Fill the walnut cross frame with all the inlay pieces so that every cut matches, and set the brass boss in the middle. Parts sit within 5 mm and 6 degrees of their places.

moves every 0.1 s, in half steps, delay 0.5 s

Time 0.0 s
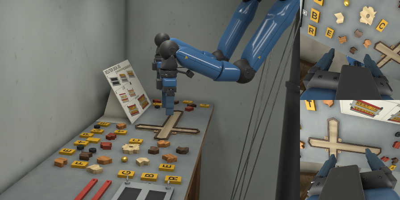C514 R515599719500600500491500600094e588566737 L516599611500600500491500600094e591562629

hold
R503502517499510502500 L490502508500510500500
R510506543499524504500 L472508517500524500500
R517510576499542504500 L451516530500542500500
R524514606499558502500 L431520543500560500500
R527516623498568499500 L422524549500570500500
R529516627498570499500 L419524550499572502500
R530516625501570498500 L427522546501566503500
R532516623501570496500 L438518536502554501500
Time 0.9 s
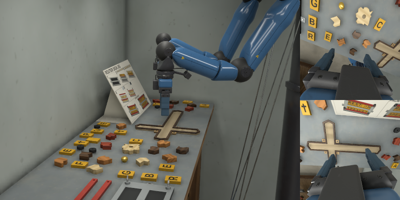C514 R516600725498600500504500600094e591567739 L512600613500600500504500600094e589561629

R530516622501568496500 L457512525501538503500
R530516622501570498500 L476506515501522503500
R526512613502564501500 L490502505499510502500
R523510596501552498500 L496498502
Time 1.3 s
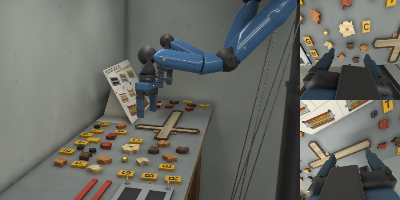C514 R522604753498600499553502585094e598570747 L495606624500600500554500584094e576551632

R516508568501536498500
R509504537502520501500
R503502517502510501500
L501500498
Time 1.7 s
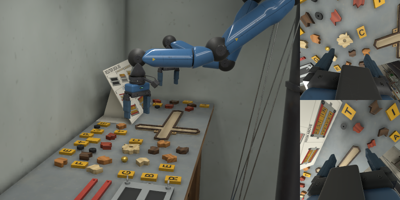C514 R528607780500600499589501545094e601571755 L486609628500600500573500568094e566541634

hold
hold
hold
B501501499
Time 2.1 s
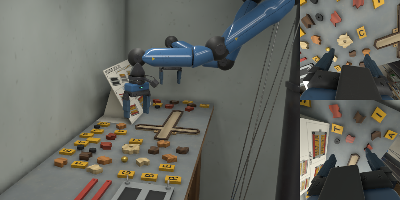C514 R531609793500600499597501523094e601570759 L486608629500600500574501568094e566540634

B504507492
B510518479
B518529466
B524538456
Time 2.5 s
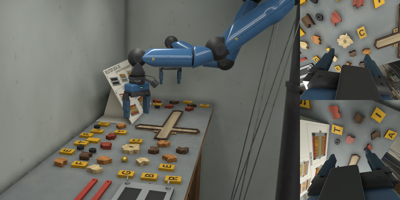C514 R531609793500600500598500522094e601570759 L486609628500600500574501568094e566541634

B528544448
B530547444
B530546445
B527542448
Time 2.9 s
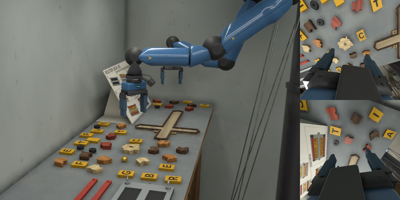C514 R534609794499600499598501517094e601570757 L481608632499600499577501564094e562541633

B523536455
R504500505 L504496505500500500500 B517528466
B511518478
hold
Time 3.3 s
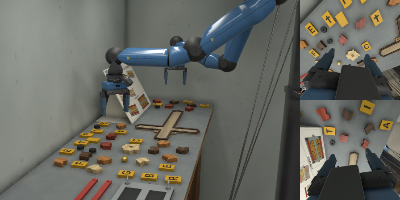C514 R539609789500600500600500501094e601570745 L461609638500600500586500551094e543541628

hold
hold
hold
hold
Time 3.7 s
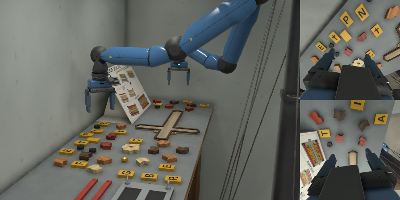C514 R543609788500600500599500489094e599570734 L447609647500600500592500540094e525540627

hold
hold
hold
hold
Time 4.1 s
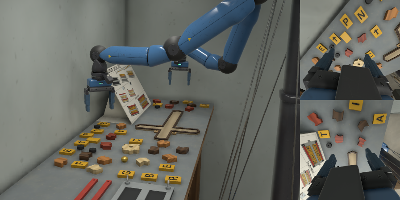C514 R544609788499600500599500488094e599570733 L447608648500600500592500539094e523540627

hold
R500500529500504500500 L528498509500496500500
R496500557500508500500 L554500516500492500500
R494498582500512500500 L583502526500490500500
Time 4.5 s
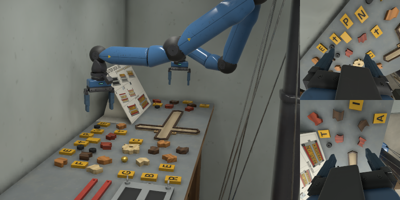C514 R544609788500600500599500488094e599570733 L446609648500600500592500539094e524540627

R491498597500514500500 L607500534500486500500
R494498589500512500500 L621502538498484499500
R497498570502510501500 L622502537498484499500
R499498542502506501500 L620502536501484498500
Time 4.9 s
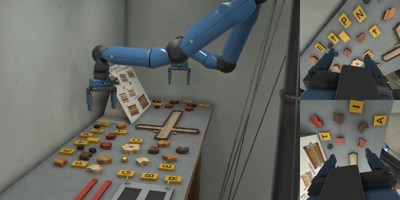C514 R544609792500600500599500486094e598570734 L451608649500600500591500541094e526543627

R500498519502504501500 L621500534501484498500
L620500533499484497500
L618502535499484497500
L619502537501484498500
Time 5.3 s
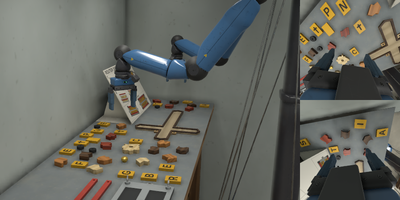C514 R542609811500600499597500477094e591563748 L474609657499600500586501551094e545559627

L619502537501484498500
L619500537500484500500
L620500536498484499500
L620502536499484497500
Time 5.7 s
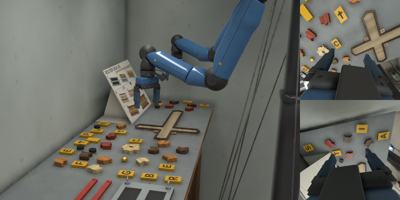C514 R542609815499600500597501474094e589560752 L500608665499600500579501561094e564569625

L616502535501484498500
L600500530501486498500
L582500525501488498500
L554500516501492498500
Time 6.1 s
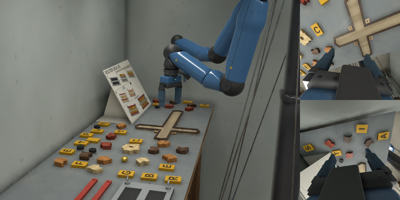C514 R542609815499600500597501474094e589561752 L526609674499600500571501570094e579573620

L528500509
L512500503
hold
hold
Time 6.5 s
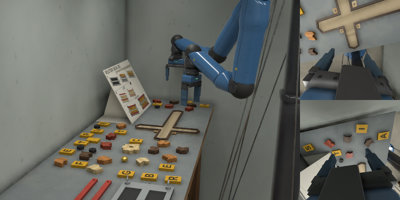C514 R542609815499600500597501474094e589561752 L549609681499600500563501578094e588574616

L479502481500482500500
L451502461500464500500
L427504440500446500500
L406508424500432500500
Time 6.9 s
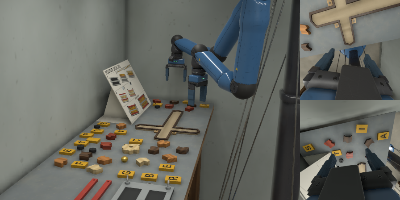C514 R542609815499600500597501474094e589561752 L555609683499600500561501579094e589575615

L399508417500426500500
L397508416500424500500
L398506419499424502500
L398506419499424502500
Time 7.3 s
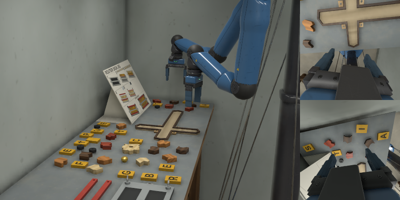C514 R542609815499600500597501474094e589561752 L548609677500600500545500589094e589575613

L398506419499424502500
L396506418499424502500
L394506417499424502500
L398508419497426501500
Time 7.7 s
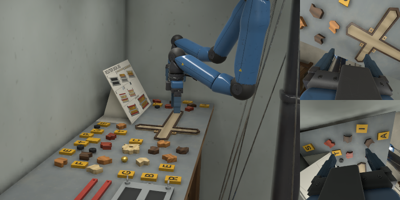C514 R542609815499600500597501474094e589561752 L526611658501600501489499599094e588575612

L413506429497436501500
L429504444499448502500
L454500465499466502500
L476498482498482503500
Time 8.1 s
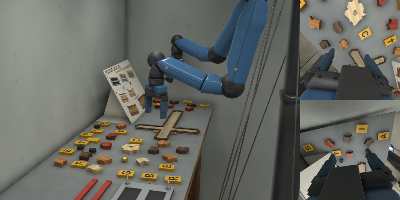C514 R542609815499600500597501474094e589561752 L503613640500600501436500577094e578574614

hold
L498500499
L500500500500500500500
hold
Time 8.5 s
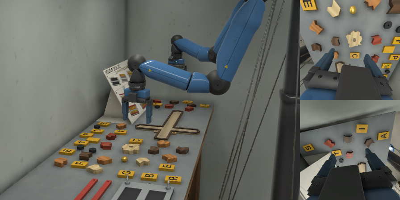C514 R541609815499600500597501474094e589561752 L486614625501600500409501541094e564570613

hold
R500508500e499508502 L500508500e500510500
R500524500e499522502 L500524500e500524500
R500538500e499534502 L502538501e500536500
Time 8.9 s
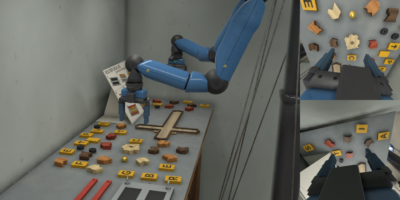C514 R542609815499600500597501474094e589561752 L484614624500600500407500536094e562570613

R500548500e500540500 L500548500e503540499
R500546500e500540500 L500546500e503540499
R500542500e500538500 L500540500e500540500
R500536500e499538502 L500536500e500540500
R500536500e499540502 L500538500e500540500
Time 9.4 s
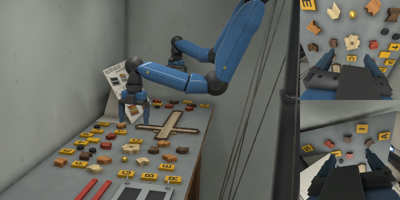C514 R542612815499600500597501474094e589563752 L484617624500600500407500536094e562572613

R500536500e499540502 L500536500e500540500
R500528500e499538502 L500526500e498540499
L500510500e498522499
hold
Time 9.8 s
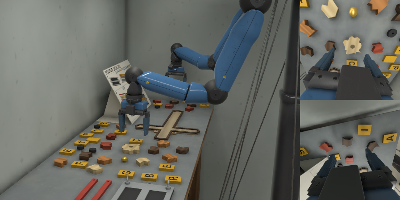C514 R541622815499600500597501474094e589572752 L484627624500600500407500536094e562581613

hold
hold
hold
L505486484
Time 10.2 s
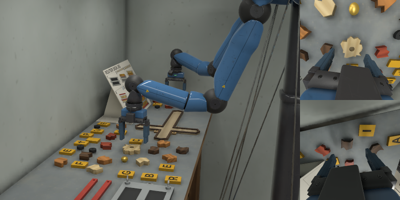C514 R541630815499600500597501474094e589581752 L484635624500600500407500537094e562590613

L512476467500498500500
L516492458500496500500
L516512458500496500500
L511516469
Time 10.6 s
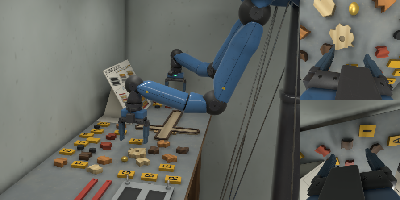C514 R541630815499600500597501474094e589581752 L484635624500600500407500537094e562590613

L505512484
hold
L500502500
L500500500
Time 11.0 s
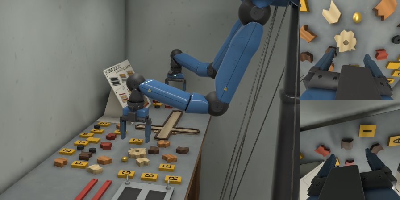C514 R541630816499600500597501474094e589581752 L486632618500600500406500535094e564591611

hold
hold
hold
L504502491500498500500
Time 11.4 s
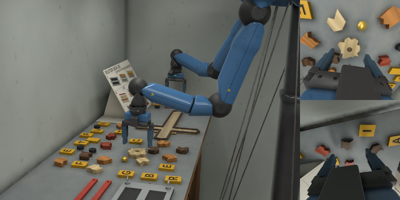C514 R541630815499600500597501474094e589581752 L487635614500600500406500534094e566592609

L505506484
L505512489
L503518495
L501524498
L498528499
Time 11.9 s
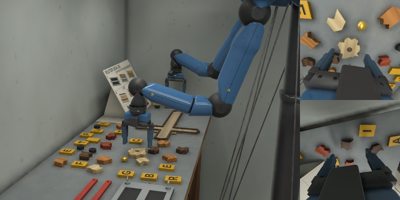C514 R541630815499600500597501474094e589581752 L487635614500600500406500534094e566592610

L500522500
L500514500
hold
hold
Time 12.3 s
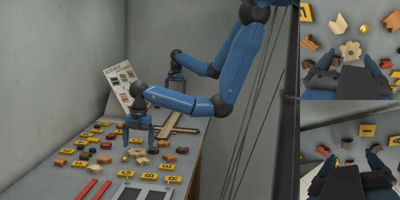C514 R541630815499600500597501474094e589581752 L488638611500600500406500533094e567592609

hold
hold
L500500500500500500472
hold
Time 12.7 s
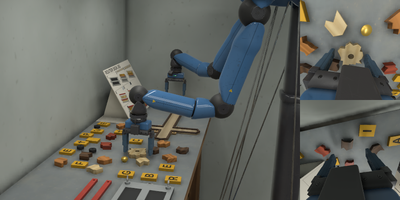C514 R541630815499600500597501474094e589581752 L488643611500600500406500533094e568592609

hold
hold
hold
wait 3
L500486500
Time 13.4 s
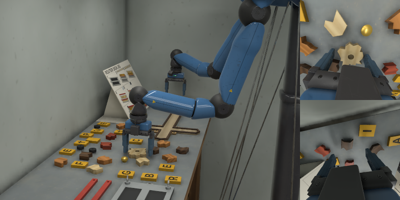C514 R541630815499600500597501474094e589581752 L488643611500600500406500533090e568592609

L502470501
L505452510500510500500
L511442524500526500500
L523456553500558500500
L535478578501586498500
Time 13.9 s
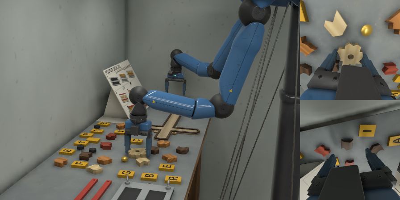C514 R541630815499600500597501474094e589581752 L488643611500600500406500533076e568592609

L538492585499592497500
L536500581500586500500
L534502575500584500500
L534500575501584498500
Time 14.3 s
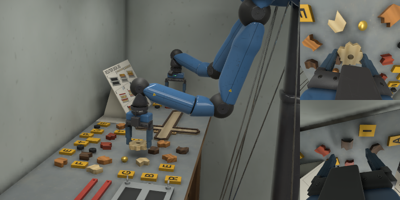C514 R541630815499600500597501474094e589581752 L489633614499600500409499542076e568592609

L534500575501584498500
L534500575501584498500
L533500577500584500500
L533498577500584500500
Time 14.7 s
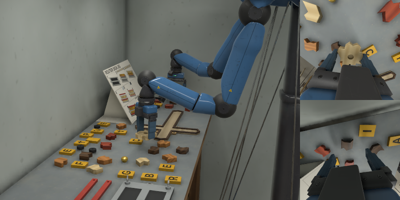C514 R541630816499600500597501474094e589581752 L497630632499600499455500589076e572593613

L534498575501582498500
L534500575501582498500
L534500575501584498500
L533500577503584499500
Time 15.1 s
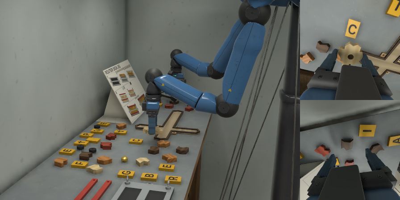C514 R541630815499600500597501474094e589581752 L504631649500600499519501598076e574593617

L533500577502584501500
L533504574500582500500
L528510564501570498500
L522516550501556498500
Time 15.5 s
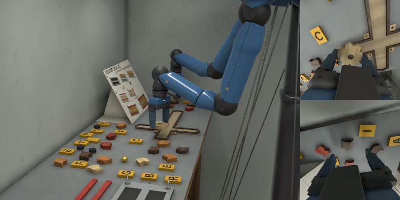C514 R541630815499600500597501474094e589581752 L512631666500600499575501566076e574593621

L514514533502538501500
L509508515502520501500
L504504505
hold
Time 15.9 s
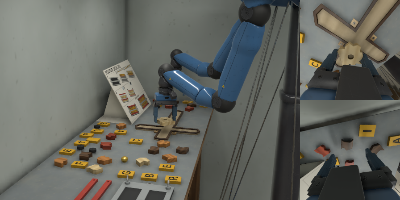C514 R541630815499600500597501474094e589581752 L519631683499600499600501507076e573591628

hold
hold
hold
L495498497
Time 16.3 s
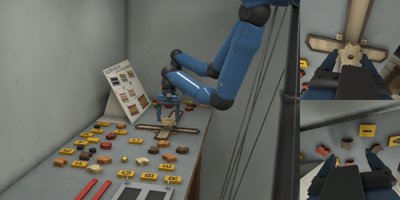C514 R541630816499600500597501474094e589581752 L523634691500600500597500476076e573591631

L489500495498502499500
L491508496
L497518498
L501520498
L500516500
L500514500
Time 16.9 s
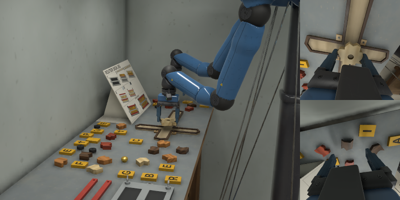C514 R541630815499600500597501474094e589581752 L522635691500600500597500476076e573591631

L500512500
L500510500
L500508500
hold
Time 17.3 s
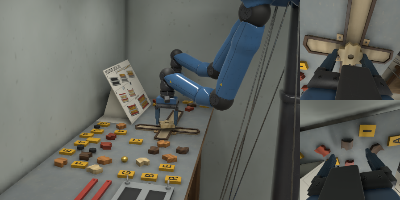C514 R541630815499600500597501474094e589581752 L521638691500600499597500475076e573591631

hold
L501500498500500500518
hold
hold
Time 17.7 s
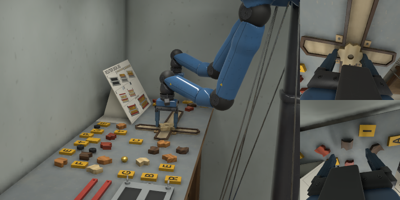C514 R541630815499600500597501474094e589581752 L521641691500600499597500475076e573591631

hold
L500500500
hold
hold
hold
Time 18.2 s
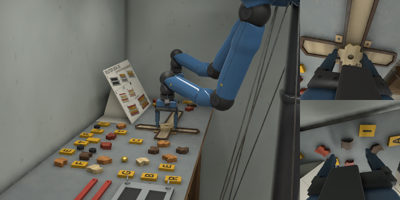C514 R541630815499600500597501474094e589581752 L521641691500600500597500475076e573591630

L502486501
L501470498500498500500
L497454483500492500500
L491446463500480500500
L482464419500454500500
L473490377500434500500
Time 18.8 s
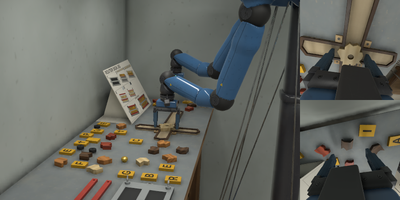C514 R541630815499600500597501474094e589581752 L521641691500600500597500475094e573591631

R501498498 L471500366500428500500
L471500373500430500500
L472500379498434499500
L474502380498434499500
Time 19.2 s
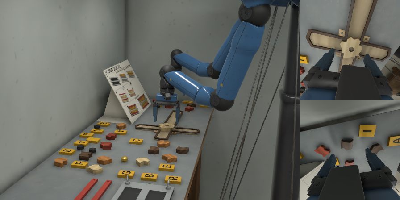C514 R541630816499600500597501474094e589581752 L520632687500600500599500483094e573591629

L474504380497434501500
L472508382497436501500
L475516395499444502500
L480520418499454502500
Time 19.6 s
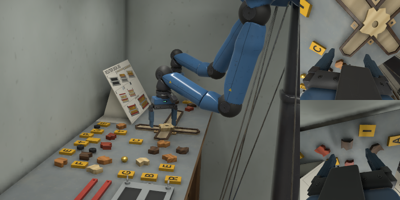C514 R541630815499600500597501474094e589581752 L514630659500600501594500534094e578594617

L487518446498470499500
L494514472498484499500
L498506489
hold
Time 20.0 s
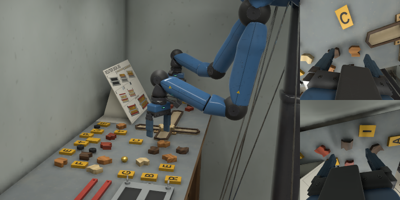C514 R542630816499600500597501474094e589581752 L508631633500600500566500575094e582595611

hold
L500500500
hold
hold
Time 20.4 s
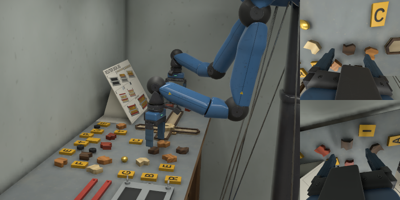C514 R541630815499600500597501474094e589581752 L505635620500600501546499589094e582595609

L497502501500500500460
L496506499500500500460
L497512498500500500460
L498518499500500500466
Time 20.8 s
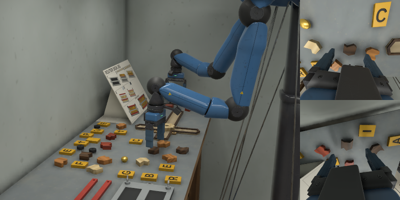C514 R542630815499600500597501474094e589581752 L505635620500600500545500589094e582595609

L500524500
L500528500
L500522500
L501514498
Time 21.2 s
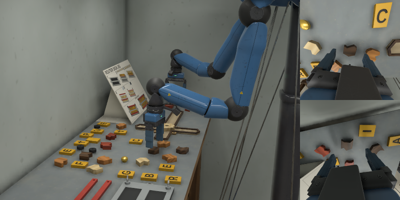C514 R541630816499600500597501474094e589581752 L505636620500600500545500589078e582595609

hold
hold
hold
L500500500500500500481
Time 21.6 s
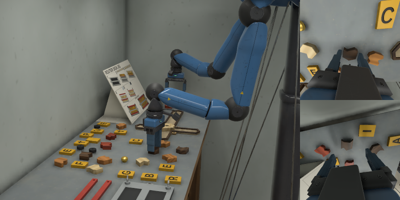C514 R541630815499600500597501474094e589581752 L504642620500600500545500589052e583595609

hold
hold
hold
hold
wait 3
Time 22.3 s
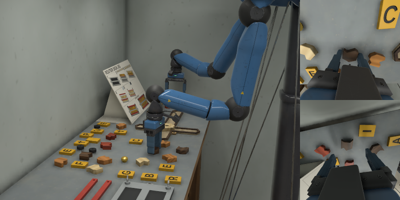C514 R541630815499600500597501474094e589581752 L505643620500600500545500589052e583595609

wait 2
L500486500
L503470502
L511452512
L522442529500498500500
L546458561500494500500
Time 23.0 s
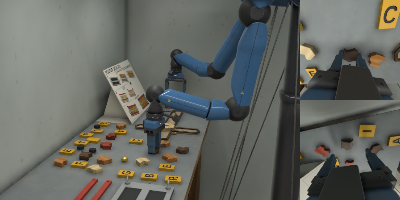C514 R541630815499600500597501474094e589581752 L504643620500600500545500589042e583595609

L571480592500490500500
L577492598500490500500
L573498593501490498500
L571502589501490498500
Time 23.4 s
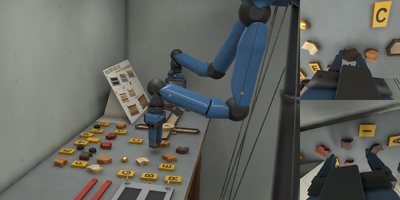C514 R541630815499600500597501474094e589581752 L506635622500600500545500589042e583595609

L569502588503492499500
L571502589503492499500
L571502589501490498500
L570502591501490498500
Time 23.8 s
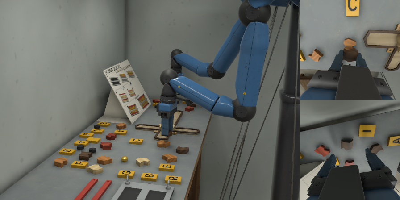C514 R542630816499600500597501474094e589581752 L520630641499600499539501592042e589596609

L568506590501492498500
L559512577503492499500
L549518561503494499500
L531516540501496498500
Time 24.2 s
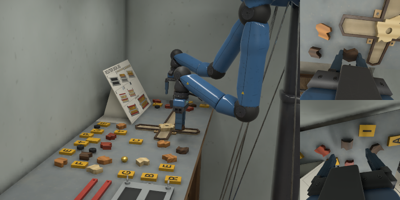C514 R541630815499600500597501474094e589581752 L536631661499600499532501595042e592596608

L516510523
hold
hold
L500500500
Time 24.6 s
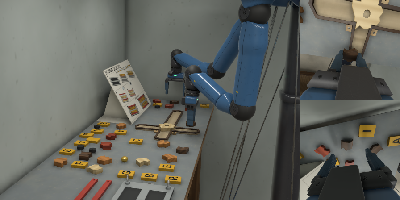C514 R542630816499600500597501474094e589581752 L549632679499600499526501596042e590596612

hold
hold
L498510499
L496520499500502500500
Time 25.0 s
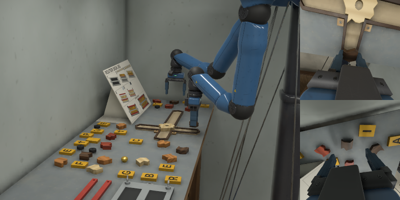C514 R541630815499600500597501474094e589581752 L552634683500600499525501597042e589595615

L497520498
L498518499
L500516500
L501512498
L503508499
L503508499
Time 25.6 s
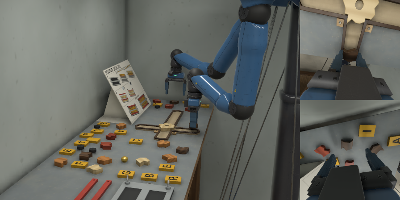C514 R542630815499600500597501474094e589581752 L552637683500600499526501597042e589595614

hold
hold
L500502500500500500510
hold
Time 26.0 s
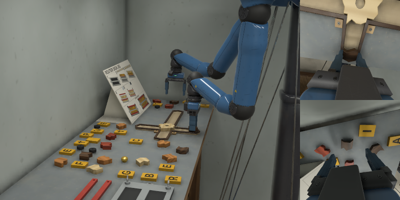C514 R541630815499600500597501474094e589581752 L552640683500600499526501597042e589595614

hold
hold
hold
hold
hold
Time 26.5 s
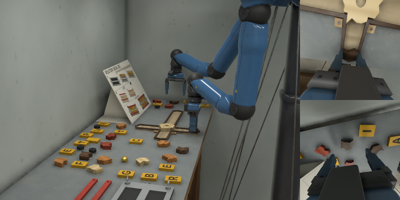C514 R542630815499600500597501474094e589581752 L552641683500600500526500597042e590595613

hold
L501486498
L498470499
L485452497500502500500
L465446491500506500500
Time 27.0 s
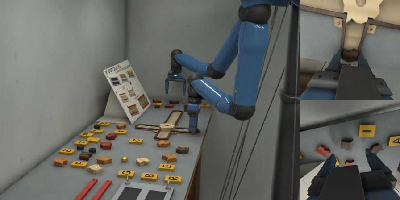C514 R541630816499600500597501474094e589581752 L552641683500600500526500597052e590596613

L421464482500510500500
L382488473500516500500
L372500469500518500500
L378500470500516500500
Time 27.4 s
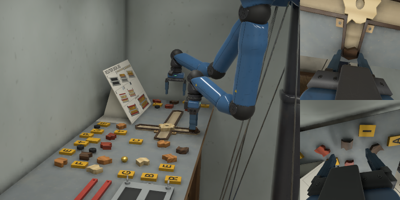C514 R542630815499600500597501474094e589581752 L552637683500600500526500596052e589595614

L384500472499516502500
L387500472499516502500
L386498473499516502500
L384498472499516502500
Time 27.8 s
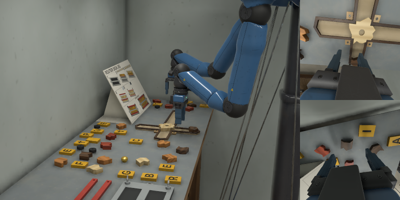C514 R542630816499600500597501474094e589581752 L532631678500600500535500594052e584595619

L383500471499516502500
L383500474499516502500
L383502474501516503500
L388506474501516503500
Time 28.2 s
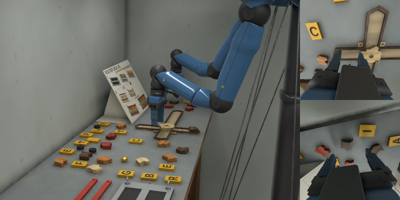C514 R541630815499600500597501474094e589581752 L506631671500600500546500589052e571592625

L403512477499512502500
L421518482500510500500
L450518489502508501500
L474510495501504503500
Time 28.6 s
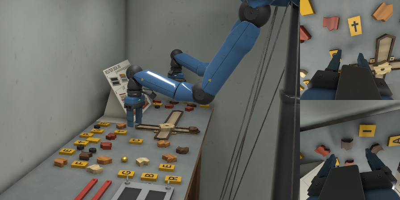C514 R541630815499600500597501474094e589581752 L480631665500600500557500582052e553584629

L491504499
hold
hold
hold
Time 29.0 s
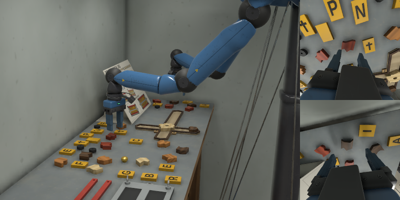C514 R541630815499600500597501474094e589581752 L460634659501600500564500577052e536572630

hold
L499512502
L501524503500502500500
L501530503
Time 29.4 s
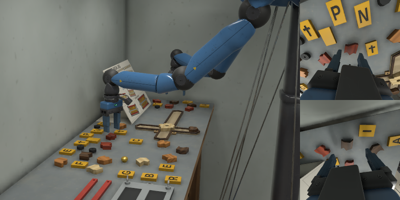C514 R542630815499600500597501474094e589581752 L459635659500600500565500576052e533570631

L501530503
L500522500
L501514498
hold
hold
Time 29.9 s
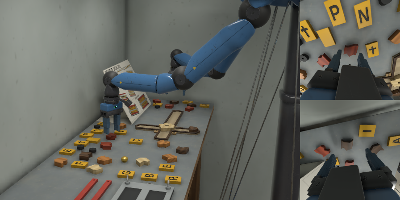C514 R541630815499600500597501474094e589581752 L458638659500600500566500576052e533570631

hold
L500500500
L500500500500500500480
hold
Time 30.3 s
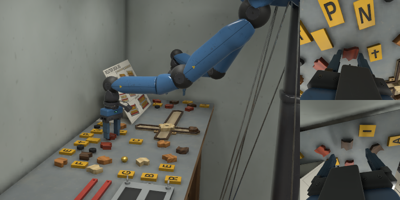C514 R541630816499600500597501474094e589581752 L458643660500600500566500575052e532569631

hold
hold
hold
hold
hold
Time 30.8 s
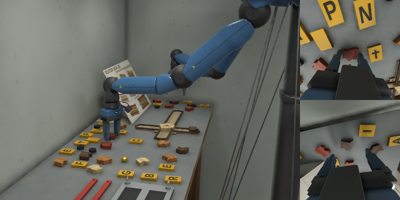C514 R541630815499600500597501474094e589581752 L458643659500600500566500575052e532569631

hold
L500486500
L503470502
L517452504500508500500
L538442511500520500500
L581458522498542499500
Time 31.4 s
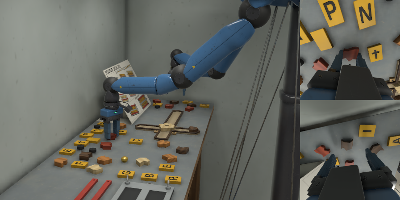C514 R541630815499600500597501474094e589581752 L458643659500600500566500575042e532569631

L621478531498564499500
L633492534498570499500
L628498534499568497500
L627502533499568497500
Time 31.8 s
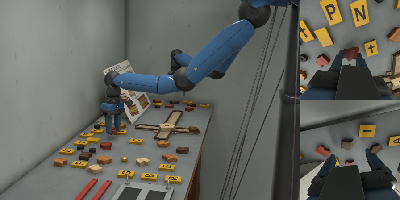C514 R541630815499600500597501474094e589581752 L461635660499600500569500572042e535571631

L627506533499566497500
L610514529501558498500
L592520524501550498500
L563518517501534498500
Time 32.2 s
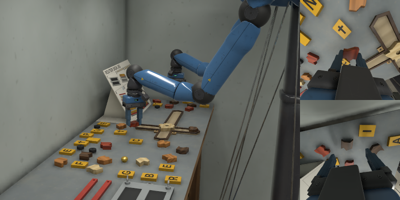C514 R542630816499600500597501474094e589581752 L486630668499600500594501534042e553584629

L532512509500518500500
L512506503
L504504501
hold
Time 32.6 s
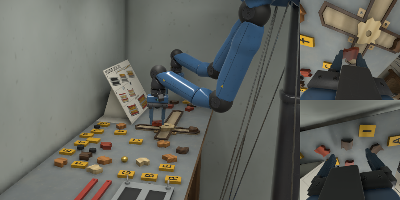C514 R541630815499600500597501474094e589581752 L511632674499600500599501488042e570591625

hold
L500498500
hold
hold
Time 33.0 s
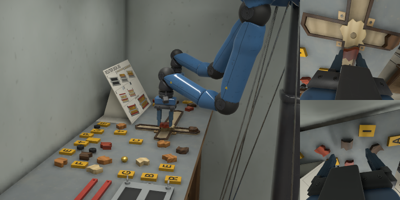C514 R541630815499600500597501474094e589581752 L518634676499600500597501476042e576593623

L498504496500502500500
L497510493
L499514494
L500516500
L502516501
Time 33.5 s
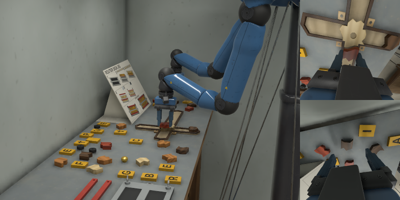C514 R542630815499600500597501474094e589581752 L518635676499600500597501476042e576593623

L501516503
L501514503
L502510504
L501508503
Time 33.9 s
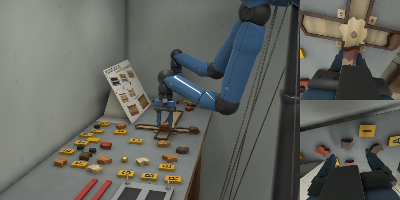C514 R541630815499600500597501474094e589581752 L518637676499600500597501475042e576593623

hold
L500502500
hold
hold
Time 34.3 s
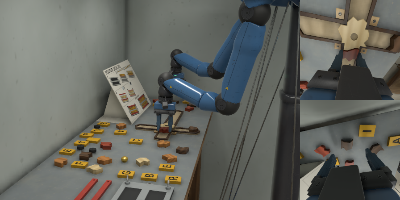C514 R541630816499600500597501474094e589581752 L518640676499600500597501475042e577593623

L501502498498500499510
hold
L500502500500500500500
L500500500
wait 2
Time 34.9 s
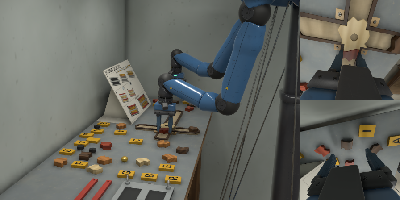C514 R542630815499600500597501474094e589581752 L518641677499600500597501475042e577593623

hold
hold
L500486500
L501470498
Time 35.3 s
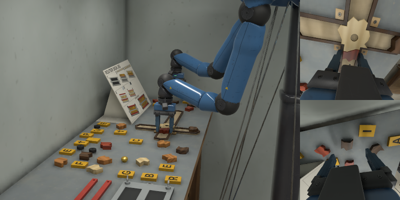C514 R541630816499600500597501474094e589581752 L518642677500600500597500475052e576593623

L502452487500504500500
L499444468500510500500
L496464430500520500500
L494490396500528500500
L492502387498530499500
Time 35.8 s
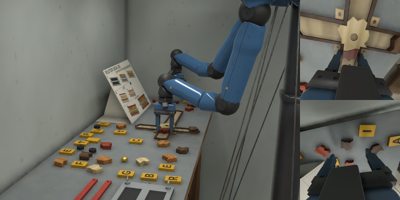C514 R541630816499600500597501474094e589581752 L518640676500600500597500475052e576593623

L494506396498530499500
L495514413500526500500
L497522431499520502500
L498520456497512501500
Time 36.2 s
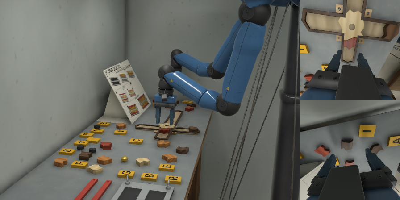C514 R541630816499600500597501474094e589581752 L518630668499600500594501467052e578594620

L498512477498506499500
L499506490
hold
hold
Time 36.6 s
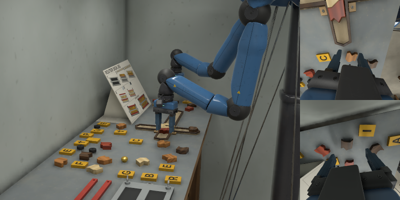C514 R541630815499600500597501474094e589581752 L516632646500600501585501447052e585595611

hold
hold
L492502495
L485506490
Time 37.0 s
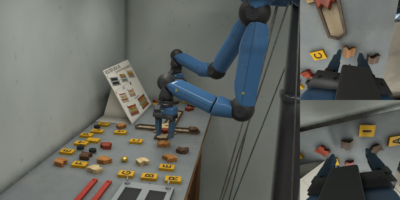C514 R542630816499600500597501474094e589581752 L516635639500600500581500442052e588596610

L490512493
L497516498
L500522500
L502528501
L500522500
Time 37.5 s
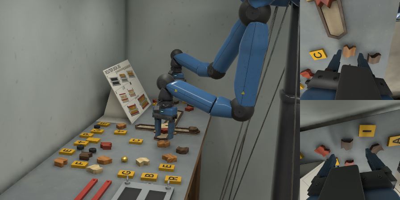C514 R542630815499600500597501474094e589581752 L515635638500600500581500442052e588596610

L501514498
L500506500
hold
hold
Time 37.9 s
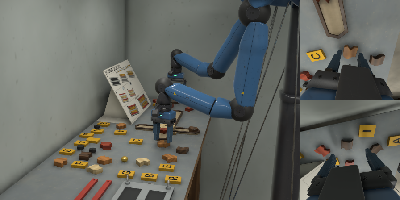C514 R541630815499600500597501474094e589581752 L514640638500600500581500442052e587596610

hold
L500498500500500500480
hold
hold
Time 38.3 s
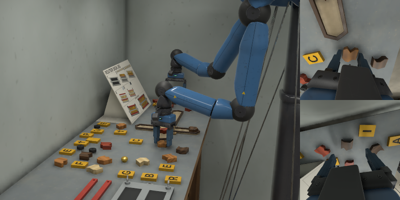C514 R541630815499600500597501474094e589581752 L514643638500600500581500442052e588596610

hold
hold
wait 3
L501486498
L502470501
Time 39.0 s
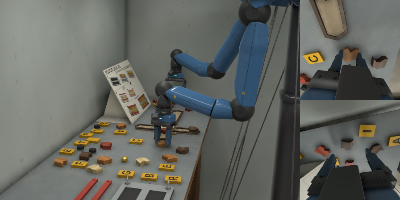C514 R541630815499600500597501474094e589581752 L514642638500600500581500442042e588596610

L502454516500494500500
L504444538500486500500
L506460583500472500500
L509484618500458500500
L509504614500460500500
L508514586501470498500
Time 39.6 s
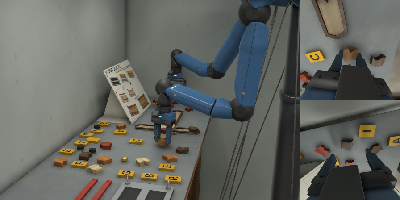C514 R541630815499600500597501474094e589581752 L514639638500600500581500442042e588596610

L507514552503482499500
L502510525502490501500
hold
L499502502
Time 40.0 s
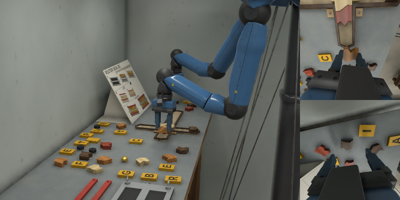C514 R542630815499600500597501474094e589581752 L515631655499600499592500460042e581595615

hold
hold
L500498500
hold
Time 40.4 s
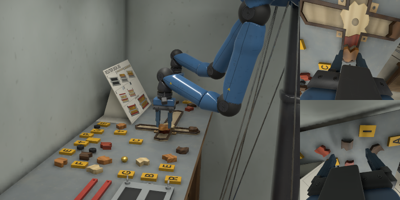C514 R541630816499600500597501474094e589581752 L516634669500600499597500476042e577594620

hold
hold
hold
L498502496
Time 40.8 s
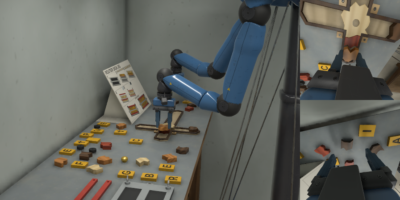C514 R541630815499600500597501474094e589581752 L516634669500600500597500476042e577594620

L498502492500502500500
L499504494
L499508497
L499514497
L500516500
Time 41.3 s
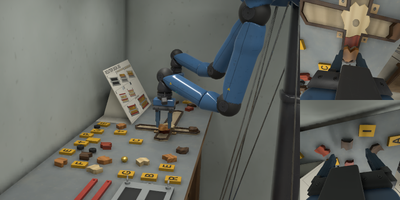C514 R541630815499600500597501474094e589581752 L516634669500600500597500476042e577594620

L501516503
L501516503
L502514501
L502510504
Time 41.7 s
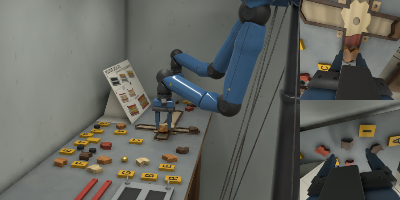C514 R541630815499600500597501474094e589581752 L516635668500600500597500475042e578594620

L502508504
L500504500
L501502498
hold
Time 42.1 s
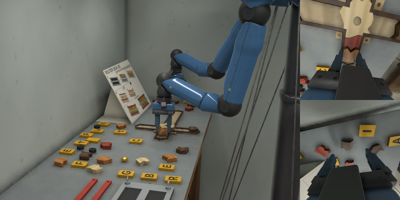C514 R541630815499600500597501474094e589581752 L516639668500600500597500475042e578594619

hold
L500502500500500500510
hold
hold
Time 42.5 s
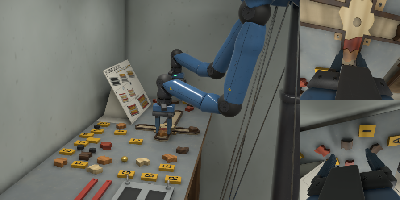C514 R542630815499600500597501474094e589581752 L516641668500600500597500475042e578594619

hold
hold
hold
L501486498
L502470497
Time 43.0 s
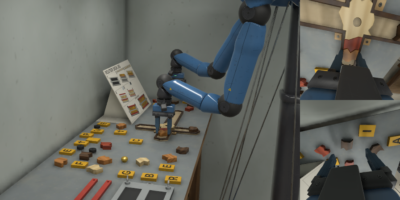C514 R542630815499600500597501474094e589581752 L516641668500600500597500475049e578594619

L506454487
L511446469500504500500
L523464432500508500500
L535488396498510499500
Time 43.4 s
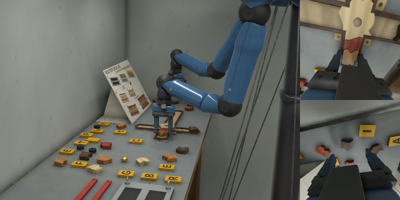C514 R541630815499600500597501474094e589581752 L516641668500600500597500475052e578594619

L538500387498510499500
L537502393500510500500
L535504399500510500500
L535506403498508499500
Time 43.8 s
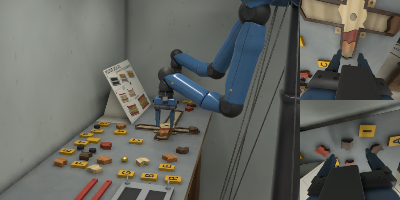C514 R541630816499600500597501474094e589581752 L518631663499600500596501473052e579594618

L529514416498508499500
L523522432498508499500
L515520455
L508512477
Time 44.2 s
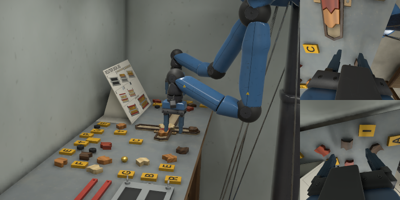C514 R542630815499600500597501474094e589581752 L526630639499600501594501466052e594596607

L505506489
L499502497499500502500
hold
hold
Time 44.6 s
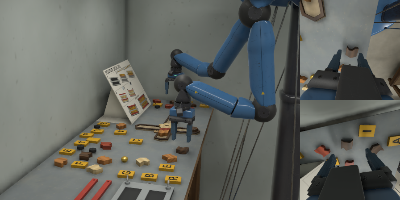C514 R542630816499600500597501474094e589581752 L533634622500600501592500460052e607594604

hold
L499510497500502500500
L498522496500504500500
L498530499
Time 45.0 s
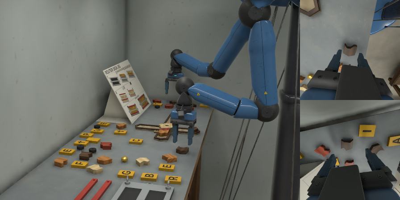C514 R541630815499600500597501474094e589581752 L533635620500600500592500460052e610594604

L498530499
L500522500
L500512500
L500506500
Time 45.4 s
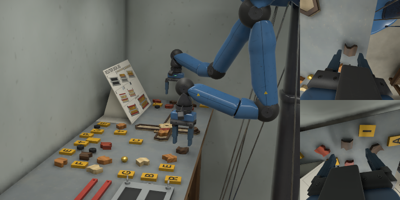C514 R542630815499600500597501474094e589581752 L533637620500600500591500459052e610594604

hold
hold
L500498500500500500480
hold
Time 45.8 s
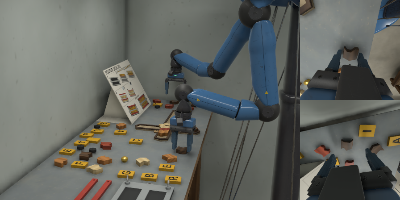C514 R541630815499600500597501474094e589581752 L532642620500600500591500459052e610594604

L500500500
hold
hold
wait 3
L501486498
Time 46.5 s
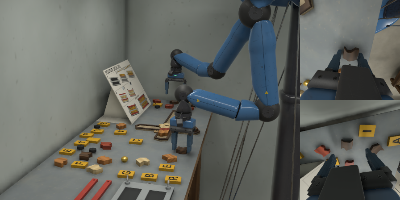C514 R541630815499600500597501474094e589581752 L532643620500600500591500459050e610594604

L499470502
L493452514500498500500
L485442533500496500500
L466458573500490500500
L449482610501486498500
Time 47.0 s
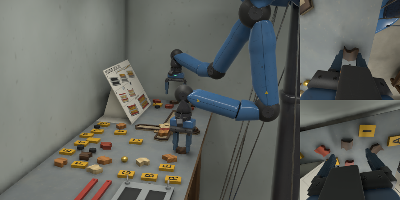C514 R541630815499600500597501474094e589581752 L533642620500600500591500459042e610594604

L445496620501486498500
L449502610501486498500
L459510592502488501500
L468516575502490501500
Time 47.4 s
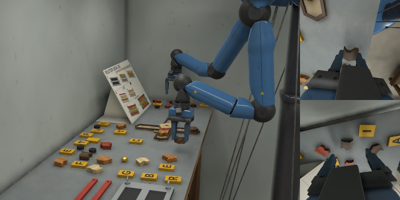C514 R542630815499600500597501474094e589581752 L530632626499600500592501461042e606595604

L481514547
L490510522502498501500
L495506508
hold
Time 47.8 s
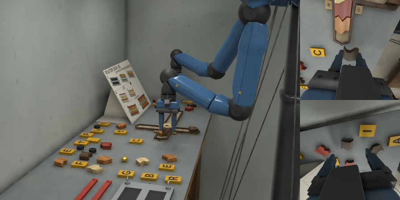C514 R541630816499600500597501474094e589581752 L518631651500600499596500471042e586595611

hold
hold
hold
L498506496
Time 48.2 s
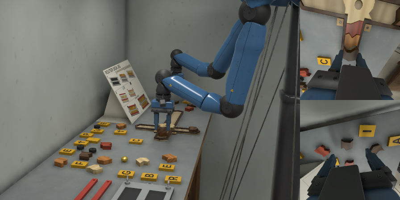C514 R542630815499600500597501474094e589581752 L514634660500600500597500475042e579594617

L496510495500498500500
L498512496
L498514499
L501514503
L502512504
L502512501
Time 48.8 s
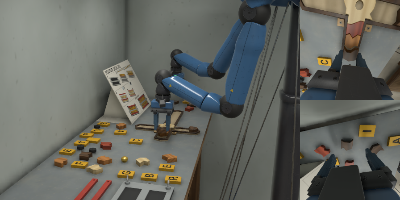C514 R542630816499600500597501474094e589581752 L514635660499600500597500475042e579594617

L502512501
L500512500
L500508500
L501504498
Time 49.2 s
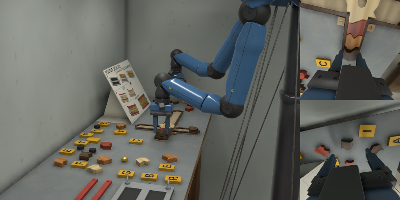C514 R541630815499600500597501474094e589581752 L513638659500600500597500476042e579594617

hold
hold
L500502500500500500510
hold
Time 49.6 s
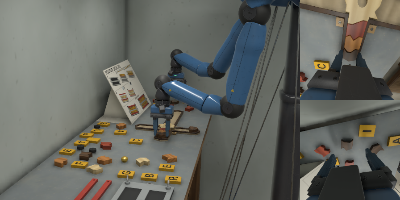C514 R541630815499600500597501474094e589581752 L514641660500600500597500476042e580594616

hold
hold
hold
hold
R510502481500482500460 L500484500
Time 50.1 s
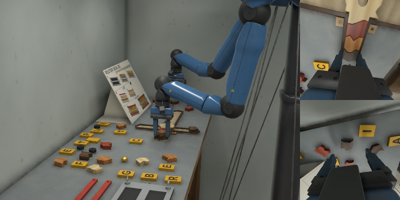C514 R542630815499600500597501474094e589581752 L514641660499600500597501476042e580594616

R521506457500462500460 L501468496
R534504434500442500460 L500454481500494500500
R543502416501426498500 L500446460501486498500
R546504408501420498468 L499464411501470498500
R545506410498420499500 L497488366500454500500
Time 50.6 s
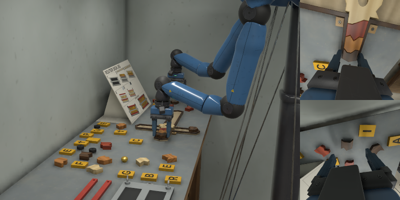C514 R541630815499600500597501474094e589581752 L514641660499600500597501476052e580594616

R540514421498430499500 L499500356500450500500
R532520437500446500500 L498500367498454499500
R521518461500464500500 L499500389497462501500
R509514482498482499500 L497500414497470501500
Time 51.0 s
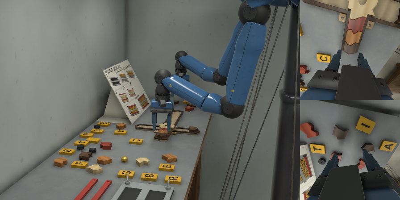C514 R549631802499600500599500517070e597589740 L513632655500600500598500481052e580595616

R502508494498494499500 L498502444498480499500
L498502470498490499500
R500498500500500500500 L499500487497496501500
hold
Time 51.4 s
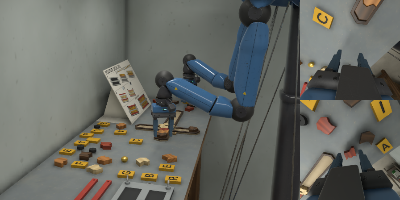C514 R558634784499600501577500564052e608594725 L513630626500600501599500516052e588596609

hold
hold
hold
R499512502
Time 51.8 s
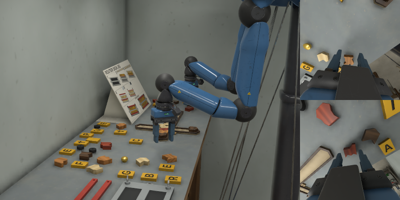C514 R559636782500600500571500570052e610595723 L513630612500600501595500531052e589596608

R499524502
R502528501500502500500
R502528501 L501500498
R500522500
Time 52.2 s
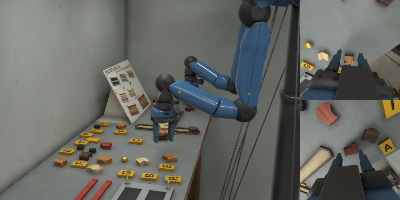C514 R559635782500600500571500571052e610595723 L513630612500600500595501532052e590596608

R500514500 L500500500
R500506500
hold
hold
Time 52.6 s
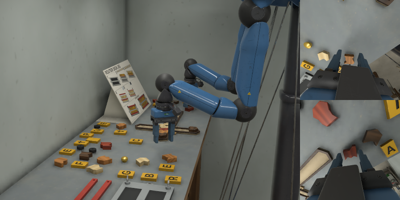C514 R559640782500600500571500570052e610595723 L513630612500600500595500532052e589596608

hold
R500500500500500500480
hold
hold
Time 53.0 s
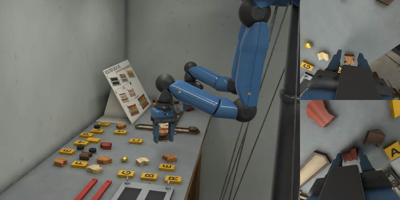C514 R559643782500600500572500570052e610595722 L513630612500600500595501532052e590596608

hold
hold
hold
hold
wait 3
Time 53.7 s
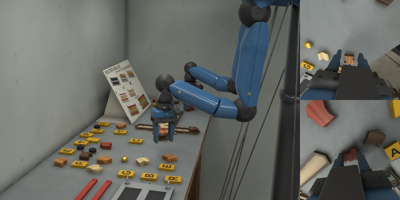C514 R559643782500600500572500570043e610595722 L513630612500600500595501532052e590596608

R501486498
R499470497
R493452486500504500500
R484442466500512500500
R467456423500528500500
R450480386498542499500
R447494377497546501500
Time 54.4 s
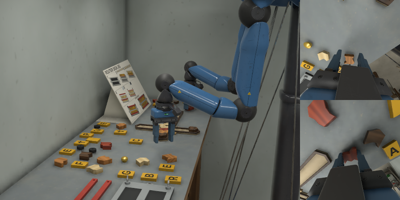C514 R559641782500600500572500570042e610595722 L513630612500600500595501532052e590596608

R448498382497544501500
R449500388497542501500
R451502389499542502500
R451502389499542502500
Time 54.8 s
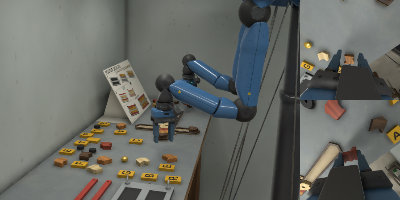C514 R553631770500600501582500558042e611595720 L513630612500600500595501532052e590596608

R449500388497542501500
R449502388497542501500
R451506389499542502500
R458512403499536502500
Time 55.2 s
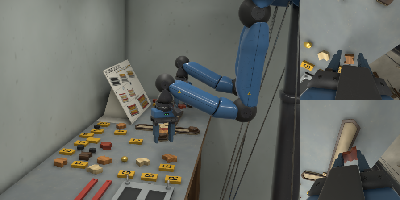C514 R542631744500600501596499528042e613595715 L513630612500600500595501532052e590596608

R467518423497528501500
R477516451497520501500
R488510475499510502500
R495506490499504502500
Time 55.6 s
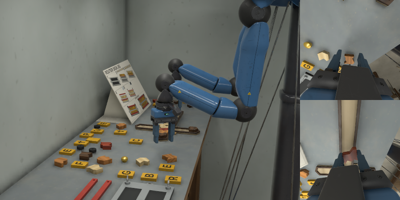C514 R531631719500600501600500496042e608595714 L513630612500600500595501532052e590596608

hold
hold
hold
hold
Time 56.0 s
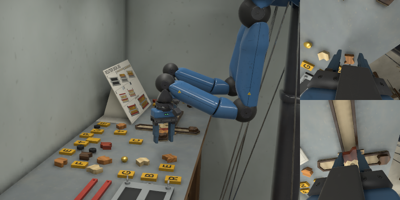C514 R525634705500600500597500477042e603594711 L513630612500600500595500532052e590596608

R503504499
R504510501
R503514499
R500516500
R500516500
R501516498
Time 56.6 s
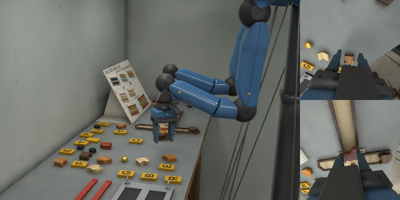C514 R525635704500600500597500476042e602594711 L513630612500600500595501532052e590596608

R499514497
R499510497
R501508498
R500506500
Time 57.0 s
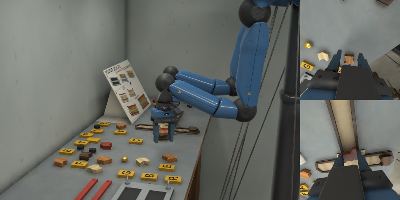C514 R525638704500600500597500476042e603594711 L513630612500600500595501532052e590596608

R500502500
hold
hold
R500500500500500500510
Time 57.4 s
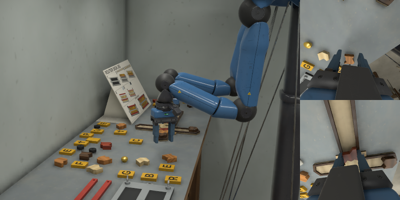C514 R525641704500600500597500476042e604594711 L513630612500600500595501532052e590596608

hold
hold
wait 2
R500500500
hold
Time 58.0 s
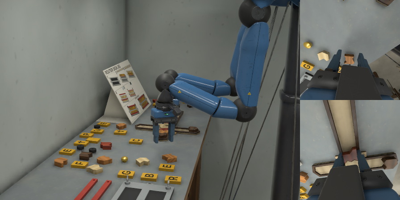C514 R525642703500600500597500476042e604594711 L513630612500600500595501532052e590596608

hold
R500486500
R501470503
R503452517500502500500
R504444541
R507462591500504500500
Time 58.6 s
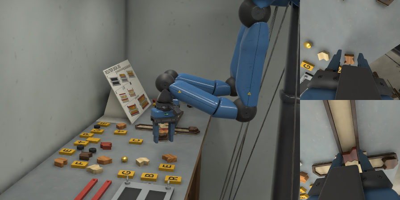C514 R525642703500600500597500476052e604594711 L513630612500600500595501532052e590596608

R511488634500506500500
R514500643
R513502637501504498500
R512500632501506498500
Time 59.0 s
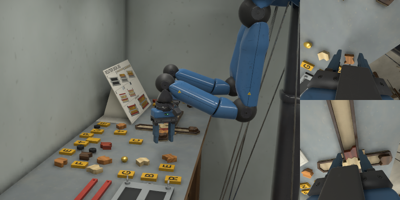C514 R526634706500600500597500475052e603594711 L513630612500600500595500532052e590596608

R513500630503506499500
R512500632503504499500
R512502632503504499500
R512504632502506501500
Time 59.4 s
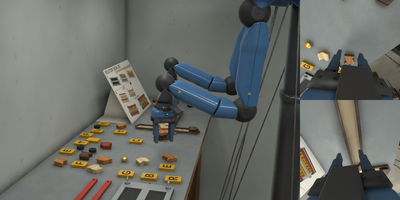C514 R528631734499600499596500472052e603594716 L513630612500600500595501532052e590596608

R513506630
R509512614503504499500
R507520591
R505518558
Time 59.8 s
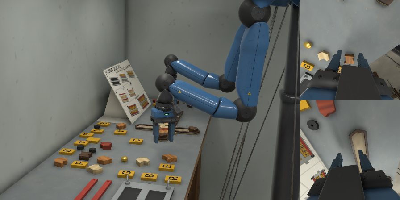C514 R530631763500600499595500468052e598593724 L513630612500600500595500532052e590596608

R502512530500502500500
R502506511
hold
hold
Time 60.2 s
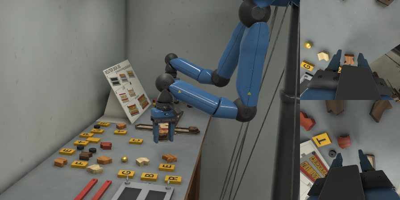C514 R532633789500600499594500465052e592588736 L513630612500600500595501532052e590596608

hold
hold
hold
R492502495
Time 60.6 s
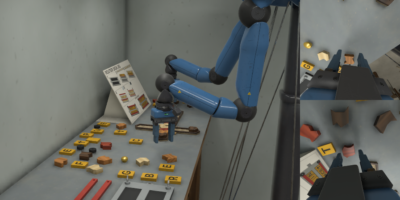C514 R533635795500600499593500464052e590586741 L513630612500600500595501532052e590596608

R486506493
R489512495502502501500
R497516498
R501524498500500500500
R500526500
R500522500
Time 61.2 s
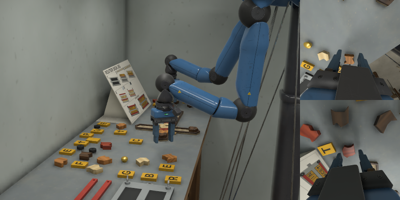C514 R532636795500600499593500464052e589586741 L513630612500600500595501532052e590596608

R500514500
hold
hold
hold
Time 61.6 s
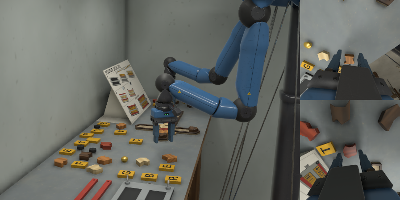C514 R530640794499600500593500463052e589586740 L513630612500600500595501532052e590596608

hold
R500500500500500500480
hold
hold
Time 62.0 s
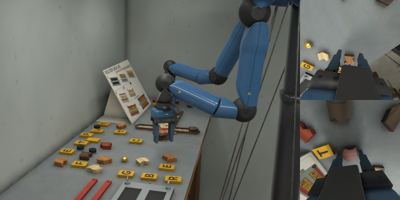C514 R530643794500600500593500463052e589586740 L513630612500600500595501532052e590596608

hold
hold
hold
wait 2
R500486500
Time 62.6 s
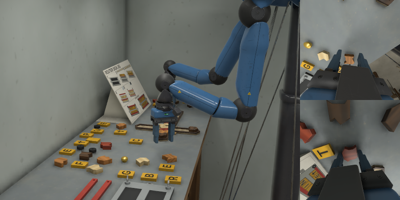C514 R530643794500600500593500463043e589586740 L513630612500600500595501532052e590596608

R501470498
R502452482500492500500
R501442458500480500500
R505458408499460497500
R508480364499440497500
R508494352500434500500
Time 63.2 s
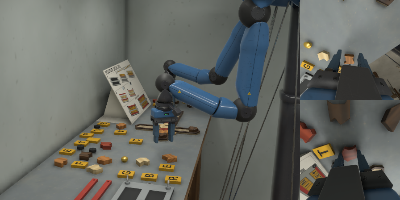C514 R530642794499600500593501463042e589586740 L513630612500600500595501532052e590596608

R508498360498438499500
R507502366498440499500
R506502367498440499500
R507502366498440499500
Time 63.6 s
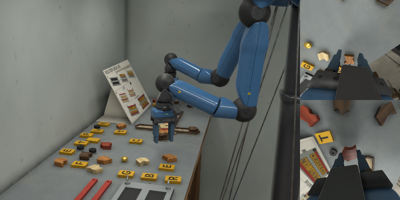C514 R531632784500600500598501480042e592589734 L513630612500600500595501532052e590596608

R508502367497440501500
R508500367497440501500
R507500366498438499500
R507504366498438499500
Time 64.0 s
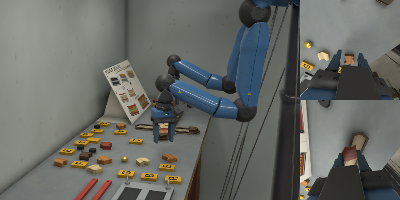C514 R533631752500600501596500528042e603594720 L513630612500600500595500532052e590596608

R506506370498442499500
R505512386498450499500
R503518408497458501500
R503516440497472501500
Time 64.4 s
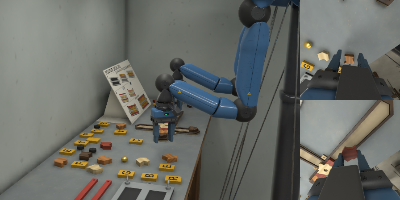C514 R535631723499600501574500567042e611595714 L513630612500600500595501532052e590596608

R502510468498486499500
hold
R499502497
hold
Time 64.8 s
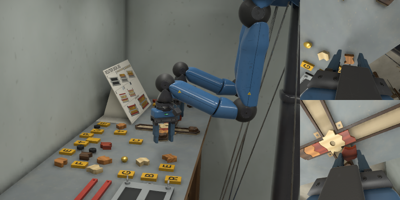C514 R536632696500600501538499592042e611595711 L513630612500600500595501532052e590596608

hold
hold
R504504498
R505510496
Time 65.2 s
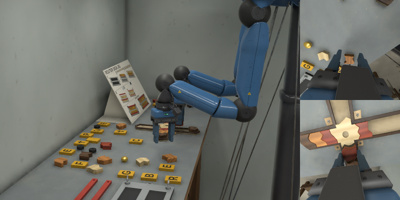C514 R537634687500600500525500597042e610595710 L513630612500600500595501532052e590596608

R504514498
R500516500
R497516501
R497516501
R497514501
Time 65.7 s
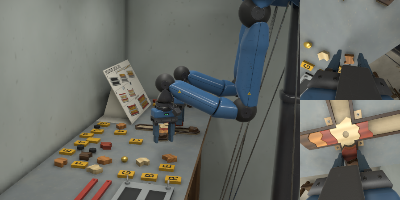C514 R537635687500600500526500597042e611595710 L513630612500600500595501532052e590596608

R497510501
R497506501
R499504502
R500502500
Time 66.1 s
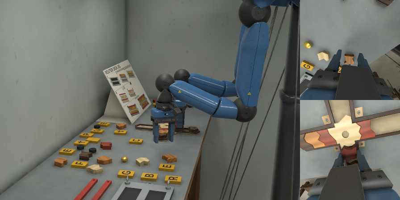C514 R537639686500600500525500597042e612595710 L513630612500600500595501532052e590596608

hold
hold
R500502500500498500510
hold
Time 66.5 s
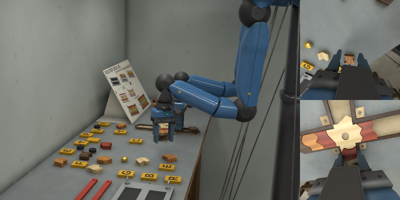C514 R536641687500600500525500597042e611595710 L513630612500600500595501532052e590596608

hold
hold
hold
hold
hold
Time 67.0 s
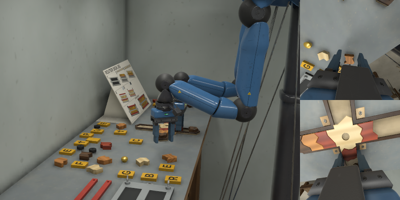C514 R536641687500600500525500597042e612595710 L513630612500600500595501532052e590596608

hold
R500484500 L503500495500478500500
R499468502500502500500 L508500488500454500500
R487454508500506500500 L514500483500430500500
R470446524500512500500 L517498478500410500500
R433464552500526500500 L516498475500402500500
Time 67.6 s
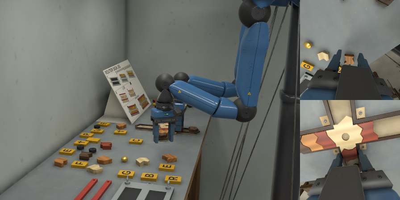C514 R536642687500600500525500597052e612595710 L513630612500600500595501532052e590596608

R404488578500540500500 L515500477500400500500
R419500595500542500500 L515504477500400500500
R455500605502540501500 L515508477500402500500
R508500608502540501500 L515514481500414500500
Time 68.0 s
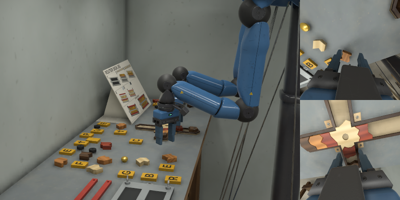C514 R534634688500600500528500596052e610595710 L515630609500600500574500568052e591596608

R554500604502540501500 L514518485500432500500
R579500595502538501500 L511514490500456500500
R589500587500538500500 L506510494500478500500
R593502580501538498500 L502506497500492500500
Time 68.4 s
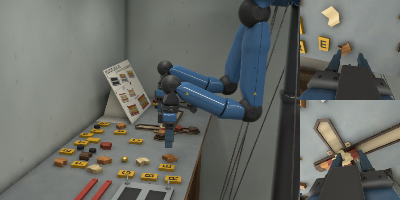C514 R517631706500600499554501584052e595593710 L519631603500600500506500600052e595596608

R595504577501540498500
R599502575501540498500
R603500572503538499500
R604502571503538499500
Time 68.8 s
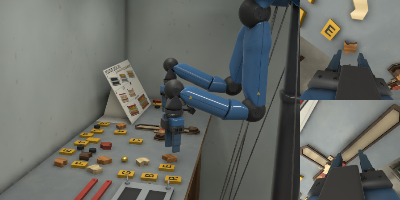C514 R529630728499600499576501565052e602594715 L521634601500600500461500592052e598596609

R603502570501540498500
R603500570501540498500
R603502570501538498500
R602502571501538498500
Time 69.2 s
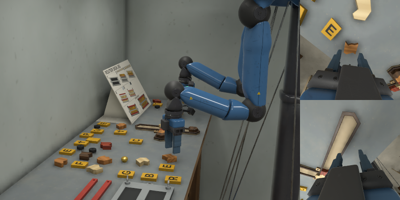C514 R550631746499600499592501539052e617596713 L521635600500600500460500592052e599596609

R600500570502538497500
R589500561502534497500
R572502547501526498500
R545502530501516498500
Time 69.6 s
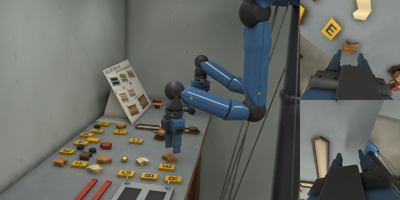C514 R572631761499600499600501510052e625595707 L522635600500600500460500592052e599596609

R523500515501510498500
R510500507
hold
hold
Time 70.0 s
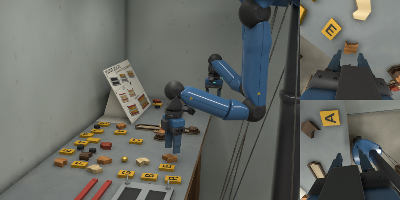C514 R592631776499600499599501483052e622595705 L521635600500600500460500592052e599596609

L492502497
L484506495
L488512497
L496518499
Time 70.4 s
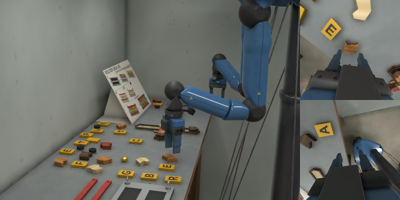C514 R597631779499600500597501477052e621595707 L521635600500600500460500592052e599596609

L500524500
L501528498
L500522500
L500512500
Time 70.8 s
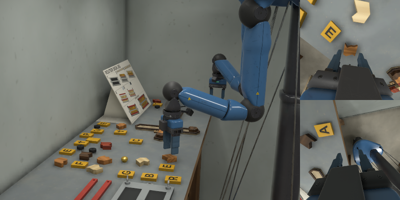C514 R597631779499600500597501477052e621595707 L519636600500600500460500592052e597596609

L500506500
hold
hold
hold
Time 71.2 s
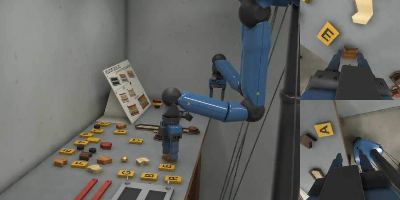C514 R597631779499600500597501477052e621595707 L519641600500600500460500592052e597596609

L502500501500500500480
hold
hold
hold
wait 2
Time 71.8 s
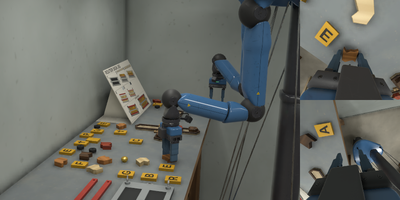C514 R597631779499600500597501477052e621595707 L519643600500600500460500592052e598596609

hold
hold
L500486500
L501470503
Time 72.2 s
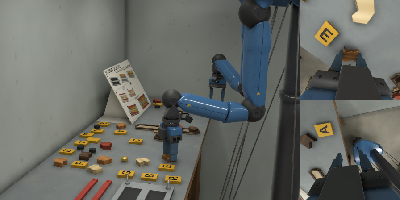C514 R597631779499600500597501477052e621595707 L519643600500600500460500592042e598596609

L505452515500504500500
L512442537500510500500
L525458583500518500500
L539480623500528500500
L542492633501530498500
L539498626503528499500
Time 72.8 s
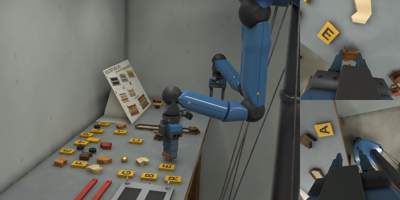C514 R597631779499600500597500477052e621595707 L519638600500600500460500592042e597596609

L537502622503528499500
L537502622503528499500
L535502621501526498500
L535502621501526498500
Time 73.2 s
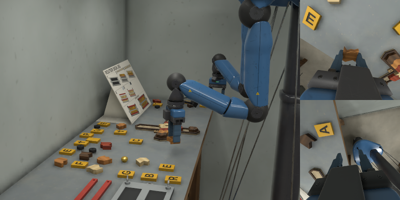C514 R597631779499600500597500477052e621595706 L525630621499600499476501597042e600595607

L537502622503528499500
L536504620503528499500
L532512605501524498500
L526518584501518498500
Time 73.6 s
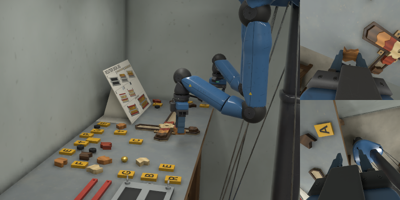C514 R597631779500600500597500477052e621595707 L533630648499600499497501600042e598596605

L517516554503512499500
L509510527503506499500
R501498498 L502506511
hold
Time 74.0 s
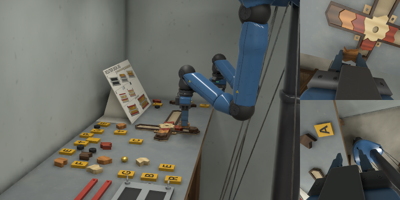C514 R597631779499600500597500477052e621595706 L541631675499600499517501598042e589596613

hold
hold
hold
L496500499501500503500
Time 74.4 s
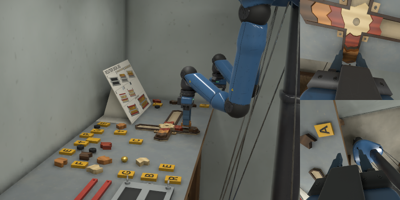C514 R597631779499600500597500477052e621595707 L544634685499600500525500597042e586595619

L493500500502502508500
L496500499505502515500
L500504500505500518500
L502508501506500520500
L503512499506500520500
hold
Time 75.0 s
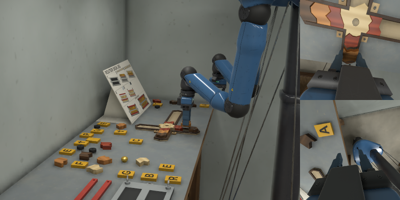C514 R597631779499600500597501477052e621595706 L544634685499600500525500597042e586595619

L503502499
L503500499499500494500
L501502498498500489500
L498504499495500482500
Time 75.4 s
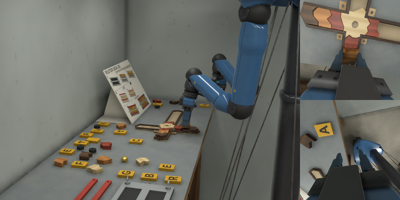C514 R597631779499600500597500477052e621595706 L543636685486599504526500597042e589595615

L497506501494500477500
L497508501494500480500
L499512502496500488500
L500514500497500493500
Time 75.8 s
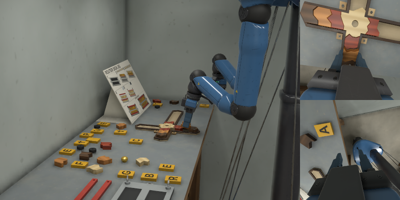C514 R597631779499600500597501477052e621595706 L544637685482598505525500597042e590596613

L500512500
L500508500
L500506500
hold
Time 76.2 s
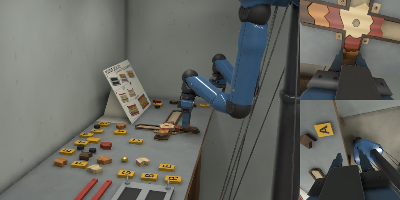C514 R597631779499600500597501477052e621595706 L543638685497600501525500597042e586595618

hold
L500500500502500501510
hold
hold
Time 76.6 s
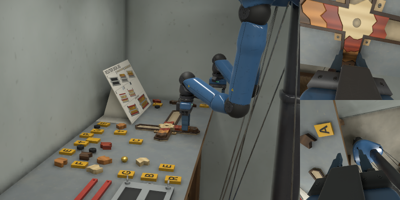C514 R597631779499600500597501477052e621595706 L543641685500600500525500597042e586595619

hold
hold
hold
L500486500
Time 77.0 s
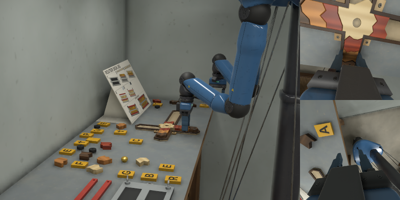C514 R597631779499600500597501477052e621595706 L543641685500600500525500597043e586595618

L498470499
L487454491500498500500
L468446479498496499500
L426464456500494500500
L389488437500492500500
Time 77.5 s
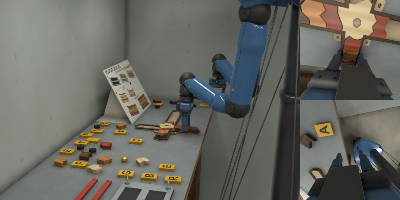C514 R597631779499600500597501477052e621595706 L543641685500600500525500597052e586595618

L381500429498490499500
L387500431499490502500
L392500434499490502500
L393500437499490502500
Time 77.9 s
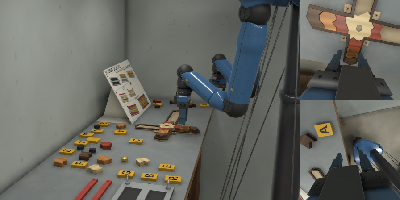C514 R597631779499600500597501477052e621595706 L538631682500600500524500597052e584595620

L393500437499492502500
L391500436499492502500
L391500436499490502500
L391500436499490502500
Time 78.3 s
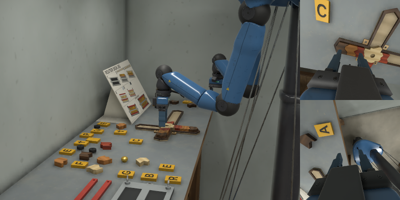C514 R597631779499600500597501477052e621595706 L512630666500600500516500599052e576593621

L391502436499492502500
L395504438499492502500
L409512445499492502500
L428518457501494503500
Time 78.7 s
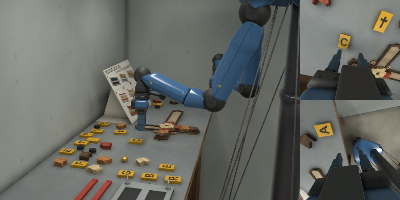C514 R597631779499600500597501477052e621595706 L489630651500600500509500600052e563590621

L453516474501496503500
L475512486
L491506496
hold
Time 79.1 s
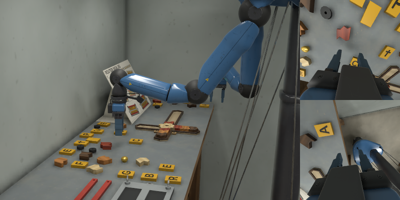C514 R597631779499600500597501477052e621595706 L466631637500600500502500600052e545582620

L500498500500500500500
L500500500
hold
hold
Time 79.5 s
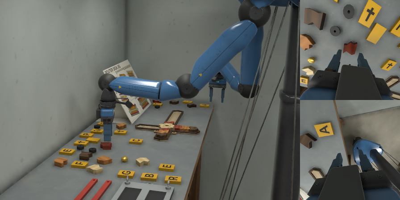C514 R597631779499600500597500477052e621595706 L457635632500600500500500600052e536575618

hold
L494502498
L486506496
L488512497
L497518498
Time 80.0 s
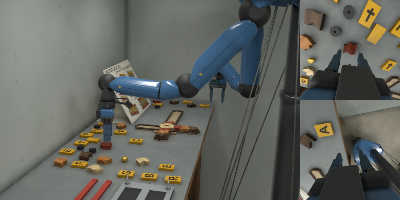C514 R597631779499600500597500477052e621595706 L457635632500600500500500600052e535575618

L500524500
L502526501
L500522500
L500514500
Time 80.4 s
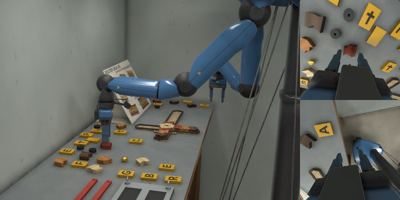C514 R597631779499600500597501477052e621595706 L455636631500600500500500600052e534574618

hold
hold
hold
L500500500500500500480
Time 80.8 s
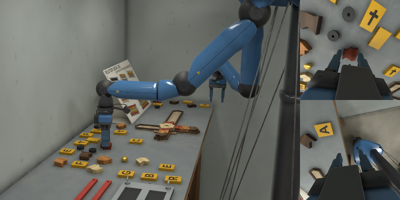C514 R597631779499600500597501477052e621595706 L455641631500600500500500600052e533573618

hold
hold
hold
hold
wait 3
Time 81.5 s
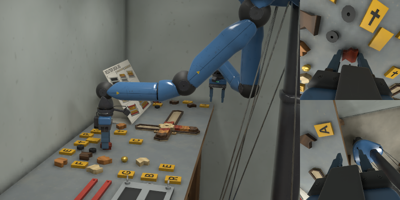C514 R597631779499600500597501477052e621595706 L454643631500600500500500600052e533573618

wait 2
L501486498
L503470502
L511452512500506500500
L524442533500516500500
L554458571498534499500
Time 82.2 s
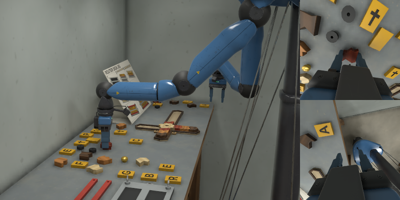C514 R597631779499600500597501477052e621595706 L454643631500600500500500600042e533573618

L581480606498552499500
L587492615500556500500
L584498610501552498500
L580502605499550497500
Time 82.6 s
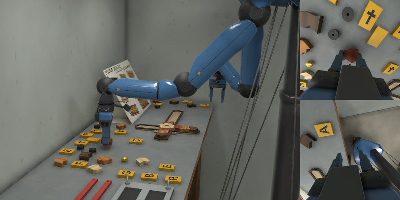C514 R597631779499600500597500477052e621595706 L455636632499600500502500600042e535574618

L579502602499550497500
L579502602501550498500
L578500604501552498500
L578500604500550500500
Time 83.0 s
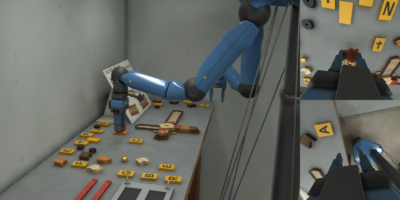C514 R597631779500600500597500477052e621595706 L470630652499600500535501594042e545581625

L578500604500550500500
L577500601501550498500
L577500601501550498500
L576500603503550499500
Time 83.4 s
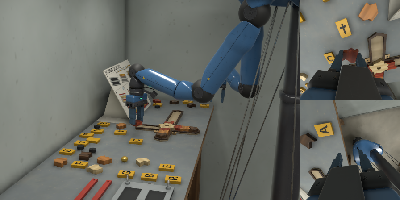C514 R597631779500600500597500477052e621595706 L488630676500600499568501574042e554583633

L576498603503550499500
L577500601500548500500
L576504600500548500500
L566510586501542498500
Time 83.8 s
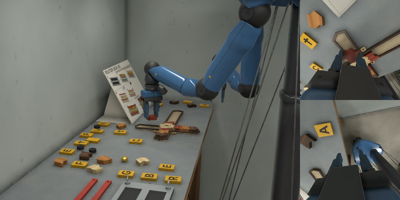C514 R597631779499600500597500477052e621595706 L505630699500600499591501542042e560582642

L552516570503534499500
L533514545502522501500
L517508521500510500500
L506504506501504498500
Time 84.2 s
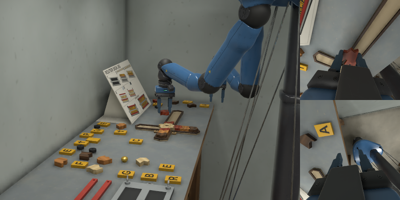C514 R597631779500600500597500477052e621595706 L522631722500600499600500504042e564578655

hold
hold
L500498500
hold
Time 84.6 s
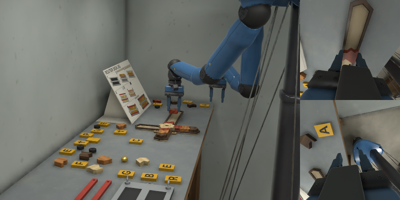C514 R597631779499600500597500477052e621595706 L534634738499600499598500478042e567571665

hold
L498510499
L497518498
L498520499
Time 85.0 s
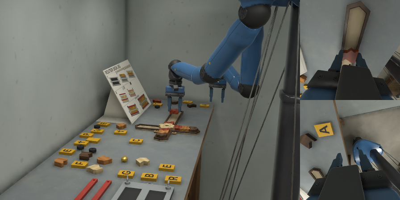C514 R597631779499600500597500477052e621595706 L534634739500600500597500476042e567570666

L499518502
L500514500
L500510500
L500510500
L500508500
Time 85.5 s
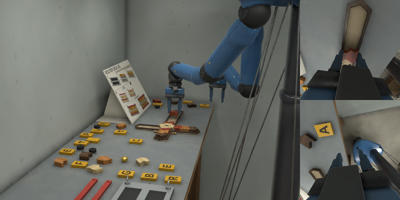C514 R597631779499600500597501477052e621595706 L534637739500600500597500476042e566570666

hold
hold
hold
hold
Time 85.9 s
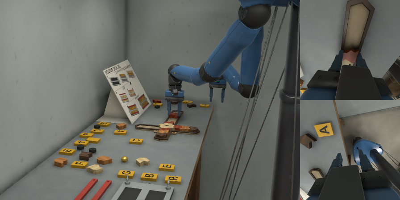C514 R597631779499600500597501477052e621595706 L534640739500600500597500476042e566569667

L500500500500500500510
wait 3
L500500500
hold
hold
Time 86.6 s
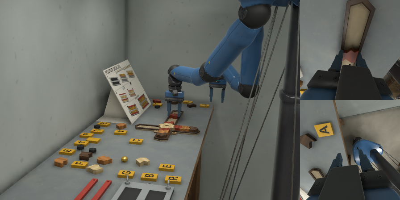C514 R597631779499600500597501477052e621595706 L534641739500600500597500476042e566569667

hold
L500486500
L499470497500498500500
L493454486500492500500
L483446465500484500500
L462466423500466500500
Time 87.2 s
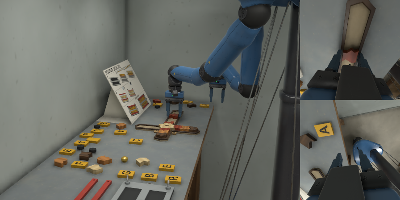C514 R597631779499600500597501477052e621595706 L534641739500600500597500476052e566569667

L441490385500450500500
L437500373500446500500
L440500380498448499500
L441502385497450501500
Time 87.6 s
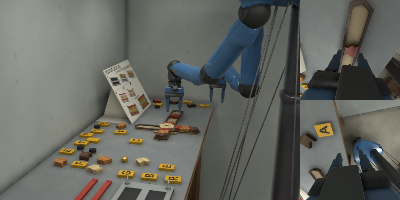C514 R597631779499600500597500477052e621595706 L533633737500600500598500480052e566571665

L442502388497450501500
L445502387498448499500
L445500387500448500500
L443500386499450502500
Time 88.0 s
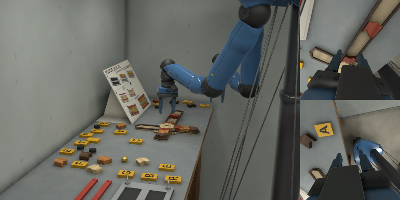C514 R597631779499600500597501477052e621595707 L521630713500600501599500516052e566582649

L443500386497450501500
L443500386498450499500
L442500388500450500500
L444500389499450502500
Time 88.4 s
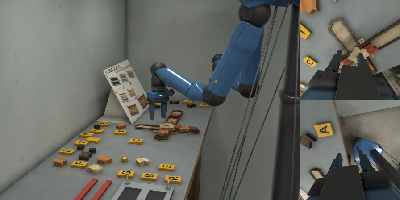C514 R597631779499600500597501477052e621595706 L509630688500600500585500553052e566587635

L445500387497450501500
L442500388500452500500
L442500388500450500500
L442500388497450501500
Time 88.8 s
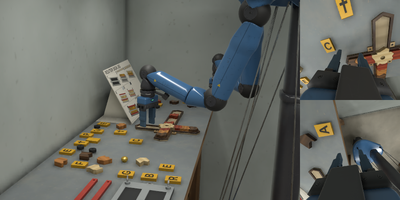C514 R597631779499600500597501477052e621595706 L496630662500600500559499581052e565590625

L442500388497450501500
L442498388499450502500
L444498389499450502500
L445500387499450502500
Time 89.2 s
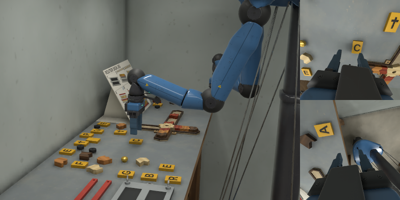C514 R597631779499600500597501477052e621595706 L484630637500600501524499597052e560589618

L444500389499452502500
L442500388500452500500
L444504392500452500500
L452512406499458502500
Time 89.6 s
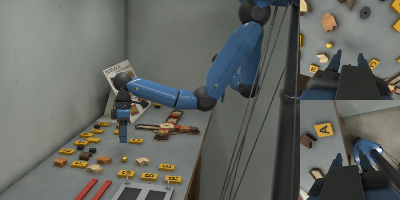C514 R597631779499600500597501477052e621595706 L472630612500600500485500599052e552586610

L461518424499466502500
L474516452499478502500
L487510477497490501500
L496504492497496501500
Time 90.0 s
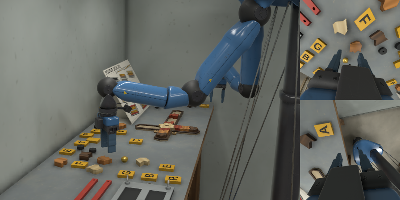C514 R597631779499600500597501477052e621595706 L459631586500600501449500586052e540579601

hold
hold
L500500500
hold
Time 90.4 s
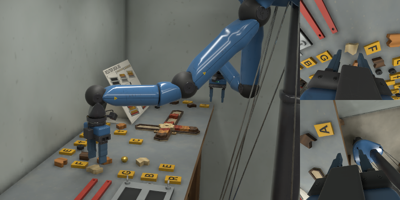C514 R597631779499600500597501477052e621595706 L452634572500600500432500573052e530569592

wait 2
L491502499
L485506497
L488512500
L496518499
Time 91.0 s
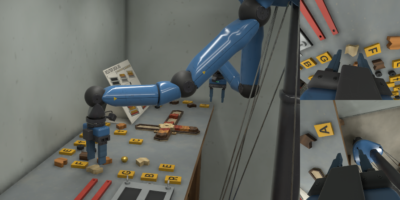C514 R597631779499600500597500477052e621595706 L452635571500600499431500572052e529568592

L498522499
L501526498
L502522501
L500514500
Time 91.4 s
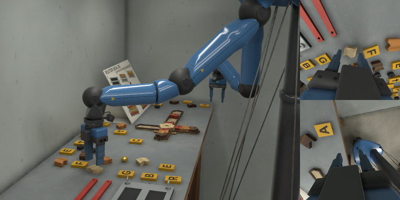C514 R597631779499600500597501477052e621595706 L450636571500600499431500572052e527566591

L500506500
hold
hold
L500500500500500500480
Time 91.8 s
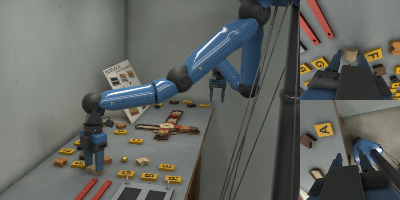C514 R597631779499600500597501477052e621595706 L450641571500600500431500572052e525564591

hold
hold
hold
hold
hold
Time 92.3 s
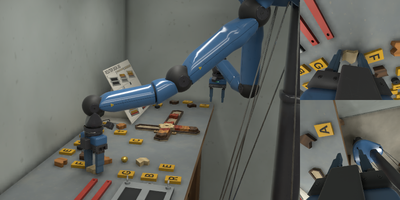C514 R597631779499600500597500477052e621595706 L450643571500600499431500572052e525563591

hold
hold
L500484500
L501468503
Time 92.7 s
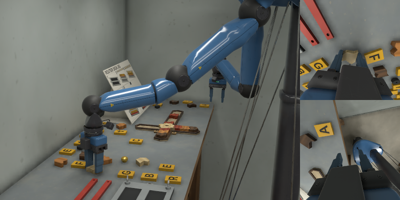C514 R597631779499600500597500477052e621595706 L450643571500600499431500572043e525563591

L509454515500498500500
L520444535501496498500
L542458575501492498500
L561478614500490500500
L568492626500488500500
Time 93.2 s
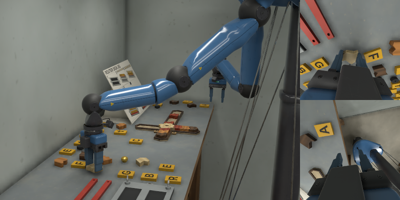C514 R597631779499600500597500477052e621595706 L450640571500600499431500572042e525563591

L564498621501488498500
L563502615501488498500
L561504614501488498500
L561502614501488498500
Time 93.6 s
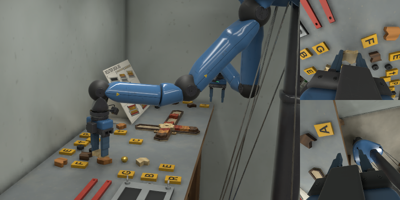C514 R597631779500600500597500477052e621595706 L456631583499600500428500569042e533572596

L563502615501488498500
L563502615501488498500
L562500617501490498500
L562500617503490499500
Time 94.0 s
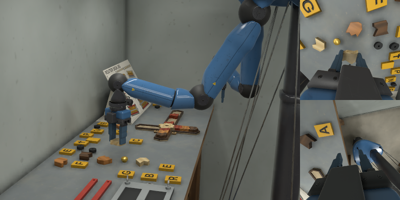C514 R597631779500600500597500477052e621595706 L470630610499600499422500562042e548584608

L561502614503488499500
L561502614500488500500
L563502615500488500500
L562500617501488498500
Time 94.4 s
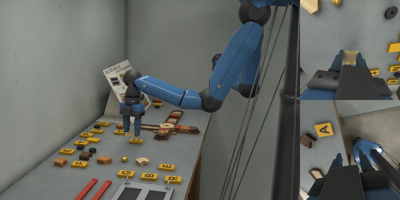C514 R597631779500600500597500477052e621595706 L483630636500600499416500555042e558589616

L560500616501488498500
L560500616503488499500
L560500616502488501500
L563502615500490500500
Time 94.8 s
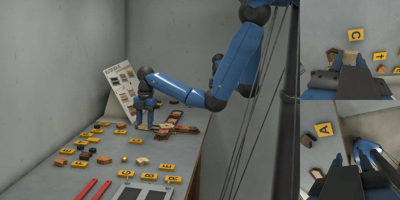C514 R597631779500600500597500477052e621595706 L497630661499600499412500548042e564590623

L562500617501490498500
L560502616503488499500
L560504613503488499500
L554510600502490501500
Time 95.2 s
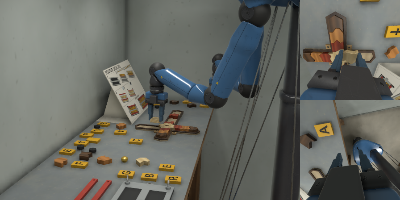C514 R597631779500600500597500477052e621595706 L510630687499600499408500539042e566589632

L544516582502492501500
L529514555501494498500
L515510529
L507506512
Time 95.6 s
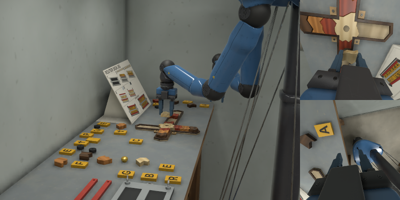C514 R597631779499600500597500477052e621595706 L523631712500600499405500531042e567584645

L502502504502500501500
hold
hold
hold
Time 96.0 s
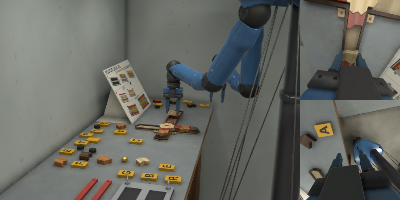C514 R597631779499600500597501477052e621595706 L531634728500600499403500526042e568578656

L497504498500498500500
L495508497
L497512498500498500500
L498516499
L500516500
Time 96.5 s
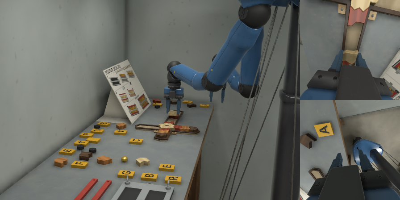C514 R597631779499600500597501477052e621595706 L532634729500600500403500526042e568577657

L502516501
L502512501
L501510503
L501508503
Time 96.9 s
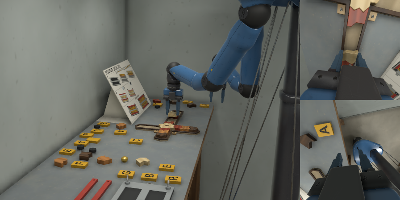C514 R597631779499600500597501477052e621595706 L531636728500600500403500525042e568577657

L500506500
hold
hold
L500500500500500500510
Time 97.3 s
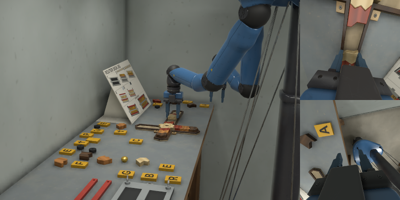C514 R597631779499600500597501477052e621595706 L531640729500600500403500525042e567577657

hold
hold
hold
hold
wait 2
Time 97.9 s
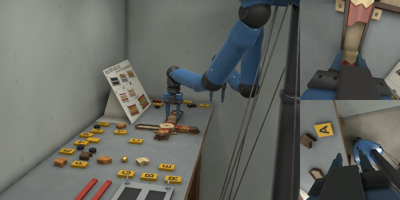C514 R597631779499600500597501477052e621595706 L531641729500600500403500525042e567577658

hold
L501486498
L498470499500502500500
L491454496500512500500
L476448489502526501500
L449466479504554501500
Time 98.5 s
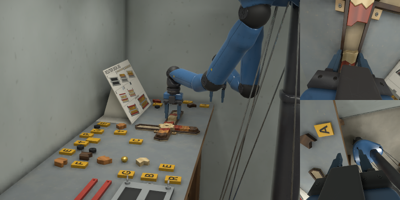C514 R597631779499600500597500477052e621595706 L531641729500600500403500525052e567577658

L425488468506582502500
L416498464507590504500
L419500466506586506500
L423500468504584508500
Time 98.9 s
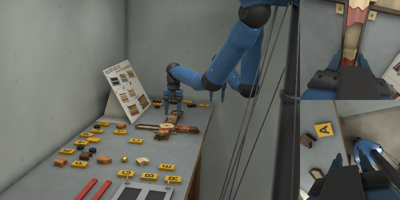C514 R597631779499600500597501477052e621595706 L530635728500600500404500529052e567577657

L423498468505584510500
L424498467504584512500
L424500467504584512500
L424500467503584514500
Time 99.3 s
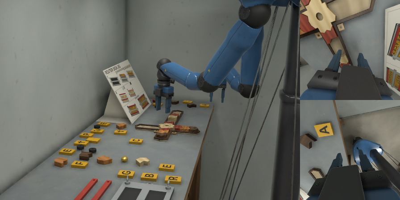C514 R597631779499600500597501477052e621595706 L516630722499600505433496574052e561577653

L422500466502584516500
L423500468501584517500
L424504470498582518500
L432510472499572516500
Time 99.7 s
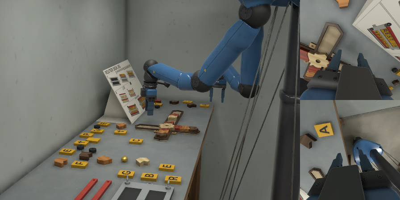C514 R597631779499600500597501477052e621595706 L498630715497599510492490599052e554576650

L446516477500558514500
L465516484498538511500
L482510491498520506500
L493504496501510503500
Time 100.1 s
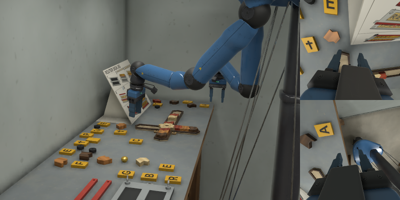C514 R597631779499600500597501477052e621595706 L481631707494599515555491583052e546573647

hold
L502500501
hold
hold
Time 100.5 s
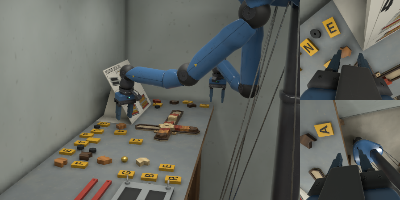C514 R597631779499600500597500477052e621595706 L469634702491598517586499552052e539568646

hold
L493502496
L488506492
L491512496
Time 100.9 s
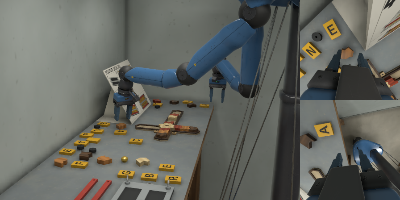C514 R597631779499600500597501477052e621595706 L468634701490598518588500548052e539568645

L496516499
L498522499
L501528498
L501522498
L500512500
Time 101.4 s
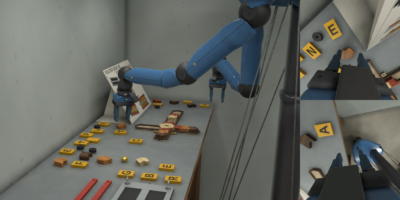C514 R597631779499600500597501477052e621595706 L467635701491598518588500548052e538567645

L500506500
hold
hold
L500500500500500500480
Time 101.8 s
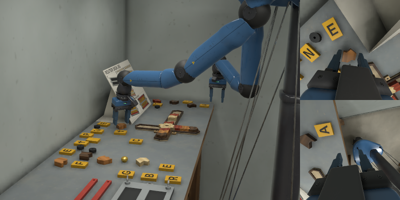C514 R597631779499600500597501477052e621595706 L466641700491598518588500548052e536566646

hold
L500498500
hold
hold
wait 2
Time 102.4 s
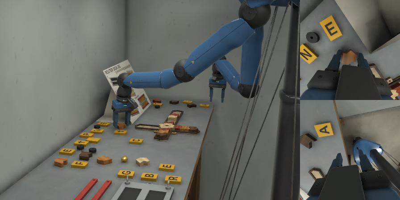C514 R597631779499600500597501477052e621595706 L466643700491598518588500548052e536565646

hold
L500486500
L503470502499502502500
L517452504499506502500
L541444507500514500500
L589458518498530499500
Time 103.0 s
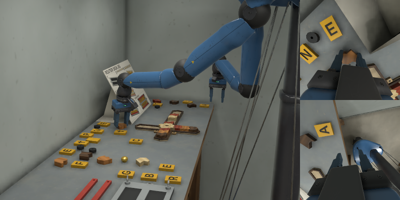C514 R597631779499600500597500477052e621595706 L466642700491598518588500548042e536565646

L633480530498546499500
L644494532498550499500
L636500529499546497500
L633504527501544498500
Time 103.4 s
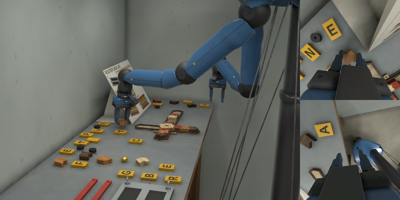C514 R597631779500600500597500477052e621595706 L468636701490598518589501546042e539568645

L627508526501544498500
L612514523499540497500
L591516519499532497500
L556514513501520498500
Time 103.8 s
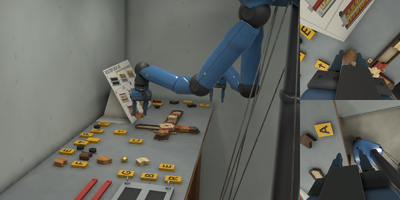C514 R597631779499600500597500477052e621596706 L492630706495598519598501518042e554580642

L529510507500510500500
L512504503500504500500
L503502499
hold
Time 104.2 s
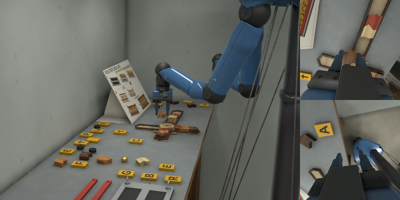C514 R597631779499600500597500477052e621595706 L519632712502598519599501486042e568587639

hold
hold
L498504499
L498510499500502500500
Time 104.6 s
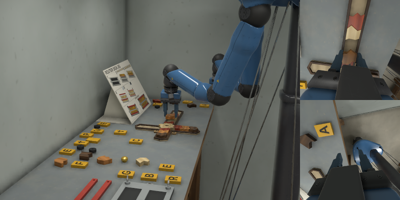C514 R597631779499600500597501477052e621595706 L528634714504598519597500476042e571588638

L499514497
L499516497
L499516497
L501516498
L501514498
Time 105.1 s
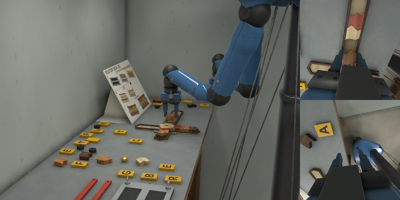C514 R597631779499600500597501477052e621595706 L528634714504598519597500476042e571588638

L499510497
L498506499
L500504500
L500502500
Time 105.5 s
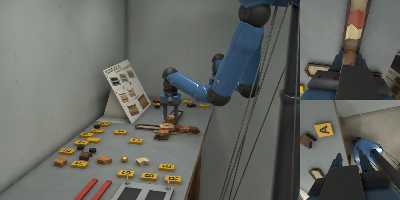C514 R597631779499600500597500477052e621595706 L527638714505598519597500475042e571588638

hold
hold
L500502500500500500510
hold
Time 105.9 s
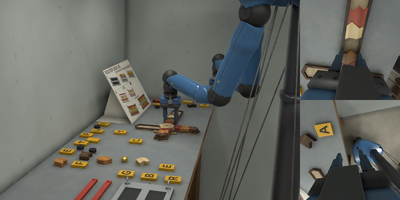C514 R597631779499600500597501477052e621595706 L527641713505598519597500475042e571588637

hold
hold
hold
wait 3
L500486500
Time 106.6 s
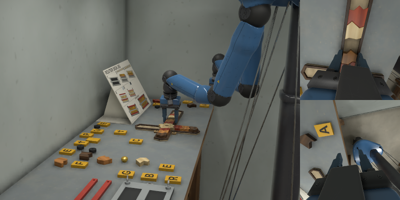C514 R597631779499600500597501477052e621595706 L527641713505598519597500475052e571588637

L498470496
L489454488500494500500
L473448468500486500500
L442464428500470500500
L413488393498456499500
L405500383497454501500
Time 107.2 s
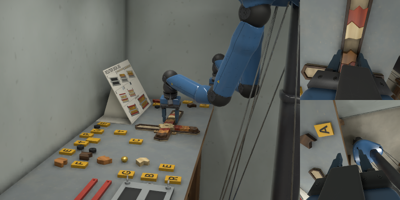C514 R597631779499600500597501477052e621595706 L528640713505598519597500475052e571588637

L409502390499456502500
L413502395499456502500
L412500397499456502500
L413500395499456502500
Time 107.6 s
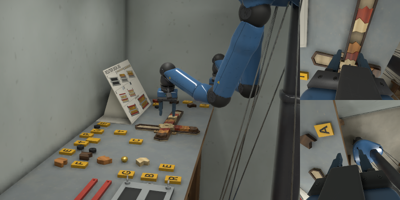C514 R597631779499600500597501477052e621595706 L520630705502598520599501488052e570589634

L413500395499458502500
L412500394499458502500
L414500394497456501500
L414500394499456502500
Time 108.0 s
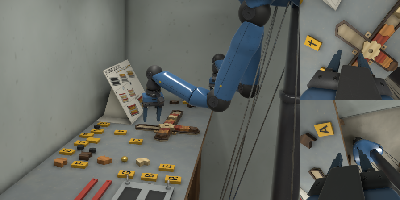C514 R597631779499600500597501477052e621595706 L500630680495598519598501522052e568591625

L413500395499456502500
L413500395500458500500
L413498395500458500500
L413502393500456500500
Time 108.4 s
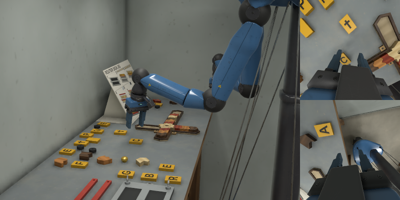C514 R597631779499600500597501477052e621595706 L481630656489598516585501553052e561589620

L416506395499458502500
L428512410499464502500
L442516428502470501500
L461514453501480503500
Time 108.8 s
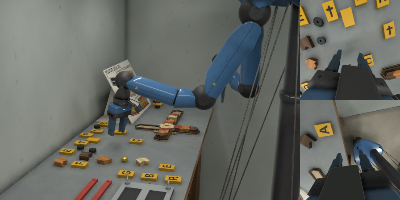C514 R597631779499600500597501477052e621595706 L463630633484598512563501578052e550585614

L480510475499490502500
L493506493
hold
hold
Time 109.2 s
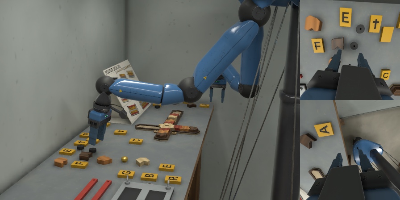C514 R597631779499600500597501477052e621595706 L445632610482598507536500593052e536576607

hold
hold
L493502500
L487506498
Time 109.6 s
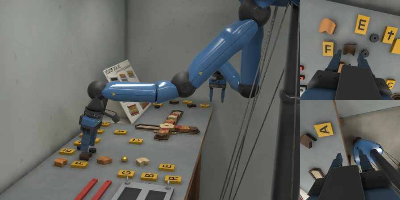C514 R597631779499600500597501477052e621595706 L439634603481598505527500596052e530571604

L491512499
L497518501
L498524499
L500526500
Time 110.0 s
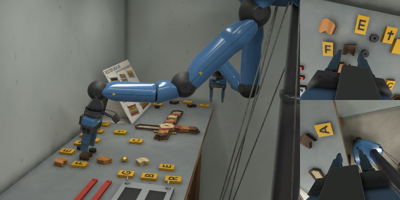C514 R597631779499600500597501477052e621595706 L439635603481598505527500596052e530571605

L502522501
L500514500
L500506500
hold
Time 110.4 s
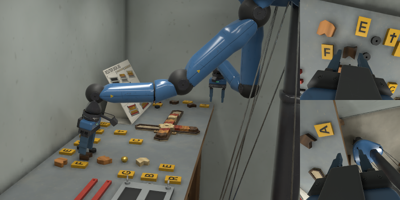C514 R597631779499600500597500477052e621595706 L437638603481598505527500596052e528569604

hold
L500500500500500500480
hold
L500498500
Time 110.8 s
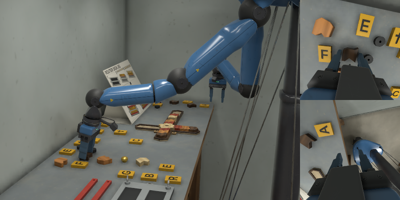C514 R597631779499600500597501477052e621595706 L437642603481598505527500596052e527568604

hold
hold
hold
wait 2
L501486498
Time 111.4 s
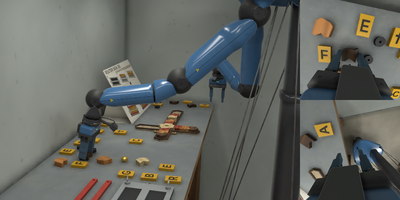C514 R597631779499600500597500477052e621595706 L437642603481598505527500596048e527568604

L502470501
L511452512500504500500
L527444532500512500500
L555458572498526499500
L583478607498540499500
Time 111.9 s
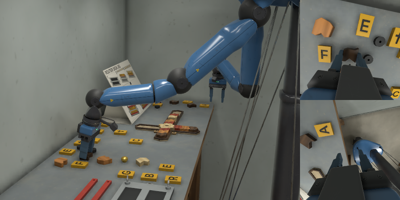C514 R597631779499600500597500477052e621595706 L437642603481598505527500596042e527568604

L591494612498544499500
L586500606500542500500
L581502603500540500500
L581502603501540498500
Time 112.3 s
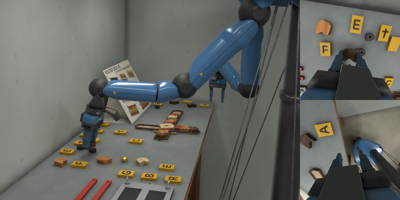C514 R597631779500600500597500477052e621595706 L441632608480598506533501594042e532572606

L583502603501540498500
L583502603501538498500
L582502604501538498500
L582500604501540498500
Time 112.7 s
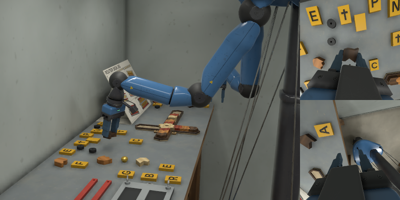C514 R597631779499600500597500477052e621595706 L460630633483598511561502579042e547583614

L583500603501540498500
L582500601501540498500
L580500600501540498500
L583502600501540498500
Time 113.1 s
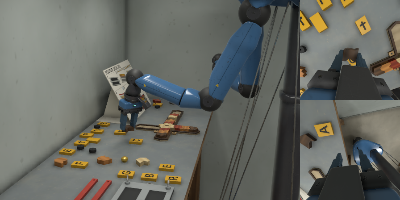C514 R597631779500600500597500477052e621595706 L478630655487598515582502558042e558588619

L583502600501538498500
L582500601501538498500
L582500601501540498500
L580504598501538498500
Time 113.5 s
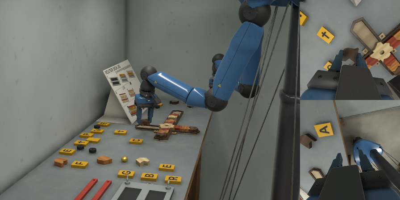C514 R597631779499600500597500477052e621595706 L496630678493598518595501530042e565590625

L569510584501532498500
L556514568503526499500
L535514545502518501500
L516508523500510500500
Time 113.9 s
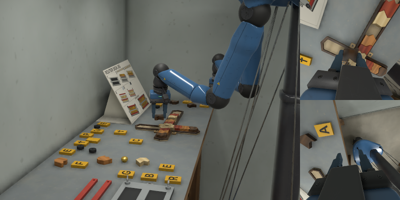C514 R597631779499600500597500477052e621595706 L514631701499598519600501500042e569589632

L506504506
L502500501
hold
hold
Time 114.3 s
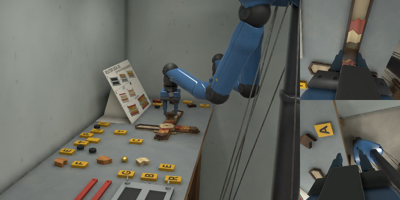C514 R597631779499600500597500477052e621595706 L529633718504598519597500477042e570587641

hold
L497502501488500504500
L496504499476500508500
L497506501474498507500
L500510500480498506500
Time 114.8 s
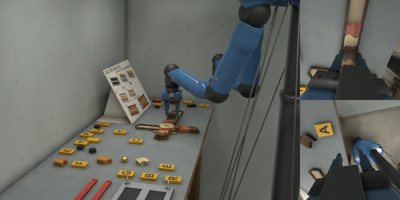C514 R597631779499600500597500477052e621595706 L530634720505598519597500475042e570586642

L501508503489500502500
hold
L502498501506500499500
L501500498511500498500
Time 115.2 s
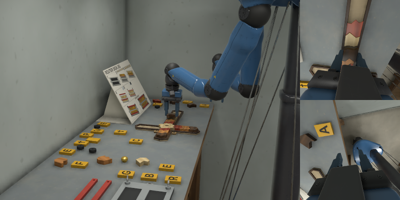C514 R597631779499600500597501477052e621595706 L529635720501600507597500475042e569584646

L499504497519500496500
L498508499523500494500
L499510497520500494500
L499512497514500497500
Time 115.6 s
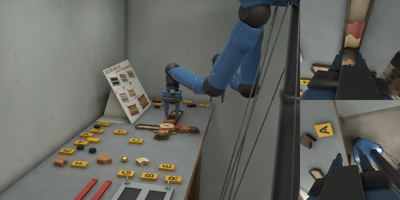C514 R597631779499600500597500477052e621595706 L529636721500600500597500475042e568581651

L501514498
L500512500
L500508500500500500500
L500506500
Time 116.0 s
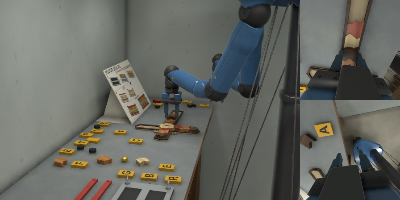C514 R597631779499600500597501477052e621595706 L529637720504599515597500475042e570585645

L500504500
hold
hold
L500500500500500500510
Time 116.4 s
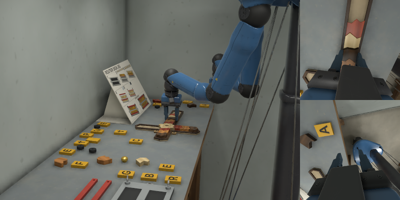C514 R597631779499600500597501477052e621595706 L529640720504598519597500475042e570586642

hold
hold
hold
hold
hold
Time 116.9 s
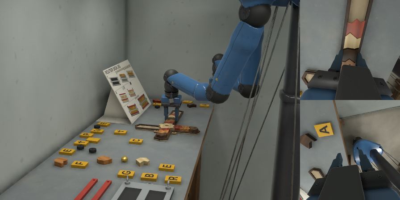C514 R597631779499600500597501477052e621595706 L529641720504598519597501475042e570586642

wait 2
R474500514502510501500 L500486500
R446500531501524503500 L502470497
R418500549498536506500 L506456487498500499500
R395500562499544509500 L514452468496498499500
R385498566499548509500 L528468428494494501500
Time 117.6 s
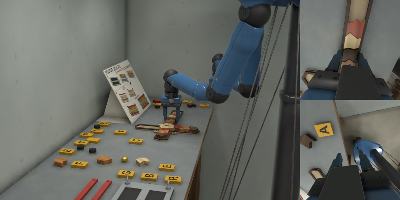C514 R597631779499600500597501477052e621595706 L529641720504598519597501475052e570586642

R383496565496548509500 L542490391492492502500
R383496565496550509500 L547500380490492501500
R383496565496550509500 L546502386490492501500
R383498565493548510500 L543502390490492501500
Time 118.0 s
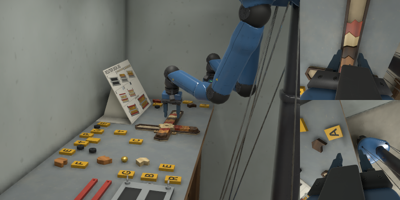C514 R586631785497600500592503461052e618596715 L530635719505598519597500475052e571587641

R384498567493548510500 L541502393490492501500
R383500569493550510500 L543502394492492502500
R388504565492548509500 L544502393493492500500
R402510555493540507500 L542502391491490499500
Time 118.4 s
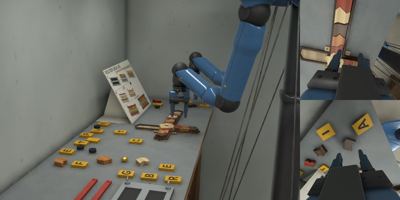C514 R560631800492600500571506430052e605592734 L538630699502599514598500480052e580593626

R423516545494534506500 L543500394490492501500
R450514529497522505500 L539500408492494502500
R475510517499512504500 L529500426493494500500
R492506509 L519502453
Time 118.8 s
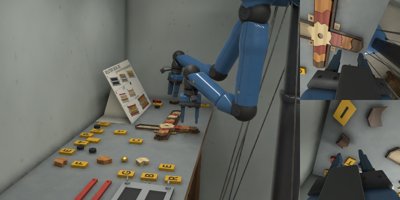C514 R533631815485599498539504408052e590581752 L548630675500600508599501486052e592596608

L511502476497498501500
L504500491
R500500500
hold
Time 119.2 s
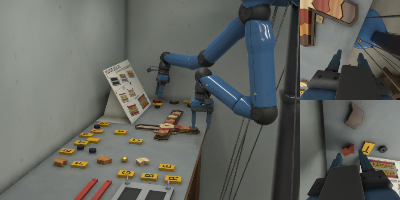C514 R516634824481598497515500401052e577567764 L557630653500600502600501493052e606593591

hold
hold
R501510498
R499522497500498500500
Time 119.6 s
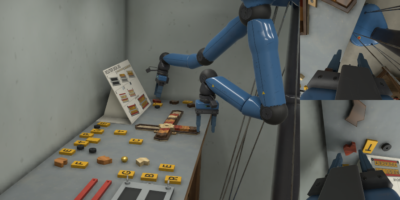C514 R515635825480598497513500401052e576565765 L560631646499600500600501495052e611591587

R498528499
R498528499
R500522500
R500514500
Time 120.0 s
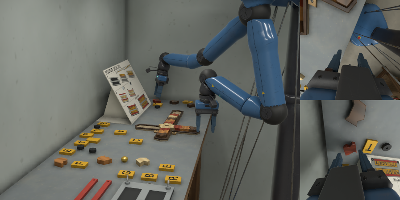C514 R514635825480598498513500401052e576566765 L560631646499600500600501495052e611591587

R500506500
hold
hold
hold
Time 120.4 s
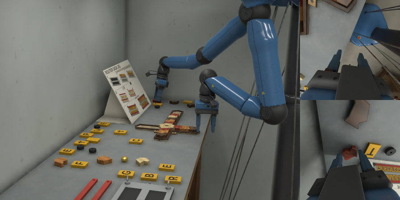C514 R514642824480598497514500401052e575564766 L560631646500600500600500495052e611591587

hold
R500498500500500500480
hold
hold
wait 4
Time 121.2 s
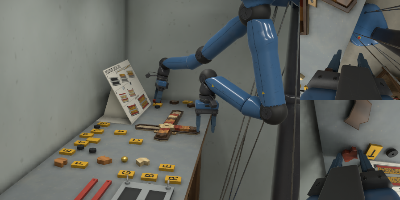C514 R514643825480598497514500401052e575563767 L560631646500600500600500495052e611591587

hold
R500486500
R499470497500498500500
R499454483500490500500
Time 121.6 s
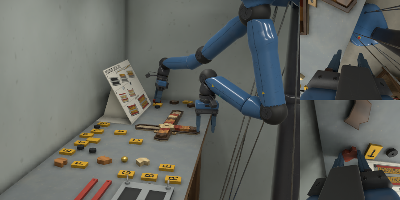C514 R514643825480598497514500401042e575563767 L560631646500600500600500495052e611591587

R499444458501476498500
R496458411505448496500
R493480369506424494500
R493496357503418495500
R493500364503420495500
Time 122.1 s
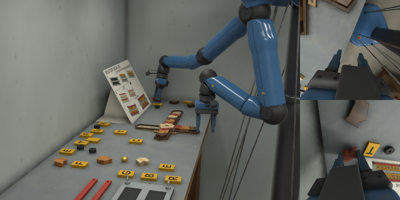C514 R514638824480598497515500401042e575565766 L560631646500600500600500495052e611591587

R493502369502422497500
R493502371501422496500
R495502372499422497500
R493500371499424497500
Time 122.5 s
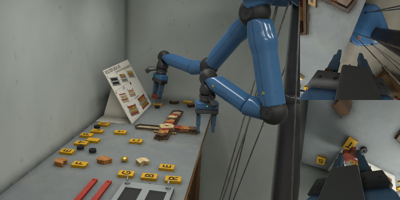C514 R513631802485599494556503417042e579576753 L560631646500600500600500495052e611591587

R493500371498424496500
R493500371498422496500
R493500371498422496500
R493500371498422496500
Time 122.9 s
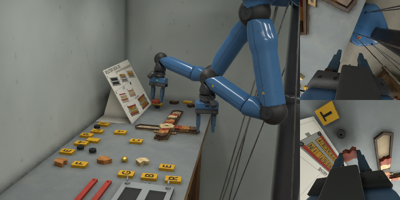C514 R512631774493599489593503463042e582584738 L560631646500600500600500495052e611591587

R494500374495424497500
R494502374495424497500
R492502373497424498500
R493504376496426499500
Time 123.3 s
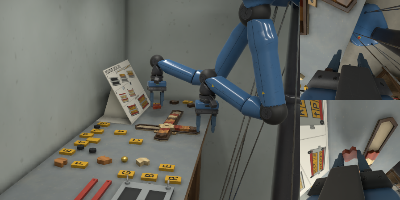C514 R511631745502599488598500521042e583587727 L560631646500600500600500495052e611591587

R495510394495436497500
R497514417497448493500
R497512446498466496500
R497508472498482499500
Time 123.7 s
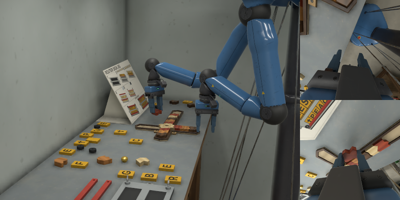C514 R510631717512599490569499572042e582588717 L560631646500600500600500495052e611591587

hold
R501500498
hold
R500500500
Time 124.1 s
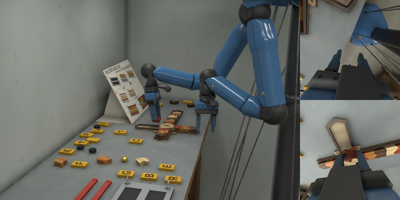C514 R509633696518598495530499595042e578586708 L560631645499600500600501495052e611591587

hold
hold
R497504501
R496510502500498500500
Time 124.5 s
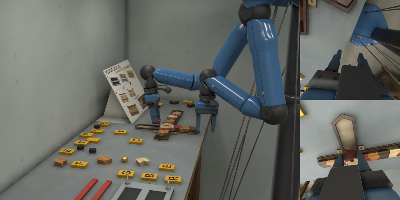C514 R509634694519598495526500597042e577585707 L560631646500600500600500495052e611591587

R498514503
R500516500
R501518498
R503516499
R503512499
R503510499
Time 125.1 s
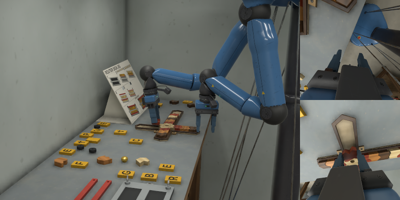C514 R509635694519598495525500597042e576585707 L560631646500600500600500495052e611591587

R503508499
R500506500
hold
hold
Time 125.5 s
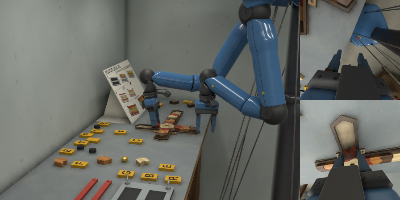C514 R509639694519598495525500597042e577585707 L560631646500600500600500495052e611591587

R500502500500500500510
hold
hold
hold
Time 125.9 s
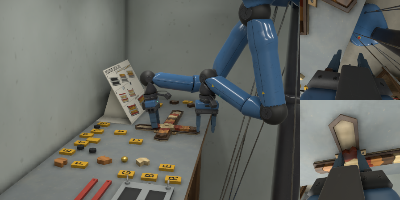C514 R509641694519598495525500597042e577585707 L560631646500600500600500495052e611591587

hold
hold
R500498500
hold
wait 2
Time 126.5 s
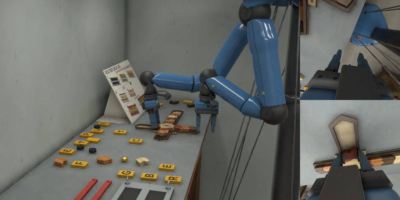C514 R509641694519598495525500597052e577585707 L560631646500600500600500495052e611591587

R500486500 L477500487500486500500
R503470502499502502500 L450500474500468500500
R513454509499504509500 L421498460500450500500
R532450521500510514500 L399498450500438500500
R572468547501522517500 L391500448500432500500
R610490570502530518500 L390498445497430501500
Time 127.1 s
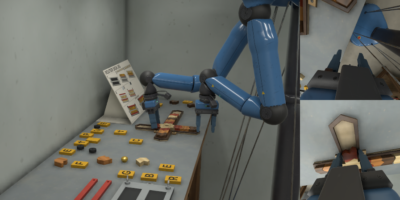C514 R509641694519598495525500597052e577585707 L559631645500600500600500496052e611591587

R624500574504532512500 L390498445497430501500
R619502571506532506500 L390498445499432502500
R614502567506530502500 L389498444499432502500
R613502569504530501500 L387500443499430502500
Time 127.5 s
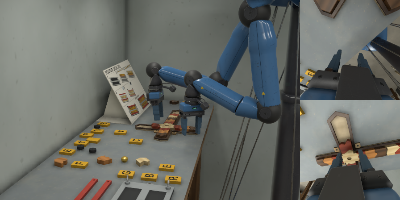C514 R514631697510599494531503595052e583588708 L540631636500600501593499536052e610593598

R613502569504530498500 L386500444499430502500
R612502566504530493500 L388498445497430501500
R599502557505526496500 L389496447497432501500
R577502546504520501500 L389498447499432502500
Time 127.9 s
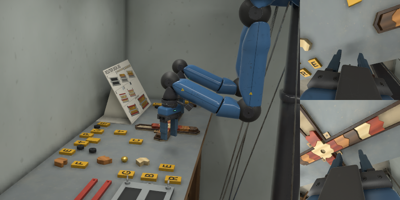C514 R540631714500600495552504585052e613596713 L516631623500600501562499578052e593596608

R551500531504514501500 L386500444499430502500
R527500518504508501500 L390504445499432502500
L404512454499442502500
R503502502 L423518464499452502500
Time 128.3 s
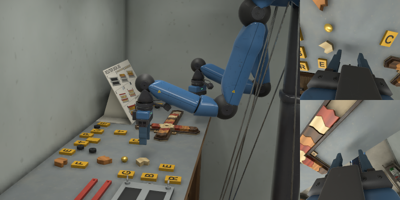C514 R564631728501600498570501571052e635594708 L492631610501600500513500599052e571593609

L450516477499468502500
L474510488501484503500
L491504496501494503500
L498500499499498502500
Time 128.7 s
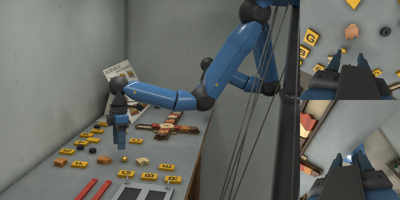C514 R574631734499600500576500565052e644591701 L468632598501600500463500593052e549585605

hold
L499500502
hold
hold
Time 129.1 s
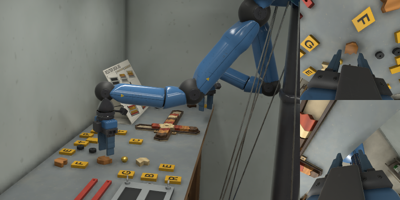C514 R574631734500600500576500565052e644591700 L458635593500600500445500583052e538577602

hold
L493502500
L484506499500502500500
L488510500
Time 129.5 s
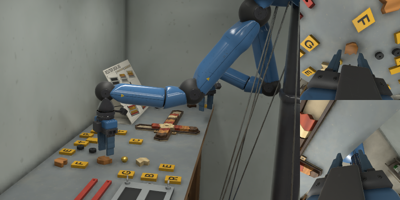C514 R574631734500600500576500565052e644591700 L458635593500600500444500583052e538577602

L497518501
L500524500
L500526500
L500522500
L500514500
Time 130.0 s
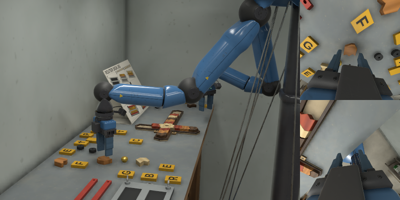C514 R574631734500600500576500565052e644591700 L456636593500600500445500583052e536576602

hold
hold
hold
L500500500500500500480
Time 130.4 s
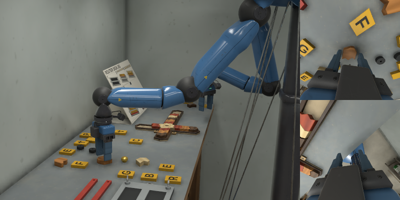C514 R574631734500600500576500565052e644591700 L456641593500600500445500584052e535575602

hold
hold
hold
hold
hold
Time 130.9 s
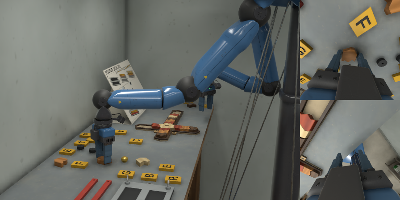C514 R574631734500600500576500565052e644591700 L456643593500600500445500584052e535575602

L500486500500500500490
L502470501
L508452513500504500500
L517442535500508500500
L535458578500518500500
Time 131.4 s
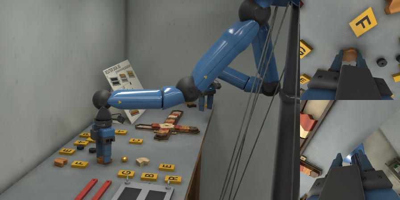C514 R574631734500600500576500565052e644591700 L456643593500600500445500584042e535575602

L551480615500526500500
L556494623501528498500
L553498616501526498500
L551500612501526498500
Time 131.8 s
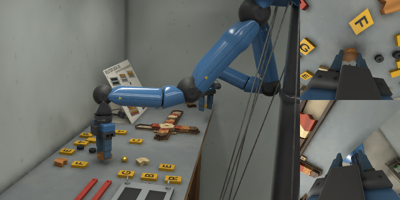C514 R574631734500600500576500565052e644591700 L456636594500600500446500584042e536576602

L550502609501526498500
L550502609501526498500
L549500611500526500500
L549500611500526500500
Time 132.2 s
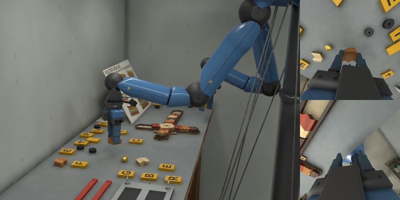C514 R574631734500600500576500565052e644591700 L466630616499600500461500592042e545583611

L549500611501526498500
L550500609501526498500
L550500609500526500500
L547502610502526501500
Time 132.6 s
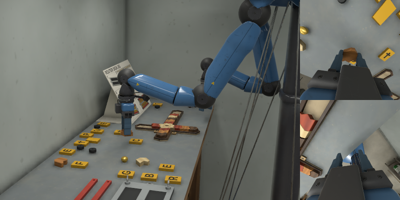C514 R574631734500600500576500565052e644591700 L477630641500600500481500598042e553586619

L547504607503524499500
L542512592501522498500
L533516574500518500500
L521514548502512501500
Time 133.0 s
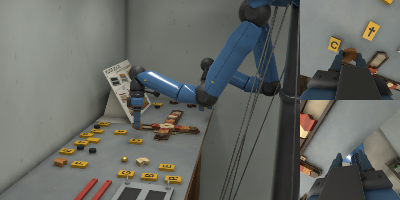C514 R574631734500600500576500565052e644591700 L488630666500600499501501600042e556586628

L511508524
L504504508501502498500
hold
hold
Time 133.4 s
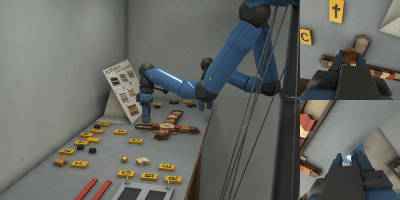C514 R574631734500600500576500565052e644591700 L498632689500600499520501598042e558583638

L500500500
hold
hold
hold
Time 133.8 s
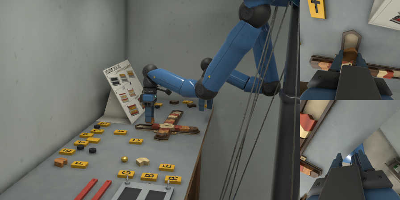C514 R574631734500600500576500565052e644591700 L501634696500600500525500597042e558582641

L494500498
L489500498500502500500
L493504500
L497508501
L500512500
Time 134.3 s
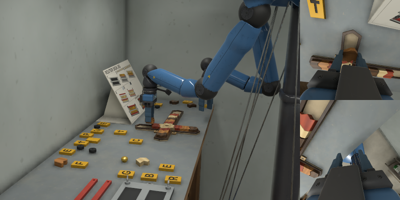C514 R574631734500600500576500565052e644591700 L501634696500600500525500597042e558582641

L500516500
L501516498
L501514498
L503514499
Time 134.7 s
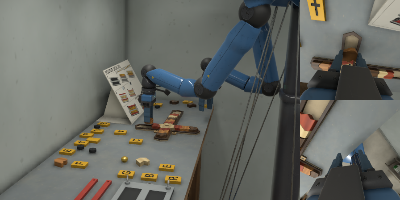C514 R574631734500600500576500565052e644591700 L499635696500600500526500597042e557582641

L503510499
L502508501
L500506500
hold
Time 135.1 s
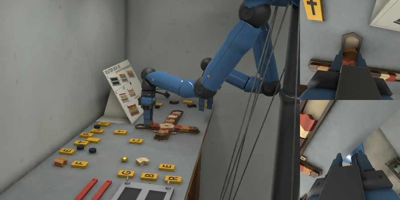C514 R574631734500600500576500565052e644591700 L499638696500600500526500597042e557582641

hold
L500500500500500500510
hold
hold
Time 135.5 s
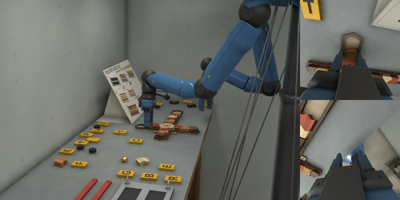C514 R574631734500600500576500565052e644591700 L500641696500600500526500597042e558582641

hold
hold
hold
R498500525500504500500 L501486498
R493500555500508500500 L499470497
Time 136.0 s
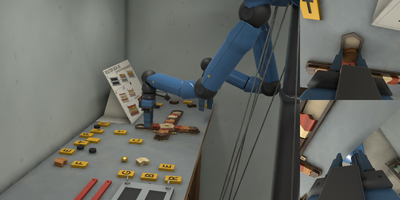C514 R574631734500600500576500565052e644591700 L500641696500600500526500597049e558582641

R488498583500512500500 L499454487500498500500
R486498606500516500500 L500448467500492500500
R487500615500518500500 L502466425500482500500
R487500615501518498500 L501490388500474500500
R487498615501518498500 L502500377498474499500
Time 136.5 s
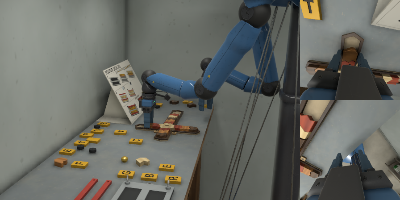C514 R574631737500600500577500564052e642592700 L500640696500600500526500597052e558582641

R487498615503518499500 L502502384498474499500
R485500617503516499500 L501502388500474500500
R487504615501516498500 L502500391498476499500
R487512599500516500500 L502500391498476499500
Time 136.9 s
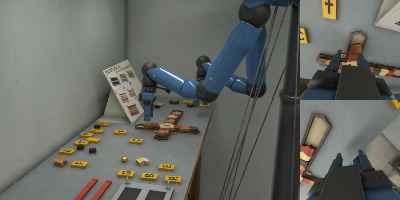C514 R571631758499600499584501555052e626595705 L500630687500600500519500598052e560585636

R489520579502512501500 L502502391497476501500
R493516551503508499500 L502502406497478501500
R497510527 L500500423500482500500
L500500450500490500500
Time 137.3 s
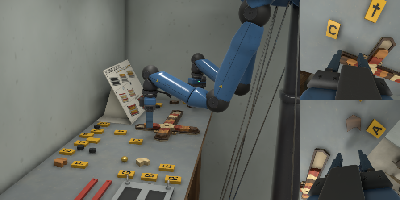C514 R568631784500600499590501543052e612595722 L500630661500600501499499600052e568591622

R499502502502500501500 L500500474498494499500
L501500491
L501500498
hold
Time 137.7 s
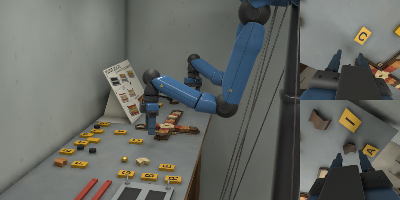C514 R565635802500600499594500534052e605592735 L501630639500600500481500598052e574594614

hold
hold
hold
R498498499
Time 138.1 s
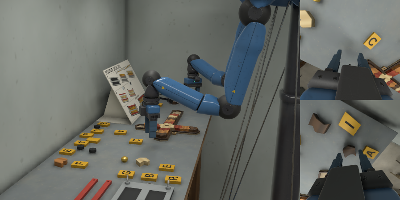C514 R565635803500600500594500534052e605592736 L501630631500600500476500597052e575594612

hold
hold
hold
R497510498
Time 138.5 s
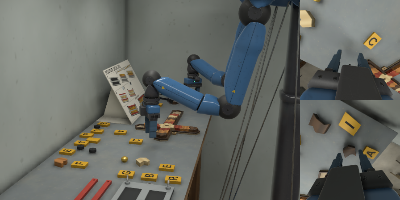C514 R565635803500600500594500534052e605592736 L501630631500600500476500597052e575594612

R495522497
R498528499
R500530500
R501524498
R501514498
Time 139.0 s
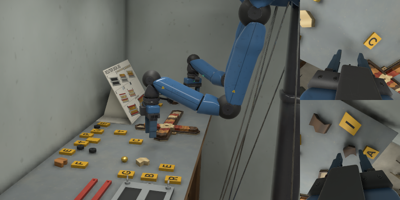C514 R565635803500600500594500534052e605592736 L501630631500600500476500597052e575594612

hold
R500500500
hold
hold
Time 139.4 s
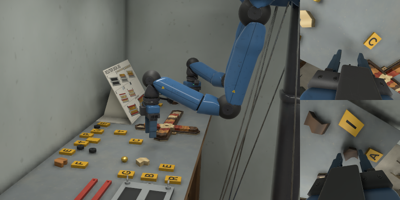C514 R564641803500600500594500534052e605592735 L501630631500600500476500597052e575594612

R500500500500500500480
hold
hold
hold
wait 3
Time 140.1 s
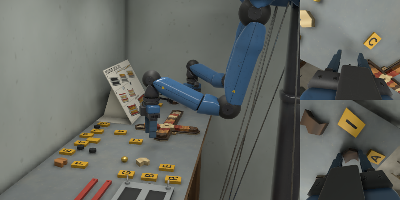C514 R564643803500600500594500534052e606592735 L501630631500600500476500597052e575594612

hold
R500486500
R499468497500498500500
R492452487500496500500
R479444470500492500500
R451458432500482500500
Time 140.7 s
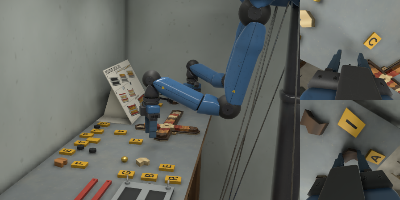C514 R564643803500600500594500534042e606592735 L501630631500600500476500597052e575594612

R427478397498472499500
R420492388498470499500
R425498396499472502500
R427500400499472502500
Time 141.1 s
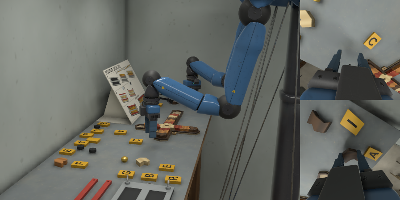C514 R563637801500600500594500535042e605592734 L501630631500600500476500597052e575594612

R430502399499472502500
R429500401499474502500
R427500400497474501500
R425500399497472501500
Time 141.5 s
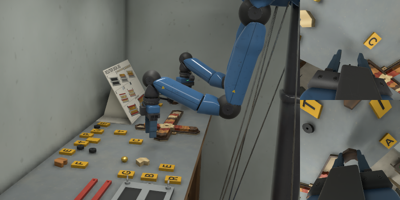C514 R550631782500600500586499552042e604593727 L501630631500600500476500597052e575594612

R427500400499472502500
R427500400499472502500
R427500400500472500500
R427498400500474500500
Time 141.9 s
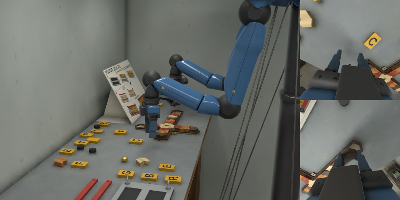C514 R534631760500600501573500568042e602594722 L501630631500600500476500597052e575594612

R427500400499474502500
R425502399499472502500
R429504401497472501500
R437510413497476501500
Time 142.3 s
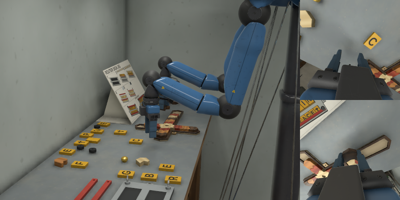C514 R519631737500600500557500582042e594592719 L501630631500600500476500597052e575594612

R450516431499482502500
R469514456499488502500
R484510477499494502500
hold
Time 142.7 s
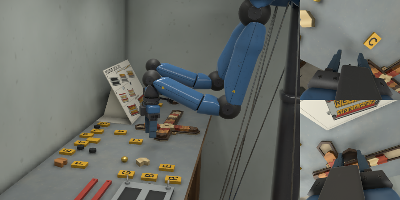C514 R503631715500600501539499592042e581588713 L501630631500600500476500597052e575594612

R497500498
hold
hold
hold
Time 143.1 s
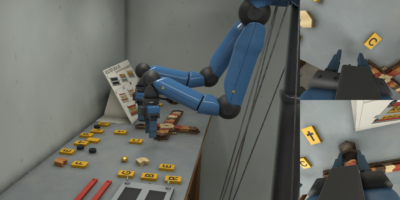C514 R492634699500600500525500597042e571582708 L501631631500600500476500597052e575594612

R499506502
R499512502500502500500
R500514500
R500514500
R501514498
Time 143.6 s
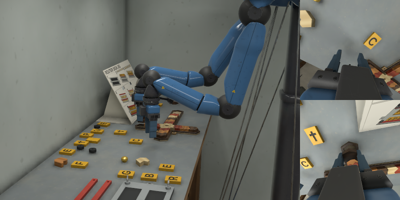C514 R491634698500600500524500597042e571582707 L501630631500600500476500597052e575594612

R503512499
R503512499
R502512501
R500510500
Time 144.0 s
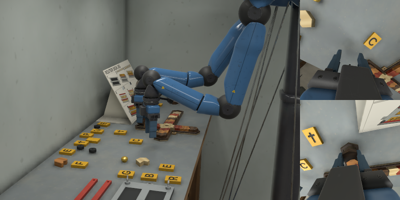C514 R491637698500600500525500597042e570582707 L501630631500600500476500597052e575594612

R500508500
hold
hold
R500502500500500500510
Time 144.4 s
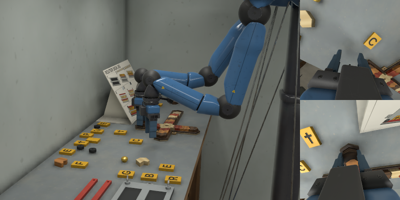C514 R491640698500600500525500597042e571582707 L501630631500600500476500597052e575594612

hold
hold
hold
hold
hold
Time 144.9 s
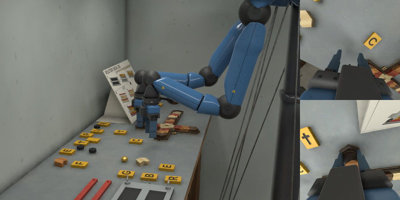C514 R491642698500600500525500597042e571582707 L501630631500600500476500597052e575594612

R500484500 L479492489502506504500
R502468501 L453484477506514506500
R511452509500504500500 L426476463507522507500
R528446523501510503500 L405470455508526510500
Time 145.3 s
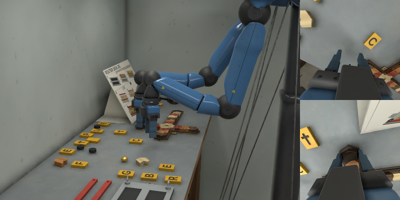C514 R491642698500600500525500597052e571582707 L501631631500600500476500597052e575594612

R560464554500524507500 L399468450507528512500
R591488581499536509500 L397466449506528513500
R599496586499538509500 L399464450505528515500
R595492581499534509500 L400464451503528517500
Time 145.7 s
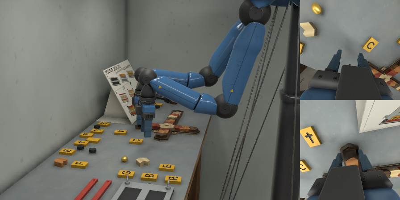C514 R492637699500600500525500597052e571582707 L494628628497600503483497599052e572593612

R592484579500534507500 L399466450503528517500
R590476578501534506500 L395466448503528517500
R587472579502534508500 L394466447502526518500
R587472579502536508500 L397466449500526519500
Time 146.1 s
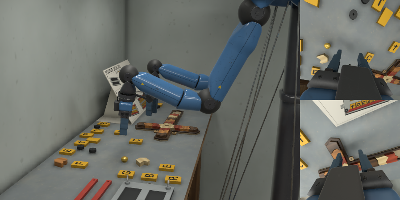C514 R506630712494600500544503590052e585589712 L471621616490599510505491599052e555588609

R591472581503536507500 L399466450499526521500
R592470582506534506500 L401466450499526521500
R592470582506534506500 L414470456498522518500
R591470581506534506500 L429474466497518515500
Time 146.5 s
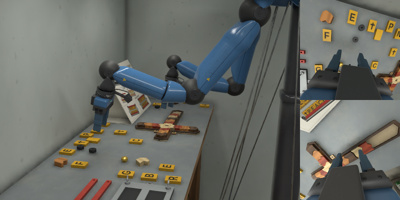C514 R526626730487599502565507575052e605595715 L448614605481597516528490596052e539578604

R589470582508536505500 L454484479498512511500
R591472584509536504500 L476492489
R594470583511536502500
R594470583512536500500 L497498501499500502500
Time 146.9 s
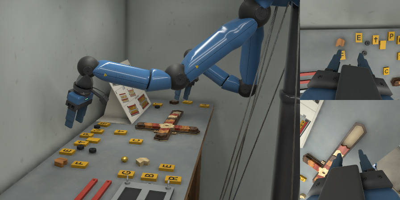C514 R545619748482598508582511556052e620596712 L426607593471594520547496588052e523562596

R594470583510536499500
R591470581510534499500
R580474571510530499500
R565480557507524500500
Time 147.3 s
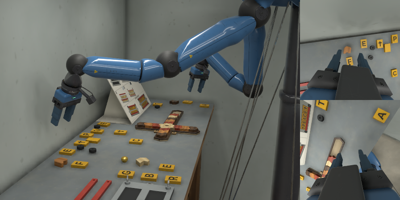C514 R565612766480596518594513532052e625595707 L417604588467592521554500584052e515550592

R542486537506516499500
R523492520504510498500
R511496509
hold
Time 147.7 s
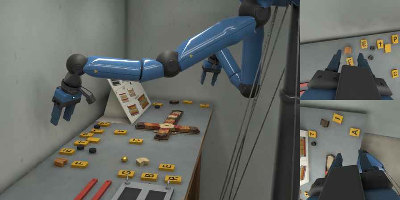C514 R585606784485595529599513508052e622595707 L417604588467592521554500584052e515550592

hold
hold
R500504500 L502502501
R501514498e501514498 L502512501e500514500
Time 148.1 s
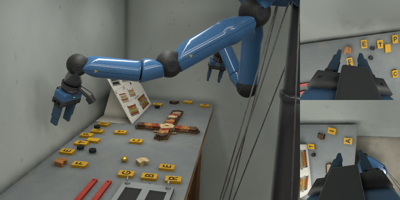C514 R593603791488594533599513498052e620596710 L417604589467592521554500584052e515550592

R501528498e500530500 L500526500e500530500
R500540500e500540500 L500540500e500538500
R499548502e502540494 L498548499e500540500
R500548500e502540494 L500548500e500540500
R500540500e500540500 L500540500e500540500
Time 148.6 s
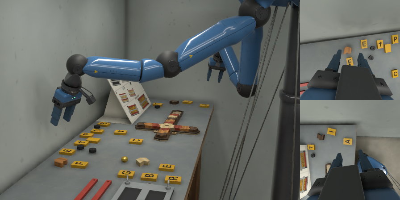C514 R593604791489594533599513498052e620596710 L417604589467592521554500584052e515550592

R502540501e500540500 L500538500e500540500
R502540501e500540500 L500538500e500540500
R500540500e500540500 L500540500e500540500
R500538500e500540500 L500540500e500540500
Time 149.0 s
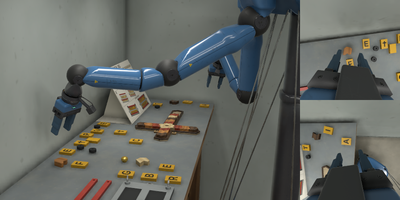C514 R593614791489594533599513498052e620603709 L417614589467592521554500584052e515558592

R500536500e499540502 L500536500e500540500
R500538500e499540502 L500536500e500540500
R500534500e499540504 L500532500e500540500
R500522500e496536509 L500522500e500536500
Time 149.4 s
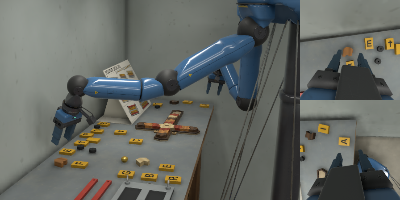C514 R593623791489594533599513498052e620612709 L417623589467592521554500584052e515567592

hold
hold
hold
hold
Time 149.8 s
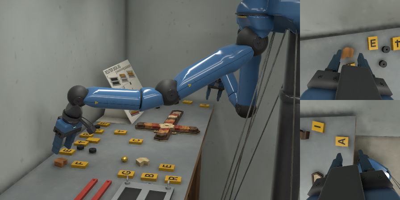C514 R593632791489594533599513498052e620621709 L417632589467592521554500584052e515576592

hold
L494504498500502500500
L488508497500504500500
L491512499
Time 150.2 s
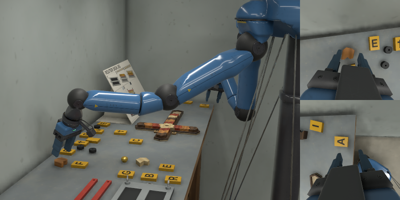C514 R593633791489594534599513498052e619626711 L417634589467592521554500584052e515580592

L498518499
L500524500
L500528500
L500524500
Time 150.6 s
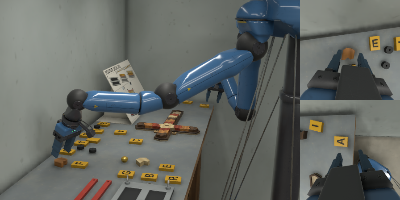C514 R593633791489594533599513498052e619626711 L416634588467592521555500584052e515579592

L500516500
hold
hold
hold
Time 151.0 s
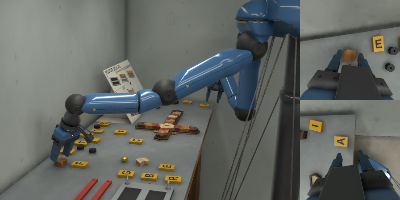C514 R593633791489594533599513498052e619626711 L416639588467592521555500583052e513576592

hold
L500500500500500500480
hold
hold
hold
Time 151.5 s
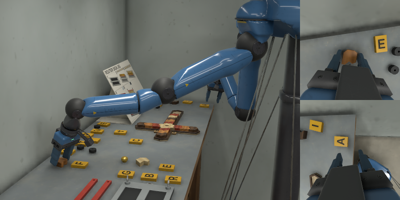C514 R593633791489594533599513498052e619626711 L416642588467592521555500583052e512574592

hold
hold
hold
hold
R501496498 L502496501
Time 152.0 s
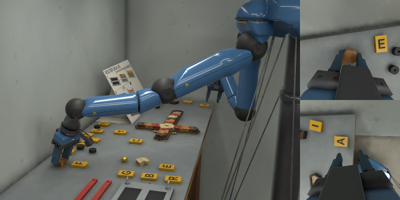C514 R593633791489594533599513498052e619626711 L415642588467592521555500583043e512574592

R501486498e501486498 L502486501e500486500
R500472500e501470498 L500472500e498466499
R502460501e500460500 L501458498e498460499
R502452501e498460506 L503450499e503464499
R500448500e497460508 L502448501e503464499
R500456500e499460502 L500456500e500460500
R500462500e501460498 L500462500e500458500
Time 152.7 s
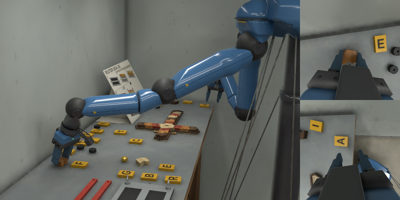C514 R593632791489594533599513498052e619625711 L416641588467592521555500583042e512574592

R500460500e500460500 L500460500e500460500
R500460500e500460500 L502460501e500460500
R500458500e500460500 L502458501e500460500
R500460500e500460500 L500458500e500458500
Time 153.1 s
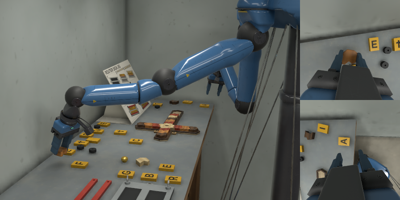C514 R593621791489594533599513498052e619616712 L416630588467592521555500583042e512565592

R502460501e500460500 L500460500e498458499
R502468501e502460494 L500468500e498456499
R500480500e504468491 L501480498e498462499
hold
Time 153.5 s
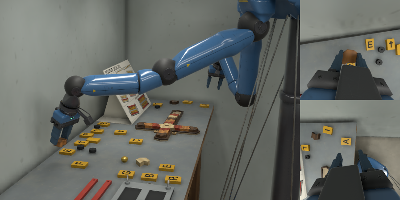C514 R593612791489594533599513498052e619607712 L415621588467592521555500583042e512556592

L500498500
hold
hold
hold
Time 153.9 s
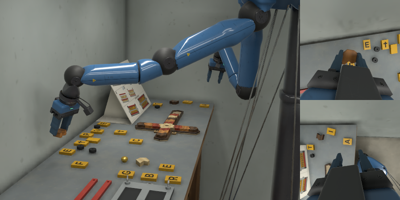C514 R593604791489594533599513498052e619598711 L416613588467592521555500583042e512546592

L517502521500506500500
L535504545499510502500
L553510568499514502500
L566510586499518502500
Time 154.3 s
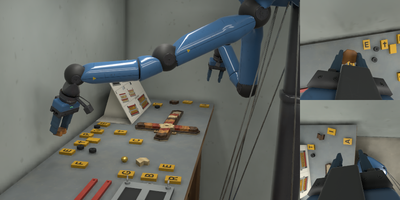C514 R593603791489594533599513498052e620596710 L416612588467592521555500583042e512544592

L573512596497520501500
L577514601498522499500
L579514602500524500500
L577514601500524500500
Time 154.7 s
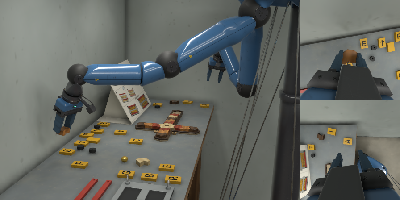C514 R593603791489594533599513498052e620596710 L419613593468592522558501581042e517554594

L579516602500522500500
L579514602500522500500
L577514601500522500500
L577514601501524498500
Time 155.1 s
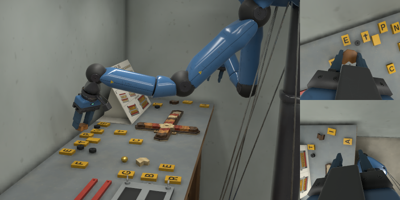C514 R593603791489594533599513498052e620596710 L434615614470592525570503572042e531572604

L577514601501524498500
L577512601501522498500
L578512599501522498500
L577514598501522498500
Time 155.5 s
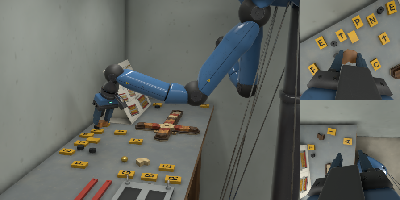C514 R593603791489594533599513498052e620596710 L451618636474592529581504559042e544582612

L577514598501522498500
L578512599502524497500
L577512601502524497500
L577514598501522498500
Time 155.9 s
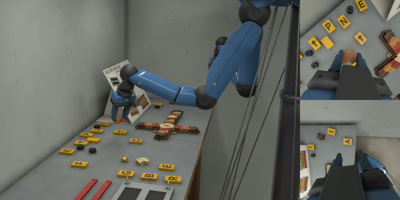C514 R593603791489594533599513498052e620596710 L468621659480592533590504544042e555587619

L578514596501522498500
L578512599501522498500
L577510598501522498500
L577512598501522498500
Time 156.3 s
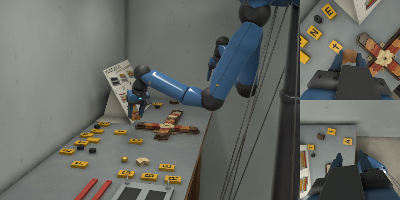C514 R593603791489594533599513498052e620596710 L486624681487592536596502527042e562589624

L577508598501522498500
L577504598501524498500
L577502598503524499500
L575504597501522498500
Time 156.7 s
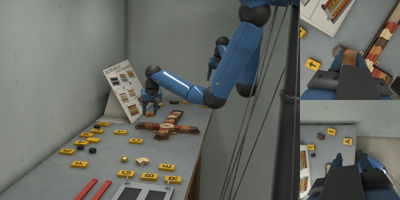C514 R593603791489594533599513498052e620596710 L503628704495592538599501511042e566589631

L566508586500518500500
L555514569502516501500
L537514546503510499500
L520508525501506498500
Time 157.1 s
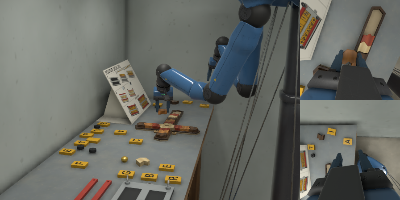C514 R593603791489594533599513498052e620596710 L520630726503592538600500493042e567586641

L506504509500502500500
L501500503
hold
hold
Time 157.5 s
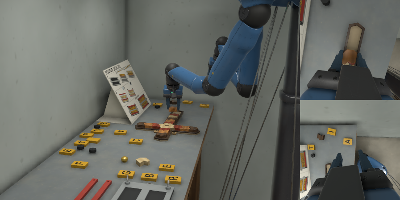C514 R593603791489594533599513498052e620596710 L535632745508592537598500478042e568580653

hold
hold
hold
L498498499
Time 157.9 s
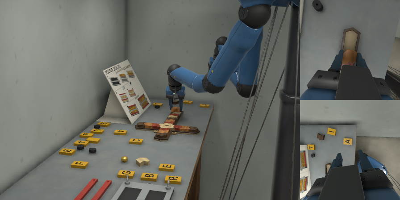C514 R593603791489594533599513498052e620596710 L537634749509592538597500476042e568579656

L497498498
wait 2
L498504503500502500500
L497510505500504500500
L498514503
L500518500
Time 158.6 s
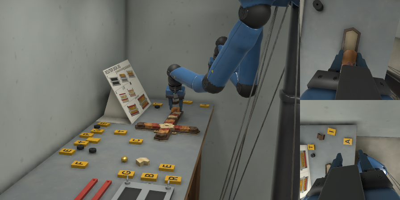C514 R593603791489594533599513498052e620596710 L537634749509592538597500476042e568579655

L500516500
L499516497
L499512497
L499510497
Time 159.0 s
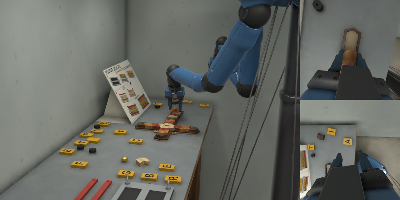C514 R593603791489594533599513498052e620596710 L537635749510592537597500474042e567578656

L499508497
L499510497
L498510499
hold
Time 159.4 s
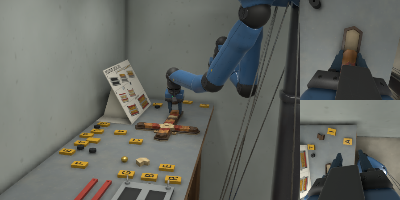C514 R593603791489594533599513498052e620596710 L536639749510592537597500474042e567578657

hold
hold
L500502500500500500510
hold
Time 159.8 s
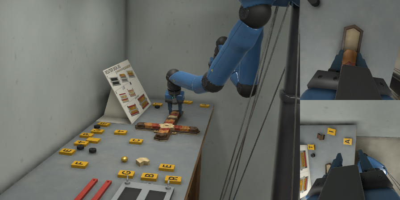C514 R593603791489594533599513498052e620596710 L537640749510592537597500474042e567578656

hold
hold
hold
hold
hold
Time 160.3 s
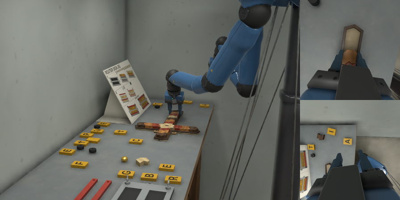C514 R593603791489594533599513498052e620596710 L536640749510592538597500474042e567578656

hold
R481512511496504502500 L499488502
R459526523490510505500 L498472499
R435538537485516505500 L497454486497498501500
R419548547481520504500 L497448465492496502500
R412552550479522503500 L492466421486490503500
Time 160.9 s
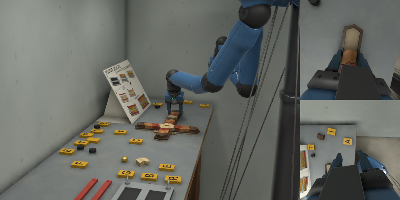C514 R593603791489594533599513498052e620596710 L536640749510592538597500474052e567578656

R412552550482524502500 L488490380482484502500
R413552548483524501500 L488500368479482503500
R413550548482524498500 L488502373479482503500
R412550550483524496500 L486502379480484501500
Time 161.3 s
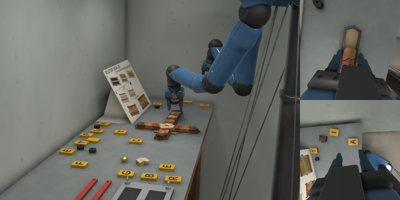C514 R582610797489596526598515487052e617596718 L536633746509593536597500475052e568579655

R414550551484524495500 L489502382480484501500
R425544544486522496500 L489502382477484502500
R441532535491518496500 L487502384477484502500
R464520522497510498500 L491502396481486500500
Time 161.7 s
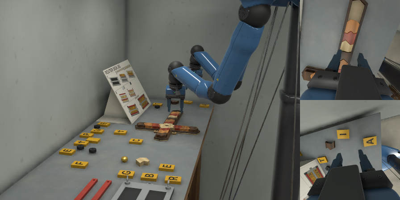C514 R562622808493599513594511468052e606592734 L534630721503597524599500487052e572587642

R483510511500504500500 L495500416486488500500
R493504503 L497500446490492501500
L499500473
L499500490
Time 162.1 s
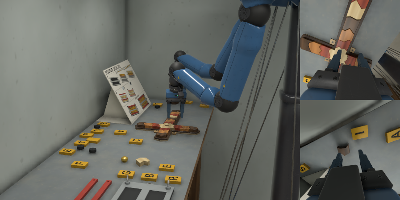C514 R544633818499600501587501451052e592583751 L531630695500600510600500499052e577592629

L499500497
L498500499498500499500
hold
hold
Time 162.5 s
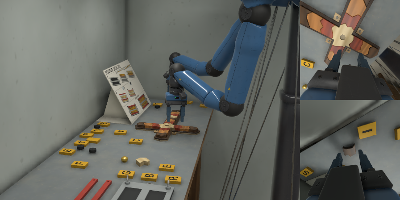C514 R541635820500600500585500448052e588579755 L530630680499600501600501507052e581594622

hold
hold
hold
R501500503 L502500501
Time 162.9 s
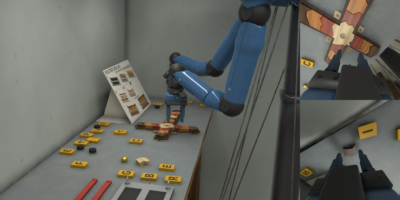C514 R541635820500600500585500448052e588579755 L530630679500600500600500507052e581594621

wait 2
R500500500
hold
R500502500
R498510499500502500500
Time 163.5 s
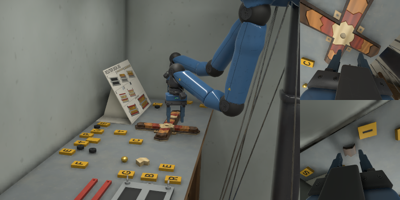C514 R541635820500600500586500448052e588579755 L530630679500600500600500507052e581594621

R498520499
R498528499
R498528499
R500522500
R500514500
R501506498
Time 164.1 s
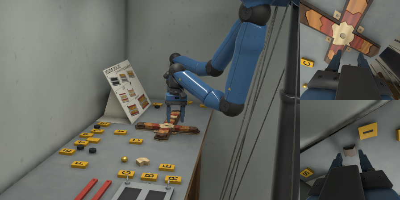C514 R540636821500600500585500448052e588579756 L530630679500600500600500507052e581594621

hold
hold
hold
R500500500500500500480
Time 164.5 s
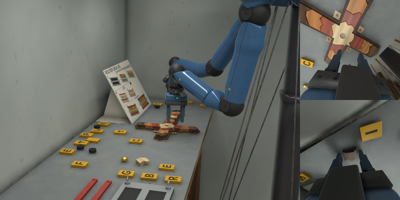C514 R540642820500600500585500447052e587578756 L530631679500600500600500507052e581594621

hold
hold
hold
hold
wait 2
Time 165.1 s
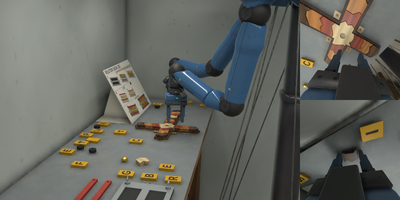C514 R540643820500600500585500447052e587579756 L530630679500600500600500507052e581594621

hold
R500486500
R501468498500498500500
R500452493498488499500
R499444483498474499500
R499456461500442500500
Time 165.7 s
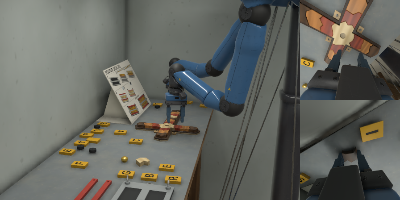C514 R540643820500600500585500447042e587579756 L530630679500600500600500507052e581594621

R500478442500412500500
R498494437500406500500
R498498441498410499500
R498500444498414499500
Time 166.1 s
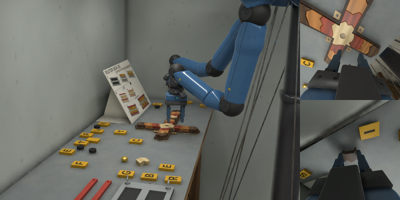C514 R540637820500600500587500451042e588579755 L530631679500600500600500507052e581594621

R497502446500414500500
R497502446500414500500
R498500444500414500500
R497498443500414500500
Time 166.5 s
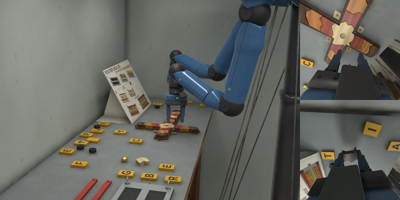C514 R540631809499600501600501506042e590584747 L530631679500600500600500507052e581594621

R497500443500414500500
R498500444500414500500
R497500446500414500500
R497500446501414498500
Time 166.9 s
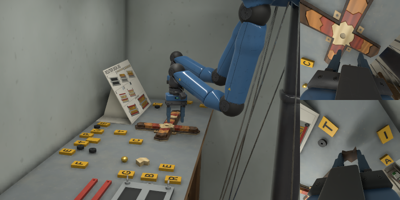C514 R539631797499600500574500567042e593588739 L530631679500600500600500507052e581594621

R497500446501414498500
R498500444498414499500
R498500444498414499500
R497502446500414500500
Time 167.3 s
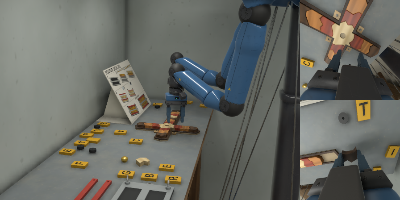C514 R539631784499600500516500599042e597591732 L530631679500600500600500507052e581594621

R497504446500416500500
R497512453500428500500
R498516463499442502500
R499514476499462502500
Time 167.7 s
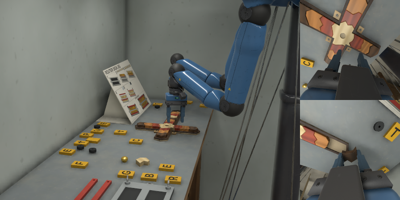C514 R539631772500600500452500587042e601593726 L530631679500600500600500507052e581594621

R500510488500480500500
R501506496
hold
hold
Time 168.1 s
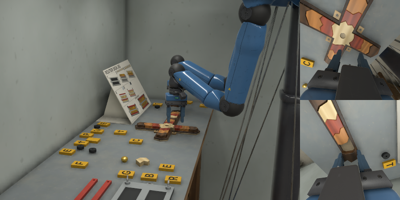C514 R538632760500600501409500543042e605594721 L530630679500600500600500507052e581594621

hold
hold
R502504501
R503510502
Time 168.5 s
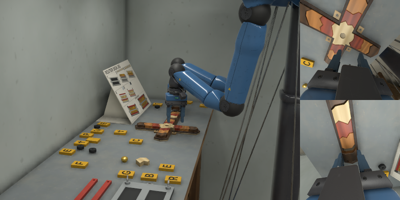C514 R538635756500600500403500524042e607595719 L530630679500600500600500507052e581594621

R503514502
R502516501
R499516497
R499516497
R501512496
R499510494
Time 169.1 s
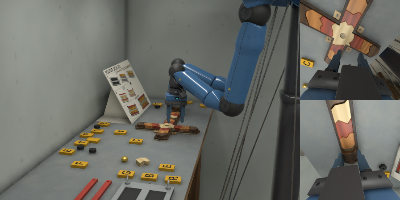C514 R538636757500600500403500524042e607595719 L530631679500600500600500507052e581594621

R499508497
R500504500
R500502500
hold
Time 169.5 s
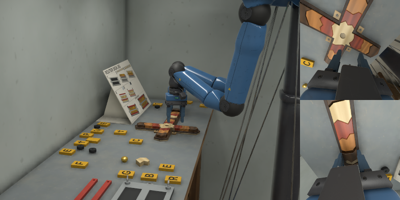C514 R538640756500600500403500525042e608595719 L530630679500600500600500507052e581594621

hold
R500500500500500500510
hold
hold
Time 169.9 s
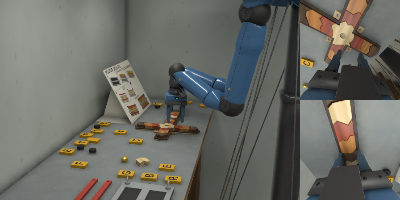C514 R538641756500600500403500524042e608595718 L530630679500600500600500507052e581594621

hold
hold
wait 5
R501486498 L492500476503496499500
R504470501 L481500449507494497500
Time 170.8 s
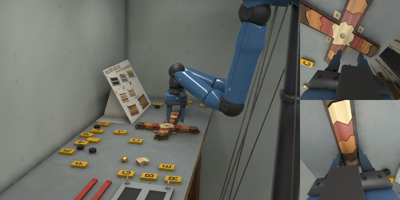C514 R538641756500600500403500524052e608595718 L530630679500600500600500507052e581594621

R516452505500508500500 L469498423509490497500
R537446512500524500500 L459498402510488495500
R584464529500552500500 L456500392512486496500
R626488544498578499500 L456500392513486499500
R637500547498584499500 L456498395513486502500
R631502545501582498500 L455498394513486502500
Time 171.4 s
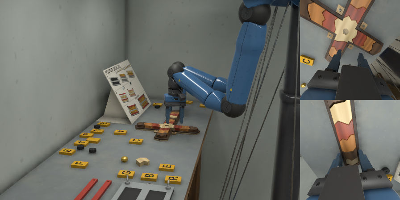C514 R539638756500600500403500524052e608595718 L528631674501600502600499509052e582595618

R626502544501578498500 L451498392514486504500
R622502544501578498500 L449500392513486506500
R622502544499578497500 L449500392512486508500
R620500543499576497500 L450500393511486509500
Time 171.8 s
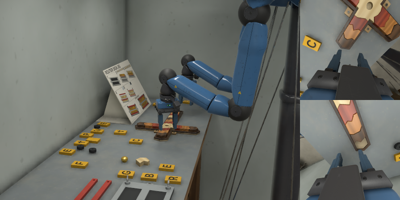C514 R556630762499600500419500558052e616596715 L519630651503599513598495519052e586596611

R606500539501566498500 L450500393511486509500
R587502531502552497500 L449504395511486509500
R556502520501534496500 L456512407508486510500
R529500510499518497500 L466518425506490509500
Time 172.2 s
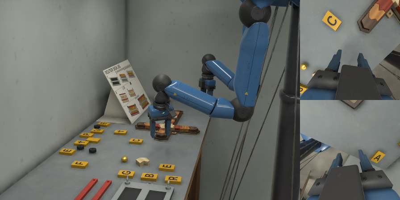C514 R584631772499600500467500594052e622596706 L509630627499597524596494529052e586596608

R513500506501508498500 L477516451504494505500
L485510476501496503500
L494504491
hold
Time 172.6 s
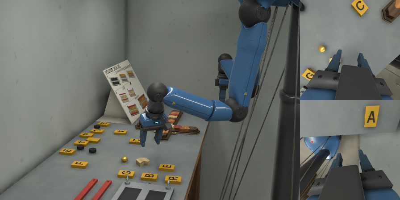C514 R607631781499600500516500599052e620596705 L498630603489594533592497538052e579595604

hold
hold
hold
L498512499
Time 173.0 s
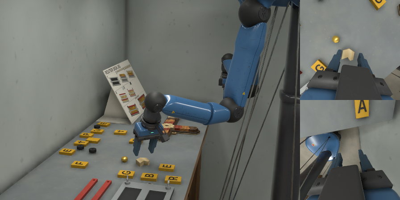C514 R610631782500600500525500597052e620596706 L493634591483592536590499543052e575594601

L498524499
L500530500
L500528500
L500522500
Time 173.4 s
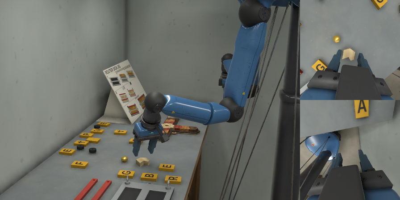C514 R611631782500600500525500597052e620596706 L493634591483592535590500544052e575594601

L500514500
L500506500
L500502500
hold
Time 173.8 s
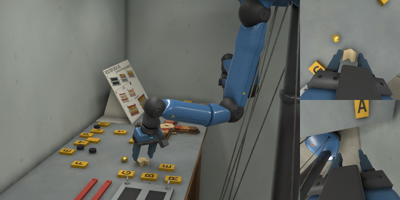C514 R611631782500600500525500597052e620596706 L492639591483592535590500544052e575594601

hold
L500498500500500500480
hold
L500500500
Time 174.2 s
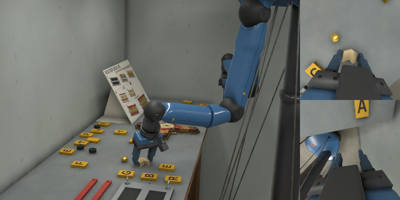C514 R611631782500600500525500597052e620596706 L492642591483592535590500544052e576594601

hold
hold
hold
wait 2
L500486500
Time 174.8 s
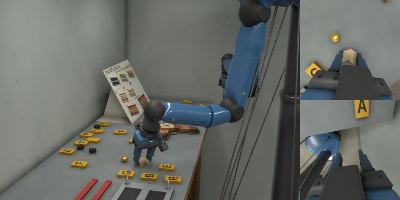C514 R611631782500600500525500597052e620596706 L492642591483592535590500544042e576594601

L501470503
L505452518500502500500
L513444539500506500500
L527458587499512497500
L539478631501516496500
L542492640501516496500
L540498632501516496500
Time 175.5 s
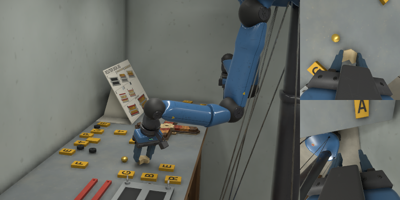C514 R610631782500600500525500597052e620596706 L492639591483592535590500544042e576594601

L538502628501516496500
L537502627502516497500
L538500628502516497500
L539500626501516496500
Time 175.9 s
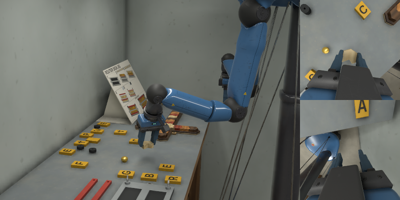C514 R611631782500600500525500597052e620596706 L498630609487593535593499536042e581595605

L537500627501516496500
L537500627502514497500
L537500627502514497500
L538500628501516498500
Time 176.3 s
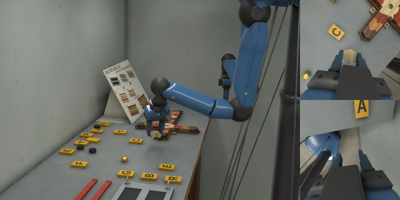C514 R611631782500600500525500597052e620596706 L506630638494593536597496525042e586596609

L535498628503516499500
L535500628503514499500
L537500627502514501500
L537498627502514501500
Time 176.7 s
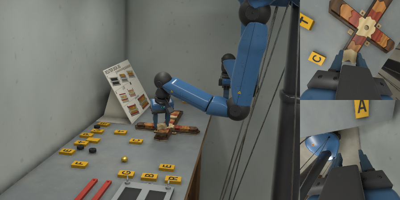C514 R611631782500600500525500597052e620596706 L514630666501593536599494514042e584595612

L535498628503514502500
L535498628503514502500
L535498628503514502500
L535500628504514505500
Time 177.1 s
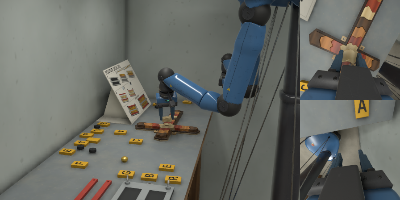C514 R610631782500600500525500597052e620596706 L522630695506593535600493502042e577593622

L535502628504514505500
L533502625504514505500
L529508610504512505500
L524512587504508505500
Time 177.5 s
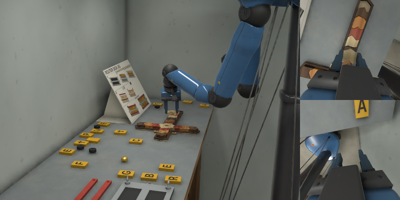C514 R611631782500600500525500597052e620596706 L530630723509593535599494491042e571588638

L514510555505504503500
L507508529503504502500
L501504510
hold
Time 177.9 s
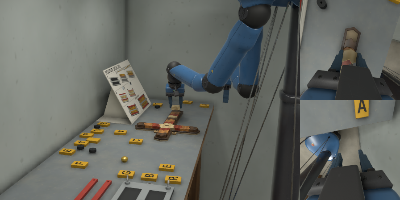C514 R611631782500600500525500597052e620596706 L538631751510593536598497480042e568577658

L500500500
hold
L500500500
hold
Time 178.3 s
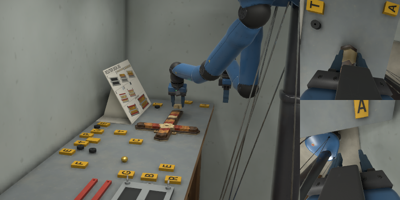C514 R611631782500600500524500597052e620596706 L541634765509592537597500476042e567567669

hold
hold
L497504501500498500500
L493510503
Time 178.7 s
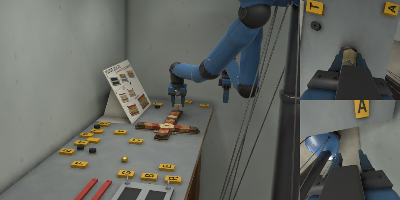C514 R610631782500600500525500597052e620596706 L541633765509592538597500475042e566566670

L494512501
L497512501
L498512499
L499512497
L501514496
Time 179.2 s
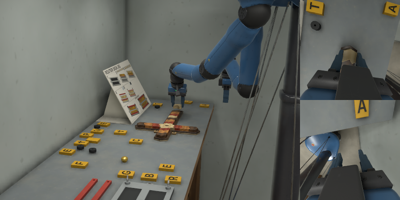C514 R611631782500600500525500597052e620596706 L541634765509592538597500476042e566566670

L499512497
L500510500
L500508500
L500504500
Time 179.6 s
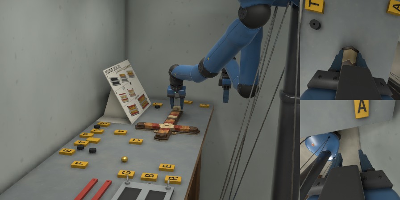C514 R610631782500600500525500597052e620596706 L540637765509592538597500476042e565564671

L500502500
hold
hold
L500502500500500500510
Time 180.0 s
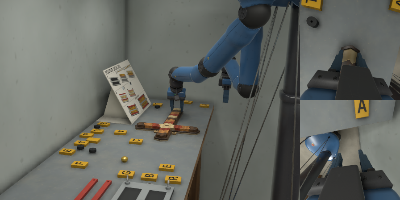C514 R611631782500600500525500597052e620596706 L540640765509592538597500476042e565564672

hold
hold
hold
hold
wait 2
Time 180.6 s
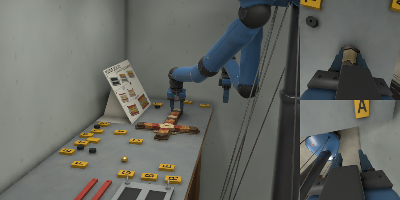C514 R611631782500600500524500597052e620596706 L540640765509592538597500476042e565563672

hold
L500486500
L499470497
L494456484498494499500
L485448461497488498500
L467466419493476496500
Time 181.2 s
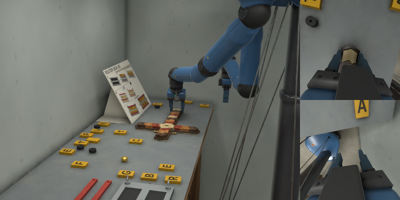C514 R611631782500600500525500597052e620596706 L540640765509592538597500476052e565563672

L453490378490462493500
L446502367488458492500
L447502372490460493500
L450502376490462493500
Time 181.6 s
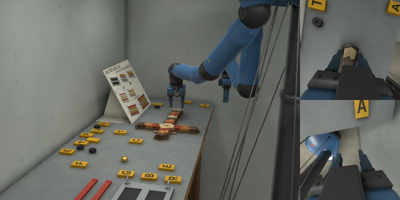C514 R611631782500600500525500597052e620596706 L539633762508592537598500479052e566567669

L452502376490462493500
L451502377491460496500
L450502376491460496500
L451502374491460496500
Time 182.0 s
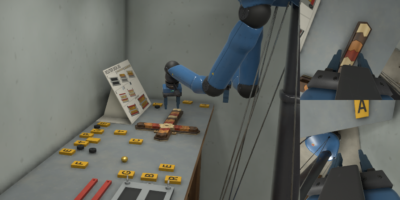C514 R610631782500600500525500597052e620596706 L529630737503594533600495507052e568581651

L451502374491460496500
L450502376491460496500
L450502376492460495500
L451502374492460495500
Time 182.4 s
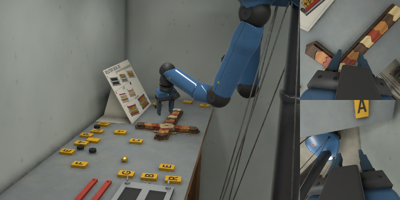C514 R611631782500600500525500597052e620596706 L518630709498596527593492536052e570589635

L451502374491460496500
L451502374491460496500
L451500374492458495500
L452500376492460495500
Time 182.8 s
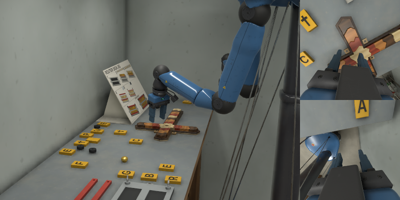C514 R611631782500600500525500597052e620596706 L508630681494598520577492563052e573592624

L452502376492460495500
L452502376493460496500
L451500374493460496500
L451502374493460493500
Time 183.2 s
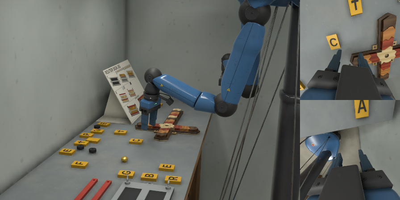C514 R611631782500600500525500597052e620596706 L497630654493599512554493584052e573593617

L451506377493460493500
L460514393494464494500
L467520412496472495500
L476516441497482498500
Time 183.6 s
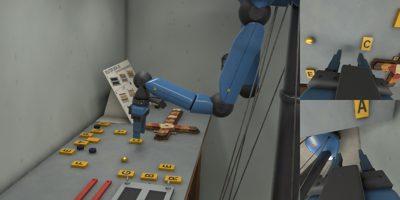C514 R611631782500600500525500597052e620596706 L487630626494600506526496596052e568592612

L488510471497490501500
L496506488
hold
hold
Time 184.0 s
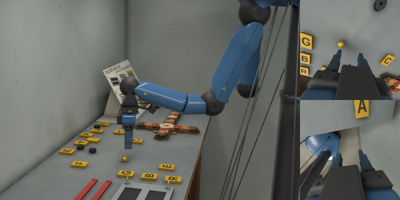C514 R610631782500600500525500597052e620596706 L478633601499600501498499600052e558589606

L500500500500498500500
hold
hold
L497512501500502500488
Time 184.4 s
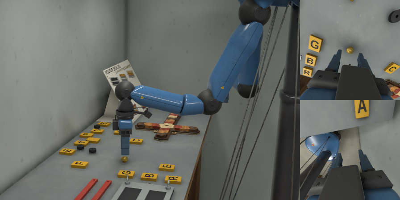C514 R611631782500600500525500597052e620596706 L476635595500600500491500600052e555588604

L497524501
L499528502
L499528502
L500522500
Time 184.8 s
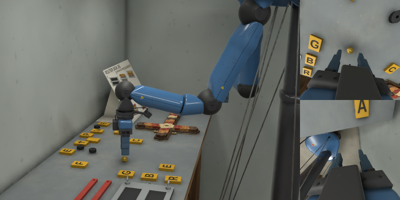C514 R610631782500600500525500597052e620596706 L476635595500600500490500600052e555588604

L500514500
L500506500
hold
hold
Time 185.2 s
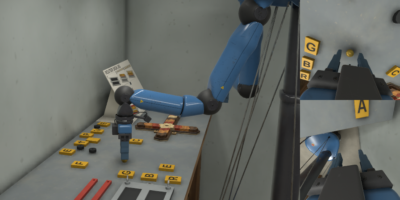C514 R611631782500600500525500597052e620596706 L475640595500600500491500600045e555588604

L500500500500500500475
hold
hold
hold
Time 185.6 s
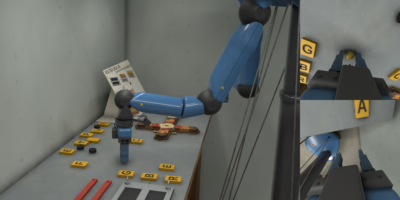C514 R611631782500600500525500597052e620596706 L475643595500600500491500600040e555588604

hold
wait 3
L500486500500500500490
L503470502
L509450515
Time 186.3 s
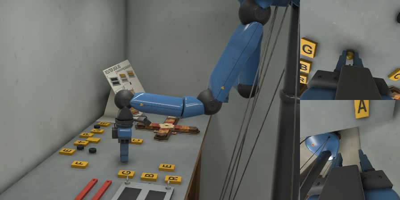C514 R611631782500600500525500597052e620596706 L475643595500600500491500600024e555588604

L519442536
L541456580
L559478618
L564492628
L560498623
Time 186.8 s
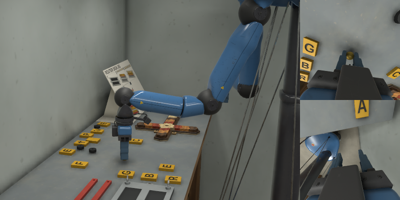C514 R610631782500600500525500597052e620596706 L476640595499600500491500600024e555588604

L559500618
L559502615
L558502617
L559500618
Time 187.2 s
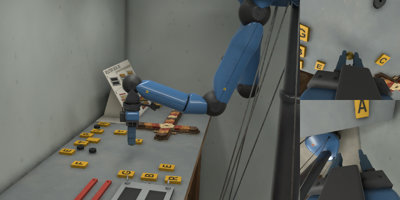C514 R610631782500600500525500597052e620596706 L484630612499600500491500600024e562590609

L559500618
L559502618
L556502618
L556504615
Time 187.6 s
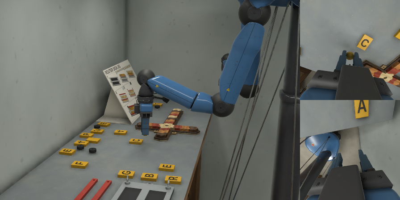C514 R611631782500600500525500597052e620596706 L496630639499600499491500600024e570593615

L550510599
L538514580
L525512552
L513508528
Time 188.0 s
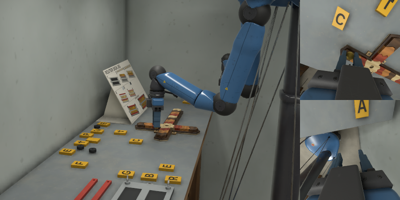C514 R611631782500600500525500597052e620596706 L509630665499600499491500600024e573593621

L505504510
hold
hold
hold
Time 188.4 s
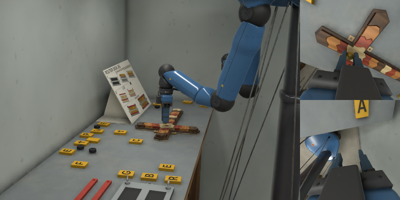C514 R610631782500600500524500597052e620596706 L520632687500600500491500600024e573591629

hold
L502502501
L499506502
L499512502
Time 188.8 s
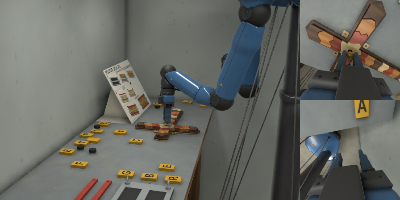C514 R610631782500600500524500597052e620596706 L521634690500600500491500600024e573591631

L500516500
L501514498
L500512500
L500510500
L500506500
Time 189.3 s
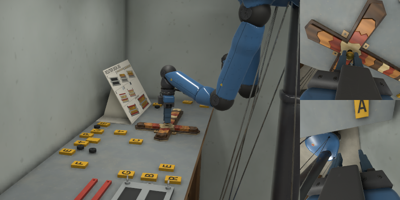C514 R611631782500600500525500597052e620596706 L521634690500600500491500600024e573591631

hold
hold
L501500498
hold
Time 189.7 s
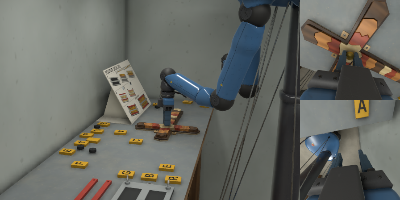C514 R610631782500600500525500597052e620596706 L521638691500600500491500600024e573591630

L500500500500500500516
hold
hold
hold
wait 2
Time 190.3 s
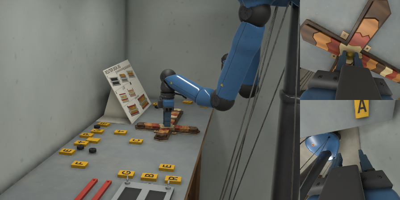C514 R611631782500600500525500597052e620596706 L521639690500600500491500600024e573591630

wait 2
L500480500500500500540
L503462499500500500540
L511460498502500501540
L527464496505498503540
L557454490512496508540
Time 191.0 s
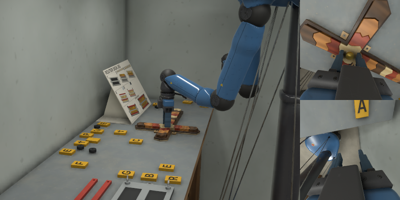C514 R611631782500600500525500597052e620596706 L521639691500600500491500600040e573591630

L586440485518494512540
L593436482521494511527
L586438485521496509500
L571446489517496507500
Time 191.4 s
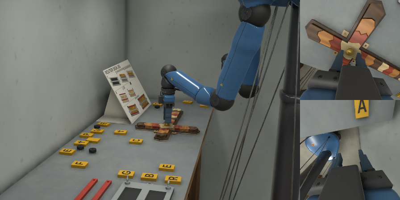C514 R610631782500600500525500597052e620596706 L522632690499600501491499600040e573591630

L556456491514498504500
L535472494509498501500
L518486498
L508494498501500498500
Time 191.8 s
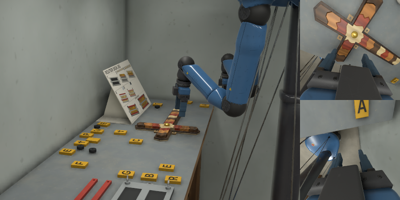C514 R611631782500600500525500597052e620596706 L538620688491599513488486598087e585595619

hold
L500500500
hold
hold
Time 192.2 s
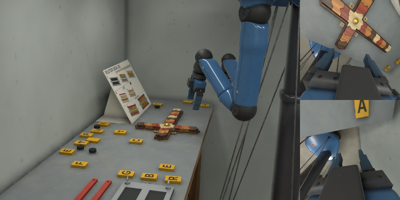C514 R611631782500600500525500597052e620596706 L551610686486596524487475596094e591596611

hold
hold
L500500500
hold
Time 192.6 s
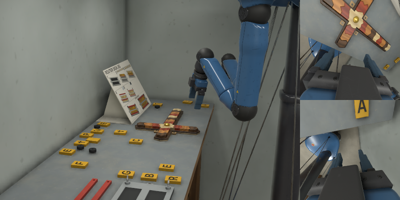C514 R611631782500600500525500597052e620596706 L552610685487596524487474596094e591596611

hold
hold
hold
hold
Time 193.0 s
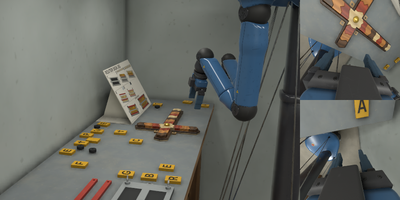C514 R611631782500600500525500597052e620596706 L552610686487596524487474596094e591596611

hold
hold
hold
hold
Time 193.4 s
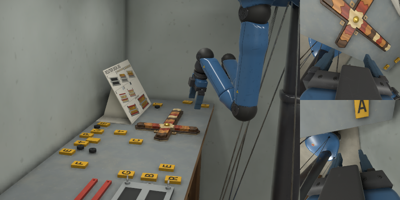C514 R611631782500600500525500597052e620596706 L552610686487596524487474596094e591596611

done
